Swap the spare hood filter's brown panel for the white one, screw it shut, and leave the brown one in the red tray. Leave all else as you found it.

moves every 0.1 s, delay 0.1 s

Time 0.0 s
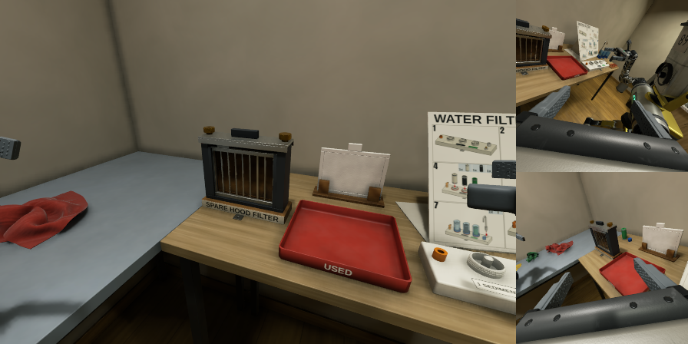C522 R559526306440526575579504562110e622573240 L441514295596527509517471406110e382567264 E504522

hold
R500498500 L500498500
R500493500e500493500 L500493500e500493500
R500487500e499487500 L500487500e500487500
R500481500e500481500 L500481500e500481500
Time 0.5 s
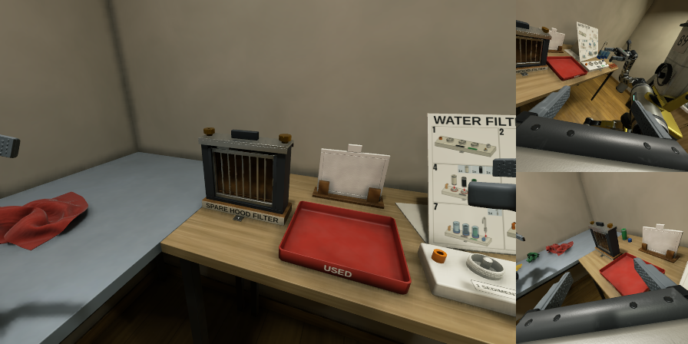C522 R559526306440526575579504562110e623572240 L441514295596527509517471406110e382566264 E504522

R500476500e502475500 L500477500e499476500
R500474500e502473501 L500474500e498474500
R500476500e501476501 L500476500e499476500
R500479500e500479500 L500479500e500479500
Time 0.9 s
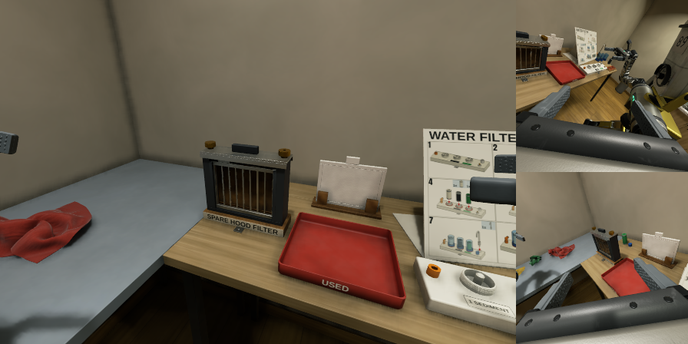C522 R560525306440526575579504562110e623572240 L441513295596527509517471406110e382566264 E504522

R500480500e500480499 L500480500e500480500
R500480500e500480500 L500480500e500480500
R500480500e500480500 L500480500e500480500
R500480500e500481500 L500480500e500480500
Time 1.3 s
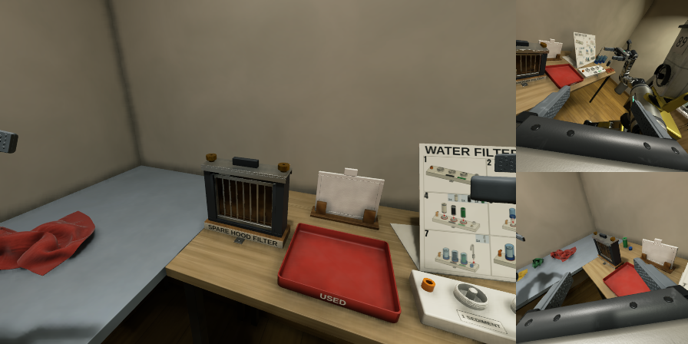C522 R560524306440526575579504562110e623572240 L441513295596527509517471406110e381566264 E504522

R500481500e499482500 L500481500e501481500
R500480500e499481500 L500480500e501480500
R500479500e500479500 L500479500e500479500
R500480500e500480500 L500479500e500480500
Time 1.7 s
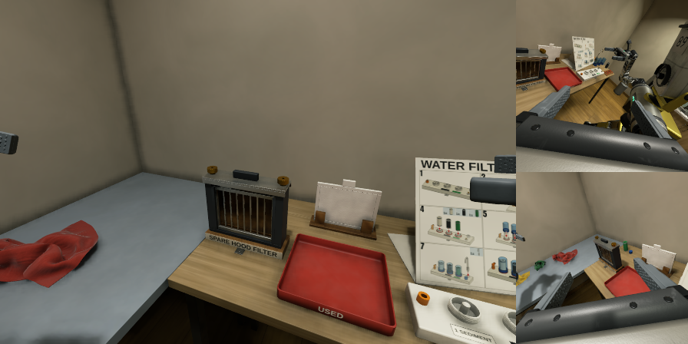C522 R560525306440526575579504562110e623572240 L441513294596527509517471406110e382567264 E504522

R500483500e498484499 L500483500e501483500
R500489500e496491499 L500490500e503490500
L500496500
hold
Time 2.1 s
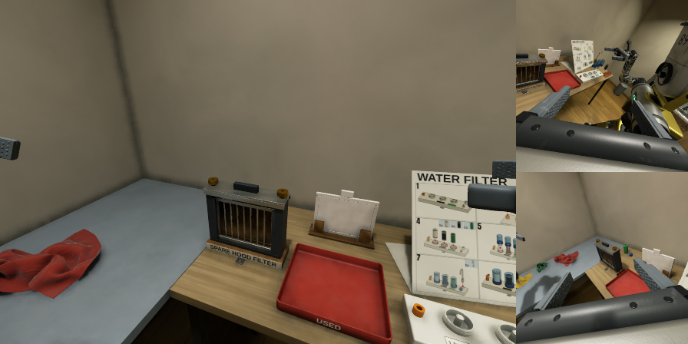C522 R560527306439526575578504562110e622574240 L441515294596527509517471406110e382567264 E504522

hold
R500499500
hold
B501500500
B510500503
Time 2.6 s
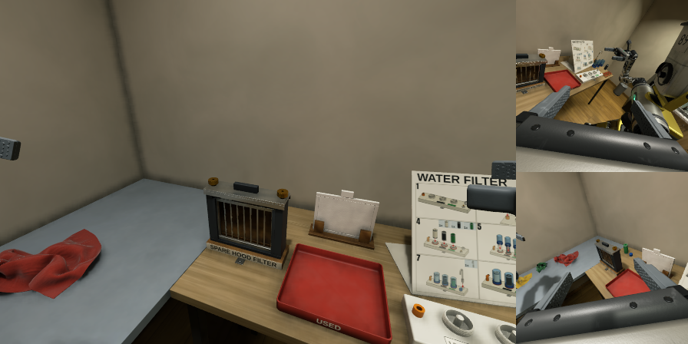C522 R559526306440526575579504562110e622573240 L441515294596527509517471406110e382567264 E504522

B525500508
B541500512
B550501515
B553501516
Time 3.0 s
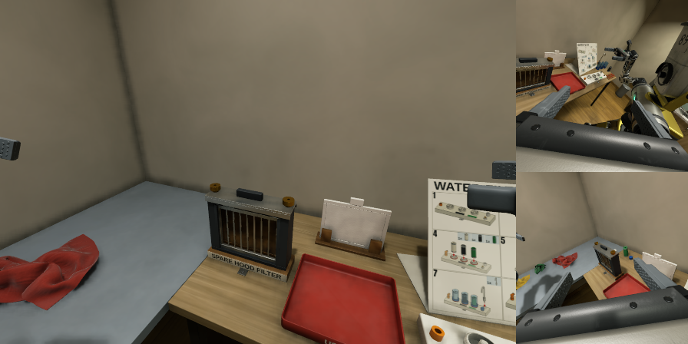C522 R560526306440526575579503562110e622573241 L441515294596527509517471406110e382567265 E504522

B549501515
B539500512
B524500507
hold
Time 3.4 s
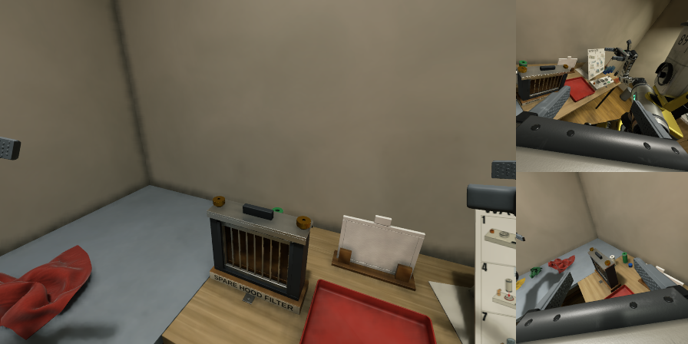C523 R559527306440526575579504562110e622573238 L441515294596527509517471406110e382567262 E504522

hold
B500500500
E488512
E464536
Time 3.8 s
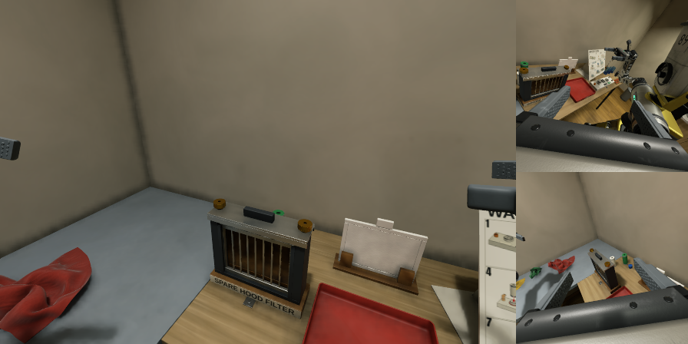C522 R559526306439526575578503562110e622573241 L441514294596527509517471406110e382567264 E504522

E439561
E429570
E442557
hold
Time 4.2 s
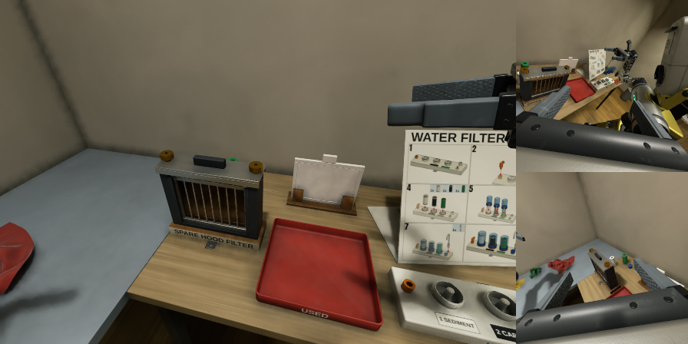C536 R539521319423526559561504579110e616568270 L427509279591527531539471413110e377562236 E490536

hold
hold
hold
hold
hold
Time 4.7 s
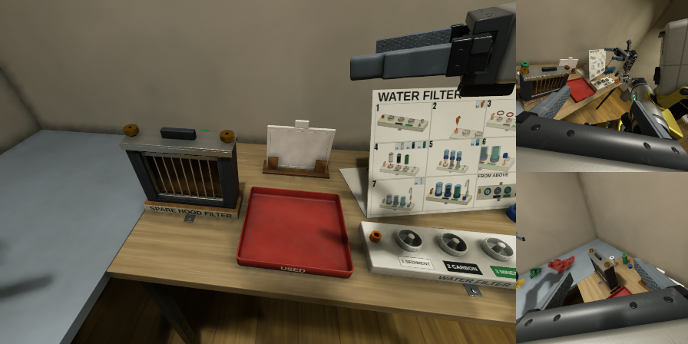C541 R532520322419526552555504584110e612567280 L423508273588527539546471416110e377560226 E486541

R499501502498500501460 L500501502501501501460
R497503511490503505460 L502506512504503508460
R494506522479507509460 L505511525508505516460
R489509533468511513476 L507516537513509523476e498480525
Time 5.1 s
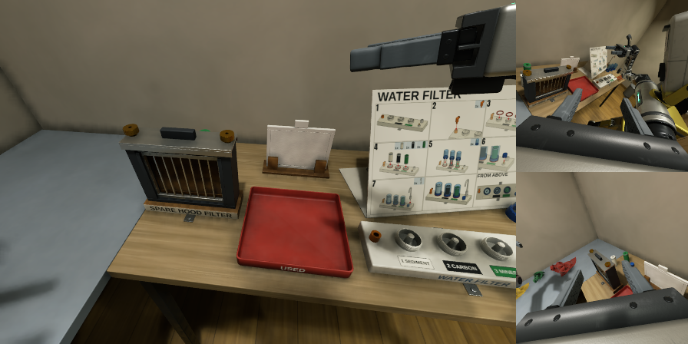C541 R531521325419528552557515581055e613566280 L424510277587533537545478413069e377559227 E486541

R485511539461514516500e503472516 L508521545516513528500e503481540
R482513538460516516500e491480526 L508523548516515529500e506479541
R479513532460517514500e479490535 L508523547515516529500e506474533
R474515519459519511500e471494538 L507524546514518528500e506471528
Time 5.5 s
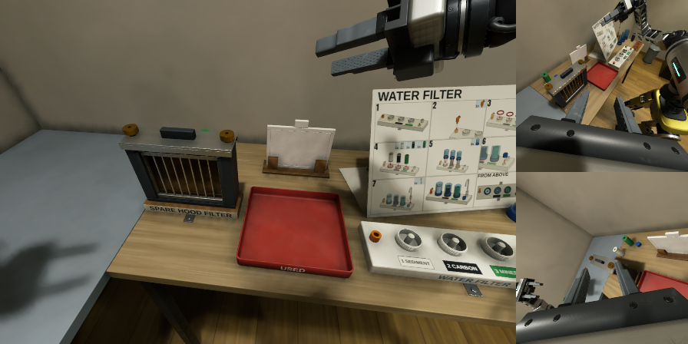C541 R524526341423539550561566544046e613555287 L427519296575558531528514405046e377550241 E486541

R469520507458522509500 L507526548512520528500e508470527
R468523499458525506500 L507527549511522528500e512468530
R470523497459527503500 L506527549510524527500
R470521500460529499500 L506528548507526526500
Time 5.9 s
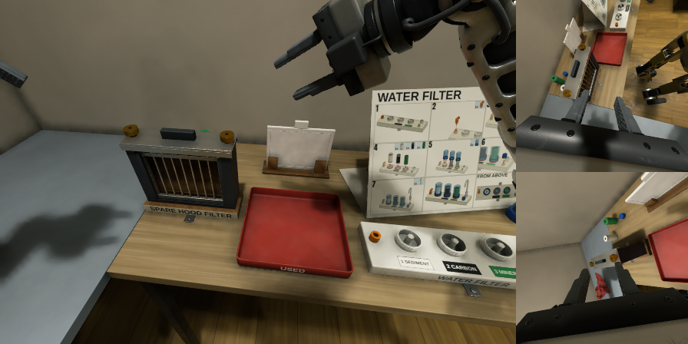C541 R513534344431557545557581484046e599553303 L430529314557579523492533406046e381537254 E486541

R469520504462530495500 L507529548505527525500
R469520507464532490500e447472528 L506529547503528524500e528461527
R470521509467533486500e452456521 L506529546502528523500
R471522509471532482500 L503529547500528522500
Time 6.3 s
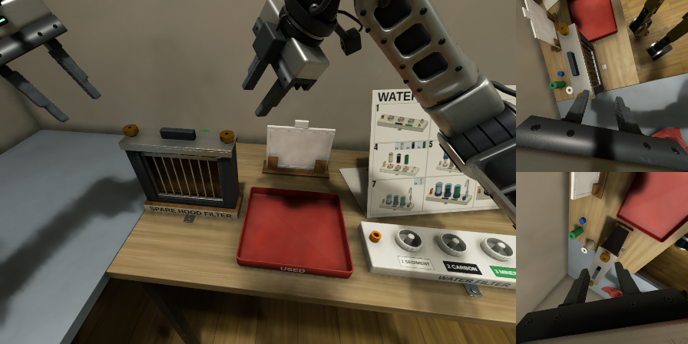C541 R498544346459587527535543417046e577544316 L433542336529595511441526424046e394527271 E486541

R474524509475531480500 L506529544497527520500
R478523507480526481500e454449500 L505524536497522516500
R484517505486519484500e465449495 L504517526498517511500
R493508505492513490500e474471495 L503509514499510507500
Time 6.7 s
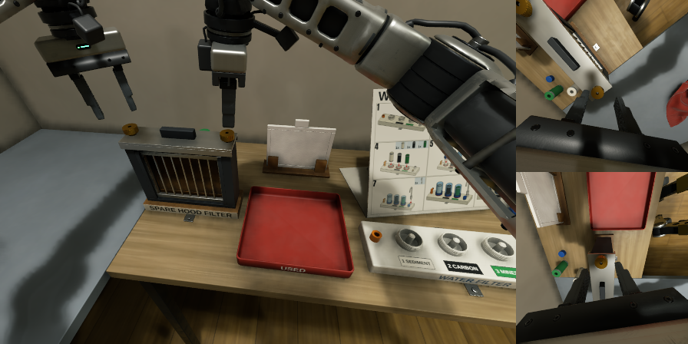C541 R487553349494600505504506400046e555527320 L434553354504600500413504451046e416520285 E486541

R496504502497505497500e489492498 L502505507500504503500
R500501501 L501502502
hold
hold
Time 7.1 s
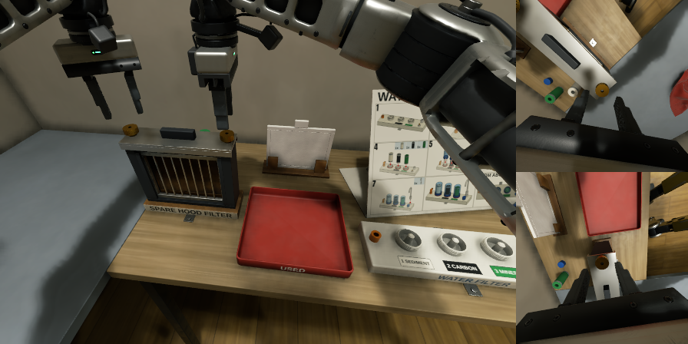C541 R486555350500600500496500400046e548519319 L435555356499600500410499457046e424519288 E486541

hold
hold
R500505500500503500494 L500505500500503500494
R499509500500506500500e502500500 L500509500500506500500
R499511501500508500500e502499500 L500512500500508500500
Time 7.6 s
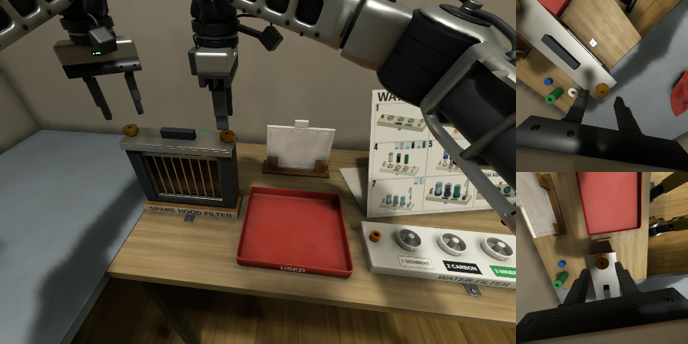C541 R486555350500600501494501400040e548519319 L435555356500600500409500458039e423520288 E486541

R500511501500507500500e502500500 L499511500500507500500
R500512500499504500500e501504501 L499512500500504500500
R500512500e502504501 L500512500
R500511500e502504501 L500511500
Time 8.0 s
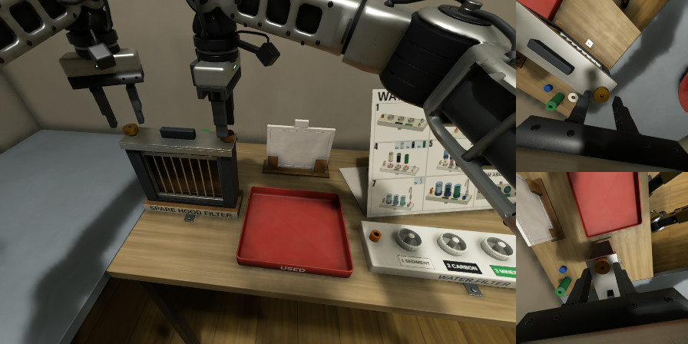C541 R485560350500600500485500401040e549520319 L435560356500600500406500467040e421522288 E486541

R500510500 L500510500
R499506500 L500506500
R500502500 L500502500
hold
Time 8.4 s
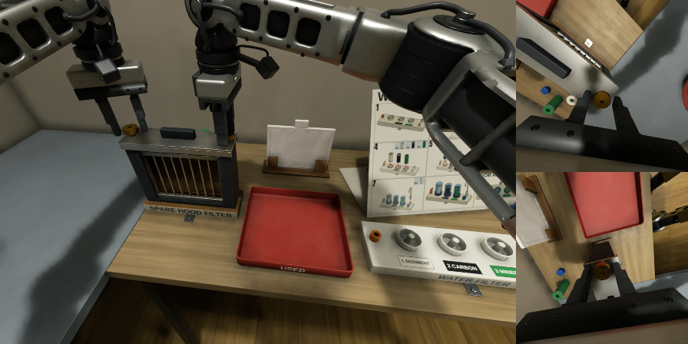C541 R485564350500600500485500401040e550521319 L435565356500600500406500467040e420525287 E486541

hold
R500500500500500500460 L500500500500500500460
hold
hold
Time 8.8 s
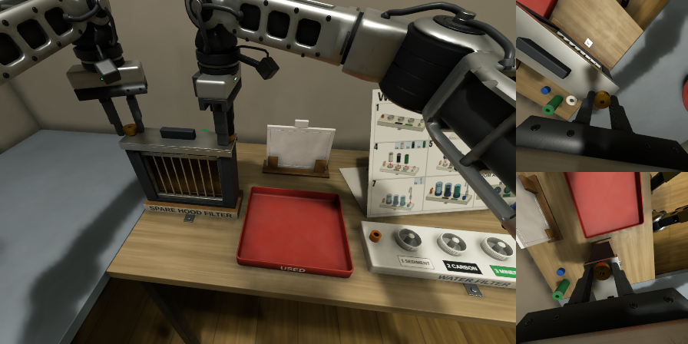C541 R485565350500600500485500401027e550521319 L435565356500600500406500467027e420525287 E486541

hold
R500500501501496500500 L500500500500496500500
R500500501501476500500 L500500500500476499500
R500500501501453500500 L500500500500453499500
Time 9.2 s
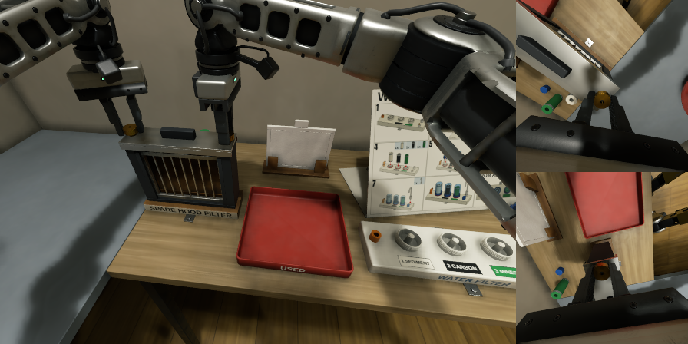C541 R485565350500600500492500400027e550521319 L435565356500600500408500461027e420525287 E486541

R500500501501442500500 L500500500500442500500
R500500501501440500500 L500500500500440500500
R500500501501440500500 L500500500500440500500
R500500502501440500500 L500500500500441500500
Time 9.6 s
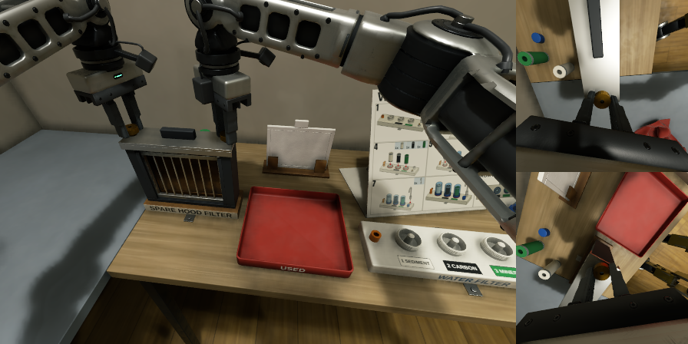C541 R486565350500600500569500428027e550522320 L435565356500600500469500405027e420525288 E486541

R499500502501440500500 L501500501501441500500
R499500502501440501500 L501500501501440500500
R499500502500440501500 L501500501501440500500
R499500502500439501500 L501500502501440500500
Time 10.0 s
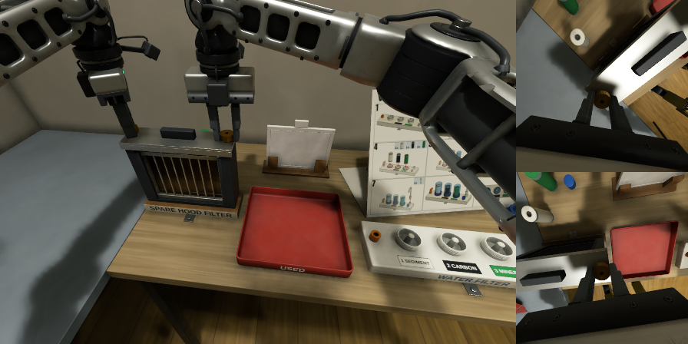C541 R486565350500600499600500508027e549523320 L435565356500600500555500416027e420525288 E486541

R498500502501439501500 L500500502501440500500
R498500502501440501500 L500500502501441500500
R498500502500440501500 L500500502501441500500
R497500502500440501500 L500500502501440500500
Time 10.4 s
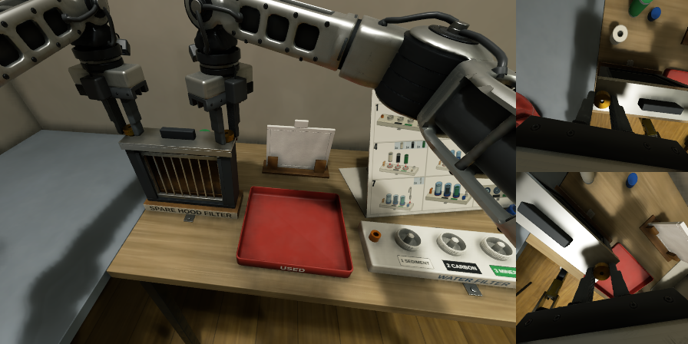C541 R486564350501600500556500583027e549524320 L435565356500600500600500490027e420525288 E486541

R497500501500439501500 L500500502500440501500
R497500501500439501500 L499500502500440501500
R497500501500440501500 L499500502501440501500
R497500500499440501500 L499500502501440501500
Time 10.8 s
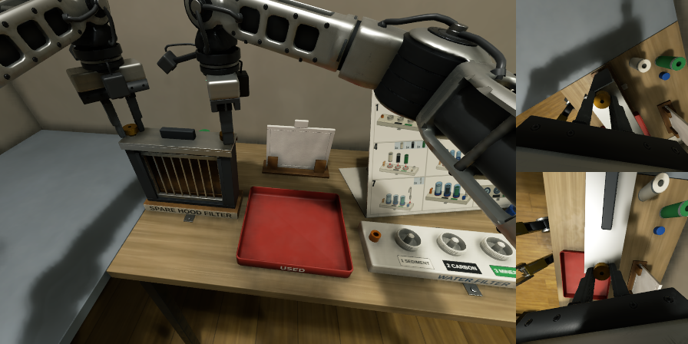C541 R486564350501600500470500595027e549524320 L435565356500600500569500572027e420525288 E486541

R497500500499439501500 L499500502500440500500
R497500500499439501500 L499500502500440500500
R498501500500440500500 L498500501500440501500
R498501499500440500500 L498500501500440501500
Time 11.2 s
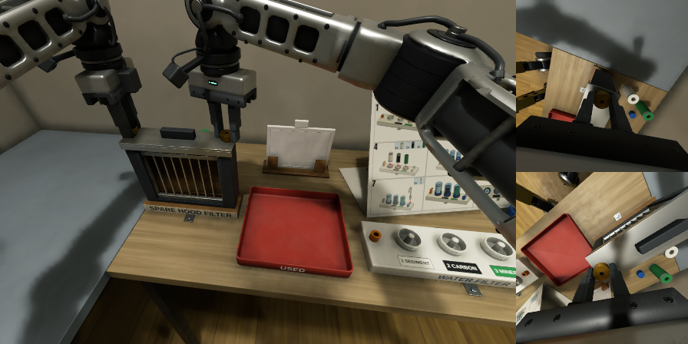C541 R486564350500600500407500536027e549525320 L435564356500600500487500599027e420526288 E486541

R498501499500439500500 L498500501500441500500
R499501499500444500500 L498500501500445500500
R499501499500465500500 L499500500500465500500
R499501500500487500500 L499500500500487500500
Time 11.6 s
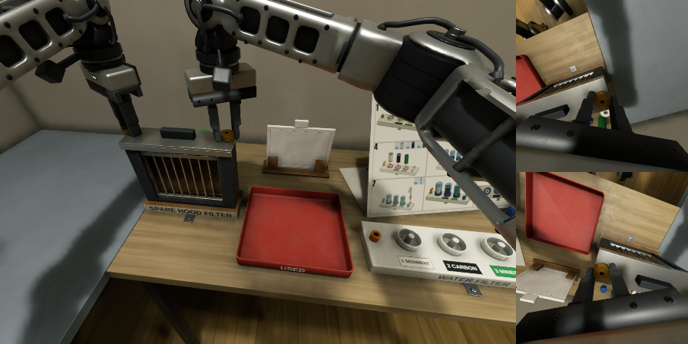C541 R486564350500600501411500455027e549525320 L435564356500600500419500558027e420526288 E486541

hold
hold
R499501500500505500510 L499501500500505500510
R499501500500513500509 L499501500500513500509
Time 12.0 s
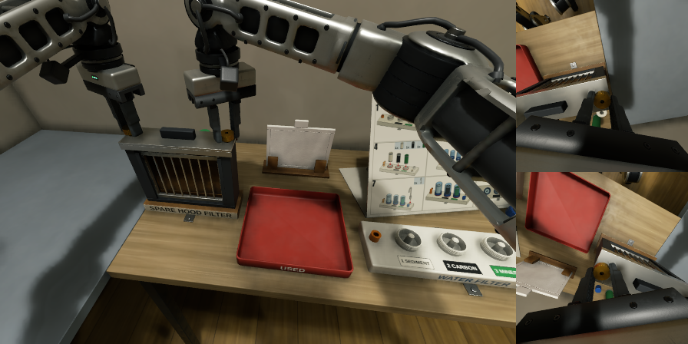C541 R485564350500600500413500451027e549525320 L435564356500600500416500555027e420526288 E486541

R500500500500532500500 L499500500500531500500
R501500500500549500500 L500499500500549500500
R500500500500557500500 L500500500500557500500
R500500500500559500500 L500500500500558500500
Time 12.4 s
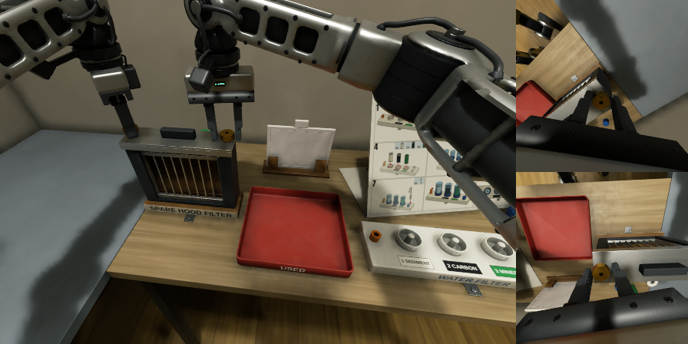C541 R486565350500600500400500504036e549525320 L435564356500600500457500590036e420526288 E486541

R500499500500559500500 L500500500500559500500
R500499500500559501500 L500500500500559500500
R500500500500559501500 L500500500500559500500
R500500500500558500500 L500500501500559500500
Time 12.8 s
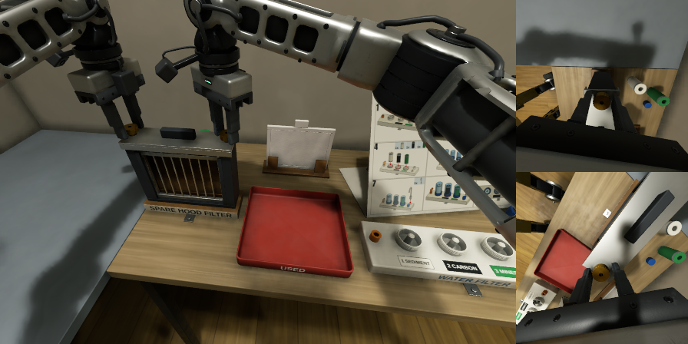C541 R485564350500600500440500580036e549524320 L435565356500600500542500591036e420525287 E486541

R500500500499558500500 L501500500500559500500
R500500500500559500500 L501500500500558500500
R500500500500559500500 L500500500500558500500
R500500500500559500500 L500500500500559500500
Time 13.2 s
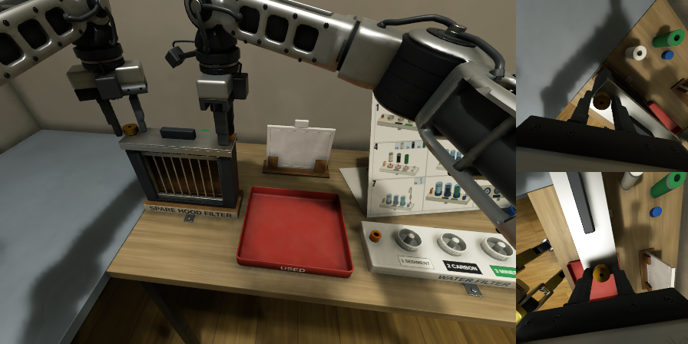C541 R485564350500600500524500597036e549524320 L435565356500600500597500525036e420525287 E486541

R500500500500559500500 L500500500500559500500
R500500500500559500500 L499500500500559500500
R500500500500559500500 L499499500500559500500
R500500500500559500500 L500499500500559500500
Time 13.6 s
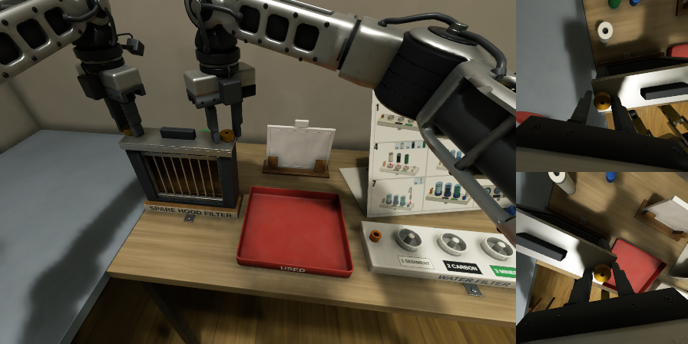C541 R485564350500600500590500543036e549524320 L435565356500600500580500441036e420525287 E486541

R500500499500558500500 L501500500500559500500
R500500500500558500500 L500501500500558500500
R500500500500559500500 L500500500499558500500
R500500500500559500500 L500500500499559500500
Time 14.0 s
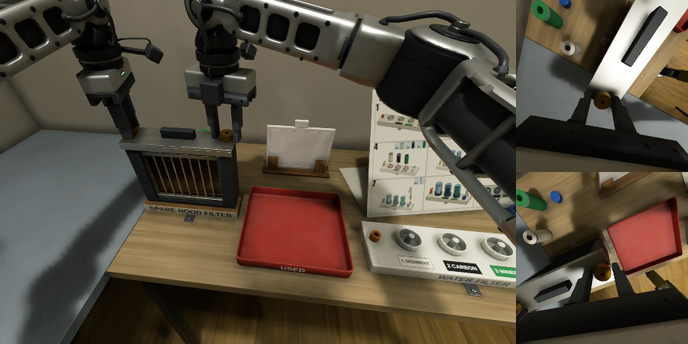C541 R485564350500600500591500458036e549523320 L435565356500600500506500400036e419524287 E486541

R500500500500559500500 L501500500500559500500
R500500500500559500500 L500500500500559500500
R500500500500559500500 L499500500500559500500
R500500500500555500500 L500500500500555500500
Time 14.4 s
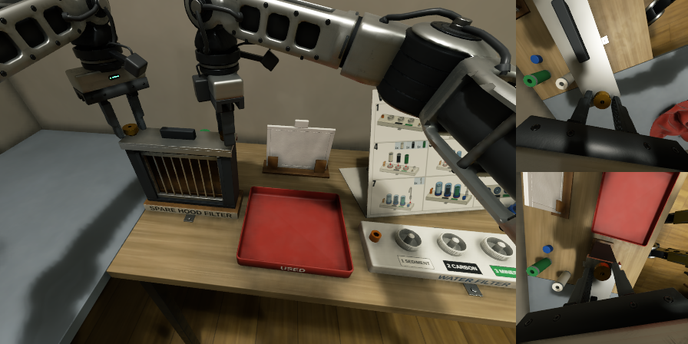C541 R485565350500600500525500403036e549523320 L435565356500600500426500433036e420524287 E486541

R500500500500534500500 L500500500500534500500
R500500500500512500500 L500500500500512500500
hold
hold
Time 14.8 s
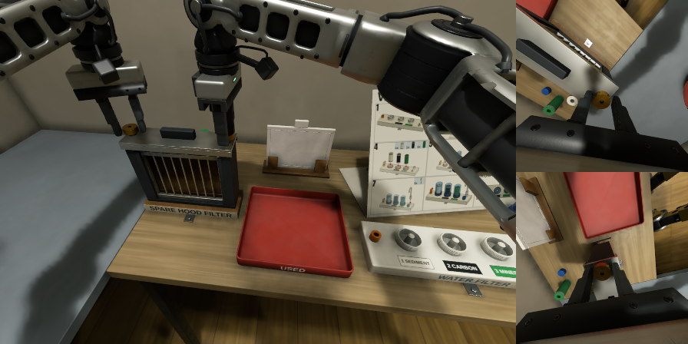C541 R485564350500600501483501401036e549522319 L435565356500600500405500469036e419524287 E486541

R500500500500495500487 L500500500500495500487
R500500500500487500500 L500500500500487500500
R500500500500468500500 L500500500500469500500
R500500501500451500500 L500500500500451500500
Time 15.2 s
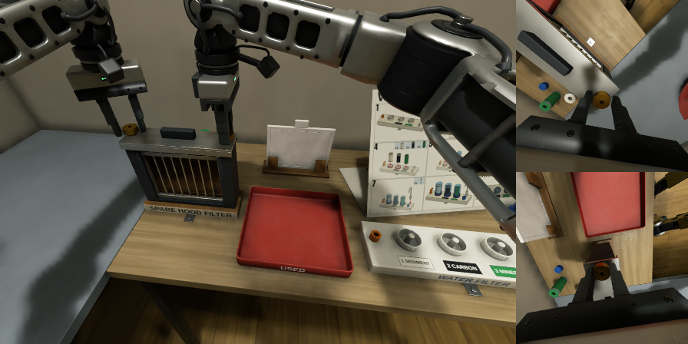C541 R485564350500600500498500400027e549522319 L435564356500600500411500455036e419524287 E486541

R500500501500443500500 L500500501500443500500
R500500501500441500500 L500500500500441500500
R500500501500441500500 L500500501500441500500
R500500502500442500500 L500500501500441500500e502504501
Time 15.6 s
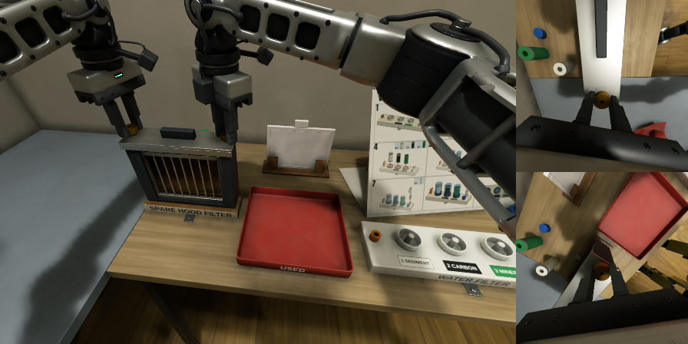C541 R486564350500600500574500433027e549523320 L435564356500600500475500403027e420524287 E486541

R499501502500441500500 L500500501500441500500
R499501502500441500500 L500501501501441500500
R499501502501441501500 L500501501501441500500
R499501502501441501500 L500501501500442500500
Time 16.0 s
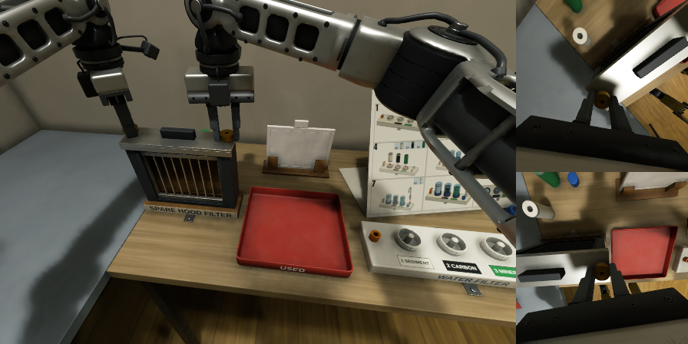C541 R486564350501600499600499503027e549524320 L435565356500600500550500413027e420525288 E486541

R498501502500441501500 L500501502500442500500
R498501502500441501500 L500501502501441500500
R498501502500441501500 L500501502501441500500
R498501501500441501500 L500501502501441500500
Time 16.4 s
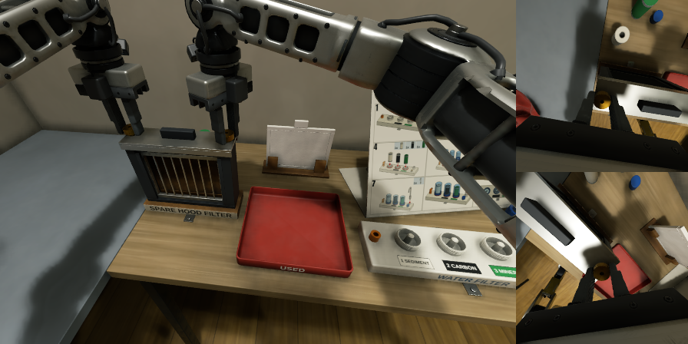C541 R486564350501600499552500586027e549524320 L435564356500600500600500494027e420525288 E486541

R498501501500441501500 L500501502501441500500
R497501501500441501500 L499501502500441500500
R497501501500441501500 L499501502500441500500
R497501501500441500500 L499501502501441500500
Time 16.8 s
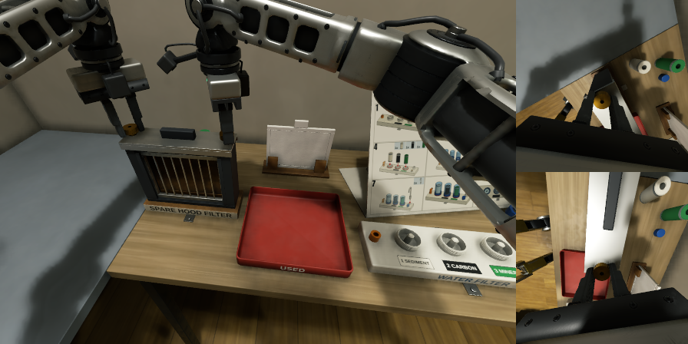C541 R486564350501600500477500597027e549525320 L435564356500600500575500566027e420526288 E486541

R498501500500441500500 L499501502501441500500
R498501500500441501500 L499501501500441500500
R498501500500441501500 L499501501500441500500
R498501500500441500500 L499501501500441500500
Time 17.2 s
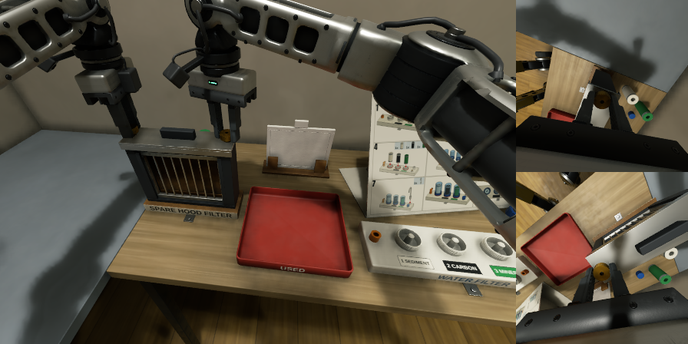C541 R486564350500600500406500534027e549525320 L435564356500600500486500599026e420526288 E486541

R498501500500441500500 L499501501500441500500
R499501500500445500500 L499501501500445500500
R499501500500465500500 L499501501500466500500
L499501501500488500500
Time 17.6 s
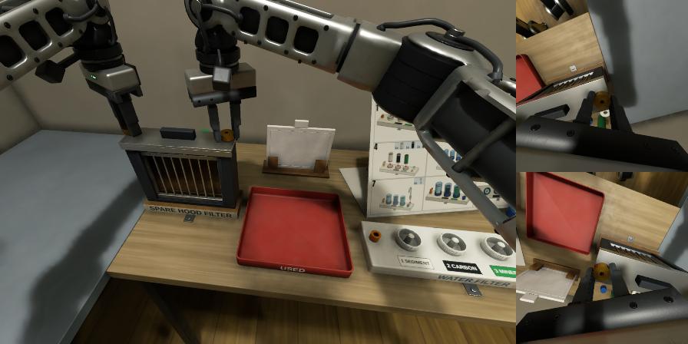C541 R486564350500600500411500455027e549525320 L435564356500600500418500558026e420526288 E486541

R499501500500498500500
hold
R499501500500501500510 L499501500500501500510
R499501500500505500509 L499501500500505500500
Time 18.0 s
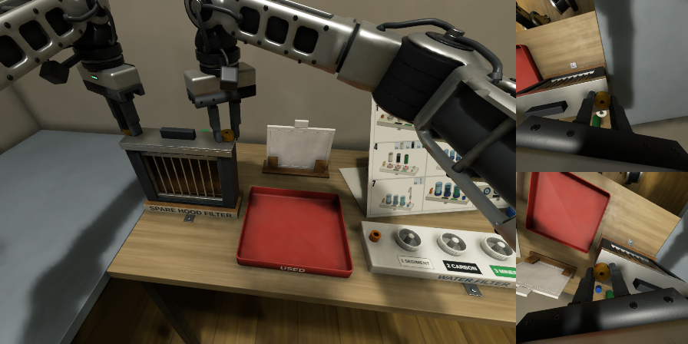C541 R486564350500600500413500451027e549525320 L435564356500600500416500554029e420526288 E486541

R499501500500512500500 L499501500500513500500
R500500500500531500500 L500500500500531500500
R501500500500549500500 L500499500500549500500
R501500500500557500500 L500500500500557500500
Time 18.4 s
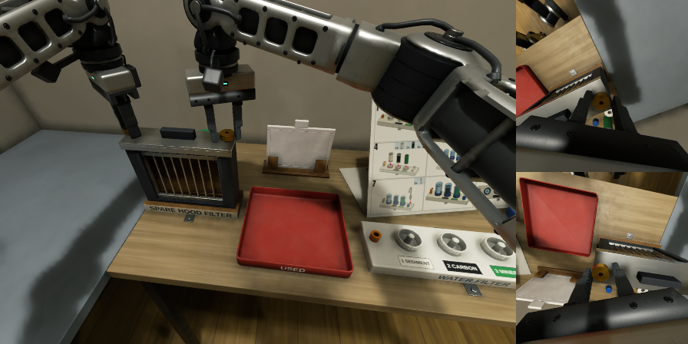C541 R485565350500600500402500483036e549525320 L435565356500600500438500579036e420526288 E486541

R500500500500559500500 L500500500500558500500
R500499500500559500500 L500500500500559500500
R500499500500559500500 L500500500500559500500
R500500500500559500500 L500500500500559500500
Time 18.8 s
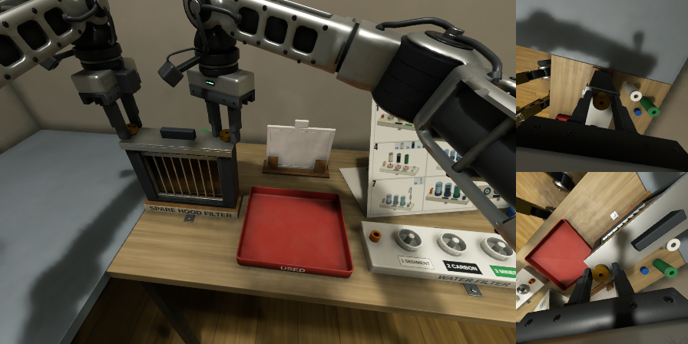C541 R485564350501600500424500565036e549525320 L435565356500600500521500598036e420525287 E486541

R500501500500559500500 L500500501500559500500
R500500500500558500500 L500500501500559500500
R500500500500558500500 L501500500500559500500
R500500500500559500500 L500500499500559500500
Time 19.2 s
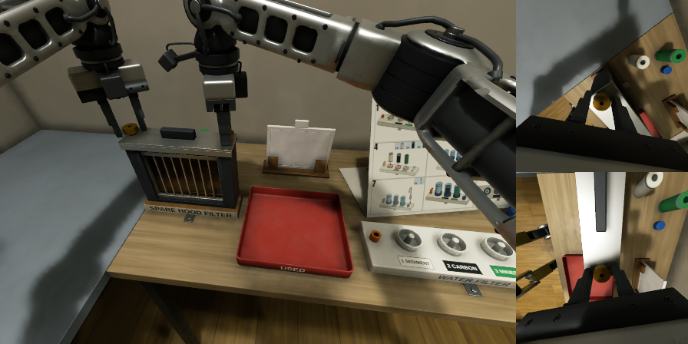C541 R485564350501600500501500600036e549525320 L435565356500600500589500545036e420525288 E486541

R500500500500559500500 L500500500500558500500
R500500500500559500500 L500500500500558500500
R500500500500559500500 L500500500500559500500
R500500500500559500500 L499500500500559500500
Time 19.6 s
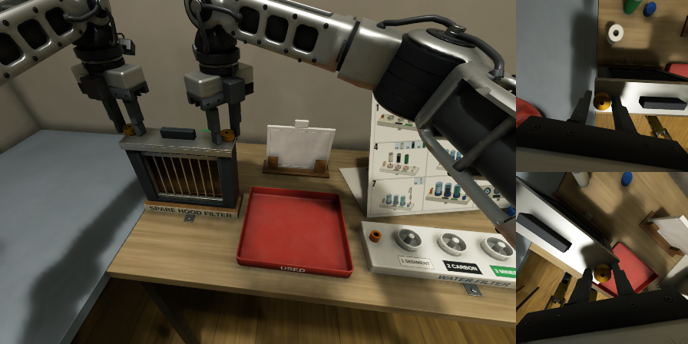C541 R485565350500600499578500562036e549524320 L435565356500600500592500460036e420525287 E486541

R500500500500559500500 L500499500500559500500
R500500500500559500500 L500499500500559500500
R500500500500558500500 L500500500500559500500
R500500500500558500500 L500501500500558500500
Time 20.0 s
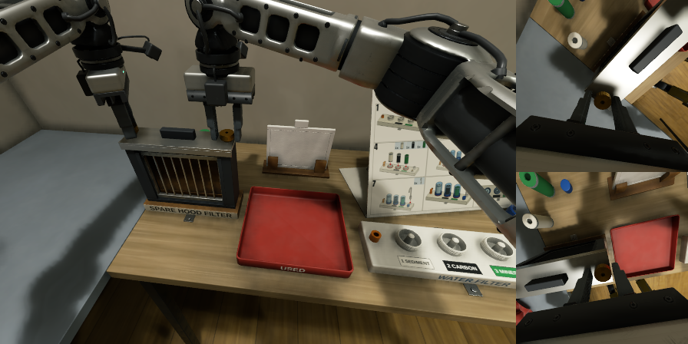C541 R485565350500600500598500478036e549524320 L435564356500600500527500404036e420524287 E486541

R500500500500559500500e502495499 L500500500499558500500
R500500500500559500500 L500500500499559500500
R500500500500559500500 L501500500500559500500
R500500500499559500500 L500500500500559500500
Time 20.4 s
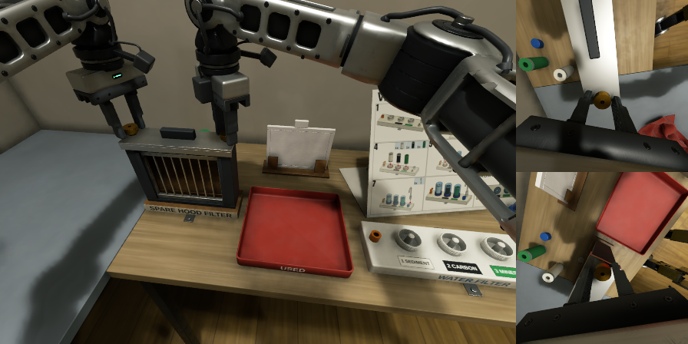C541 R485565350500600500545501411036e550522319 L435565356500600500443500418036e420524287 E486541

R500500500499555500500 L500500500500555500500
R500500500500534500500 L500500500500534500500
R500500500500512500500 L500500500500512500500
hold
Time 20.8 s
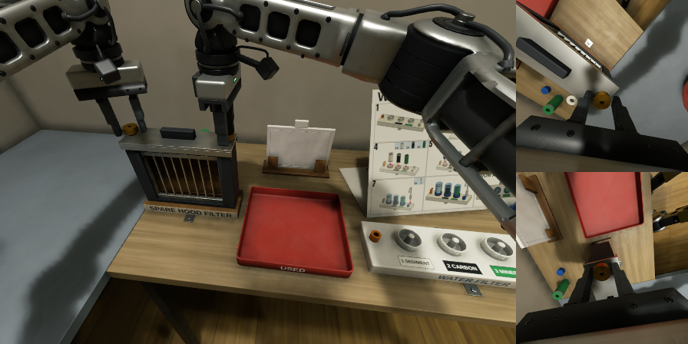C541 R485565350500600500484500401036e550522319 L435565356500600500405500468036e420524287 E486541

hold
R500500500500495500487 L500500500500495500486
R500500500500487500500 L500500500500487500500
R500500501501469500500 L500500500500469500500
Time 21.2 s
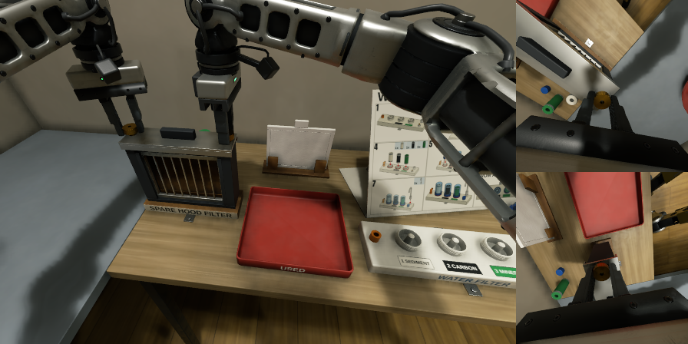C541 R485565350500600500489500401026e550522319 L435565356500600500407500463027e420524287 E486541

R500500501501451500500 L500500500500451500500
R500500501500443500500 L500500500500443500500
R500500501500441500500 L500500500500441500500
R500500501501441500500 L500500501500441500500
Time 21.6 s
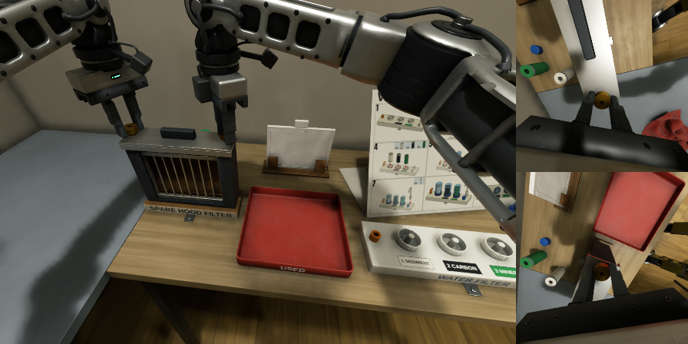C541 R485564350500600500557500418026e549522320 L435565356500600500454500411027e420524287 E486541

R500500502501441500500 L500500501500441500500
R499500502500441501500 L500500501500441500500e501504500
R499500502500441501500 L500501501500441500500
R499501502501441501500 L500501501501441500500
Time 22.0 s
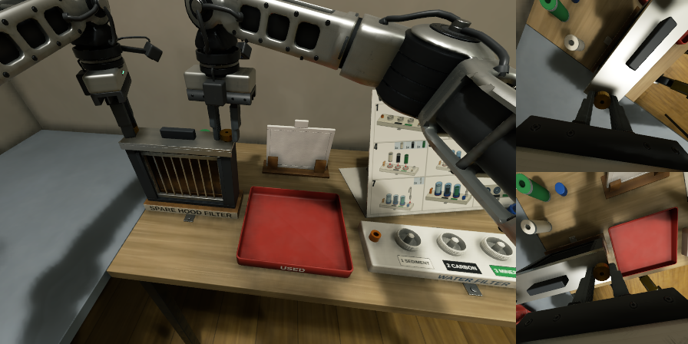C541 R486564350500600499600500492027e549523320 L435564356500600500540500408027e420525288 E486541

R499501502501441501500 L500501501501441500500
R498501502501441501500 L500501502500441500500
R498501502500441501500 L500501502500441500500
R498501502500441501500 L500501502501442500500
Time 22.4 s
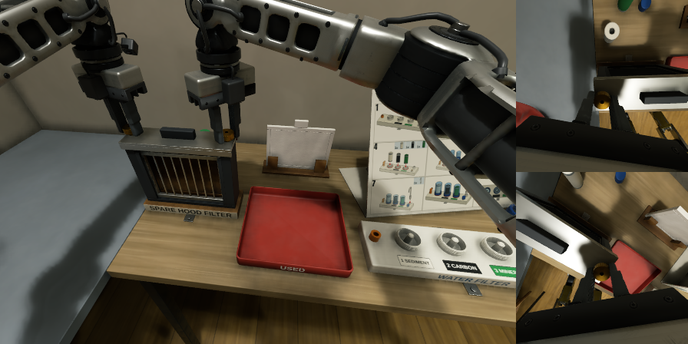C541 R486564350500600500570500572026e549524320 L435564356500600499596500473027e420525288 E486541

R498501501500441501500 L500501502501442500500
R498501501500441501500 L500501502500441500500
R497501501500440501500 L499501502500441500500
R497501501500440501500 L499501502501441500500
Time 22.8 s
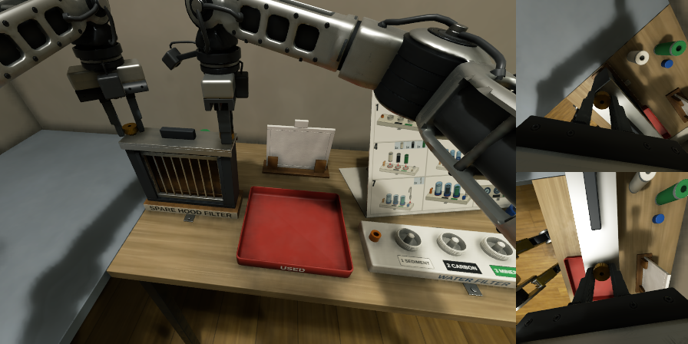C541 R486564350501600500489501599026e549524320 L435564356500600499582500557027e420525288 E486541

R497501501500441501500 L499501502501441500500
R498501500500441501500 L499501501500441500500
R498501500500441501500 L499501501500441500500
R498501500500441500500 L499501501500441500500
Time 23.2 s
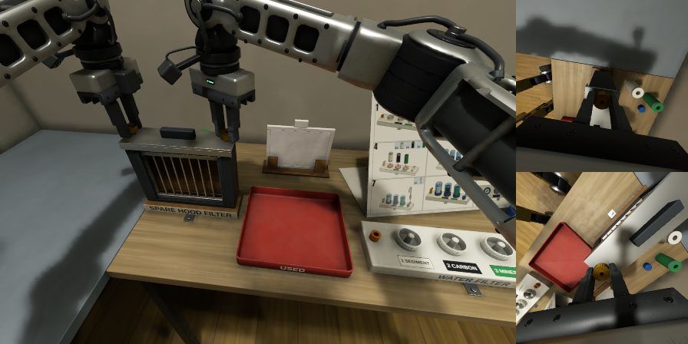C541 R486564350500600500416500554026e549525320 L435564356500600500508500600027e420525288 E486541

R498501500500441500500 L499501501500441500500
R498501500500440500500 L499501501500441500500
R499501500500444500500 L499501501500445500500
R499501500500465500500 L499501501500465500500
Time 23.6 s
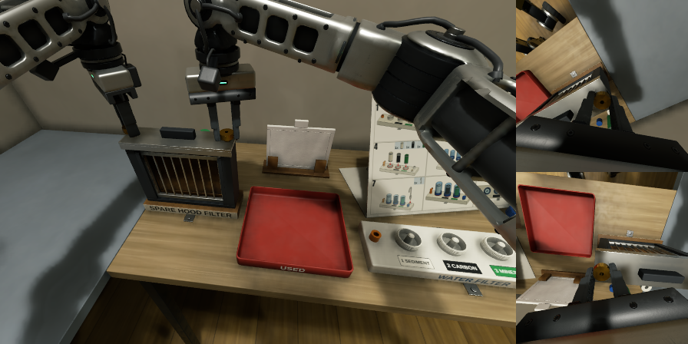C541 R486564350500600500405501469026e549525320 L435564356500600500428500570027e420526288 E486541

hold
hold
hold
R499501500500505500510 L499501500500505500510
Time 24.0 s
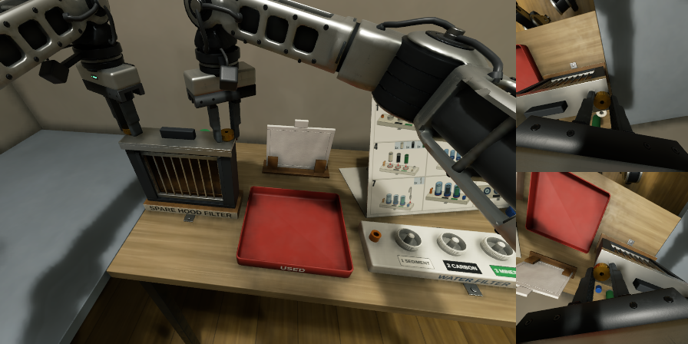C541 R486564350500600500413501451026e549525320 L435564356500600500416500554027e420526288 E486541

R499501500500513500500 L499501500500513500509
R499501500500531500500 L499501500500532500500
R500500500500549500500 L500500500500549500500
R501500500500557500500 L501499500500557500500
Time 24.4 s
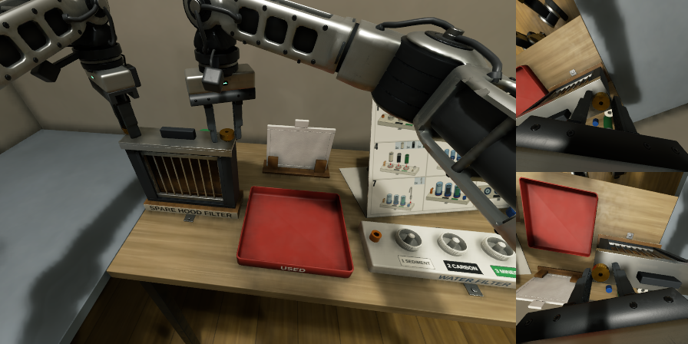C541 R485564350501600500402501483036e549525320 L435565356500600500439500579036e420526288 E486541

R501500500500558500500 L501500501500559500500
R500500500500559500500 L500500501500559500500
R500500500500559501500 L500500500500559500500
R500500500500559500500 L500500500500559500500
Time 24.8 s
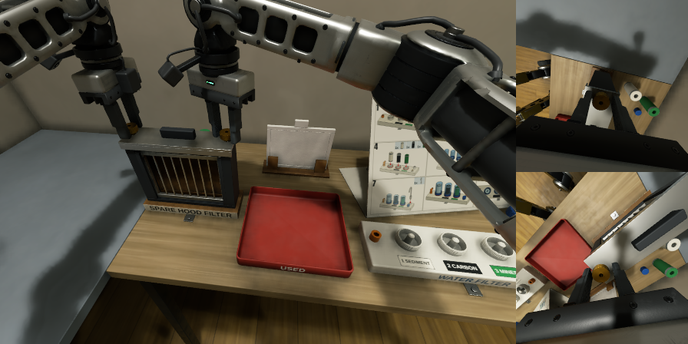C541 R485565350501600500424501565036e549525320 L435564356500600500521500598036e421525288 E486541

R500500500500559500500 L500500500500558500500
R499500500500559500500 L500500500500558500500
R500500500500559500500 L500500500500559500500
R500500500500559500500 L500500500500559500500
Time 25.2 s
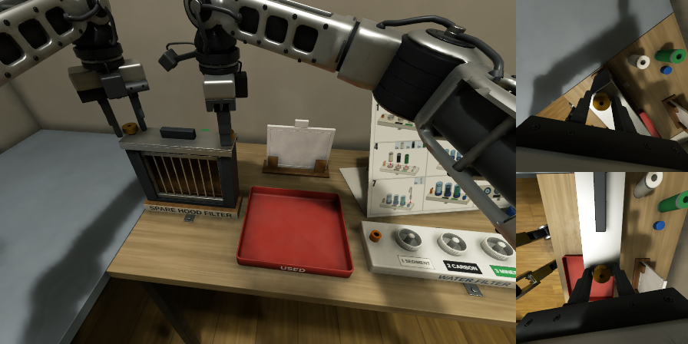C541 R485564350500600500502500600036e549524320 L435565356500600500589500546036e420525288 E486541

R500500500500558500500 L500500500500559500500
R500500500500558500500 L499499500500559500500
R500500500500559500500 L499499500500559500500
R500500500500559500500 L500500500500558500500
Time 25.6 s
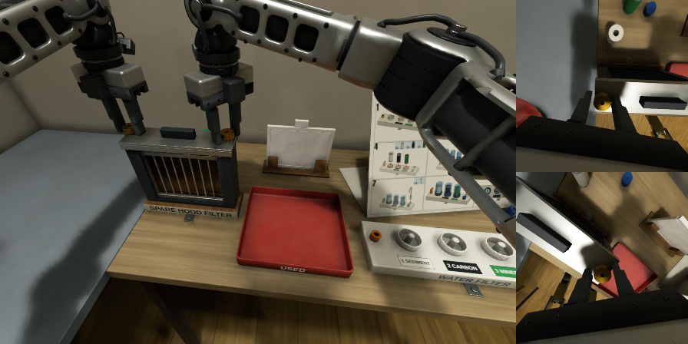C541 R485564350500600500578500562036e549524320 L435564356500600500591500460036e420524287 E486541

R500500500500559500500 L500500500500558500500
R500500500500559500500 L500500500500559500500
R500500500500559500500 L500500500500559500500
R500500500500559500500 L500500500499559500500
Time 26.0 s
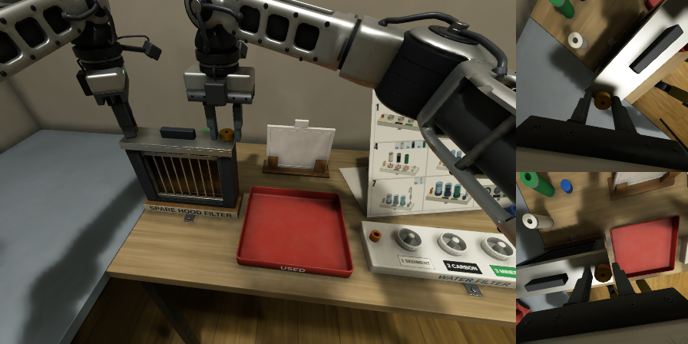C541 R485564350500600500599500489036e549524320 L435564356500600500538500407036e420524287 E486541

R500500500500558500500 L500500500499559500500
R500500500500558500500 L501501500500559500500
R500500500500559500500 L500501500500559500500
R500499500500559500500 L500500500500558500500
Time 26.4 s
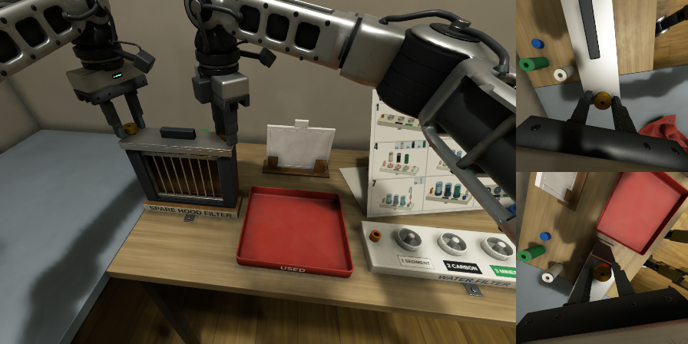C541 R485565350500600500546500411036e549523320 L435564356500600500442500418036e420524287 E486541

R500500500500555500500 L500500500500554500500
R500500500500534500500 L500500500500534500500
R500500500500512500500 L500500500499513500500
hold
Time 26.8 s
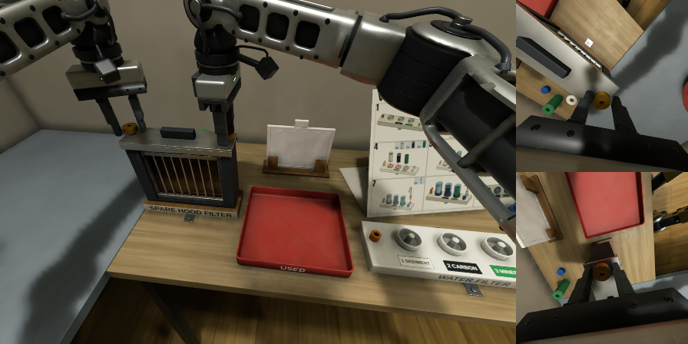C541 R485564350500600501484501401036e549522319 L435565356500600500405500468036e420524287 E486541

hold
R500500500500495500486 L500500500500494500487
R500500500500487500500 L500500500501487500500
R500500501500469500500 L500500500501469500500
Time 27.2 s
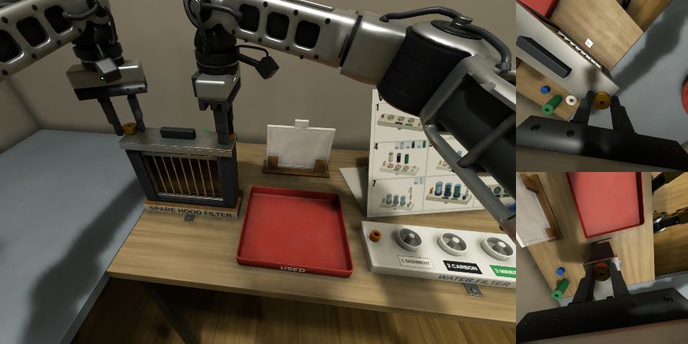C541 R485564350500600500486501401027e549522319 L435564356500600500406500466031e420524287 E486541

R500500501500451500500 L500500500500451500500
R500500501500443500500 L500500500500443500500
R500500501500441500500 L500500500500441500495
R500500501500441500500 L500500500500441499500
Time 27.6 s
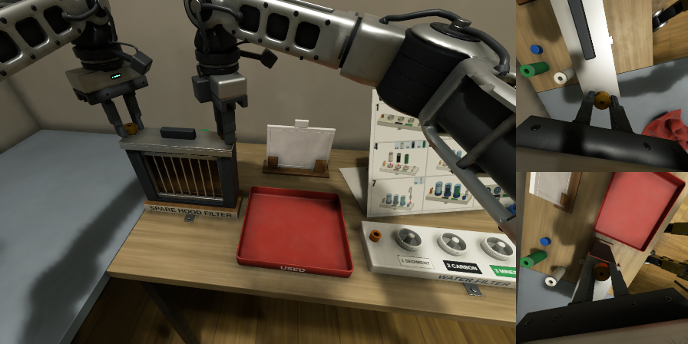C541 R485564350500600500557500418027e549523320 L435564356500600500454500411027e420524287 E486541

R500500502500441500500 L501500501500441500500
R500500502500441500500 L501500501500441500500e501504500
R499500502500441501500 L501500501501441500500
R499501502501441501500 L500500501501441500500
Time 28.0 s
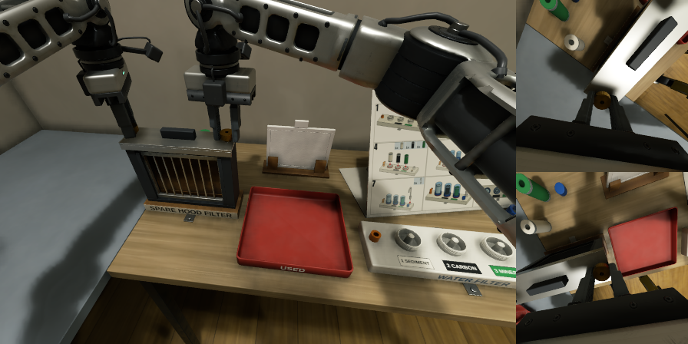C541 R486565350501600499600499492027e549524320 L435565356500600500540500408027e420525288 E486541

R498501502501441501500 L500500502501441500500
R498501501500441501500 L500500502501442500500
R498501501500440501500 L500500502501442500500
R498501501500440500500 L500500502501441500500
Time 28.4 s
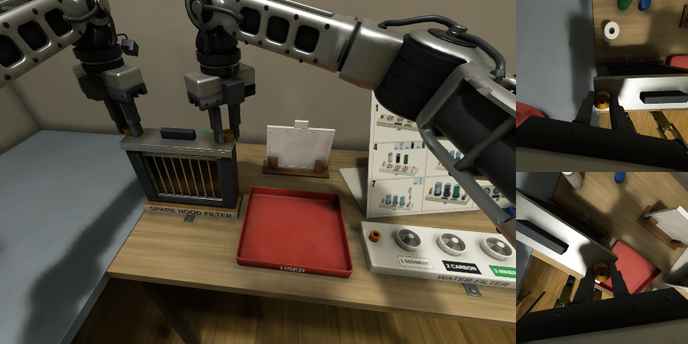C541 R486565350500600500570500572026e549524320 L435565356500600499596500472027e420525288 E486541

R498501501500441500500 L500500502501441500500
R498501501500441501500 L499501502501441500500
R498501501500440501500 L499501502501441500500
R498501501500440501500 L499501502500441501500
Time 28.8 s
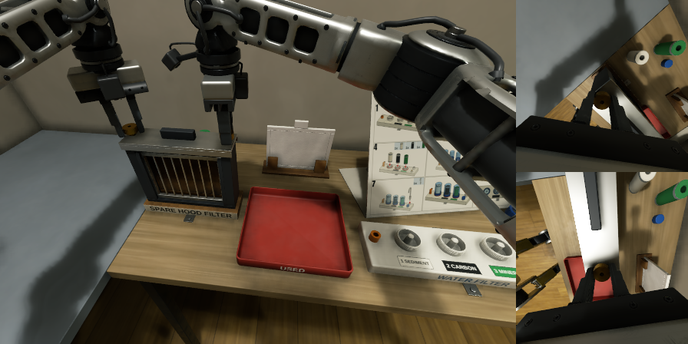C541 R486565350501600500488500599026e549525320 L435565356500600500582500557027e419526288 E486541

R498501501500441500500 L499501502500441500500
R498501500500441500500 L499501502501441500500
R498501500500441500500 L499501501500441500500
R498501500500441500500 L498501501500441500500
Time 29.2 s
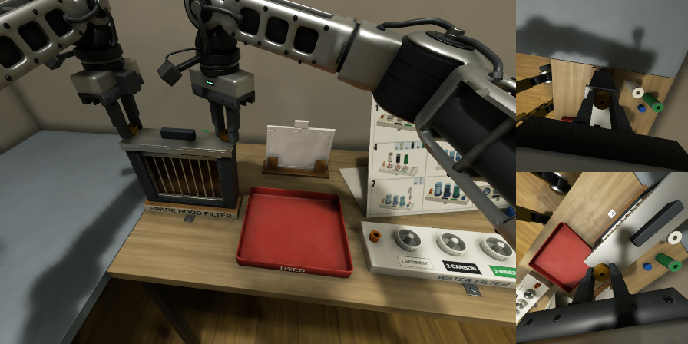C541 R486565350501600500416500554026e549525320 L435565356500600500508500600027e420526288 E486541

R498501500500440500500 L498501501500441500500
R498501500500440500500 L499501501500441500500
R499501500500445500500 L499501501500445501500
R499501500500466500500 L499501500500465500500
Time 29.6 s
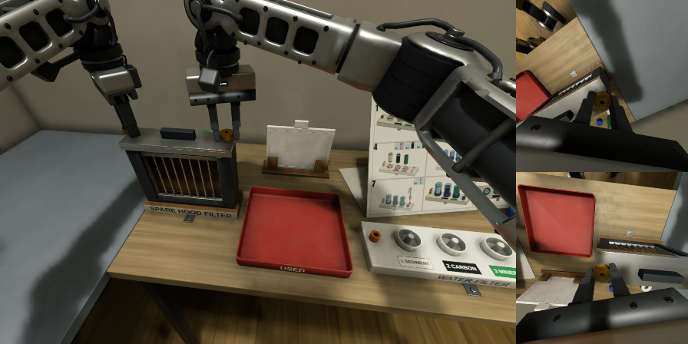C541 R486565350500600501405501470026e549525320 L435565356500600500429500570027e420526288 E486541

R499501500500487500500 L499501500500487500500
hold
hold
R499501500500505500510 L499501500500505500510
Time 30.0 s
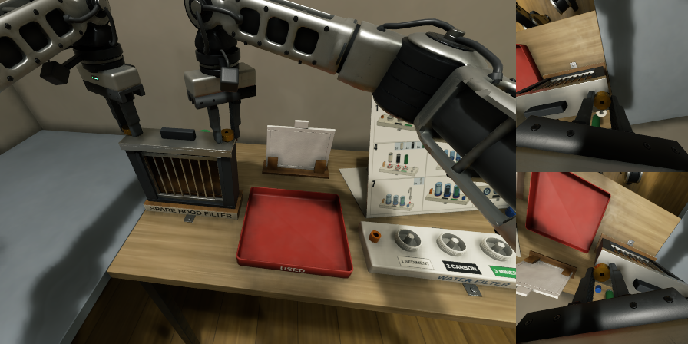C541 R486565350500600501413500450026e549525320 L435565356500600500416500554027e420526288 E486541

R499501500500514500500 L499501500500513500509
R499501500500532500500 L500500500500532500500
R500500500500549500500 L500499500500549500500
R501499500500557500500 L500499500500557500500
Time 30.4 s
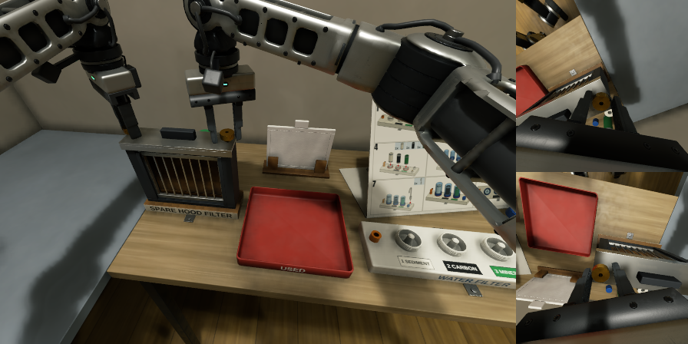C541 R485565350500600500402501483036e549525320 L435565356500600500439500579036e420526288 E486541

R500499500500559500500 L500500500500559500500
R500500500500559501500 L501500501500559500500
R500500500500558501500 L500500501500559500500
R501500500500559500500 L500500500500559500500
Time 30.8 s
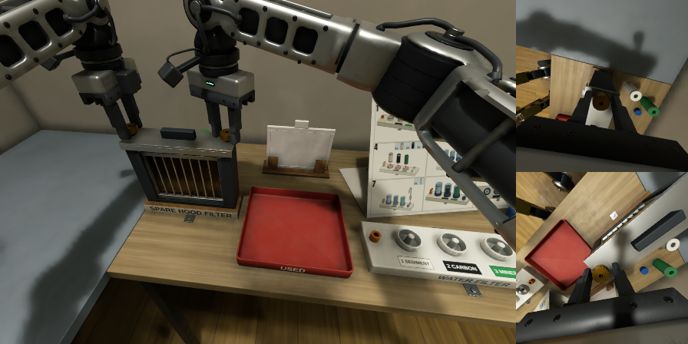C541 R485565350500600500424500565036e549525320 L435565356500600500521500598036e420526288 E486541

R500500500499559500500 L500500500500558500500
R499500500500559500500 L500500500500558500500
R500500500500559500500 L500500500500559500500
R500500500500558500500 L500500500500559500500
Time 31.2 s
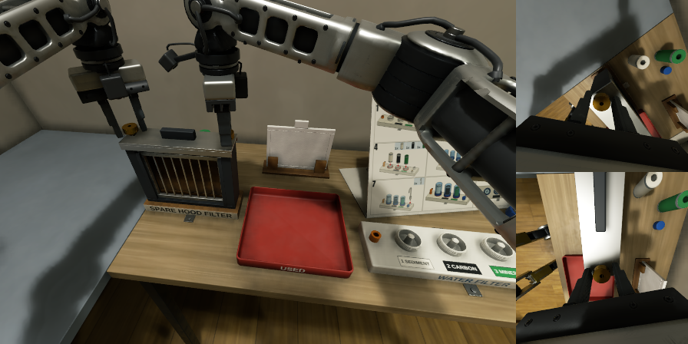C541 R485565350500600500491500600036e549525320 L435565356500600500583500555036e420525288 E486541

R500500500500558500500 L500500500500559500500
R500500500500559500500 L500500500500559500500
R500500500500559500500 L500500500500559500500
R500500500500559500500 L500500500500559500500
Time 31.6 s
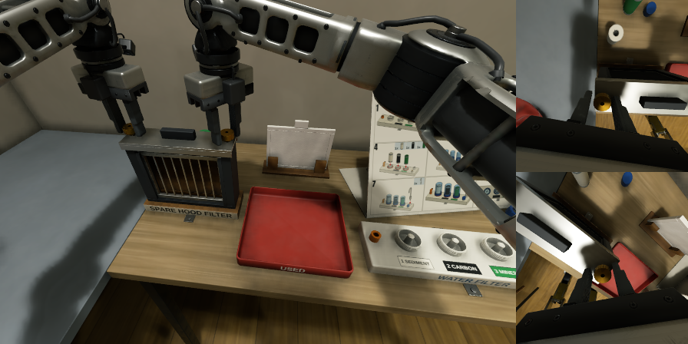C541 R485565350500600500578500562036e549524320 L435565356500600500592500460036e420525287 E486541

R500500500500559500500 L500500500500559500500
R500500500500559500500 L500500500500558500500
R500500500500559500500 L500500500500558500500
R500500500500559500500 L500500500500559500500
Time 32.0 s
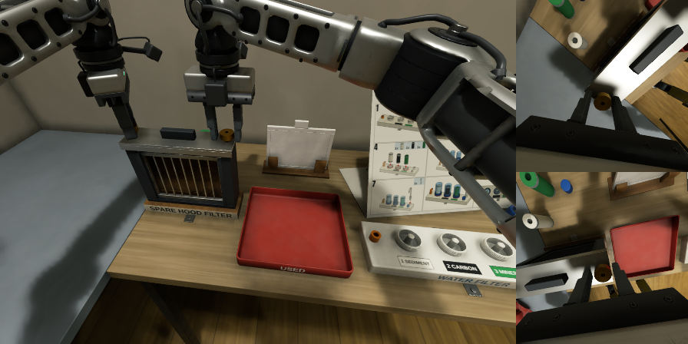C541 R485565350500600500598500478036e549524320 L435565356500600500527500404036e420525287 E486541

R500500500500558500500 L500500500499559500500
R500501500500558500500 L500500500499559500500
R500501500500559500500e501495499 L500500500500559500500
R500500500499559500500 L500500500500559500500
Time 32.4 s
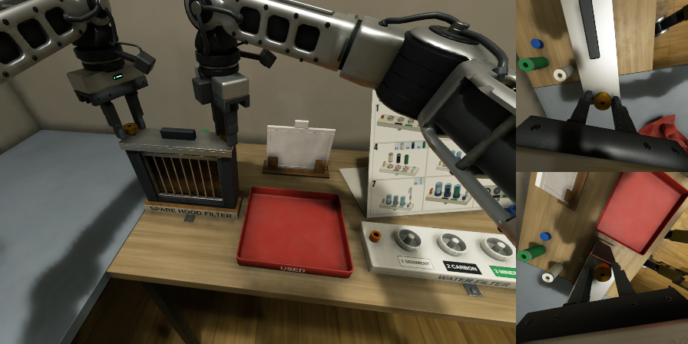C541 R485565350500600500546500411036e549524320 L435565356500600500442500418036e420524287 E486541

R500499500500555500500 L500500500500554500500
R500500500500534500500 L500500500500534500500
R500500500500512500500
L500500500500502500500
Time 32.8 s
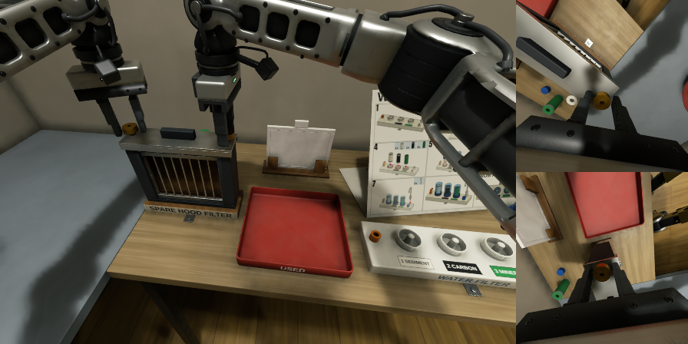C541 R485565350500600500484500401036e549522319 L435565356500600500405500468036e420524287 E486541

hold
hold
R500500500500495500486 L500500500500495500486
R500500500500487500500 L500500500500487500500
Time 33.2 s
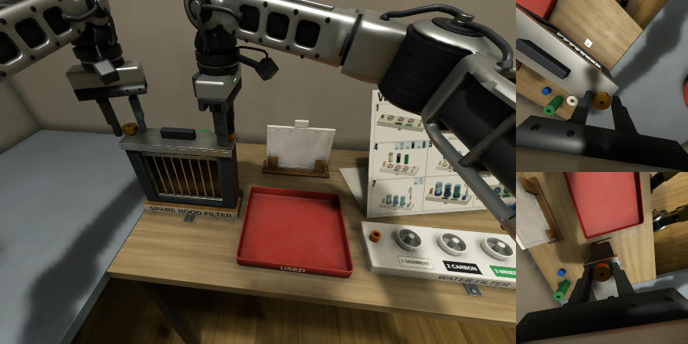C541 R485565350500600500484500401036e549522319 L435565356500600500405500468036e420524287 E486541

R500500501500469500500 L500500500500469500500
R500500501500451500500 L500500500500451500500
R500500501500443500500 L500500500500443500500
R500500501500441501500 L500500500500441500500
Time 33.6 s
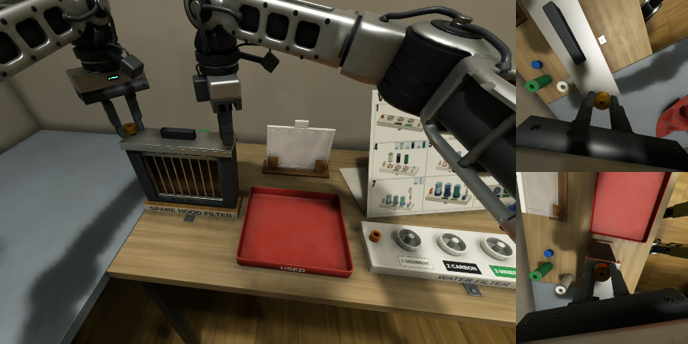C541 R485565350500600500538500407027e549522320 L435565356500600500436500423027e420524287 E486541

R500500501500441501500 L500500500500441500500
R500500502501441500500 L501500501500441500500
R499500502501441500500 L501500501500441500500e501504500
R499500502501441500500 L501500501501441500500
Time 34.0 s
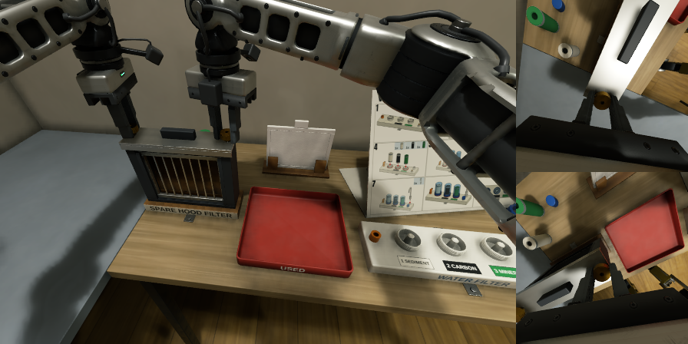C541 R486565350500600500596500471027e550523320 L435565356500600500519500402027e420524288 E486541

R499500502500441501500 L500500501501441500500
R499500502500441501500 L500500501501442500500
R498500502501441501500 L500500502501442500500
R498500502501441501500 L500500502501441500500
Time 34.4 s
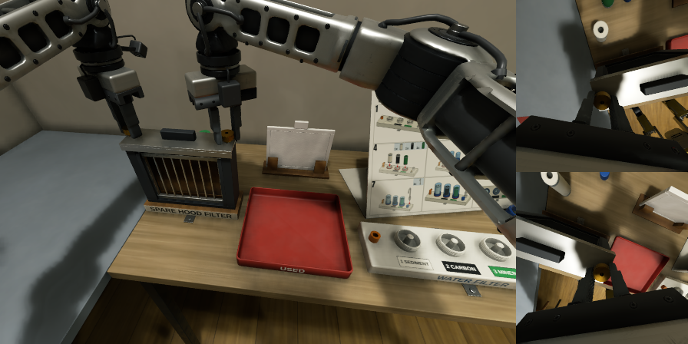C541 R486565350500600499583500555027e549524320 L435565356500600500588500452027e420526288 E486541

R498500502500441501500 L500501502501441500500
R498500501500441500500 L500501502501441500500
R498500501500441500500 L499501502500441500500
R499500501500441501500 L499501502500441500500
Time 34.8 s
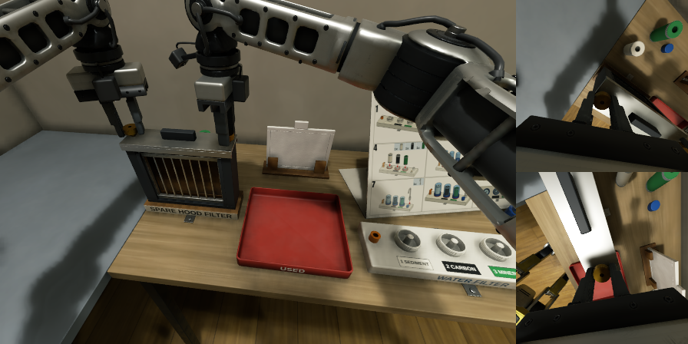C541 R486565350501600500510500599027e549524320 L435565356500600500593500538027e420526288 E486541

R499501501500441501500 L499501502501441500500
R499501501500441500500 L499501502501441501500
R499501501500441500500 L499501502500441501500
R499501501500441500500 L499501501500441500500
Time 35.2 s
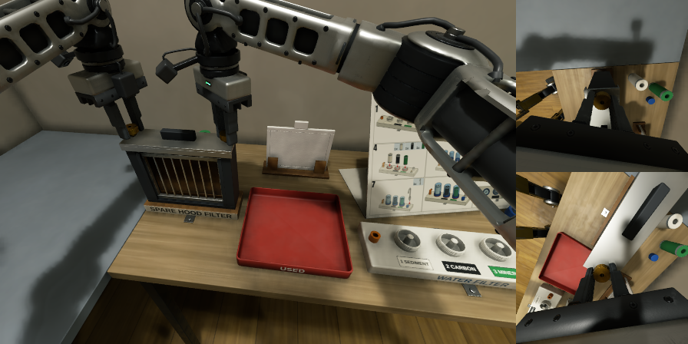C541 R486565350501600500430500571026e549525320 L435565356500600500530500595027e420526288 E486541

R499501501500441500500 L499501501500441500500
R499501501500441500500 L499501501500441500500
R499501501500441500500 L499501501500441500500
R499500501500445500500 L499500500500445500500
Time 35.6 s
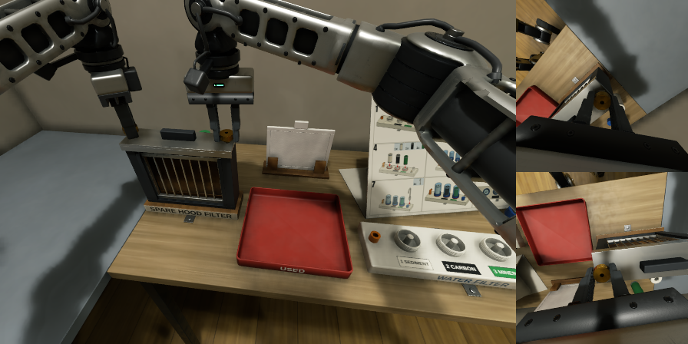C541 R486565350501600500400501490026e549525320 L435565356500600500445500583027e420527288 E486541

R499498501500466500500 L499498500500466500500
R499496501500488501500 L499496500500488500500
hold
hold
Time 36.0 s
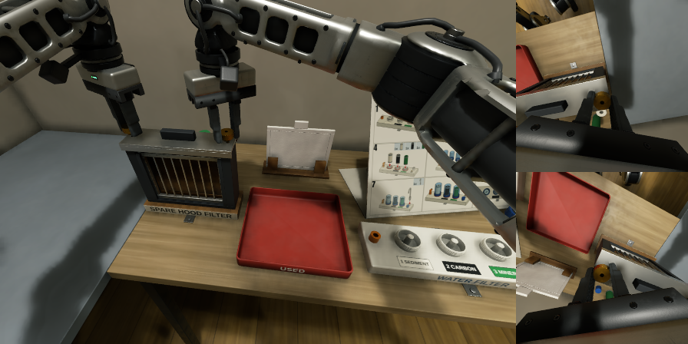C541 R486564350500600500413500451026e549525320 L435564356500600500416500554027e420526288 E486541

hold
R499493500 L500494500
R499488500 L500489500
R499486500 L500487500
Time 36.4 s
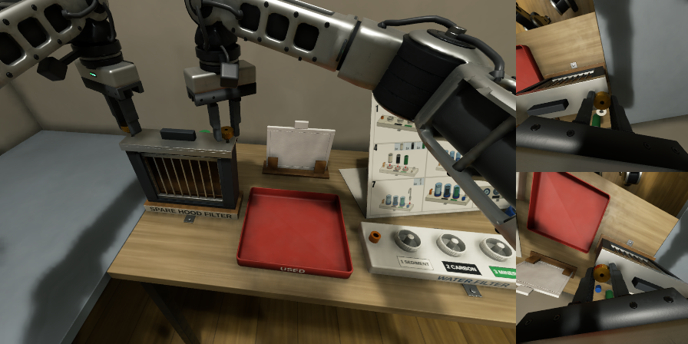C541 R486563350500600500413500451026e549525320 L435562356500600500416500554027e421526288 E486541

R499487498 L500488498
R499488489500505500500e502488498 L499489489500504500500
R498490476500510500500e507487498 L497490477500509500500
R496495463500514499500e510491498 L495494464500514500500e456503478
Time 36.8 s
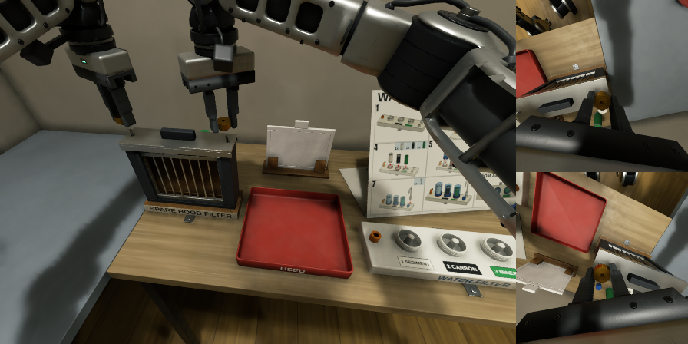C541 R485557347500600500411500455026e549520319 L435557353500600500418500558027e419523287 E486541

R494499455500517500500e510487497 L494499454500518500500e450497470
R494507451500520500500e509490498 L494508450499520500500e453493464
R494521449499523500500e505500500 L494521448499522499500e457495462
R495537457499521500500 L495537456499521499500e464507466
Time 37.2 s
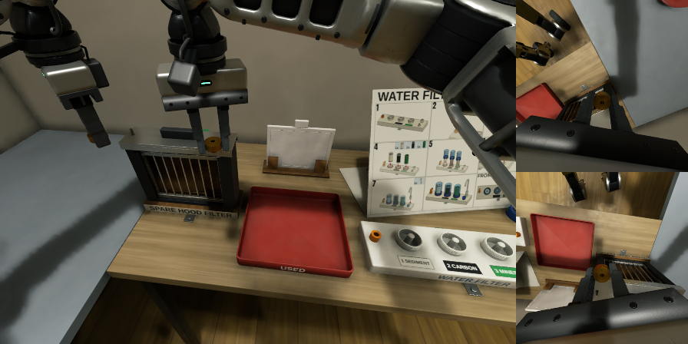C541 R483558327500600501402500481026e553515318 L432558334499600501437499577027e400522275 E486541

R497552475499514500500 L497553474499515499500
R499561490499509500500 L499563490499509500500
R500565498499507500500 L500566498499507500500
R500565500500506501500 L500565499500506500500
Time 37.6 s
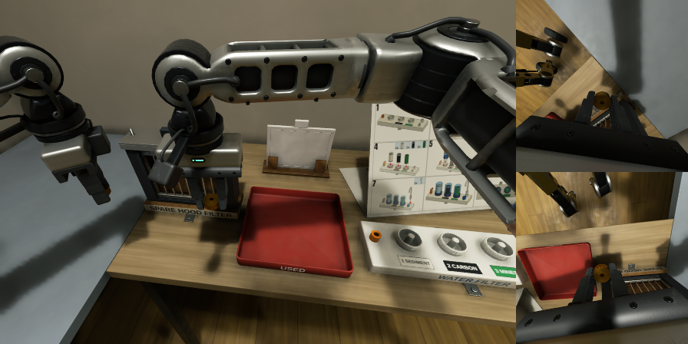C541 R481581317501600500400501501026e553523320 L431582324500600500454500589027e389529265 E486541

R500564500500506501500 L500563500500506500500
R500557500500506500500 L500557500500506500500
R500544500500505500500 L500545500500505500500
R500531500 L500531500501503500500
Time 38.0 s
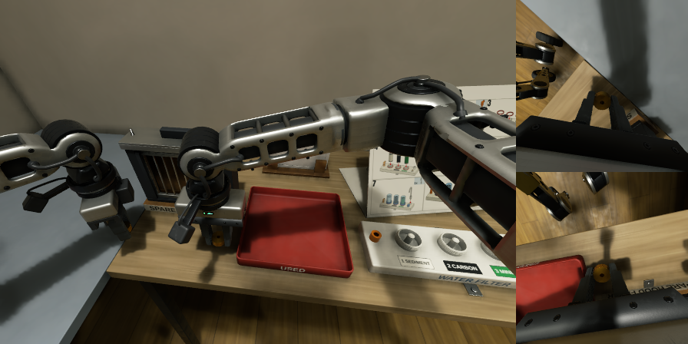C541 R481608317501600499400501510026e552538320 L431608323500600499462501592027e389541265 E486541

R500521500 L500520500
R500512500 L500512500
R500505500 L500505500
hold
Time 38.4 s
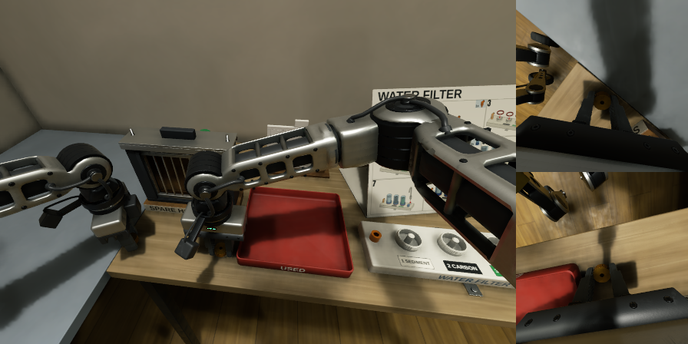C541 R481616317500600500401500511026e551543320 L431616324500600500464500593027e390546266 E486541

hold
R500501500500500500515 L500501500500500500540
L500501500500500500540
L500500500500500500540
L500499500500500500523
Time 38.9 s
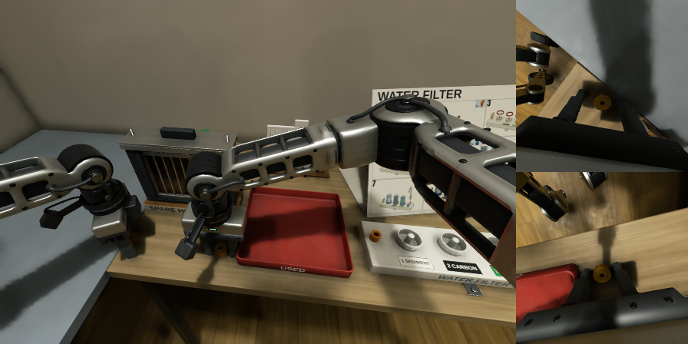C541 R481616317500600500401500511041e551543320 L431616324500600500464500593067e390546266 E486541

hold
L500500500
R500492500 L500493500
R501477500 L500478500
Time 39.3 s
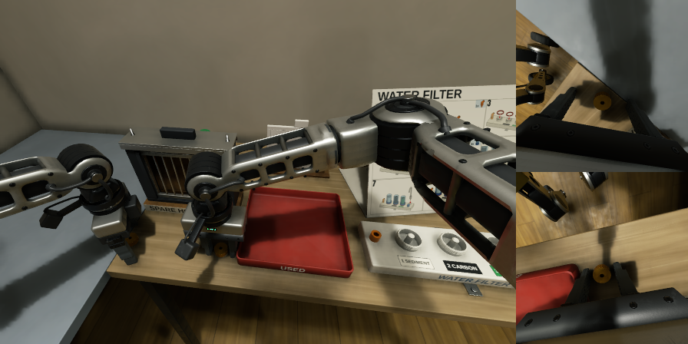C541 R481616317500600500401500511041e551543320 L431616323500600500464500593090e390546266 E486541

R504464500501507501500 L500461500501503500500
R510458501503520502500e515473502 L501448500503509501500
R517459501505533503500e522473500 L502442500507520502500e497486498
R522463501507544504500 L503442500512535503500e488477487
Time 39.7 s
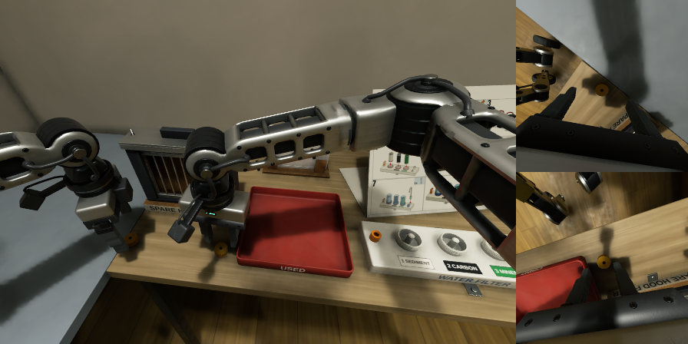C541 R484602318499600502403498525041e555535320 L431601324499600503470497595090e388540265 E486541

R524468502508550505500 L505446502516545505500e489472485
R525470504508552505500 L510449507517548507500
R525471507508552505500 L514455512516548511500
R523471510508552506500 L517460517515547515500
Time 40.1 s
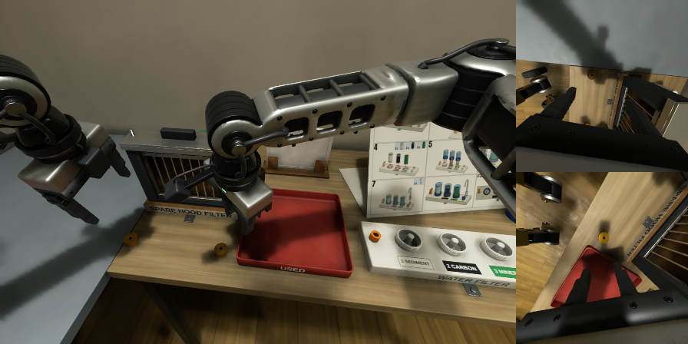C541 R494588319498599516443486581041e566527319 L434577325501597525530476592090e384531259 E486541

R520473513509550510500 L521464521515546518500
R515475516511547518500 L524468524515546519500
R511477520514545523500 L528473528518543519500e511489512
R509478523515545524500 L533481536523537519500e514492515
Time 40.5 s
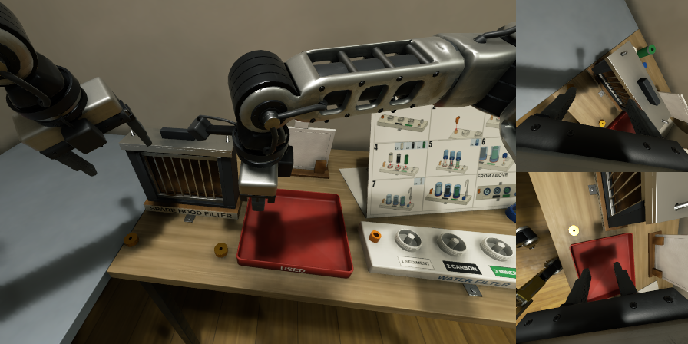C541 R502576324498595531516470594041e575522316 L443561333502589546587476543090e387525263 E486541

R508478525515544525500 L535490539525530518500
R509478527516544525500 L533497537523522514500
R510478528516544525500e500498499 L525505529517514509500
R509479528515543524500e494497502 L513514517509506504500
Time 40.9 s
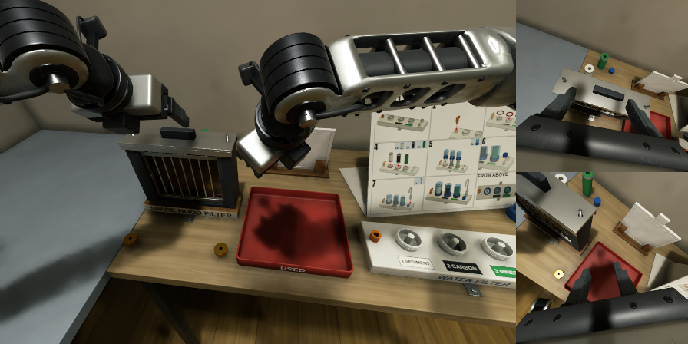C541 R506566335493582556580470553041e581521314 L457555349508570571600496493090e393524270 E486541

R508481524513539522500 L503519509
R507485518511530517500 L500520506
R506491512507520511500 L500515504
R503496506503509505500 L501508502
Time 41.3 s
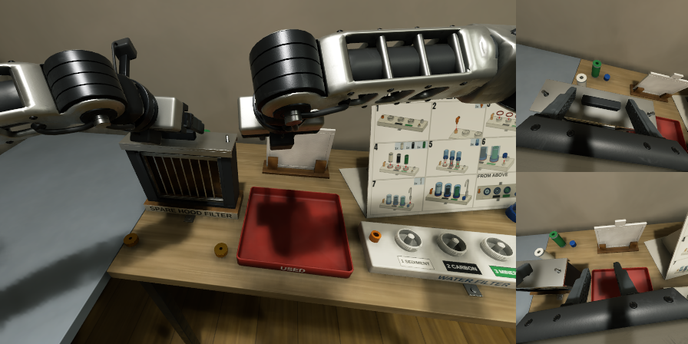C541 R510558345506569572600495496041e579521315 L460562355509564576599500488090e396528273 E486541

hold
hold
hold
R500500499500500500500
hold
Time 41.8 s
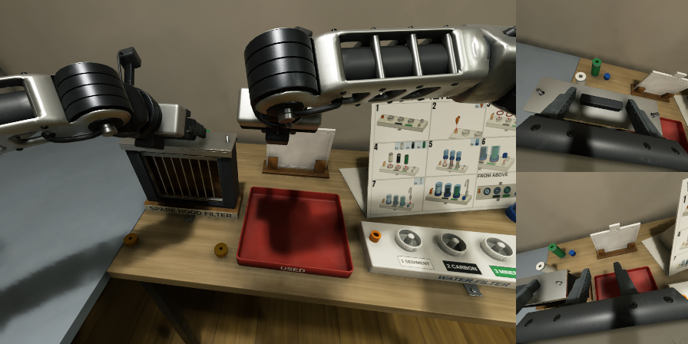C541 R511557347509567574599500488041e578521315 L461564355509564576599500488090e396530273 E486541

hold
hold
L500500500500500500472
hold
L499500500
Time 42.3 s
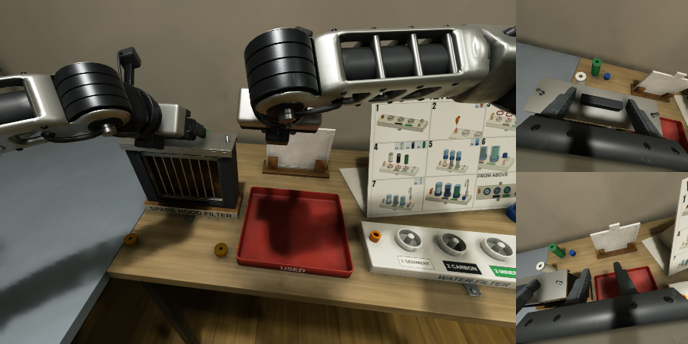C541 R511556346509567574599500488041e578521315 L461564355509564576599500488076e396530273 E486541

hold
L500496500
L500488500
L500481500
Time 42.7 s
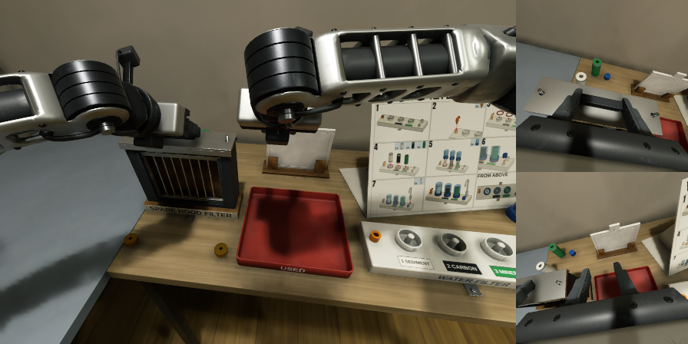C541 R511557346509567574599500488041e578521315 L460563355509564576599500488069e396529273 E486541

R500500500 L500479500
L497479500
L491480501
R492500500 L479483503
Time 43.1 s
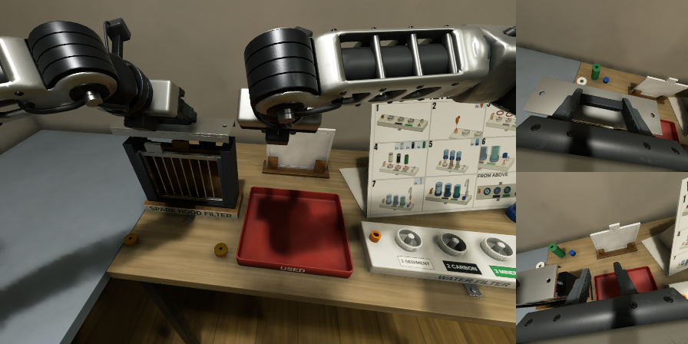C541 R511557346509567574599500488041e578521315 L459554355509564576599500488069e396526272 E486541

R476501500e476490505 L464491505e483497482
R461501500e461485506 L453497506e479500477
R450501500e449489506 L450499505
R446502500 L452499505
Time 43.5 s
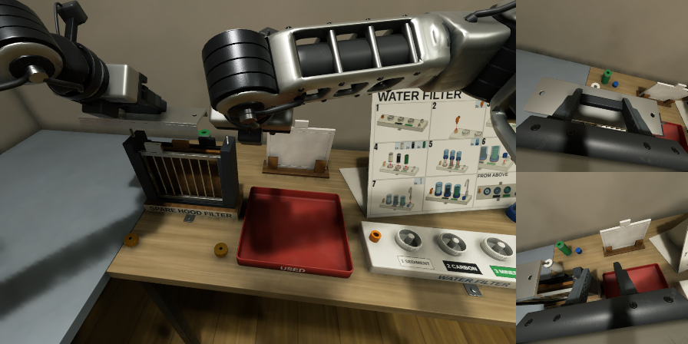C541 R499557347509567574599500488041e568517317 L443550357509564576599500488069e390524265 E486541

R445503500 L452500506
R445505502 L452500506
R445509506 L452499506
R451512508 L452499506
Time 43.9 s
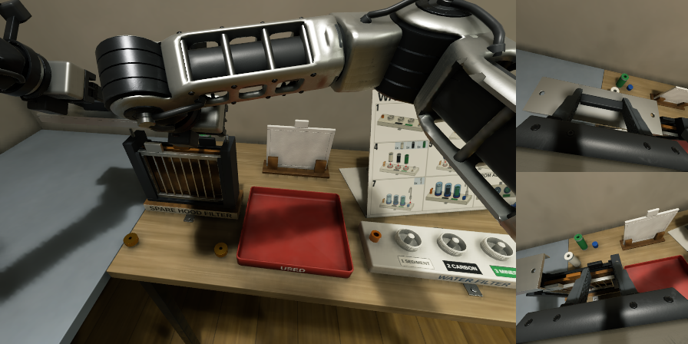C541 R475559347509567573599500488041e544517318 L422550360509564576599500488069e383527257 E486541

R461512508 L452499506
R474509507 L457499505
R488505503 L466499503
R498501501 L478499502
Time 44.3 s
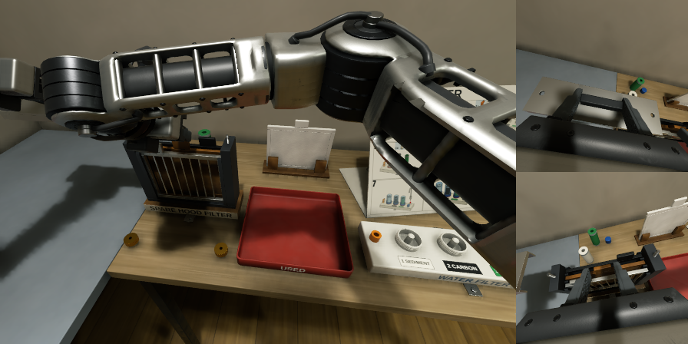C541 R460563350509567573599500488041e527521314 L402550362510564576599500488069e380529252 E486541

L490499501
hold
hold
L501500500
hold
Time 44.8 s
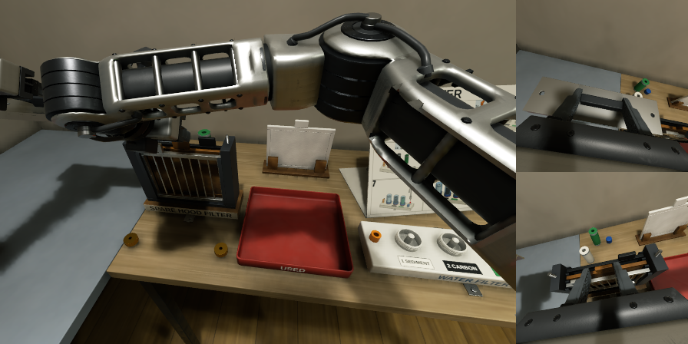C541 R460563350509567574599500488041e527521314 L398550363509564576599500488069e380529251 E486541

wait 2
R501504503
R502509506
R502511507
R501512506
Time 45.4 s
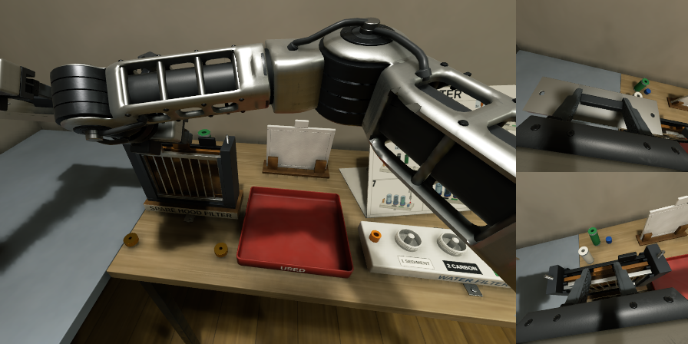C541 R460565352509567574599500488041e527522314 L398550363509564576599500488069e380529251 E486541

R501512505
R501511505
R500506503
R500502501
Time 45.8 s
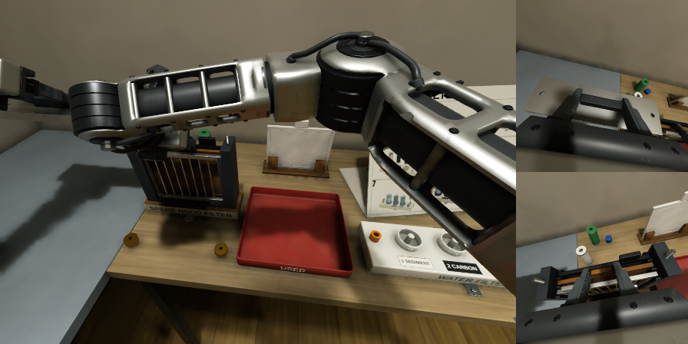C541 R461570354509567574599500488041e527525315 L398550363509564576599500488069e380529251 E486541

hold
hold
R500500500500500500487
hold
hold
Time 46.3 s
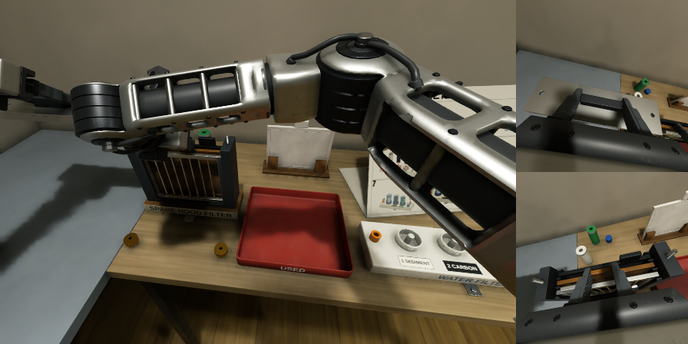C541 R461570354509567574599500488035e528525315 L398550363509564576599500488069e380529252 E486541

hold
R500493500
R500480500
R500467500
R500459500
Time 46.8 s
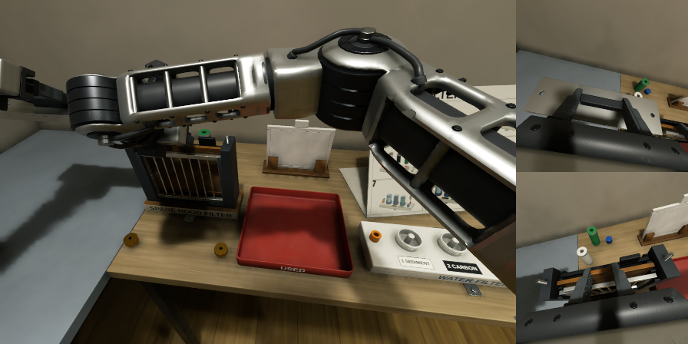C541 R461567354509567573599500488035e528524315 L398550363509564576599500488069e380529251 E486541

R500456500
R500455500
R500454500
R500454500
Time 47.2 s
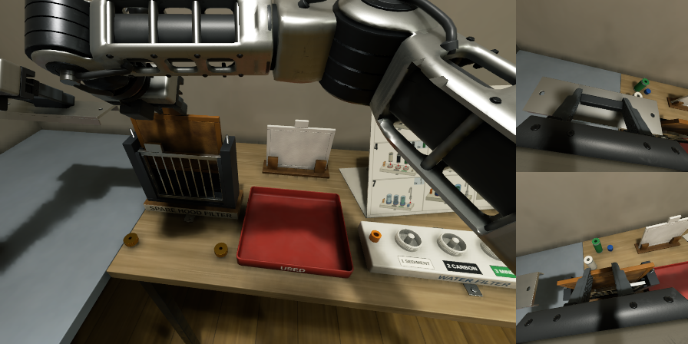C541 R461548354509567573599500488035e528514313 L398550363509564576599500488069e380529251 E486541

R500457500
R500461500
R500466499
R500472500
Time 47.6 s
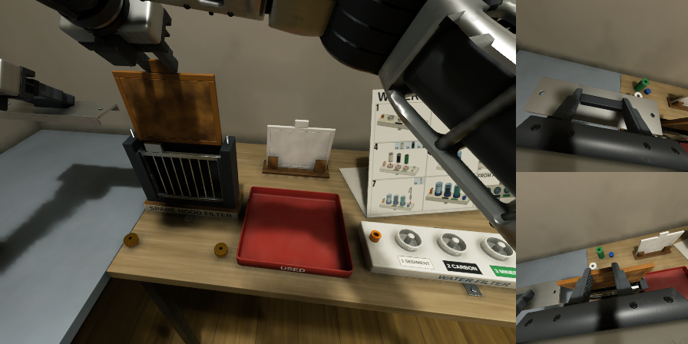C541 R461529354509568573599500488035e527506309 L398550363509564576599500488069e380529252 E486541

R506479497
R518485493499500500500
R533491487497500501500e536481503
R546497481495500501500e552471498
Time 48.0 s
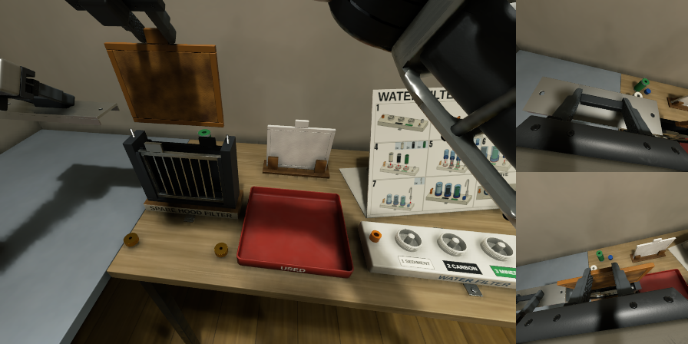C541 R464520353509568573599500488035e529501308 L398550363509564576599500488069e380529252 E486541

R555502478493501501500e559472495
R557506477492501500500e559480493
R556511477492500500500e557492495
R555514476492500500500e555503496
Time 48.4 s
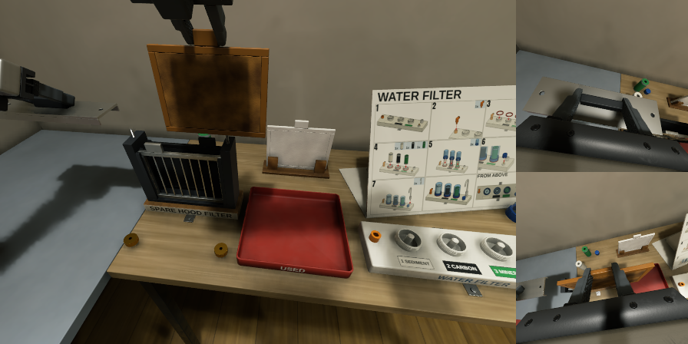C541 R486520344507574567599501488035e553490306 L398550363509564576599500488069e380529251 E486541

R553518477492501501500e554503491
R552523478491501501500e553506488
R546532480491501501500
R537543483491500500500
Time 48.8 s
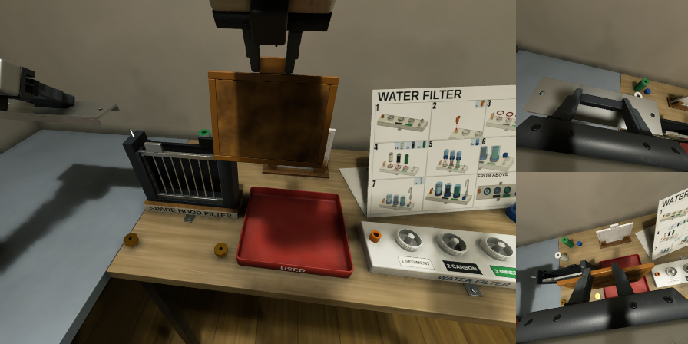C541 R509527334506581558599501488035e577491302 L398550363509564576599500488069e380529252 E486541

R526552488491500500500
R514556493492500501500
R505559496493501501500e506523509
R501558498494500500500e501526512
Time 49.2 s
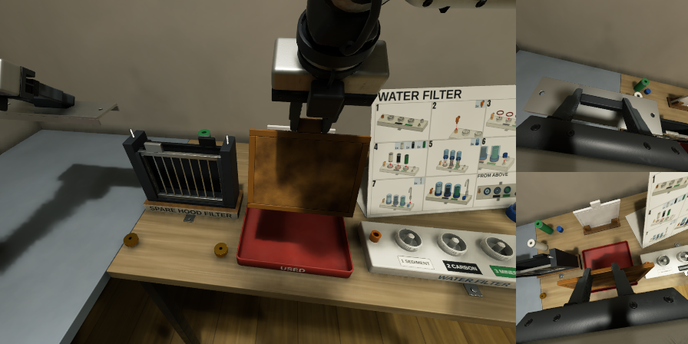C541 R521549328505588548599500488035e590503303 L398550363509564576599500488069e380529252 E486541

R500550498495500500500
R500538499496500501500
R500523499
R500510499
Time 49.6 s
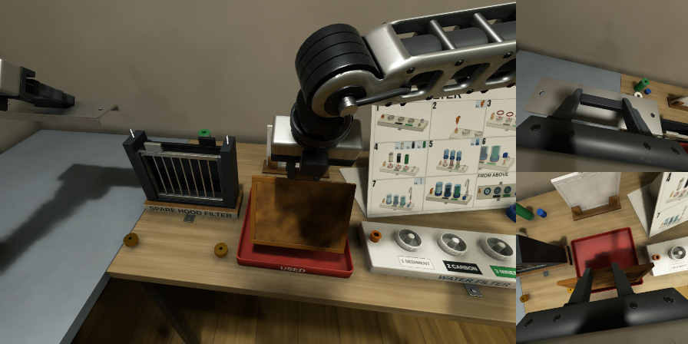C541 R521569328505591541599500487035e590513308 L398550363509564576599500488069e380529251 E486541

hold
hold
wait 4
R500499501
hold
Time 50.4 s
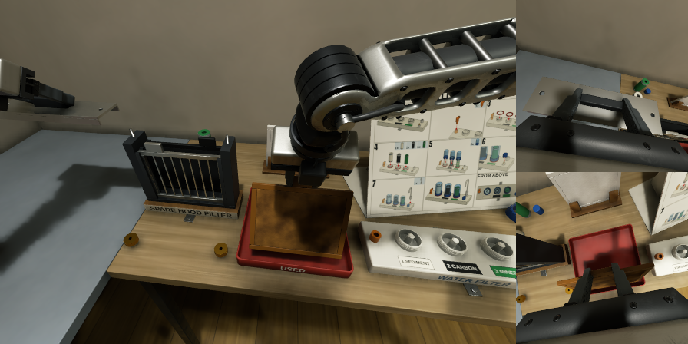C541 R521573328505591541599500488035e590514308 L398550363509564576599500488069e380529251 E486541

hold
hold
R500514499499500500507
R500527501
R501529511499500500500
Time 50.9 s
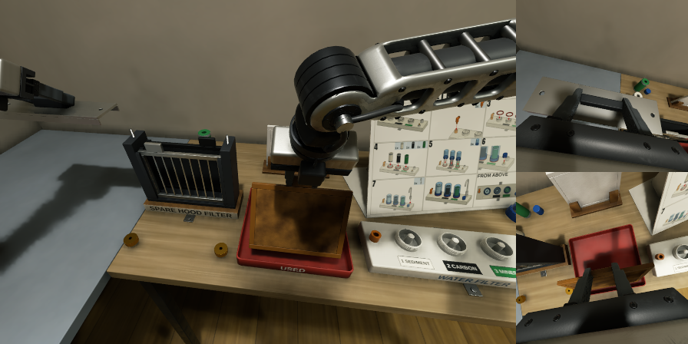C541 R521575328505591540599500488035e590515309 L398550363509564576599500488069e380529252 E486541

R503523522498500500500
R504522527497500501500
R504524527497500501500e499511502
R503526525498500501500e497510503
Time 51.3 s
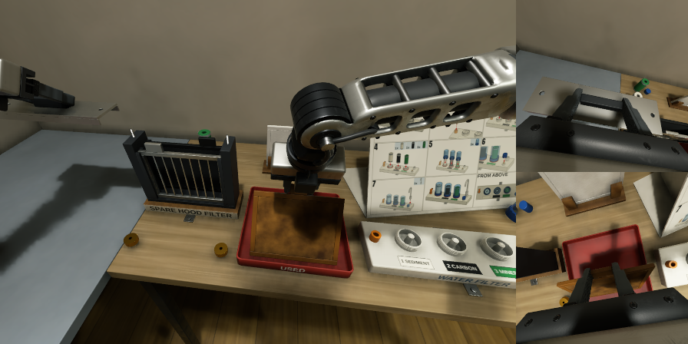C541 R522586336505593537599500487036e590521310 L398550363509564576599500488069e380529252 E486541

R502527522498500501500e496513504
R502529518498500501500e496513504
R502528515498500501500
R501524510
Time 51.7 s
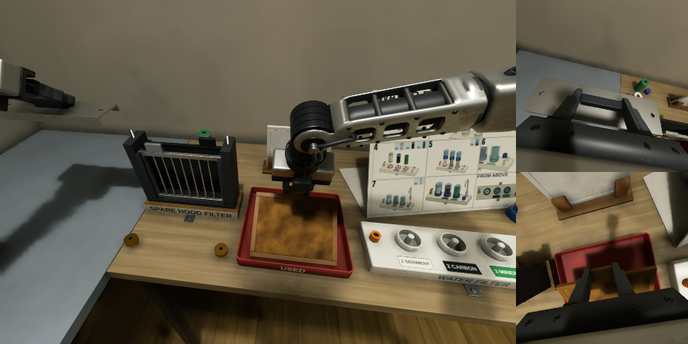C541 R523598345504594533599500487036e589526312 L398550363509564576599500488069e380529251 E486541

R501520507499500501500
R501518505499500501500
R501518504499500500500
R500518503499500500500
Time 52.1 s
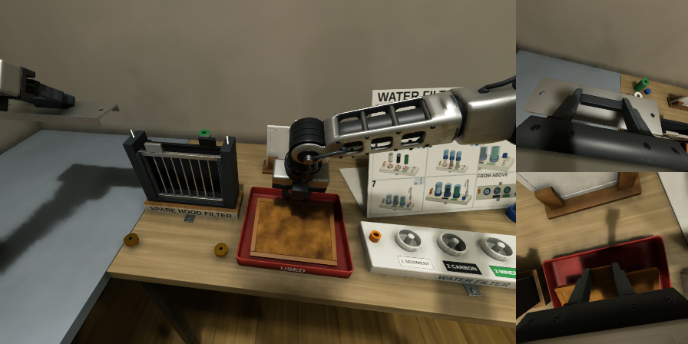C541 R524608349503595530599500487036e587531313 L398550363509564576599500488069e380529251 E486541

R500517502
R500510501500500500500
hold
R500500500
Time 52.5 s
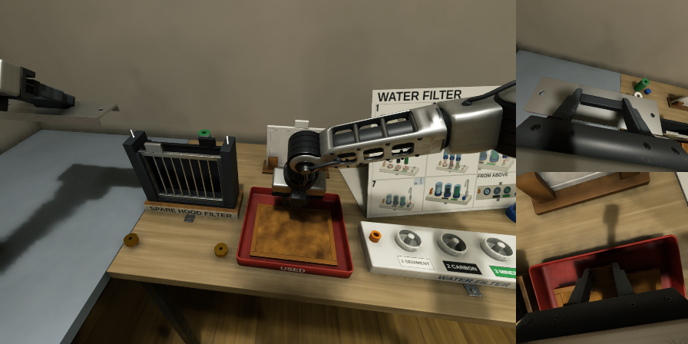C541 R524614350504596528599500487036e586534314 L398550363509564576599500488069e380529251 E486541

hold
R500501500500500500521
hold
hold
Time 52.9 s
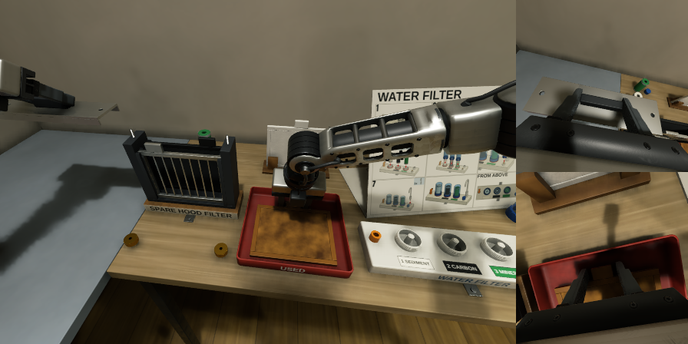C541 R524615350503596528599500487056e585535314 L398550363509564576599500488069e380529251 E486541

hold
R500497500
R500483501
R501467502501500500500
R501454506506500499500e508477495
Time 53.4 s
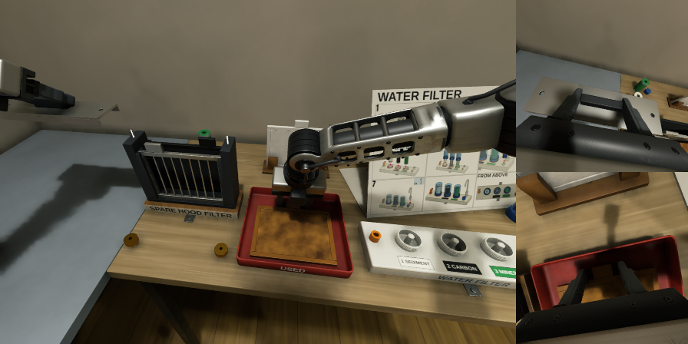C541 R524612350503596529599500488056e586533313 L398550363509564576599500488069e380529251 E486541

R502447512511500499500e507474494
R503445517515500498500e508476493
R504446520517499498500e506479493
R504451527518499498500
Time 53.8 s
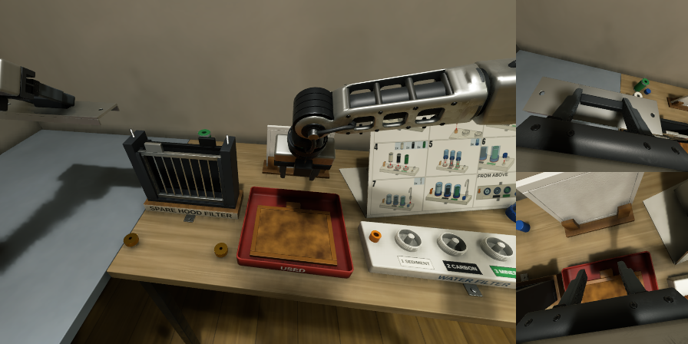C541 R525590355505590542599500488056e589523311 L398550363509564576599500488069e380529252 E486541

R505458534519500498500
R507470542519500498500
R508481546519500497500
R508491543516499498500e495502503
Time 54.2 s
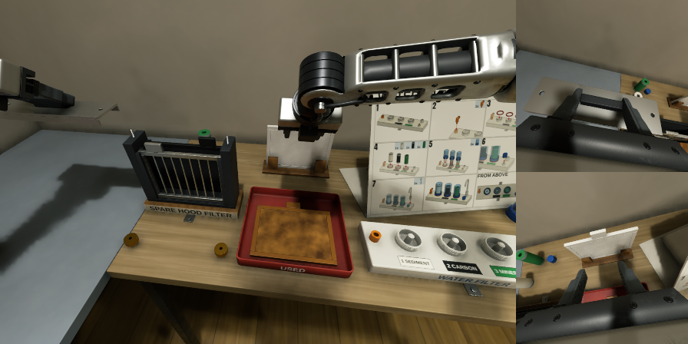C541 R527571369507575566599501489056e591518309 L398550363509564576599500488069e380529252 E486541

R506497534512499499500
R504499519
R501501506502500499500
hold
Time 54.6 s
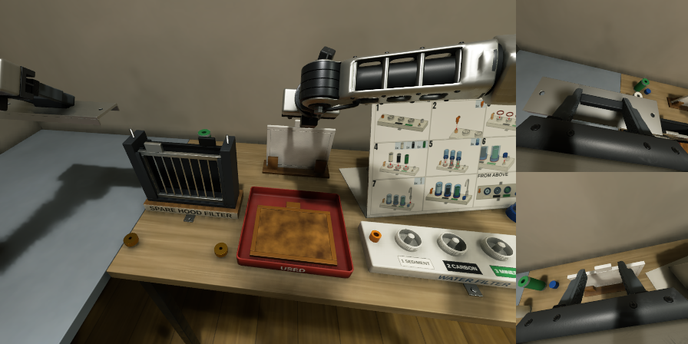C541 R530569383508562578599500489056e589519310 L398550363509564576599500488069e380529251 E486541

hold
hold
hold
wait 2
R500507505500501500490
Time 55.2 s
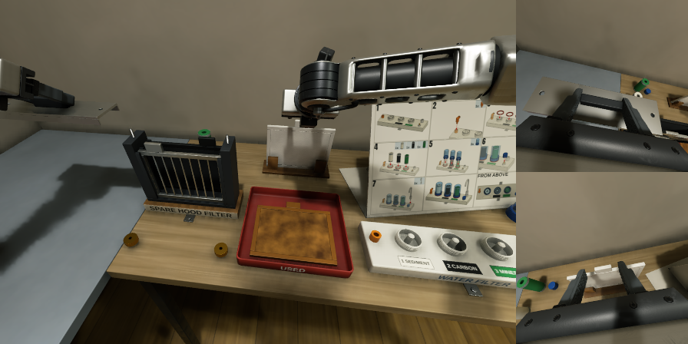C541 R530569384509562578599500489056e589520310 L398550363509564576599500488069e380529252 E486541

R501513510
R501514509
R501513506
R501512506
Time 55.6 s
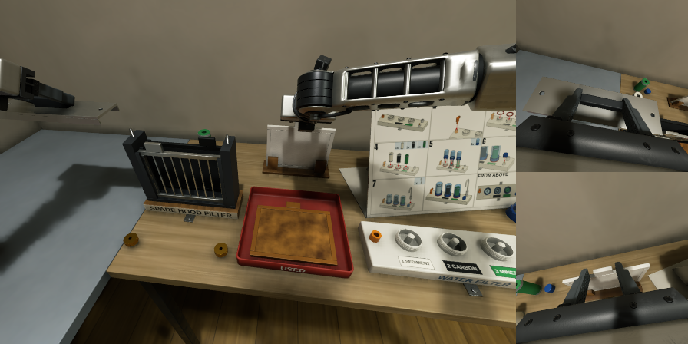C541 R530573387509562578599500488046e587522312 L398550363509564576599500488069e380529251 E486541

R500511505
R500507503
hold
hold
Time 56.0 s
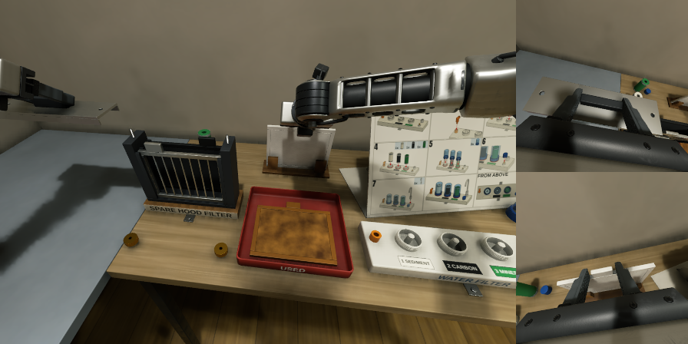C541 R530577389509561578599500488046e586524313 L398550363509564576599500488069e380529252 E486541

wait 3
R500500500500500500460
R500500500500500500460
R500500500500500500465
hold
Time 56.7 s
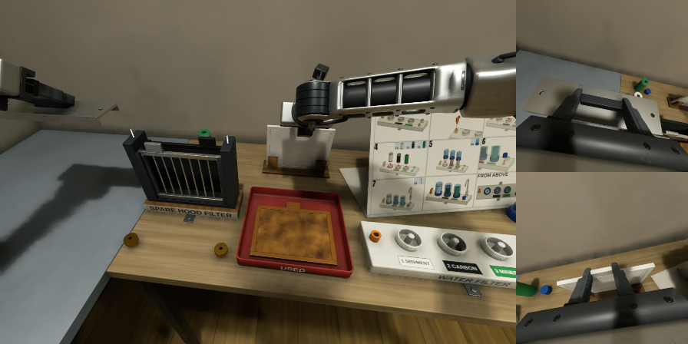C541 R530577389509561578599500489035e586524313 L398550363509564576599500488069e380529252 E486541

R500493500
R500480500
R500469500
R500464500e501483496
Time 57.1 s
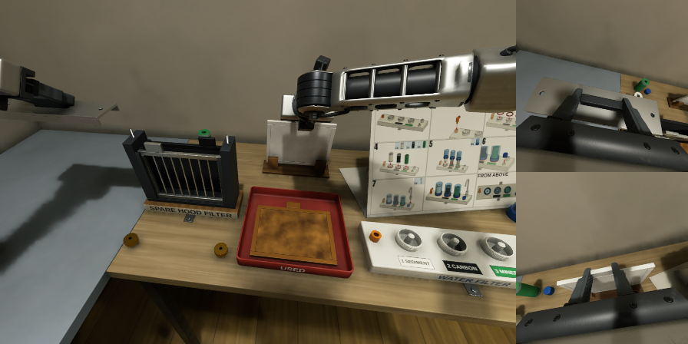C541 R530572389509562578599500489035e587523312 L398550363509564576599500488069e380529251 E486541

R500459500e500480495
R498452499e499479495 Le500497499
R496445498e497478495
R496440498e495476494
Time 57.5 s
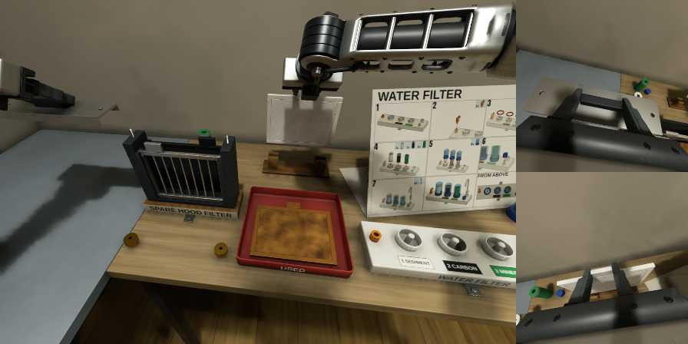C541 R530553388509562578599500489035e587515310 L398550363509564576599500488069e380529251 E486541

R491440496
R484442493
R472451487
R460464480
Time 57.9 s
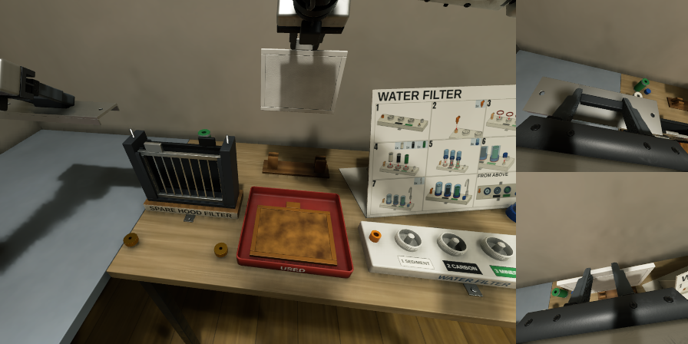C541 R524527386509562578599500489035e583504308 L398550363509564576599500488069e380529251 E486541

R451478476
R446490474e459483501
R445497473
R445500473
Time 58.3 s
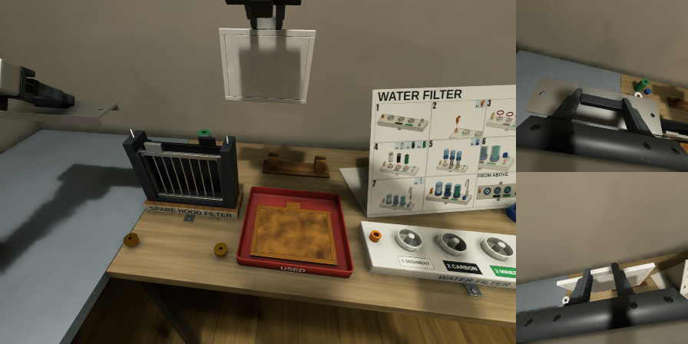C541 R505519377509562578599500489035e567496309 L398550363509564576599500488069e380529251 E486541

R444501473
R444501473
R445500473
R446500473
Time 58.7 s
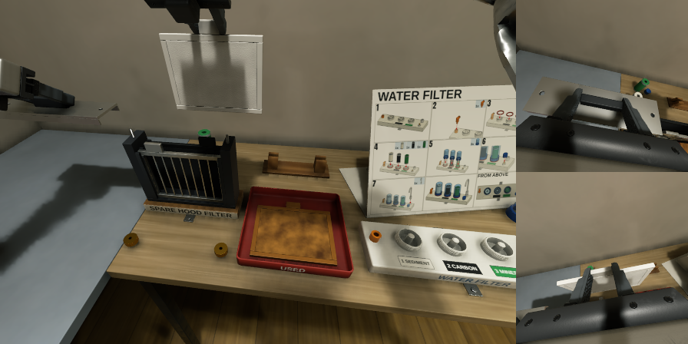C541 R478519363509562578599500488035e546493308 L398550363509564576599500488069e380529251 E486541

R455504477
R471511485
R485512493
R495507498
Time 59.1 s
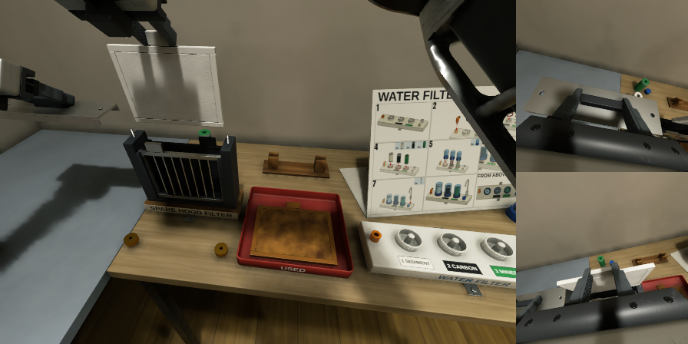C541 R461522355509562578599500488035e528494303 L398550363509564576599500488069e380529251 E486541

R499502500500499500500
hold
hold
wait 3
R500504500
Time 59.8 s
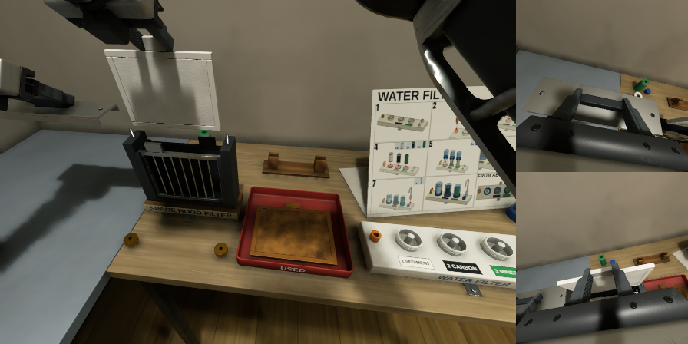C541 R461523355509561578599500489035e527495303 L398550363509564576599500488069e380529251 E486541

R500509499
R500511499500501500500
R500510500
R500510500
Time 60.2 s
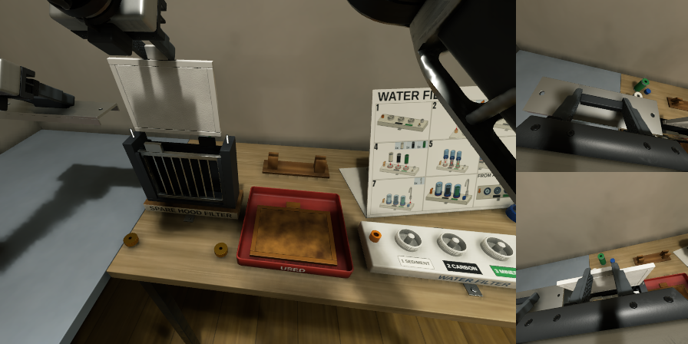C541 R461527354509562578599500488035e527496304 L398550363509564576599500488069e380529251 E486541

R500510500
R501510500
R501510500
R500510500
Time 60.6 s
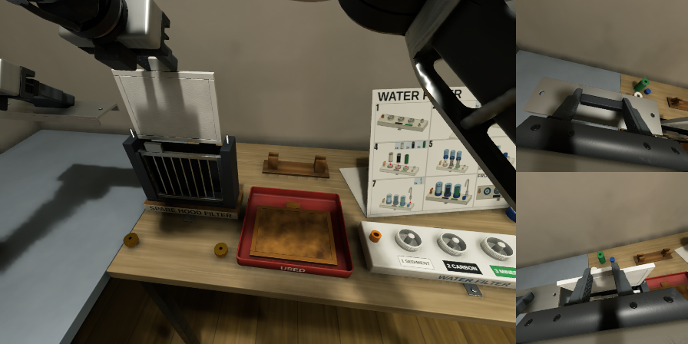C541 R461531355509561578599500488035e527498305 L398550363509564576599500488069e380529251 E486541

R500510500
R500510499
R500512500
R500519500
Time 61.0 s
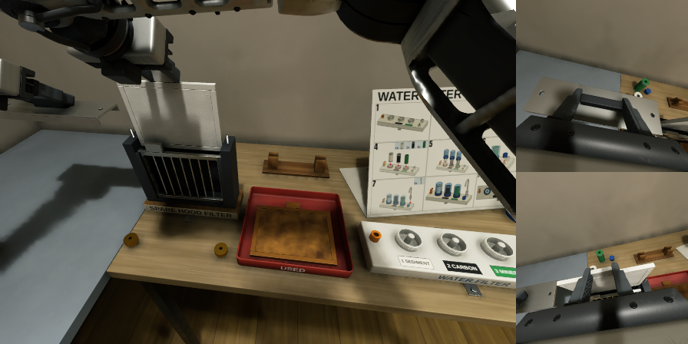C541 R461536354509561578599500488035e527500306 L398550363509564576599500488069e380529251 E486541

R500527500
R500535500e499511505
R500540500
R500542500
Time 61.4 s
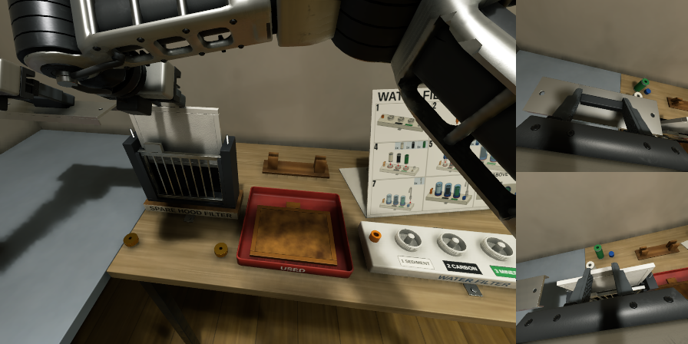C541 R461549355509561578599500488035e527504308 L398550363509564576599500488069e380529251 E486541

R500541500
R500537499
R500531499
R500522500
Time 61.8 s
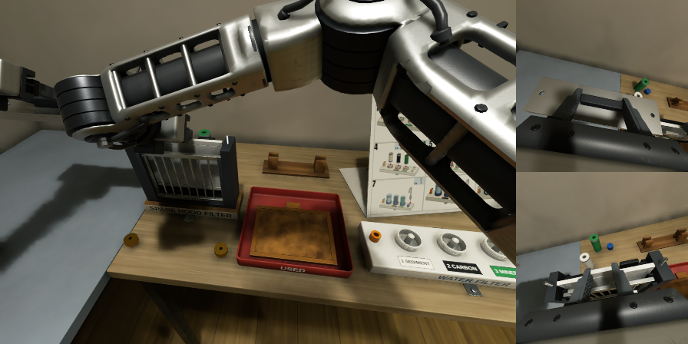C541 R461564355509561578599500488035e525512311 L398550363509564576599500488069e380529251 E486541

R500514500
hold
hold
hold
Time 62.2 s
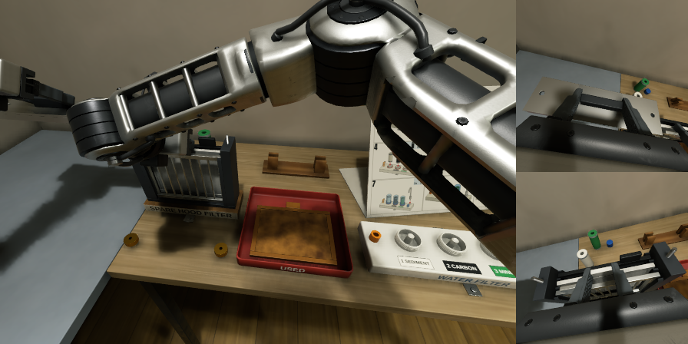C541 R460571355509561579599500488035e524515312 L398550363509564576599500488069e380529251 E486541

hold
hold
R500500500500500500500
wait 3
R500500500500500500510
R500500500500500500507
hold
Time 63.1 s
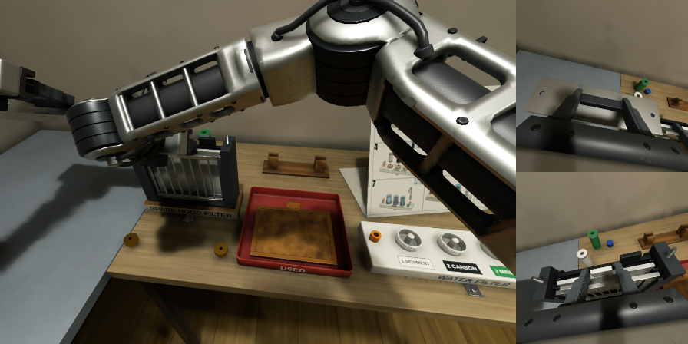C541 R460571354509561579599500488045e524515311 L398550363509564576599500488069e380529251 E486541

hold
R500494500499500500500
R500479500
R506468500
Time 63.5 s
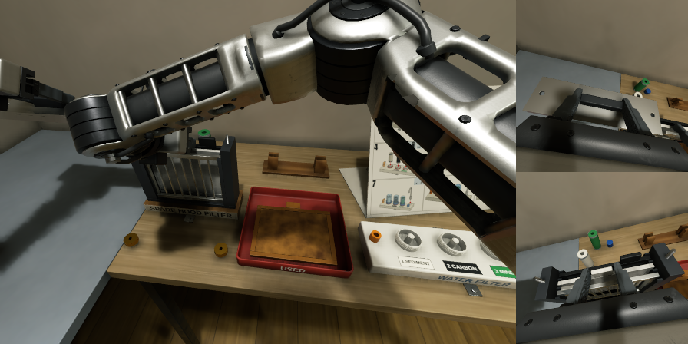C541 R460569354509561578599500488042e524515311 L398550363509564576599500488069e380529251 E486541

R520469498
R536477496 L505500499
R548488494 L519500498
R554496493 L533500496
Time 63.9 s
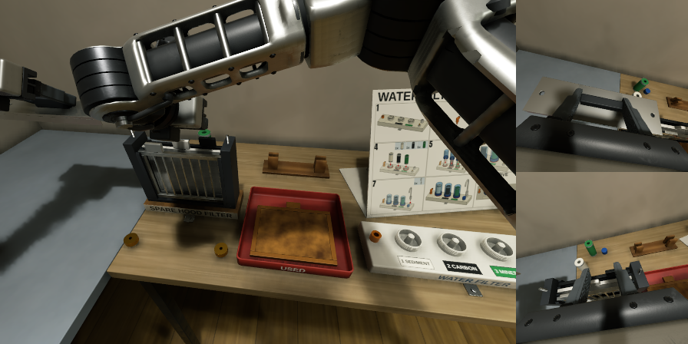C541 R471557353509561578599500489042e534507312 L400550362509564576599500488069e380529251 E486541

R557500493 L543500495
R557501493e554491498 L548500494
R557501493 L551500494
R553500493 L551500494
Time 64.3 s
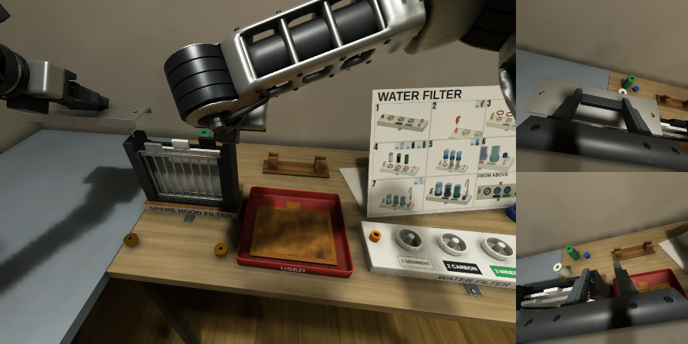C541 R496556350509561579599500489042e557503313 L419550360509564576599500488069e381528254 E486541

R544501495 L551500494
R531501496 L550500494e515492520
R515500498 L550500494e517491521
L549501494
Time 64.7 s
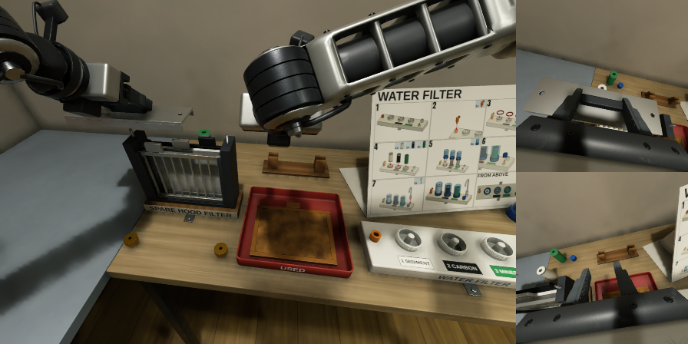C541 R512556348509561578599500489042e576503310 L441550358509564576599500488069e387525262 E486541

L547503494
L539507495
L522513497
L507517499
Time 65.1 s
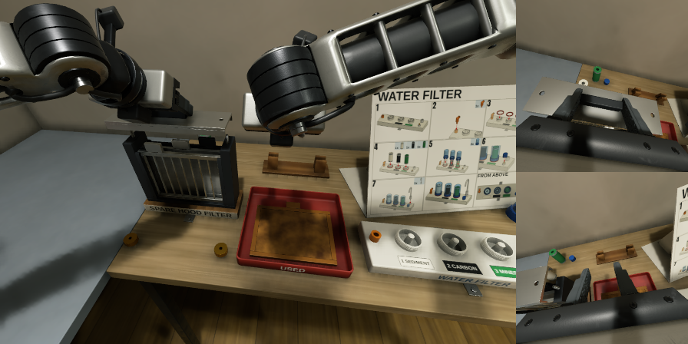C541 R513556348509561578599500488042e577503310 L460552355509564576599500488069e395524272 E486541

L501514500
L500511500
L499509500
L499509500
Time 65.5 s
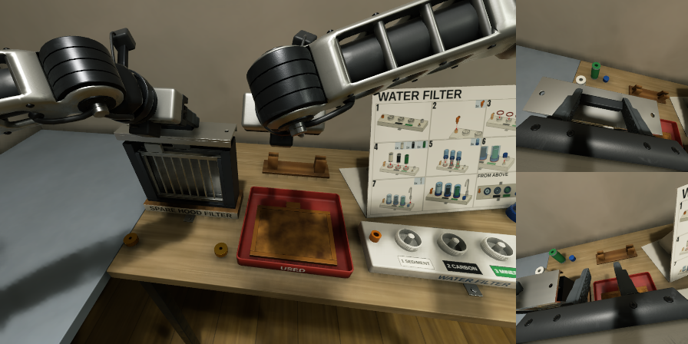C541 R513556348509561578599500488042e577503310 L460558355509564576599500488069e396527273 E486541

L500508500
L500508500
L500508500
L500507500e500500500
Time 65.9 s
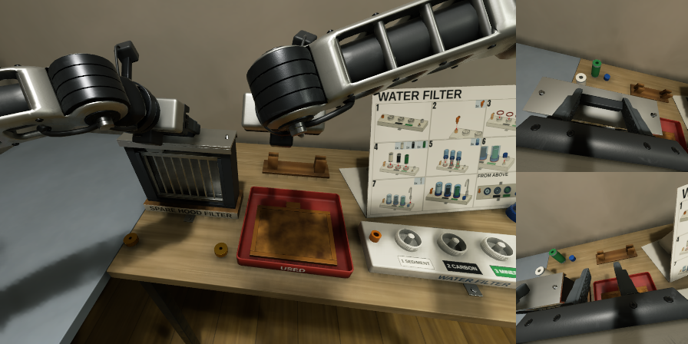C541 R513556348509561578599500488042e577503310 L460562355509564576599500488069e396529273 E486541

hold
hold
hold
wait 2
R500500500500500500508 L500501500500500500519
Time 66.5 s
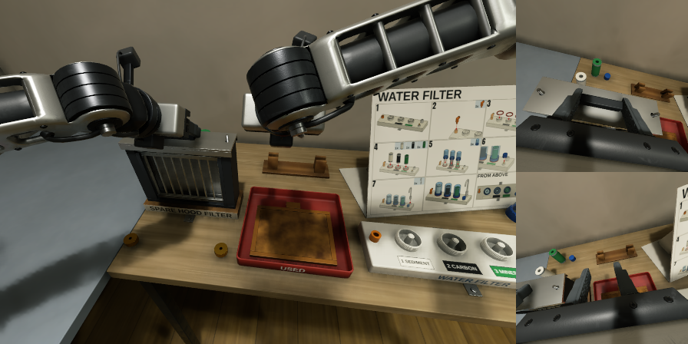C541 R513557348509561578599500488042e577503310 L460564355509564576599500488069e396529273 E486541

hold
hold
L500500500
R499502497498496498500 L500497499
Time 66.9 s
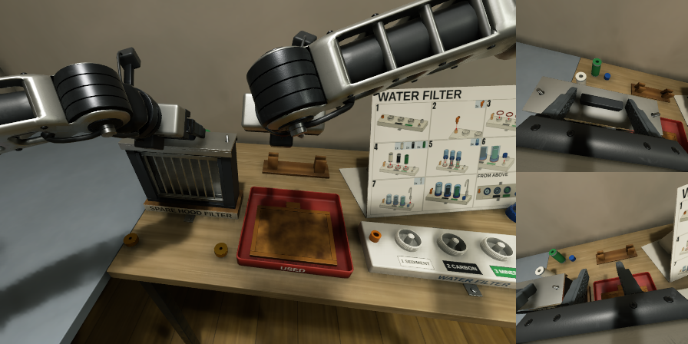C541 R513557348509561578599500488050e577503310 L460564355509564576599500488088e396529273 E486541

R496506491494486491500 L500491497
R494511484490475484500 L499484494
R492516476487465479500e512496493 L499478492
R491519472484460475500 L491479485495496497500
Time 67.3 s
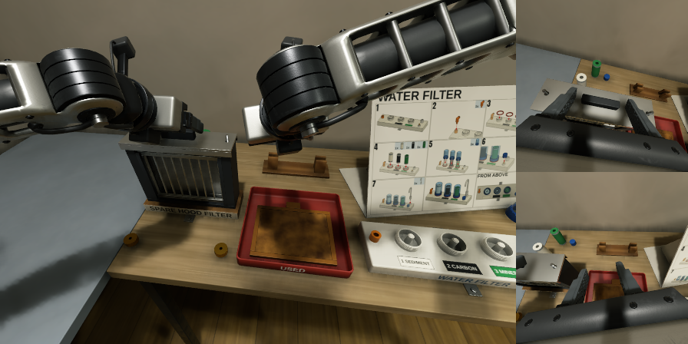C541 R511560343500569572597483516050e579503309 L460559353509564576599500488088e395528272 E486541

R491519471483458474500 L473488468482486491500
R490519471483457473500 L461501457472476484500
R491520473483457473500 L463512460473468481500e485497482
R491521476483457473500 L468521468478461481500e490500487
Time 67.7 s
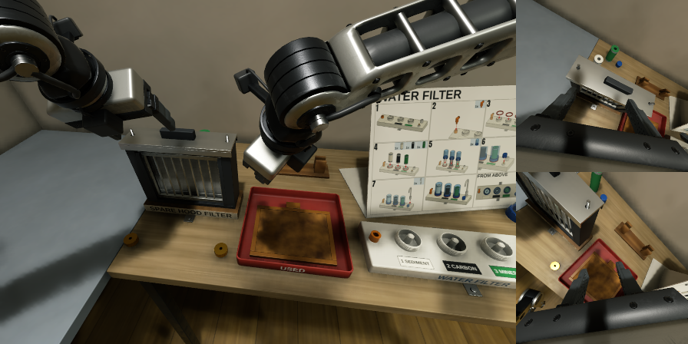C541 R507569330493587549556463574050e581502308 L448556340505582557597483516088e390523266 E486541

R490522479483456474500 L473527474481455481500
R487524481485454478500e472507512 L477531477483453482500
R481529484489451485500e476513513 L480533480484454483500
R476534487491449491500e478520513 L483537483484453485500
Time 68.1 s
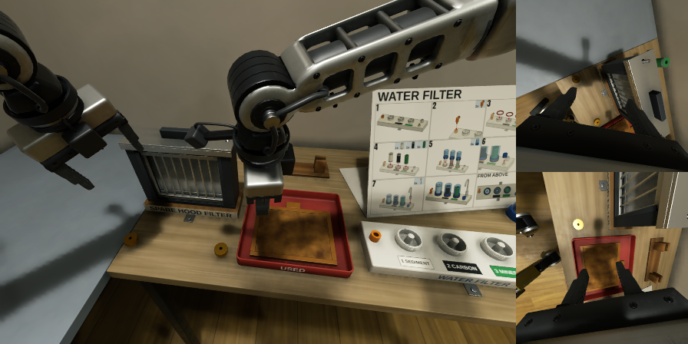C541 R501579321501597525483476596050e571504312 L437568328500594534559473576088e386526261 E486541

R473536492491448494500 L485546487484452488500
R471537496491447495500 L488554492484452492500
R471537498491448495500 L493558497484454495500
R474534499492453495500 L497555500487462498500
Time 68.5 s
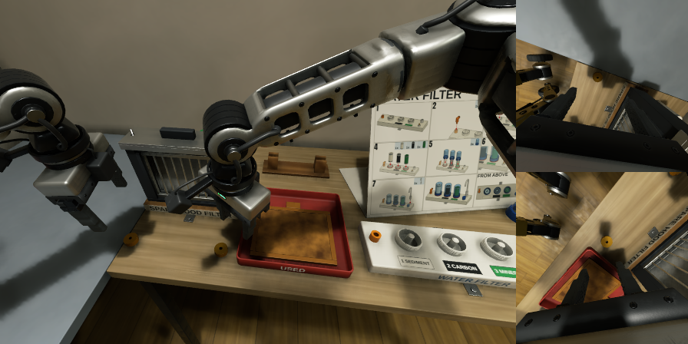C541 R489595318497600510418492557050e560514318 L431588323500600509489491599088e386533261 E486541

R480527499494463496500 L499545500493480499500
R487518499496474498500 L499530500
R494508500498487499500 L500513500
hold
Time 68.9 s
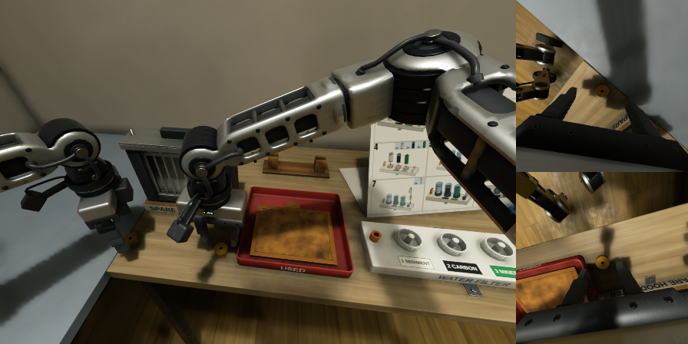C541 R482605318500600500401500512050e550525320 L431605323500600500463500593088e389542265 E486541

R500499500
hold
hold
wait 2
R500511501500500500492 L500511501500500500460
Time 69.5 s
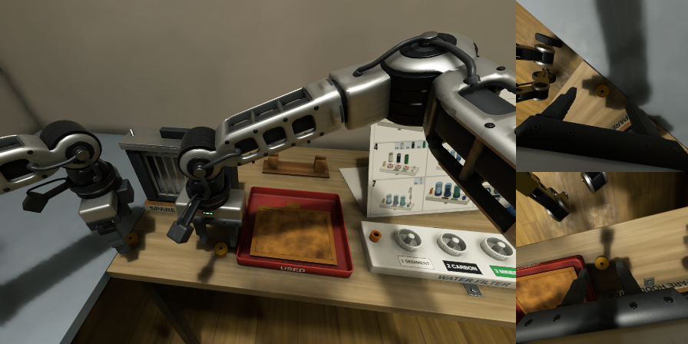C541 R481605318500600500401500511050e549526320 L431605323500600500464500593088e389542265 E486541

R500521501e497509501 L500521501500500500460
R500521501e494507500 L500521500500500500471
R500514501e497506500 L500515500
R500511500 L500512499
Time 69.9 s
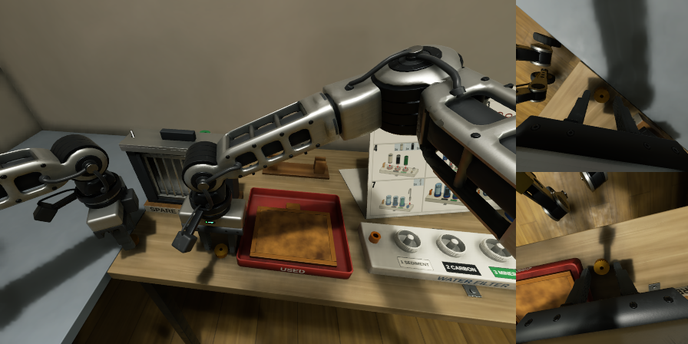C541 R481612318501600500401501511042e547529320 L431612324500600500464500593042e390545265 E486540

R500510500 L500509500
R500507499 L500507500
hold
hold
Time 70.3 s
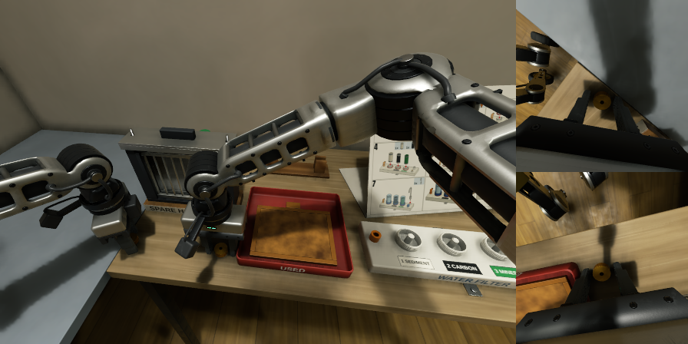C541 R481616318501600500401501511042e547531320 L431616324500600500464500593042e390547266 E486541

R500500500
R500500500500500500481 L499500500500500500481
hold
hold
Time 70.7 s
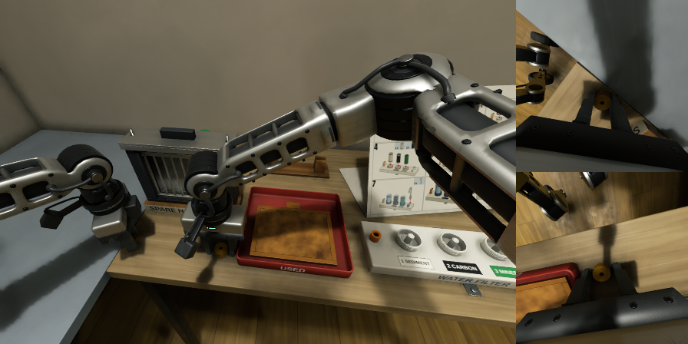C541 R481616318501600500401501511027e547531320 L431616324500600500464500593027e390547266 E486541

hold
R500498500 L500497500
R500486500500499500500 L500485500500499500500
R500470500500498500500 L500470500500498500500
R500455500500497500500 L501455500500497500500e497477501
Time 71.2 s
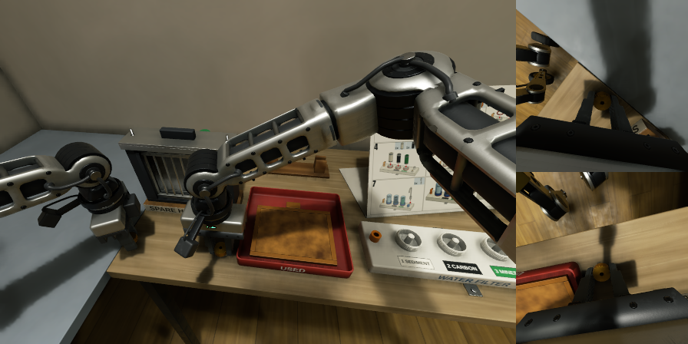C541 R481614318500600500401500511026e547530320 L431614324500600500463500593027e390546265 E486541

R500445500500497500500 L501445500499496500500
R500441501500496500500 L500441500499496500500
R500441500500496500500e507468493 L500441500500496500500
R500441500500496500500 L500440500500496500500
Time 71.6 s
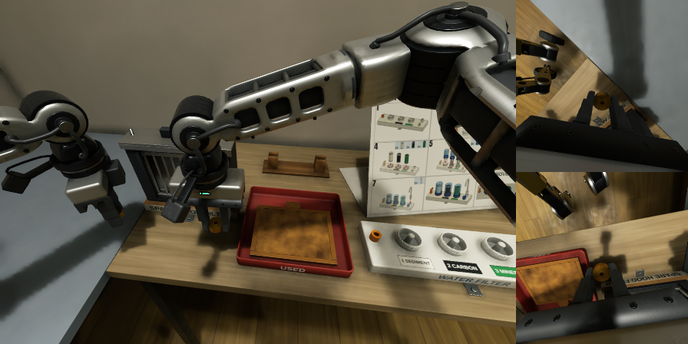C541 R481591318500600500400500506026e551518319 L431591324500600500458500591027e389535265 E486541

R500441501500496500500 L500440501500496500500
R501443509500496499500 L501443509500495500500
R502448520500493499500 L503449520500493500500e519467514
R504463536500485500500 L505463536500485500500e530470523
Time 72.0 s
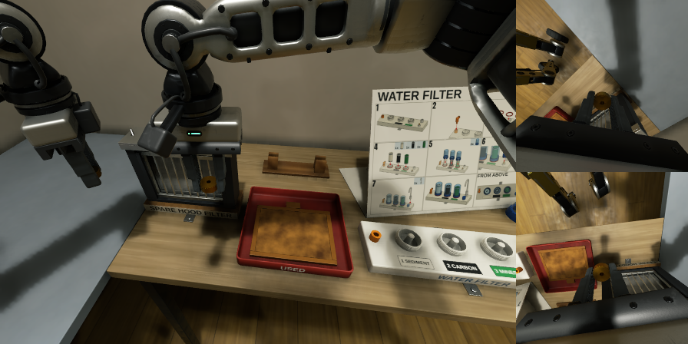C541 R482565320500600501400500500026e553506315 L431565325500600500452500588027e391525267 E486541

R506478548500478500500 L506478549500478501500e540482530
R506492550500479500500 L506492551500479501500
R505499545500482500500 L505499546500482500500
R504504538501485500500 L504505538501485500500
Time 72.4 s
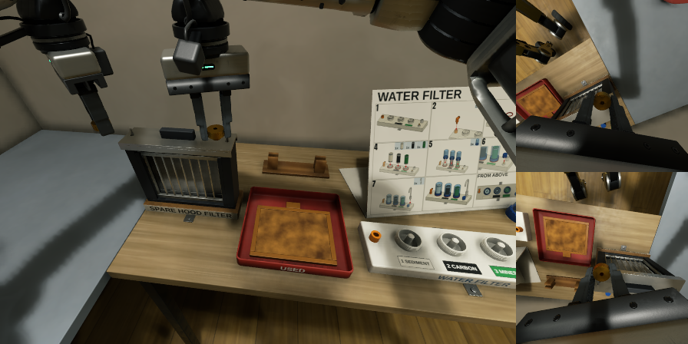C541 R484554337500600500404500473026e552506315 L433554343500600499431501572027e407516279 E486541

R503511528501489500500 L503513528501490501500
R502514516501494500500 L501516517501494501500
R501509507 L500510507
hold
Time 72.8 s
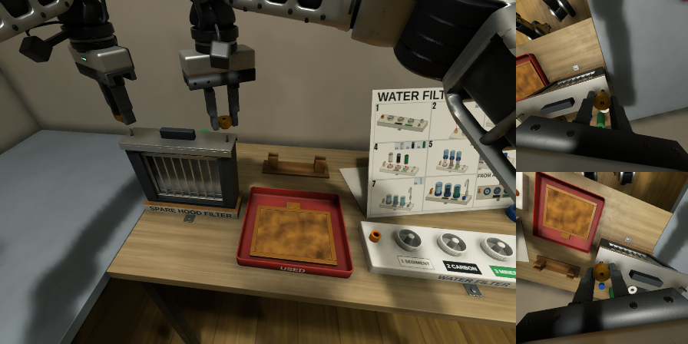C541 R485558350500600500409500457026e549511316 L435558356500600499420500560027e422517286 E486541

hold
hold
hold
hold
hold
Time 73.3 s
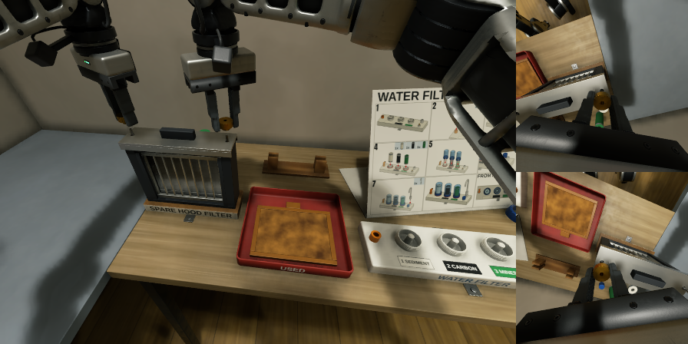C541 R485558350500600500410500457026e549511317 L435558356500600500420500560027e422518287 E486541

hold
R500503500 L500503500
R500506501 L500506500
R500508501 L500507500
R500508500 L500507500
R500507500 L500507500
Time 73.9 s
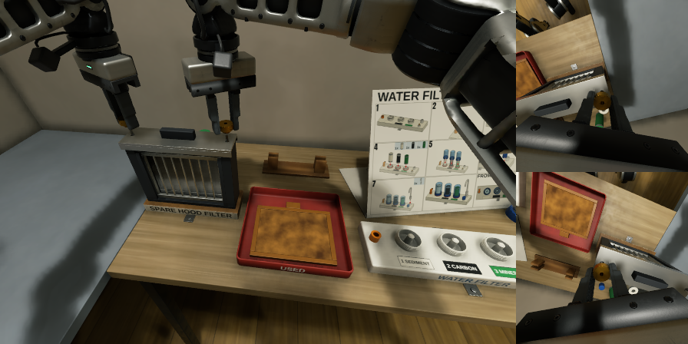C541 R485560351500600500410500457026e549512317 L435561356500600500420500560027e421519287 E486541

R500507500 L500507500
R500508500 L500507500
R500508500500499500500 L500508500
R500504500
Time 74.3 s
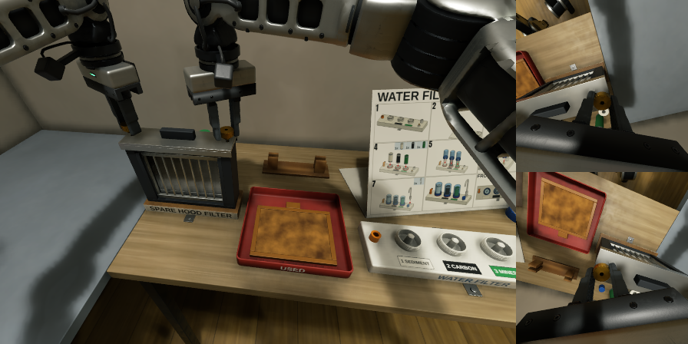C541 R486564351500600500409500458026e549514318 L435564356500600500420500560027e420520287 E486541

hold
hold
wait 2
R500501501500525500500 L499500500500525500500
R500501501500550500500e499493498 L499500500500550500500
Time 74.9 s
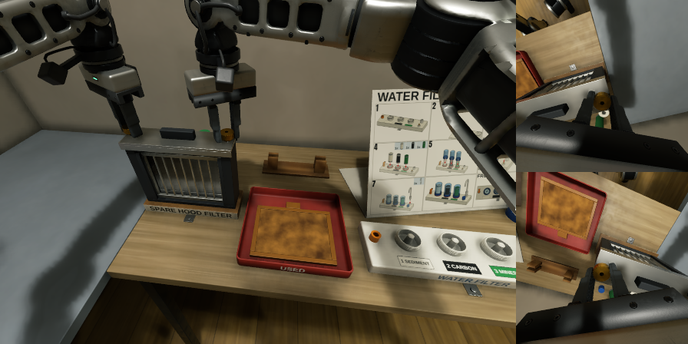C541 R485565351500600500410500457026e550514318 L435565356500600500420500560027e420521287 E486541

R499501500500559500500 L499500500500558500500
R499501500500559500500 L499500500500559500500
R499501500500559500500 L499500500500559500500
R498501500500560500500 L499500500500559500500
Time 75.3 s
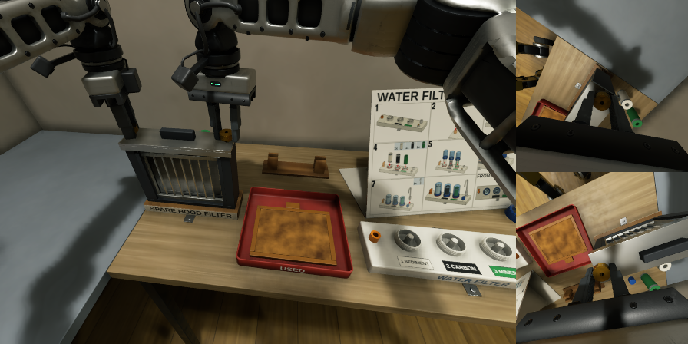C541 R486565351501600500406500535026e549512317 L435565356500600500487500599027e419521287 E486541

R498501501500560500500e497493497 L499500501500560500500
R497501501500560501500 L499500501500560500500
R497501501500560501500 L499500501500559500500
R497501502500559500500 L499500501500559501500
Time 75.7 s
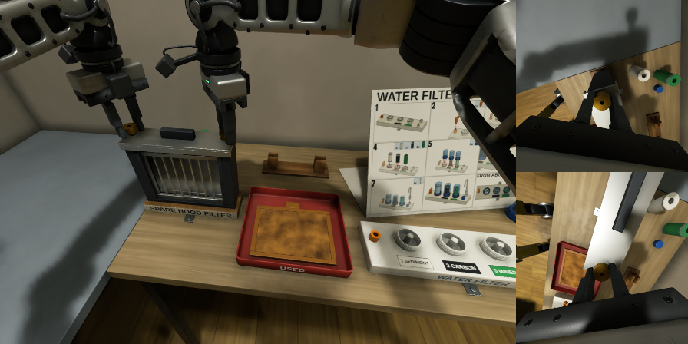C541 R486565350501600500469501595026e549509316 L435565356500600500569500572027e419522287 E486541

R497501502500559500500e496491496 L500500501500560500500
R497501502501560501500 L500500501500560500500
R497501503501560501500 L500500501500559500500
R497501503501560500500 L500500501500559500500
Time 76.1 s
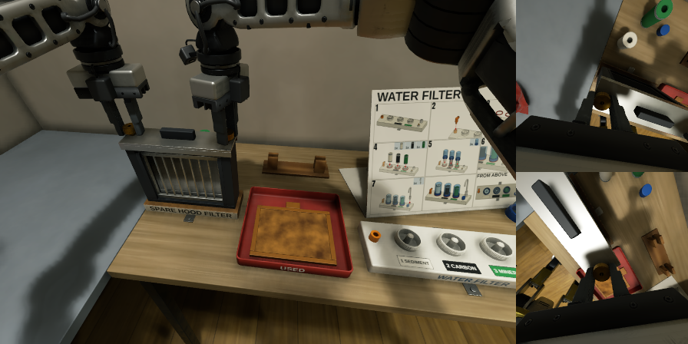C541 R486565350501600499544501590027e548506315 L435565356500600500600500502027e419522287 E486541

R497501504501560500500 L500500501500560500500
R497501504501560500500e495490494 L500500501500560500500
R498501504501560500500 L500500501500559500500
R498501504501560500500 L500500501499559500500
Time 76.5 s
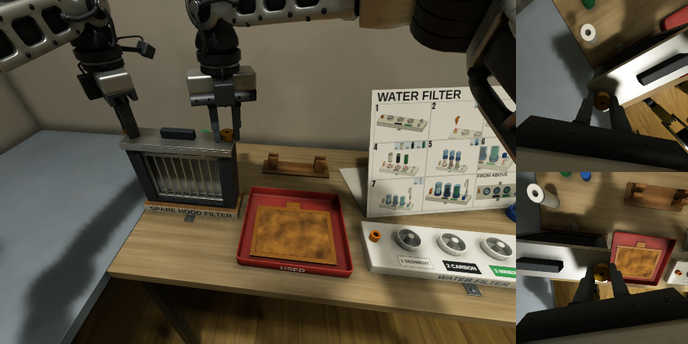C541 R486565350500600499599500510027e546502313 L435565356500600500556500417027e419522287 E486541

R499501504501560500500 L501500501499560500500
R499501504501560500500 L501500500500560500500
R499501504501559500500e497495497 L501500500500559500500
R500501504501559500500e496496497 L500500500499559500500
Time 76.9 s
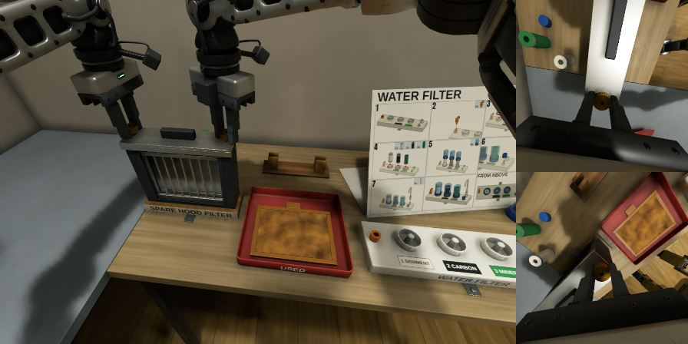C541 R485565350500600499570500429026e545498311 L435565356500600500470500405027e419522287 E486541

R500500504501560500500 L500500500499560500500
R500500503501556499500 L500500500499556500500
R500500503501535499500 L500499500500535500500
R500500503501513500500
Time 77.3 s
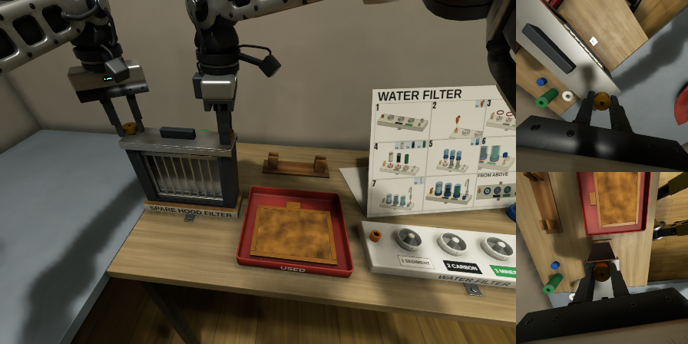C541 R485564350500600500492500400026e543496309 L435565356500600500408500461027e420522287 E486541

hold
hold
R500500500500500500500
hold
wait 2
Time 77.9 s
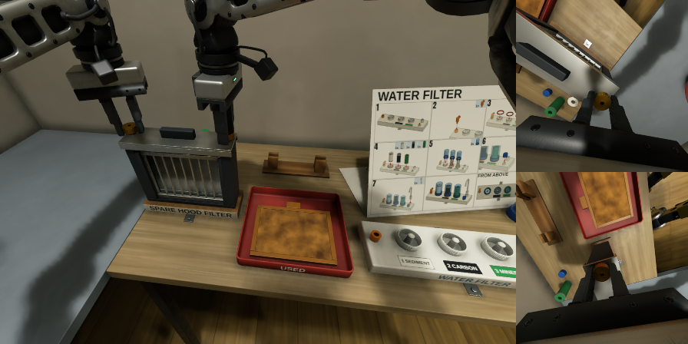C541 R485565350500600500480500402026e542495308 L435565356500600500404500471027e419522287 E486541

R500500501500495500510 L500499500500495500510
R500500502501487500500 L500499500500487500509
R501499501500468500500 L500499500500469500500
R501498500500450500500 L500499500499451500500
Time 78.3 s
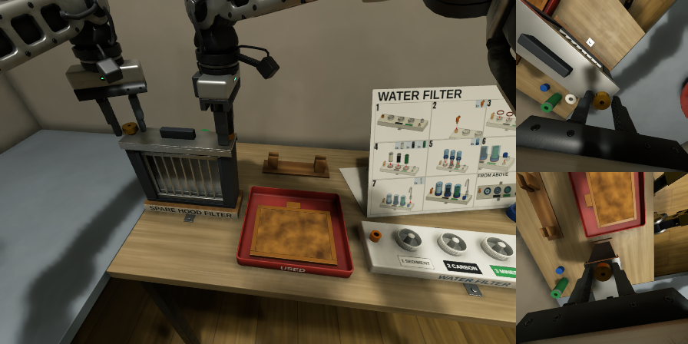C541 R485564351500600500495500400036e543496309 L435564356500600500410500457036e419522287 E486541

R500499500500442500500 L500499500500442500500
R500500499500441500500 L500500500500440500500
R500500500500441500500 L499500500500440500500
R500500500500440500500 L501500500500441500500
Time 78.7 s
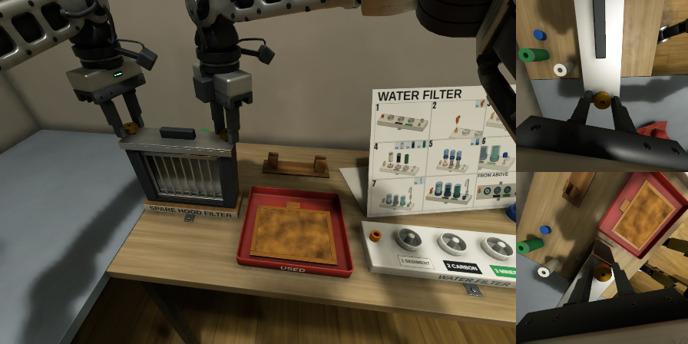C541 R486564350500600500572500431036e546499311 L435564356500600500474500404036e420522287 E486541

R500500500500440500500 L501500500500441500500
R500500500500441500500e503506503 L500500500500440500500
R500501500500441500500 L499500500500440500500
R500500500500440501500 L500500500501441500500
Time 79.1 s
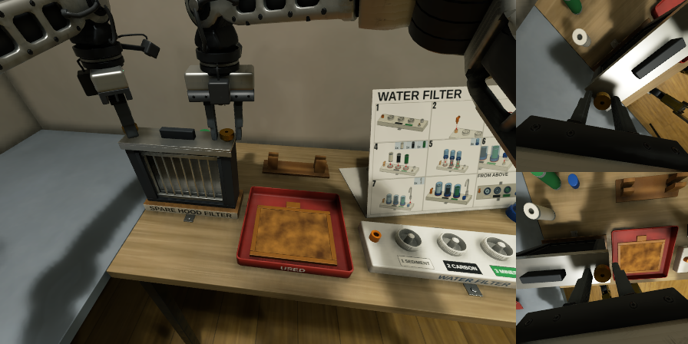C541 R486564350500600499599500514036e547504314 L435564356500600500559500419036e420522287 E486541

R500500500500440500500 L500500500501440500500
R500500500501441500500 L500500500500440500500
R499500500500441500500 L500500500500441500500
R500500500500440500500e501505502 L500500500500441500500
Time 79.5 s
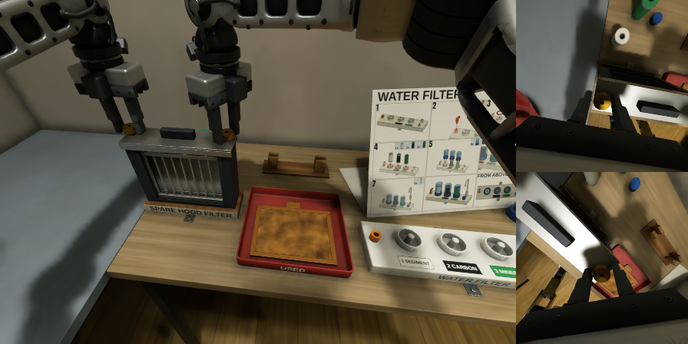C541 R486564350500600500551500586036e548507315 L435564356500600500600500495036e420522287 E486541

R500500500500440500500 L500500500500440500500
R500500500500440500500 L500500500500440500500
R500500500500441500500 L500500500500440500500
R500500500500441500500 L500500500500440500500
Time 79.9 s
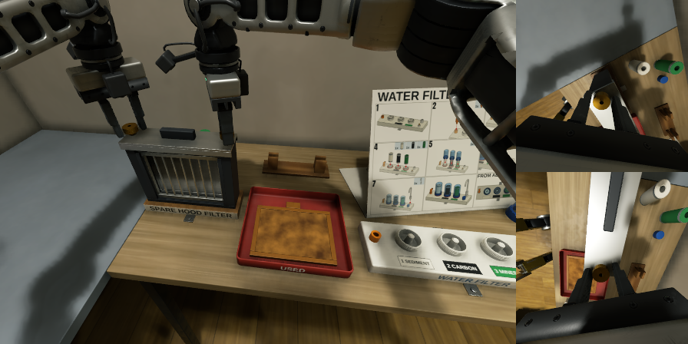C541 R485564350500600500464500593036e549510316 L435564356500600500566500575036e420521287 E486541

R500500500500440500500 L500500500500441500500
R500500500500440500500e500503501 L500500500500441500500
R501501500500440500500 L500500500500440500500
R500500500500440500500 L500500500500440500500
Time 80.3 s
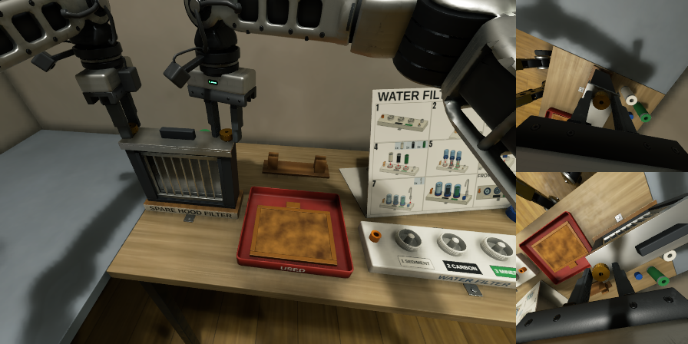C541 R486564350500600500405500531036e549513317 L435564356500600500483500598036e420521287 E486541

R500500500500441500500 L500500500500440500500
R499500500500445500500 L500500500500445500500
R500500500500465500500 L500500500500465500500
R500500500
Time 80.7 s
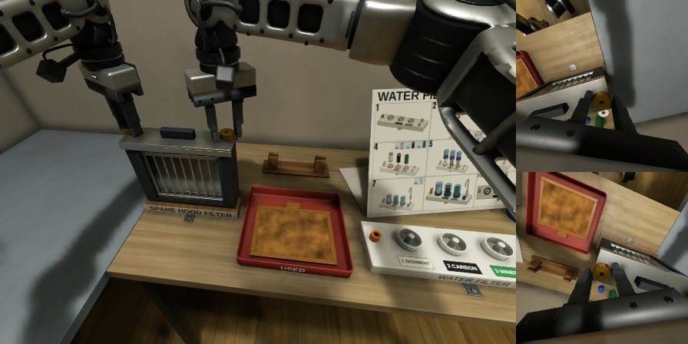C541 R486564350500600500413500451036e550515318 L435564356500600500416500554036e420521287 E486541

R500500500500498500500
hold
hold
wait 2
R500500500500505500486 L500500500500505500487
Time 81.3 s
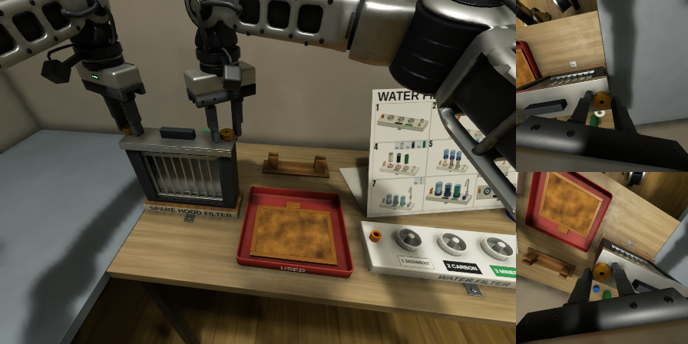C541 R486564350500600500415500447036e550515318 L435564356500600500414500550036e420521287 E486541

R500500500500513500500 L500500500500513500500
R500500500500532500500 L499500500500531500500
R500500500500550500500e499493498 L499500500500549500500
R500500500500558500500 L499500500500558500495
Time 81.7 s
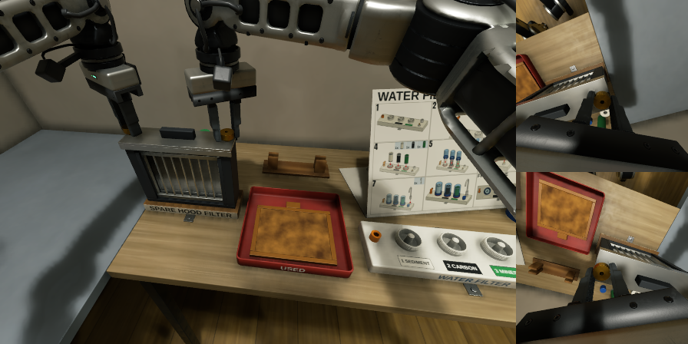C541 R486564351500600500405500469027e550515318 L435564356500600500428500569027e420521287 E486541

R500500499500559500500 L499500500500559500500
R499500499500559500500 L499500500500559500500
R499500500500560500500 L499500501500560500500
R498500500500560500500e498492497 L499500501500560500500
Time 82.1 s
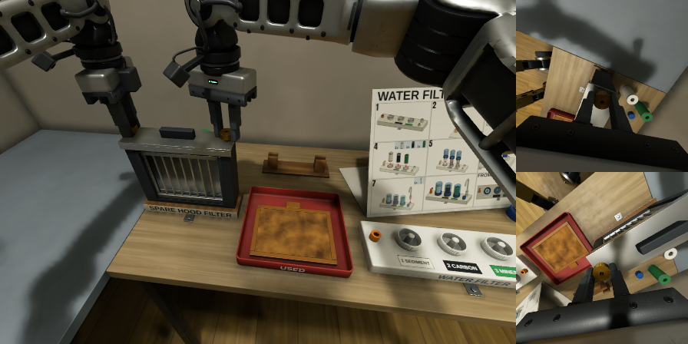C541 R486564350501600500415500553027e549512317 L435564356500600500507500600027e419521287 E486541

R498500500500560500500 L499500501500560500500
R498500500500560501500 L499500501500560500500
R497500501500559501500 L499499501500559500500
R497500501500559501500 L499499502500559500500
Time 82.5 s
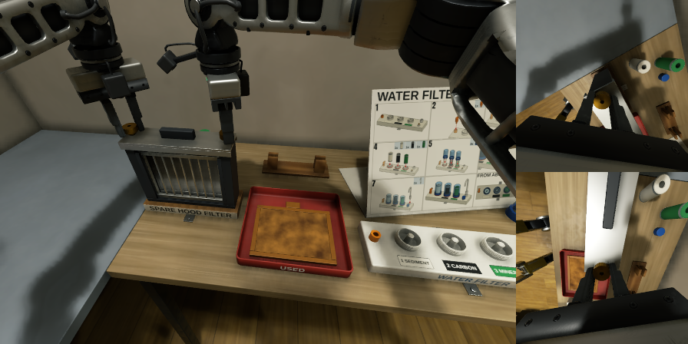C541 R486564350501600500489500599027e549509316 L435564356500600500583500556027e419522287 E486541

R497500502500560501500e498491496 L500499502500560500500
R498500502501560501500 L500499502500560500500
R499500502501560500500 L500499502501560500500
R499500502500560500500 L500499502501560500500
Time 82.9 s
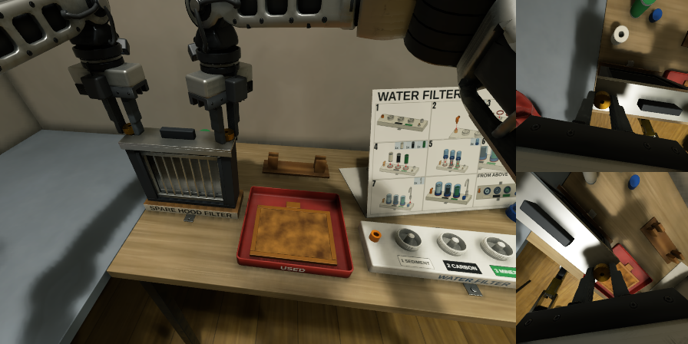C541 R486564350500600500571500571027e548506315 L435564356500600499596500471027e420522287 E486541

R499500502500560500500 L500499502500560500500
R499500502501560500500 L501499501500560500500
R499500502501560500500 L501499501500560499500
R499500502500559500500e495489494 L501499501500560499500
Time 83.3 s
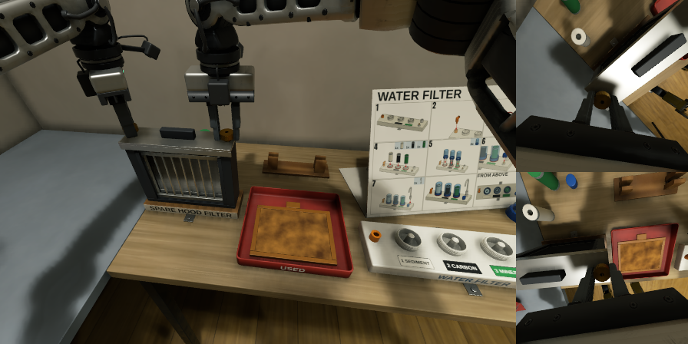C541 R486564350500600499599500489026e547503314 L435564356499600500537500407027e420522287 E486541

R499500502500559500500 L501499501500559500500
R499500502501560500500 L501499501500559500500
R499499502501560500500 L501499500500560500500
R499499502500560500500 L501499500500560500500
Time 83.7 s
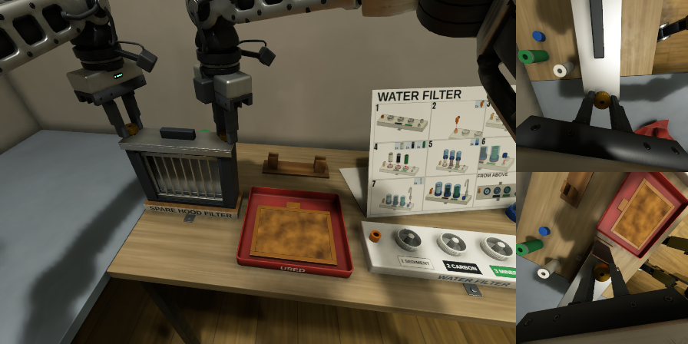C541 R486564350500600499563500422026e545499311 L435564356500600500461500408027e420522287 E486541

R499499502500556500500 L501499500499556500500
R499499502501535500500 L501499500499535500500
L500499500500513500500
R499499502501502500500
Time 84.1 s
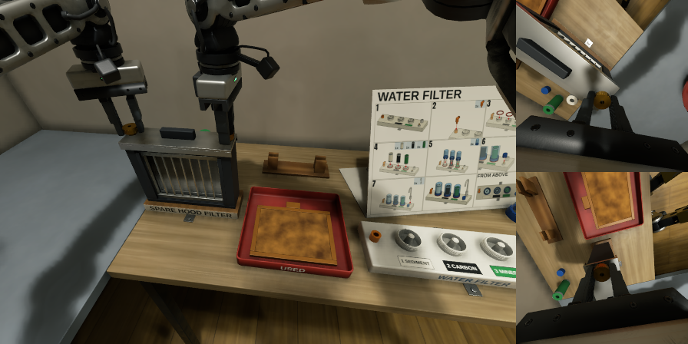C541 R486564350500600500485500401026e543496309 L435564356500600500406500467027e420522287 E486541

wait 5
L500498500
hold
hold
R500500500500500500500
hold
hold
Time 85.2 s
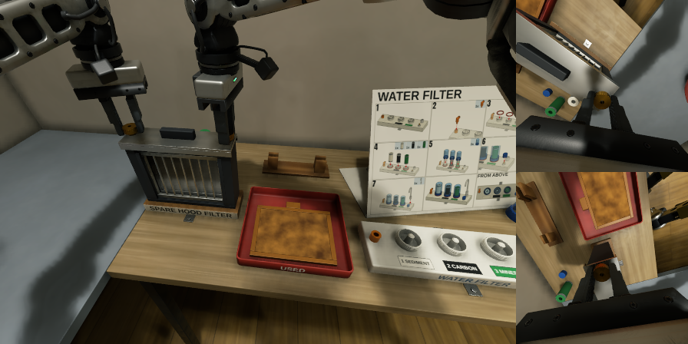C541 R486564350501600500479500402026e543496309 L435564356500600500404500472027e420522287 E486541

hold
R499500501500494501510 L500498500500495500510
R499499502501486501500 L500498500500487500509
R499499502501468500500 L500499500500468500500
R500500500500450500500 L500501500500450500500
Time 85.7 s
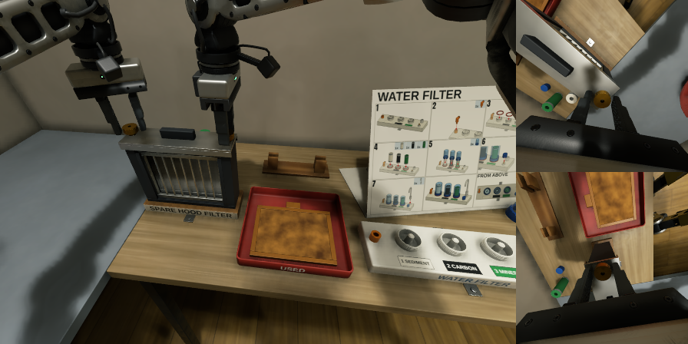C541 R485564350500600501495501400036e544496309 L435564356500600500410500457036e420522287 E486541

R501501500500442500500 L500501500500442500500
R501500500500441500500 L500500500500441500500
R500500499500441500500 L500500499500441500500
R499500500500441500500 L500501499500440499500
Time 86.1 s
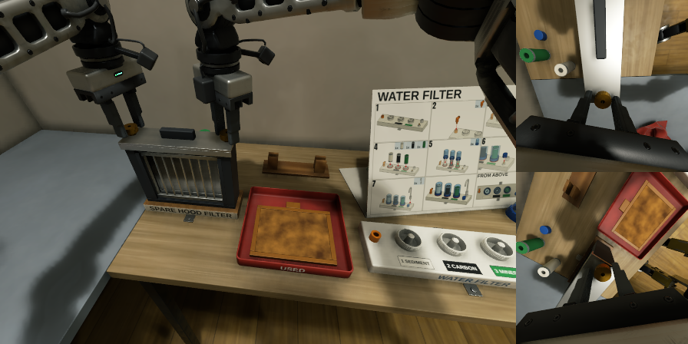C541 R486564350500600500573500431036e546500312 L435564356500600500473500404036e420522287 E486541

R500500500500440500500 L500501500500440499500
R500500500500440500500e502506503 L500500500500440500500
R500500500501440500500 L500500500500441500500
R500500500501441500500 L500500500500441500500
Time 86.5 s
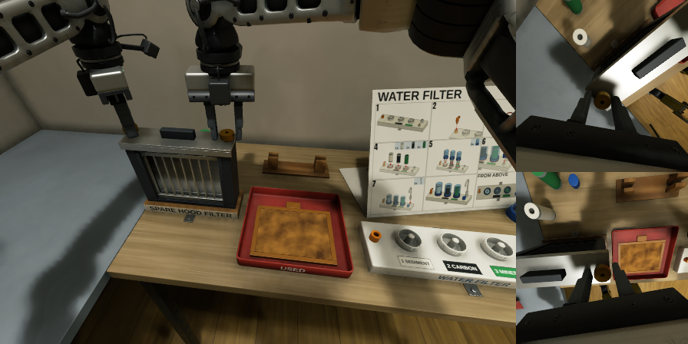C541 R486564350500600500599500514036e548504314 L435564356500600500559500419036e420522287 E486541

R500501500500441500500 L499500500500440500500
R500500500500440500500 L500500500500440500500
R500500500500440500500 L500500500500440500500
R500500500500440500500 L500500500500441500500
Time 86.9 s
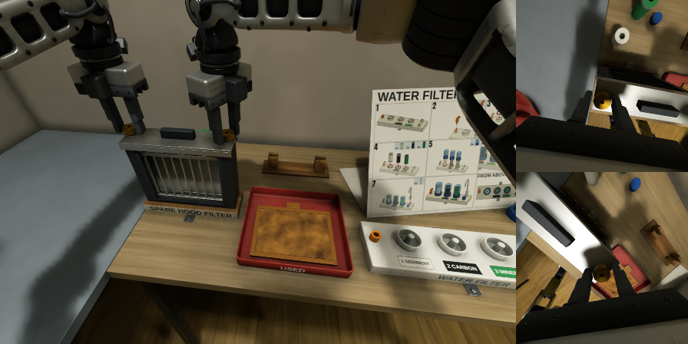C541 R486564350500600500551500586036e549508316 L435564356500600500600500495036e420522287 E486541

R500500500500441500500e500504501 L500500500500441500500
R500500500500441500500 L500500500500440500500
R500500500500440500500 L500499500500440500500
R500500500500440500500 L500499500500440500500
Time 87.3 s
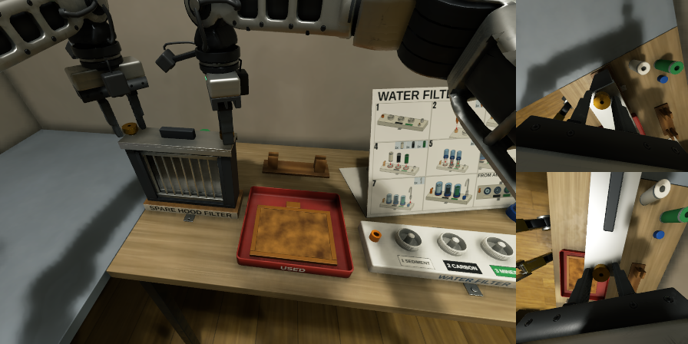C541 R486564350500600500465500594036e549510316 L435564356500600500566500575036e420522287 E486541

R500500500500441500500 L500500500500441500500
R500500500500441500500 L500500500500441500500
R500500500500440500500 L500500500500440500500
R500500500500440500500e500502501 L501500500500440500500
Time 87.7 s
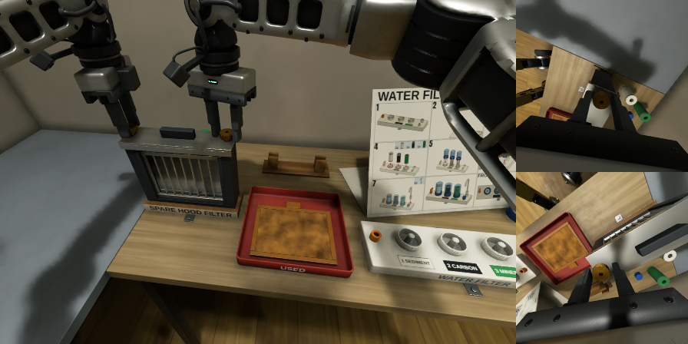C541 R486564350500600500405500531036e549513317 L435564356500600500483500599036e420521287 E486541

R500500500500440500500 L500500500500440500500
R500500500500445500500 L500500500500445500500
R500501500500465500500 L500501500500465500500
R500500500
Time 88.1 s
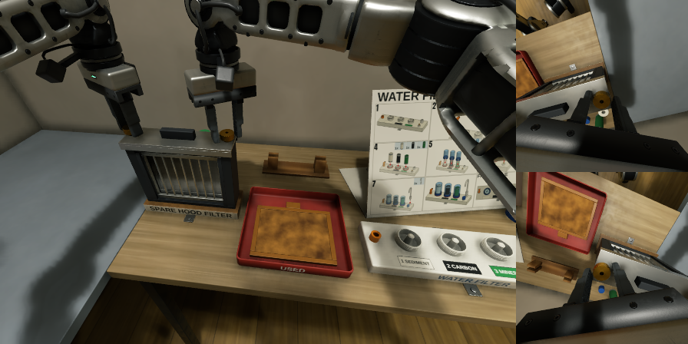C541 R486564350500600500413500451036e550515318 L435564356500600500416500554036e420521287 E486541

hold
hold
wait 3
L500501500
hold
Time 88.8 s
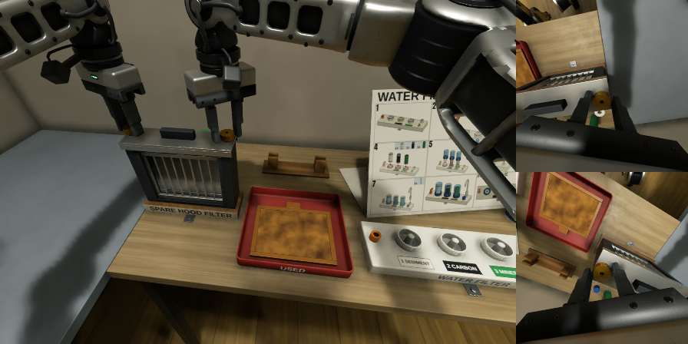C541 R486564350500600500415500447036e550516318 L435564356500600500414500550036e420521287 E486541

hold
hold
R500500500500504500486 L500500500500504500486
R500500500500513500500 L500500500500513500500
R500500500500532500500 L500500500500532500500
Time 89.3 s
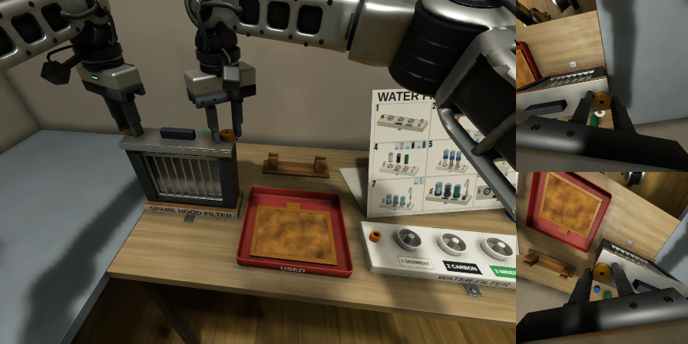C541 R486564350500600500414500449027e550516318 L435564356500600500415500552026e420522287 E486541

R500500500500549500500 L500500500500549500500
R500500500500557500500e499493498 L500500500500557500500
R500500500500560500500 L500500500500560500500
R499500500500560500500 L499500501500560500500
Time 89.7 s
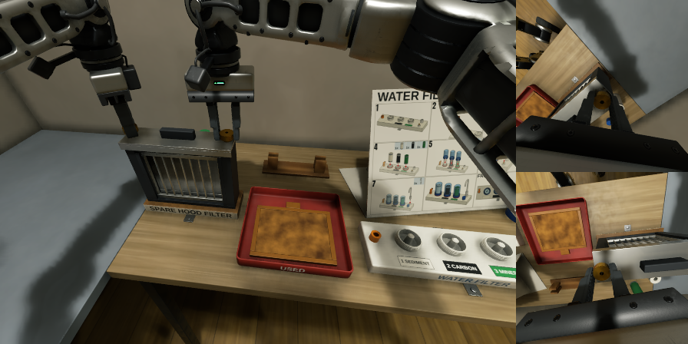C541 R486564350500600500401500511027e549514318 L435564356500600500463500593026e419522287 E486541

R499500500500559500500 L499500501500560500500
R499500500500560500500 L499499501500560500500
R498500500500560500500 L500499501500559501500
R498500501500560500500e498492497 L500499501500559501500
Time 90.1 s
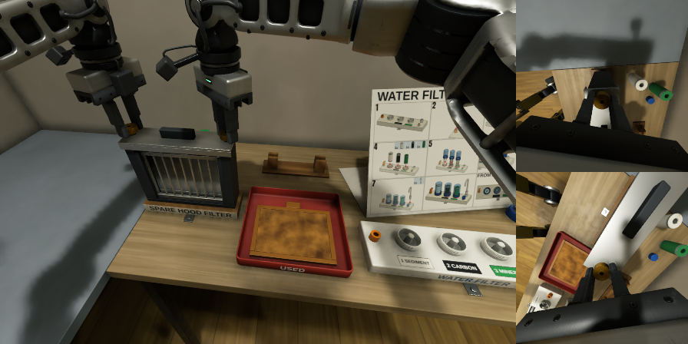C541 R486564350500600500447500585027e549512317 L435564356501600500550500586026e419522287 E486541

R498500501500559501500 L500499501500560500500
R498500501500559501500 L500499501500560500500
R498500502500560501500 L500499501500560500500
R498500502500560500500 L500499501500560500500
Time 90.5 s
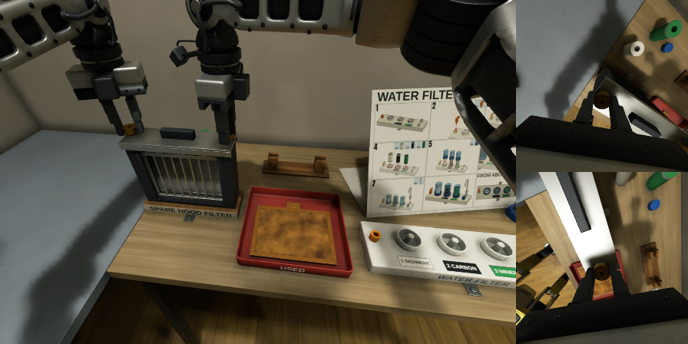C541 R486564350500600499533500595027e549509316 L435564356500600500599500515026e419522287 E486541

R498500502501560500500e496490496 L500499501500560500500
R498500503501560500500 L500499501500560500500
R498500503501560500500 L500499501500560500500
R499499502501560500500 L500499501500559500500
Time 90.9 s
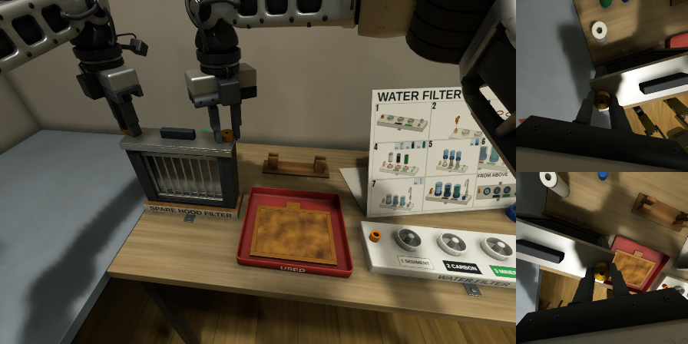C541 R486564350500600499594500533027e548506315 L435565356500600500573500432026e419522287 E486541

R499499501501560501500 L500499501500559500500
R499499501500560501500e496488494 L500499501500560500500
R499499501500559500500 L500499501500560500500
R499499501500559500500 L500499501500560500500
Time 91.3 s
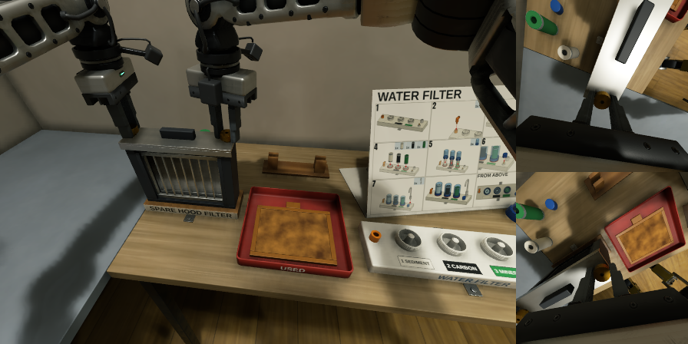C541 R486564350500600500585500447027e547502313 L435565356500600500493500400026e419522287 E486541

R499499501500560500500 L500499501500560500500
R499499501500560500500 L500499500500560500500
R499499502501556500500 L500499500500555500500
R499499502501535500500 L500499500500535500500
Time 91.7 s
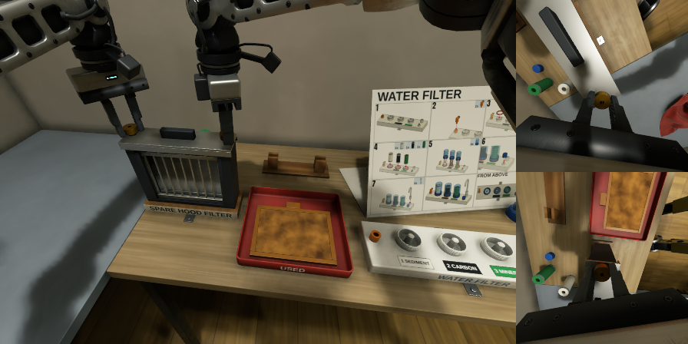C541 R486564350500600500511500401026e545498310 L435565356500600500417500444026e419523287 E486541

R499499502500513500500
hold
hold
hold
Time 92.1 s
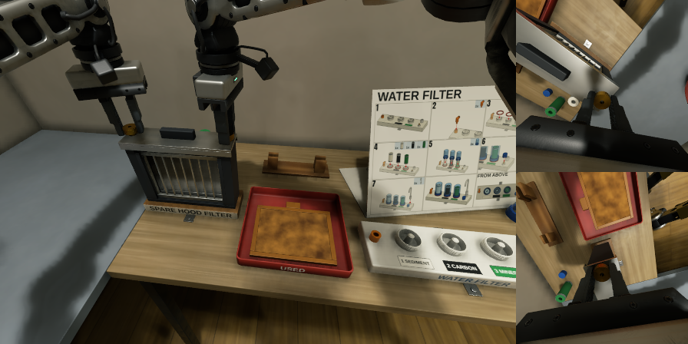C541 R486564350501600500480500402026e543496309 L435565356500600500404500471026e419523287 E486541

hold
L500498500
hold
hold
R500500500500500500500
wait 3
R499500501501494501510 L500498500500496500510
R499499502501486501500 L500498500500487500500
R499499502500468500500 L500499500500468500500
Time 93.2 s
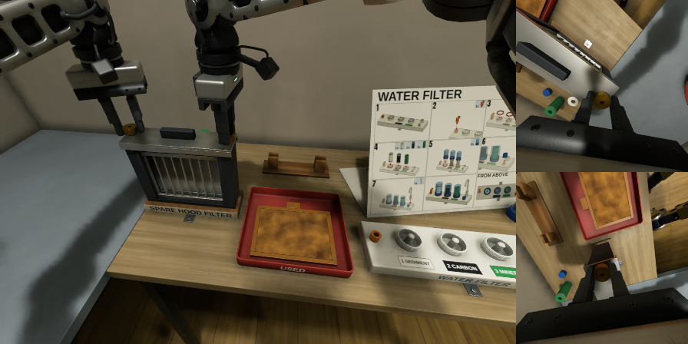C541 R486564350500600500483500402031e544496309 L435564356500600500405500469037e420522287 E486541

R500500500500450500500 L500501500500451500500
R500501500500442500500 L500501500500443500500
R500500500500441500500 L500501500500440500500
R500500500500441500500 L500501500500440500500
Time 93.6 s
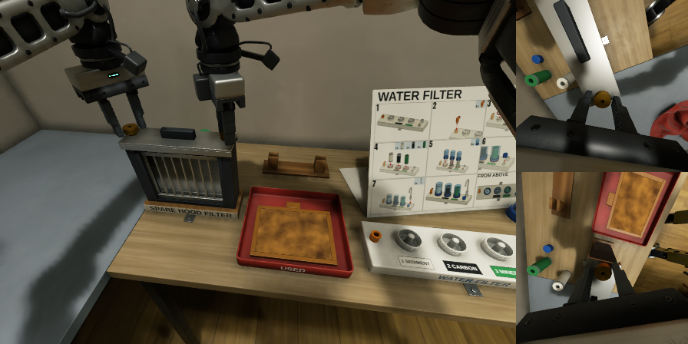C541 R485564350500600500546500411036e546500312 L435564356500600500443500418036e420522287 E486541

R501500500500440500500 L500500500500440500500
R500500500501440500500 L500500500500441500500
R500500500501441500500e502506503 L500500500500441500500
R500500500500441500500 L500500500500440499500
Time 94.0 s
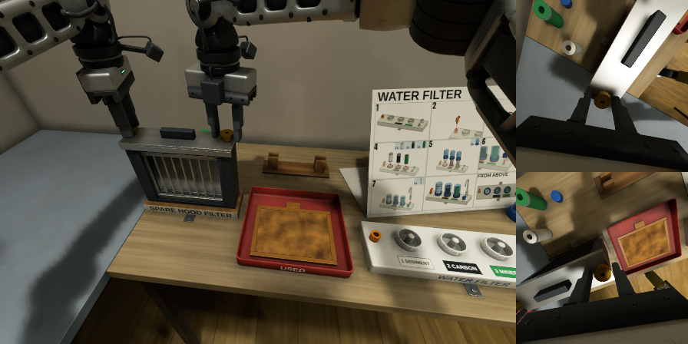C541 R486564350500600500598500480036e548504314 L435564356500600500528500404036e420522287 E486541

R500500500500440500500 L500500500500440500500
R500500500500440500500 L500500500500440500500
R500500500500440500500 L500500500500440500500
R500500500500441500500e501505502 L499500500500441500500
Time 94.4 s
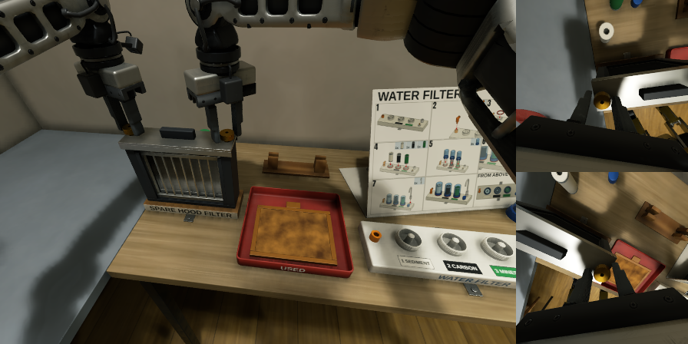C541 R486564350500600500576500564036e549507315 L435564356500600500593500463036e420522287 E486541

R500500500500441500500 L500500500500441500500
R500500500500440500500 L501500500500440500500
R500500500500440500500 L500500500500440500500
R500500500500441500500 L500500500500440500500
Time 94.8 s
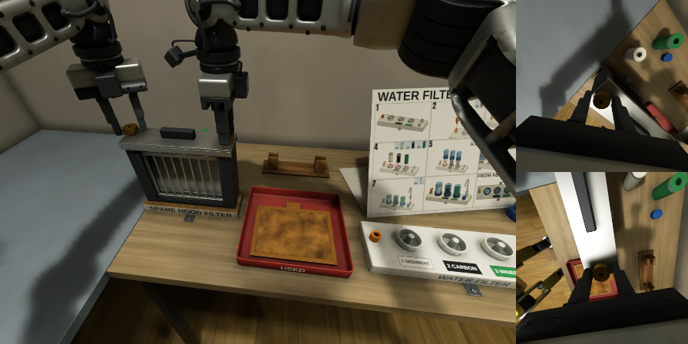C541 R486564350500600500509500600036e549510316 L435564356500600500592500539036e420522287 E486541

R500500500500441500500 L500500499500441500500
R500500500500440500500e501503501 L500500500500441501500
R500500500500440500500 L499500500500440501500
R500500500500440500500 L500500500500440500500
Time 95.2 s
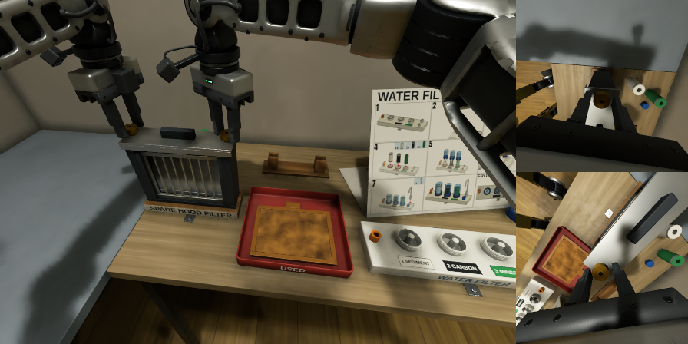C541 R486564350500600500420501560036e549513317 L435564356500600500516500599036e420522287 E486541

R500501500500440500500 L500500500500440500500
R500500500500441500500 L500500500500440500500
R500500500500445500500 L500500500500445500500
R499500499500465500500 L500500500501466500500
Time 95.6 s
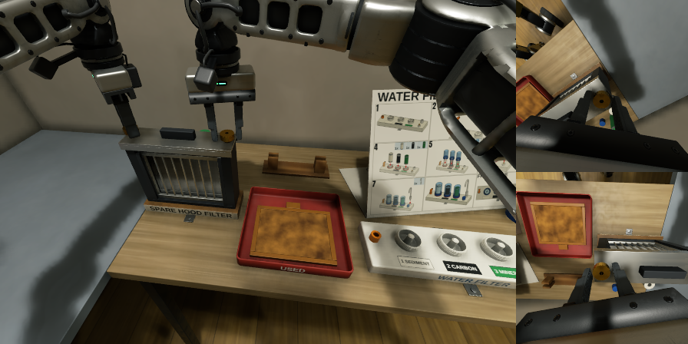C541 R486564351500600500403500476036e550516318 L435564356500600500433500574036e420522287 E486541

R500500500500487500500 L500500500500488500500
R500500500 L500500500500498500500
hold
hold
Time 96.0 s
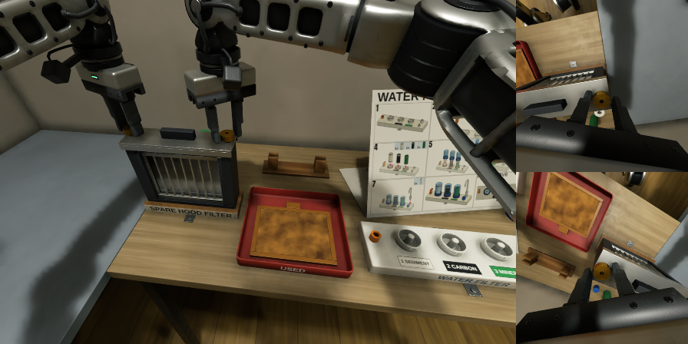C541 R486564350500600500416500446036e550516318 L435564356500600500413500550036e420522287 E486541

hold
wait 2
R500500499 L500501500
hold
hold
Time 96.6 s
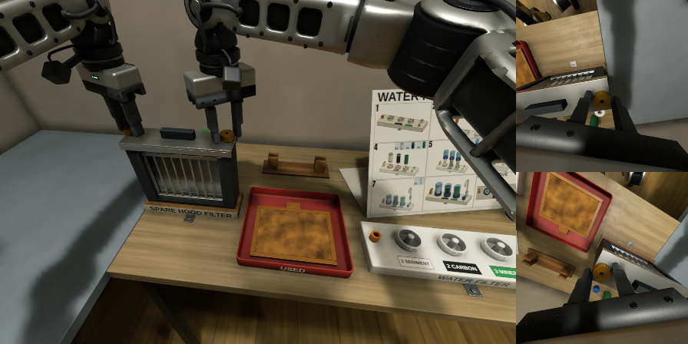C541 R486565350500600500415500447036e550516318 L435564356500600500414500550036e420522287 E486541

hold
R500500500500505500486 L500500500500505500486
R500500500500513500500 L500500500500513500500
R500500500500532500500e500494498 L500500500500531500500
R500500500500550500500 L499500500500549500500
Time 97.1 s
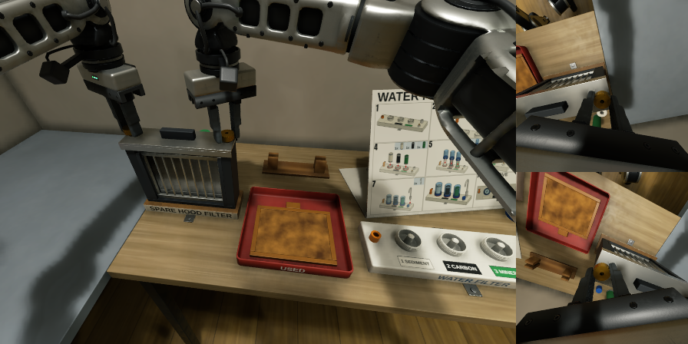C541 R486565350500600500411500455027e550516318 L435564356500600500418500558027e420522287 E486541

R500500500500557500500 L499500500500558500500
R500500500500559500500 L499500500500559500500
R499500500500560500500 L499500500500559500500
R499500500500560500500 L499500501500560500500
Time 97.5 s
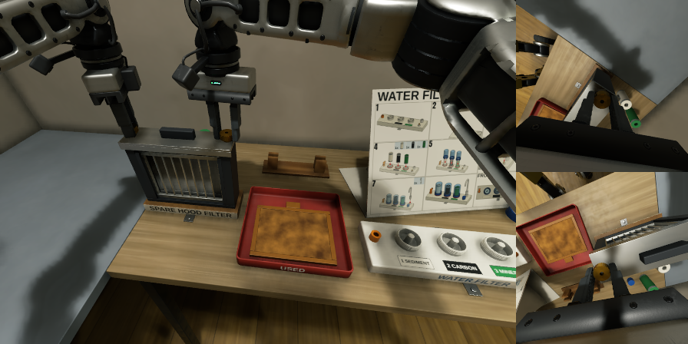C541 R486564350500600500406500533027e550514318 L435564356500600500485500599027e419522287 E486541

R499500500500560500500e500492497 L499500501500560500500
R499500500500560500500 L499500501500560500500
R499500500500559500500 L499500501500560500500
R499500500500559500500 L499500501500560500500
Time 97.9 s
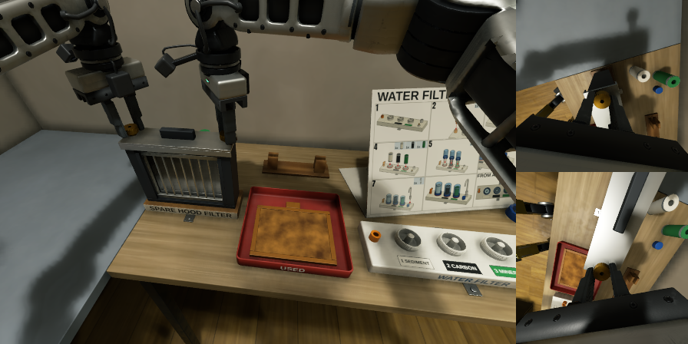C541 R486564350500600500467500595027e549511317 L435564356500600500568500573027e419522287 E486541

R499500501500560500500 L499500502501559500500
R498500501500560500500 L499499502501559500500
R498500501500560500500e498491496 L500499502501560500500
R499500501500560501500 L500499502500560500500
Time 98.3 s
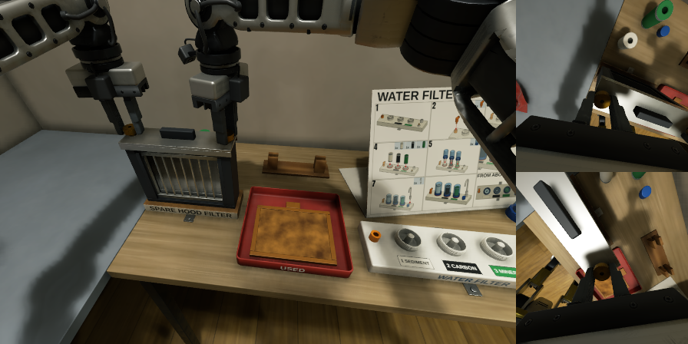C541 R486564350501600499553500585027e549509316 L435564356500600500600500493027e419522287 E486541

R499500501500560501500 L500499501500560500500
R499500502500559500500 L500499501501560500500
R499500502500559500500 L500499501501560500500
R499500502501560500500e496489495 L500499501500560500500
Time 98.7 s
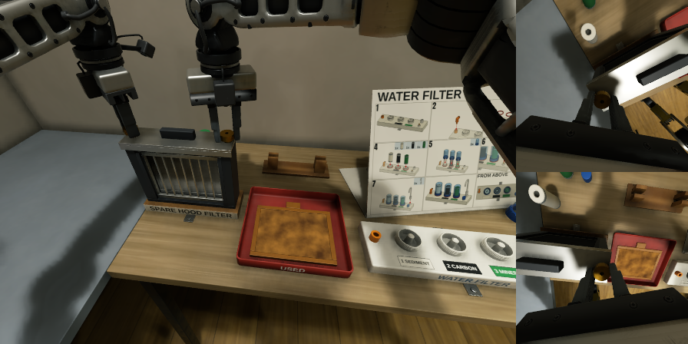C541 R486565350500600499599500511027e548505315 L435565356500600500556500417027e419522287 E486541

R499500502501560500500 L501499501500559500500
R500500502500560500500 L501499501500559500500
R500500502500560500500 L501499501500560500500
R500500502500560500500 L500499500500560500500
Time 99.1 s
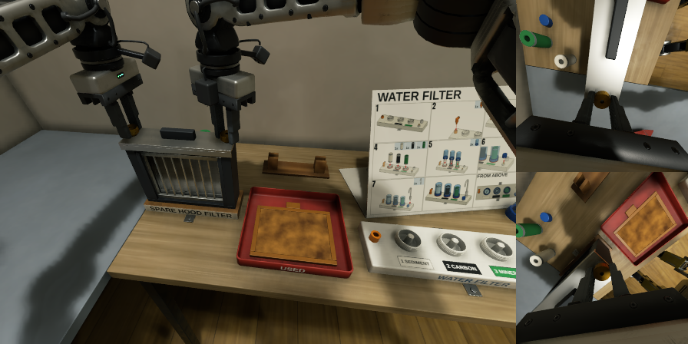C541 R486565350500600500571500429027e547501313 L435565356500600500471500404027e420523287 E486541

R500499501500560500500 L500499500500560500500
R500499501500556499500e492489492 L500499500499556500500
R500499501500535499500 L500499500499535500500
L500499500500512500500
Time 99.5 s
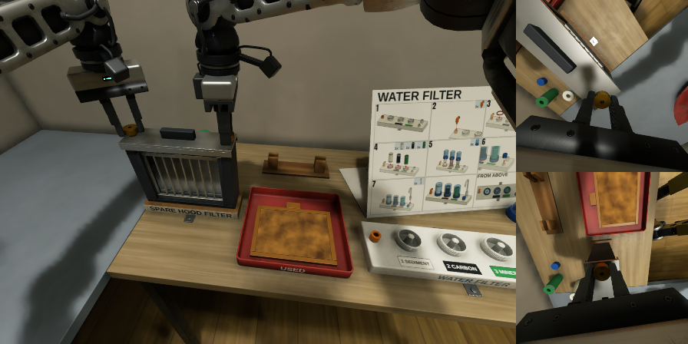C541 R486565350500600500491500400027e544497310 L435565356500600500408500461027e420523287 E486541

L500499500500502500500
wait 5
L500498500
hold
hold
R500499501500495500510 L500498500500495500510
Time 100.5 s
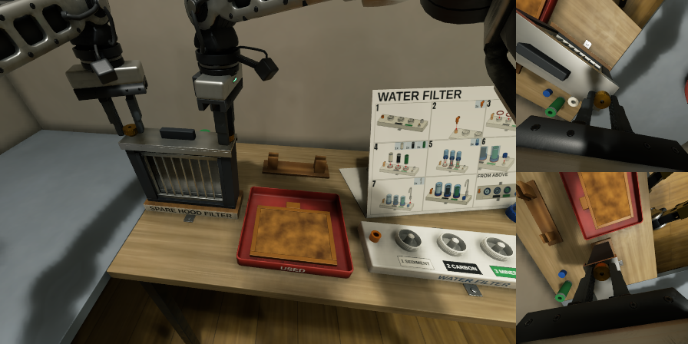C541 R486565350500600500480500402027e544497309 L435565356500600500404500472027e420523287 E486541

R500499501500487500509 L500498500500487500509
R500500500500468500500 L500498500500468500500
R500501499500450500500 L501501500500450500500
R501500500500442500500 L500501500500442500500
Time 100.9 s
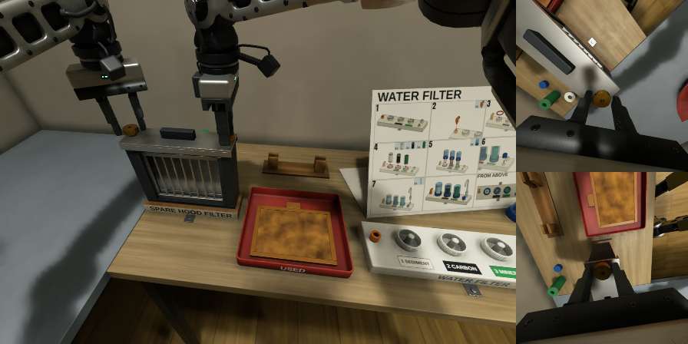C541 R485564350500600500504500400036e544498310 L435564356500600500414500449036e420522287 E486541

R501500500500441500500 L500501499500441500500
R500500500500440501500 L500500499500441500500
R500500500500440500500 L500500500500440500500
R500500500500440500500 L500500500500440500500
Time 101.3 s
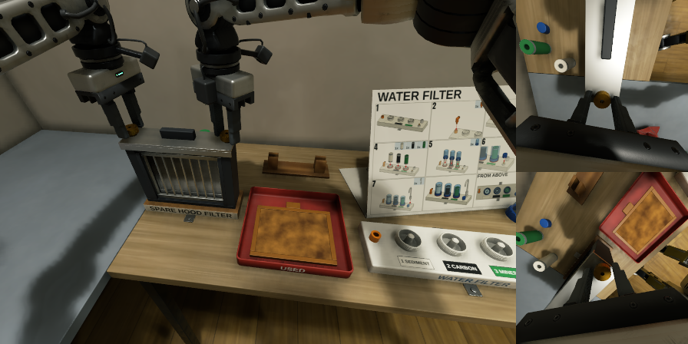C541 R486564350500600500580500440036e547502313 L435564356500600500484500401036e420522287 E486541

R500500500500441500500e502506503 L500500500500441500500
R500500500500441500500 L500500500500441500500
R500500500500440500500 L500500500500440500500
R500500500500440500500 L500500500500440500500
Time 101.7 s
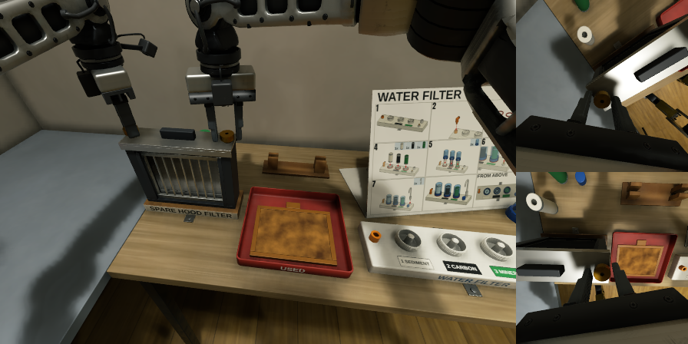C541 R486565350500600500599500514036e548506315 L435564356500600500558500419036e420522287 E486541

R500500500500441500500 L500500500500440500500
R499500500500441501500 L500500500500440500500
R500500500500440501500 L500500500500441500500
R500500500500440500500e501504501 L500500500500441500500
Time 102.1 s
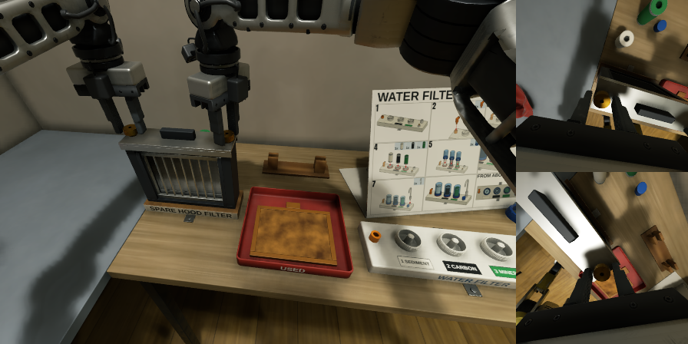C541 R486565350500600499541500591036e549510316 L435564356500600500600500507036e420522287 E486541

R500500500500440500500 L500500500500440500500
R500500500500440500500 L500500500500440500500
R501500500501441500500 L500500500500440500500
R500500500500441500500 L500500500500441500500
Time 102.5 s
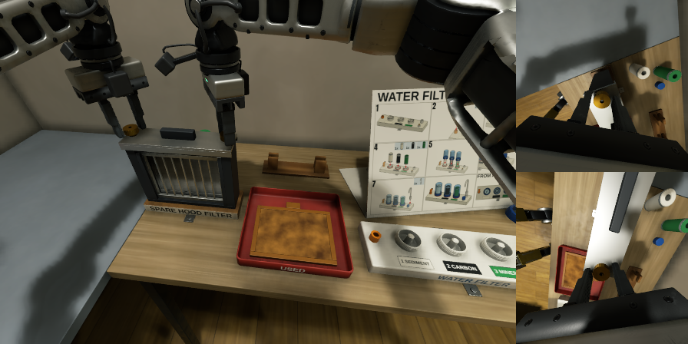C541 R486564350500600500454501589036e549512317 L435564356500600500557500582036e420522287 E486541

R499500500500440500500 L500500500500441500500
R499500500500440500500 L500500500500440500500
R500500500500441500500e501502500 L500500500500440500500
R501500500500441500500 L500500500500440500500
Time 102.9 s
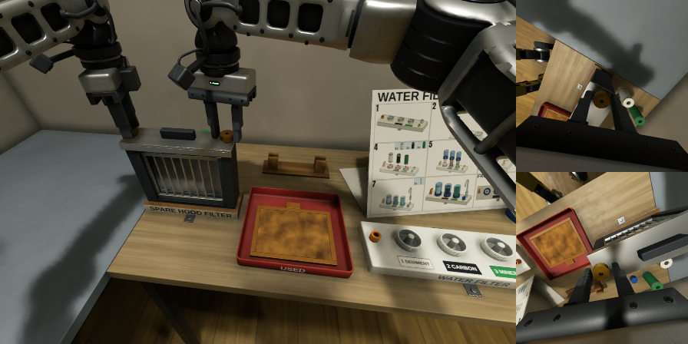C541 R486564350500600500402500520036e550515318 L435564356500600500472500596036e420522287 E486541

R500500500500444500500 L500500500500444500500
R500501500500465500500 L500500500500465500500
R500500500500488500500
hold
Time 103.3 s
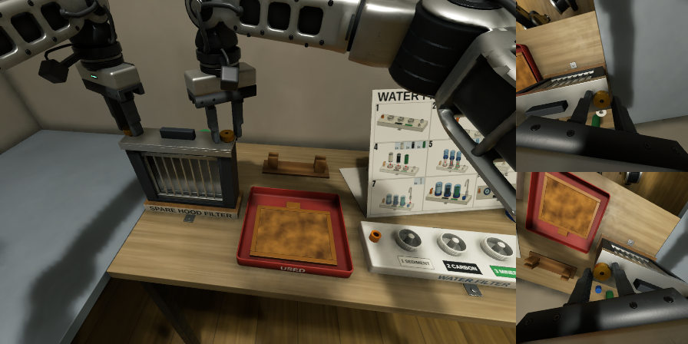C541 R486564350500600500414500448036e550516318 L435564356500600500414500551036e420522287 E486541

R500500500500500500500
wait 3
L500501500
hold
hold
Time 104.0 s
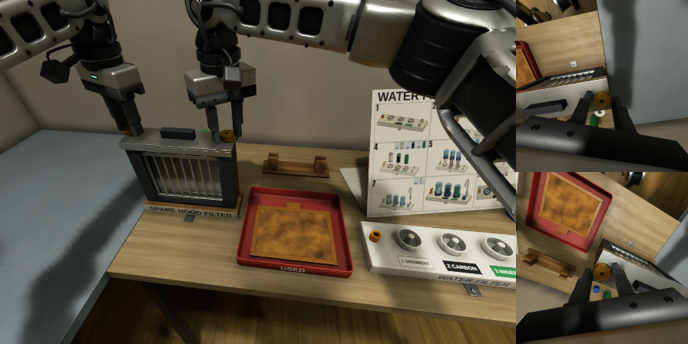C541 R486564350500600500415500447036e550516318 L435564356500600500414500550036e420522287 E486541

hold
R500500500500505500464 L500500500500505500464
R499500500500513500500 L500500500500513500500
R500500500500531500500 L500500500500531500500
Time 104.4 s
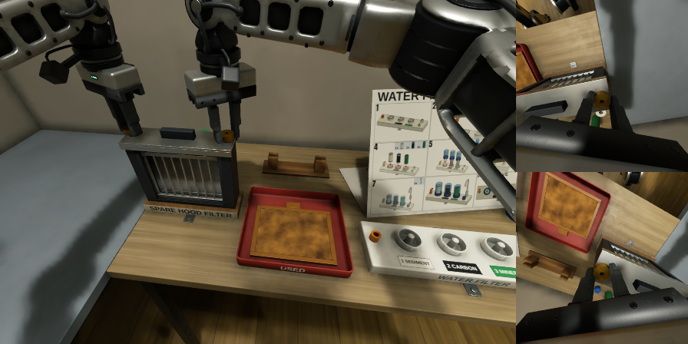C541 R486564350500600500412500452027e550516318 L435564356500600500417500555027e420522287 E486541

R500500500500549500500 L500500500500549500500
R500500500500558500500 L500500501500558500500
R500500500500560500500e499492498 L500500501500560500500
R499500500500560500500 L500500501500560500500
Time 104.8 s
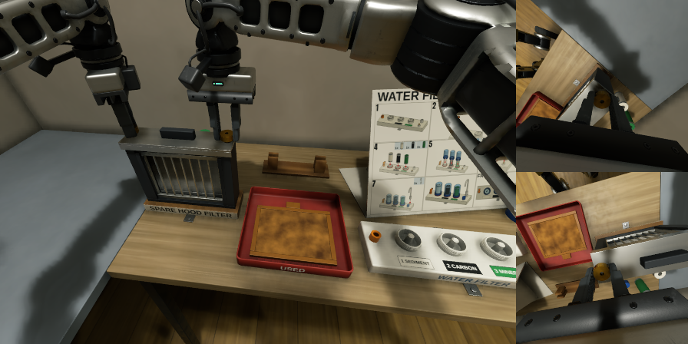C541 R486565350500600500403500522026e550515318 L435564356500600500474500597027e420522287 E486541

R499500500500560500500 L500500501500559500500
R499500500500559500500 L500500501500559500500
R499500500500559500500 L500500501500560500500
R499499500499560500500 L500500501500560500500
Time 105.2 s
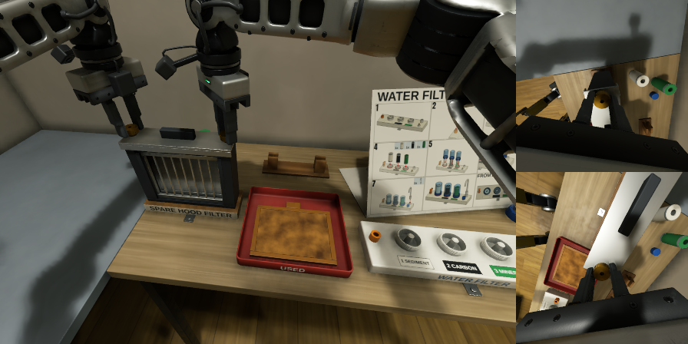C541 R486565350500600500457500590026e550512317 L435564356500600500559500581027e420522287 E486541

R499499500499560500500e497491497 L500500501500560500500
R499499501500560500500 L500500501500560500500
R499499501500560500500 L500500501500560500500
R499499501500560500500 L500500501500559500500
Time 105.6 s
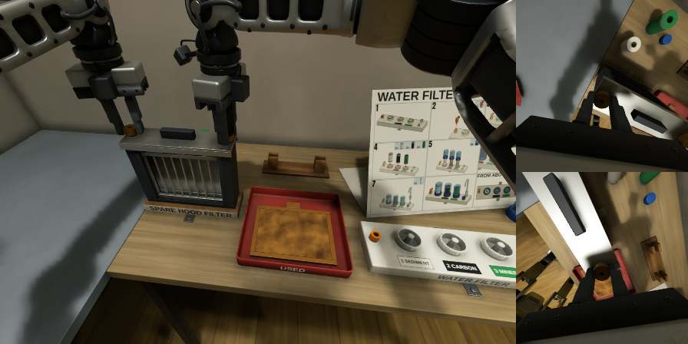C541 R486565350500600500544500590026e549509316 L435564356500600500600500504027e420522287 E486541

R499499501500559500500 L500500501500559500500
R499499501500559500500 L500500501500560500500
R499499501500560500500e497490495 L500500501500560500500
R499499502500560500500 L500500501500560500500
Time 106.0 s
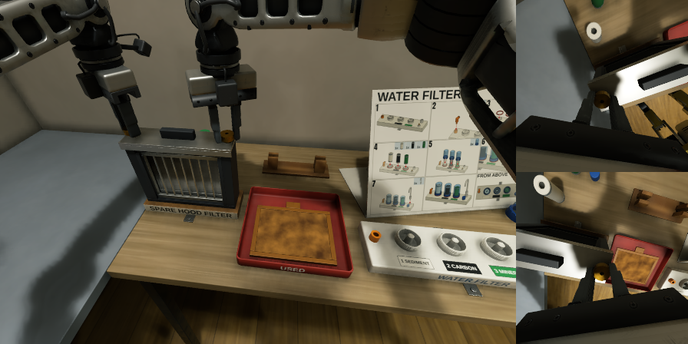C541 R486565350500600500597500523026e549507315 L435564356500600500566500424027e420522287 E486541

R499499502500560500500 L500500501500560500500
R499499502500560500500 L500499501500561500500
R500499502501560500500 L500500501500561500500
R500499501500561500500 L499500501500561500500
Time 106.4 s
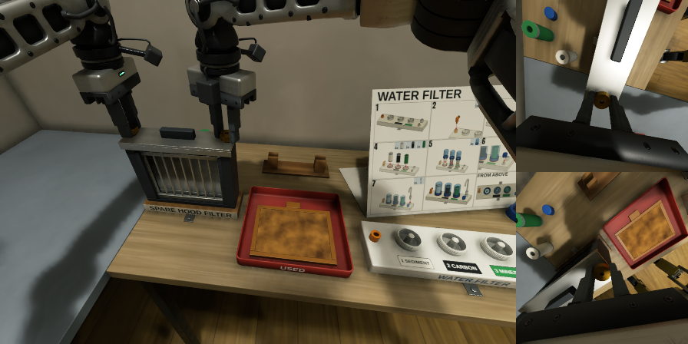C541 R486564350500600500579500438027e547503313 L435564356500600500483500401027e420522287 E486541

R499499500500561500500e494488493 L500500501500561500500
R499499501500561500500 L500500501500561500500
R499499501500557500500 L501500500500557500500
R500500501500536500500 L501500500500537500500
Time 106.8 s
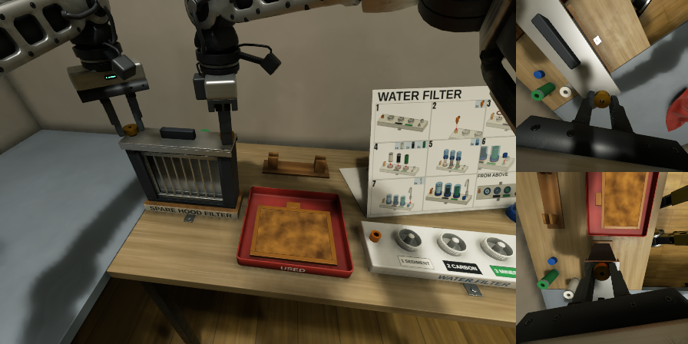C541 R486564350500600500502500400027e545498311 L435564356500600500413500451027e420522287 E486541

R500500501501514500500 L500500500
hold
R500500501500501500500
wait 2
R501500501500501500540 L500500500500502500540
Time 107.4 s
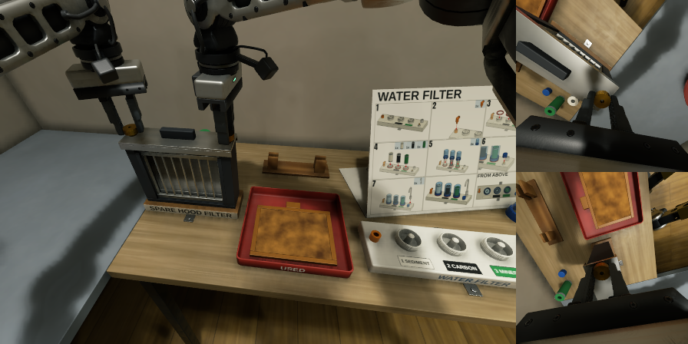C541 R485564350500600500481500402027e544497310 L435564356500600500405500470026e420523287 E486541

R501500501500501500540 L500500500500502500540
R500500501500501500540 L500500500500501500533
R500500500500500500517
R500500499
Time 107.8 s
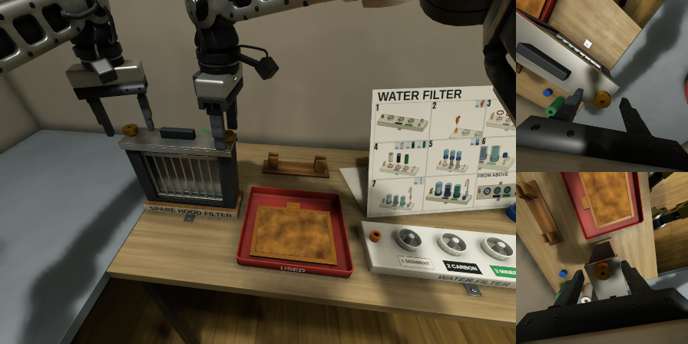C541 R486564350500600500480500402071e544497310 L435564356500600500404500472078e420522287 E486541

hold
R500498500 L500498500
R500487500 L500486500
R501475499501498500500 L499475500501498499500
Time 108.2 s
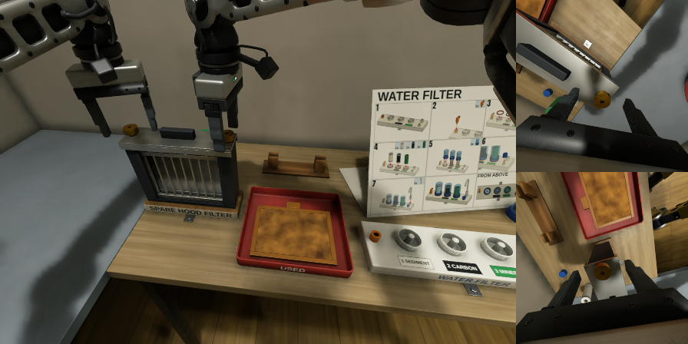C541 R486564350500600500480500402079e544497310 L435564356500600500404500472080e420522287 E486541

R505474496508491500500 L496474497505490493500
R508479494516483499500 L491479495509482487500
R510482492520479498500 L488482494511479484500
R511482491520478498500 L488484493511478484500
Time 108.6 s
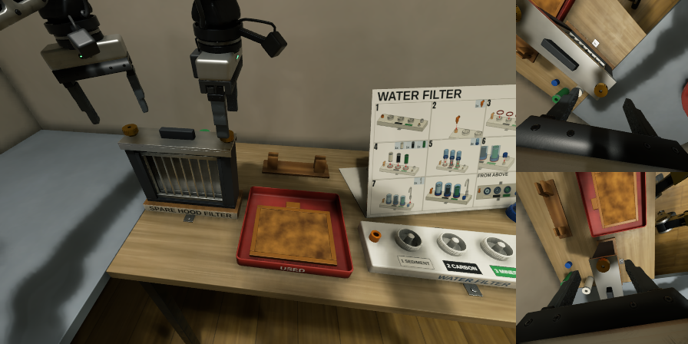C541 R488554349500599512494512401079e549489305 L433554355509599508410512459080e413519283 E486541

R512483491519478499500 L488485493511478484500
R512485490519478499500 L487485493512478483500
R512486489519478498500 L485485493512478483500
R511487488518479498500 L484486493511479484500
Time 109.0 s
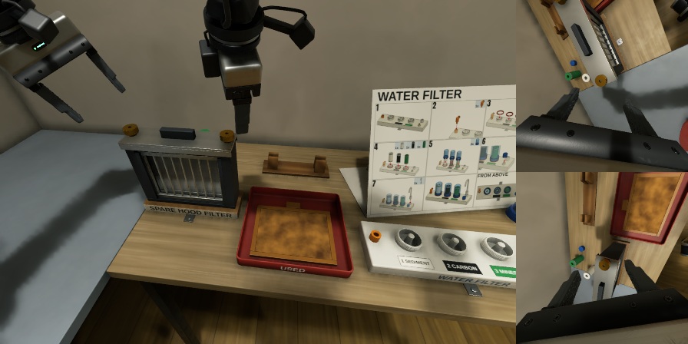C541 R493547345493591541526541413079e562480296 L428547352526591531434541437080e395523271 E486541

R509489490515483499500e529500491 L487489494509483487500
R507492493511487499500e526507499 L490492496506488491500
R504496497506493499500e514506501 L495496499503493495500
R501499499
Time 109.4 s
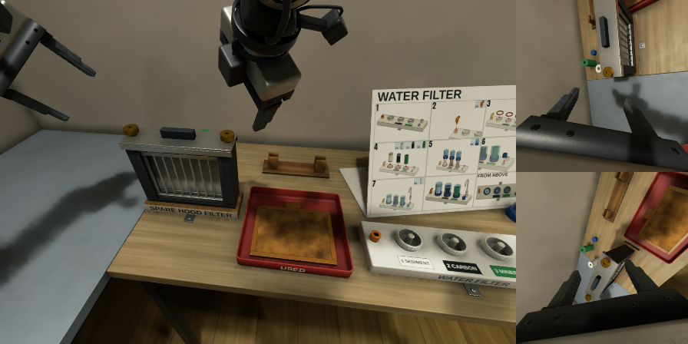C541 R497542341481580557548559434079e574479292 L422542350532580551461560430080e384527259 E486541

hold
L500500500
hold
hold
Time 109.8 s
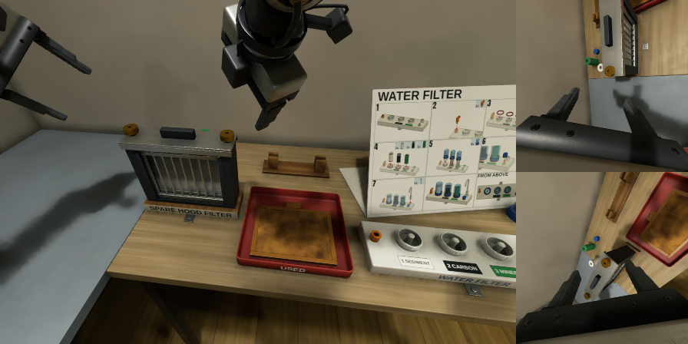C541 R497541340481579559549559436079e575479292 L421541350533579552464561430080e384527258 E486541

hold
hold
hold
hold
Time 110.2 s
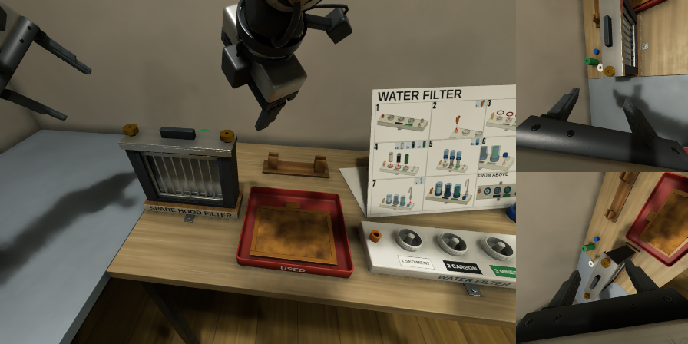C541 R497541340481579558549559436079e575479292 L421541350532579552464561430080e384527258 E486541

hold
hold
hold
hold
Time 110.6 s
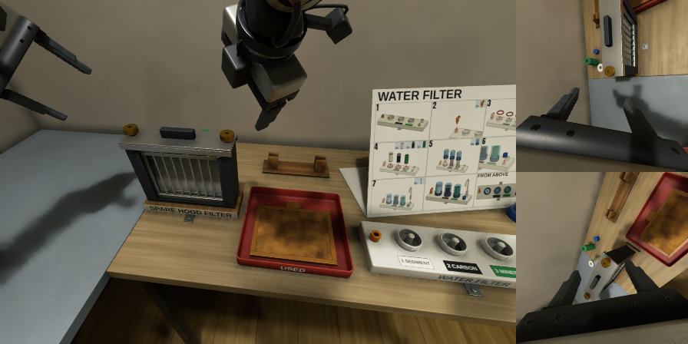C541 R497541340481579558549559436079e575479292 L421541350532579552464561430080e384527258 E486541

done
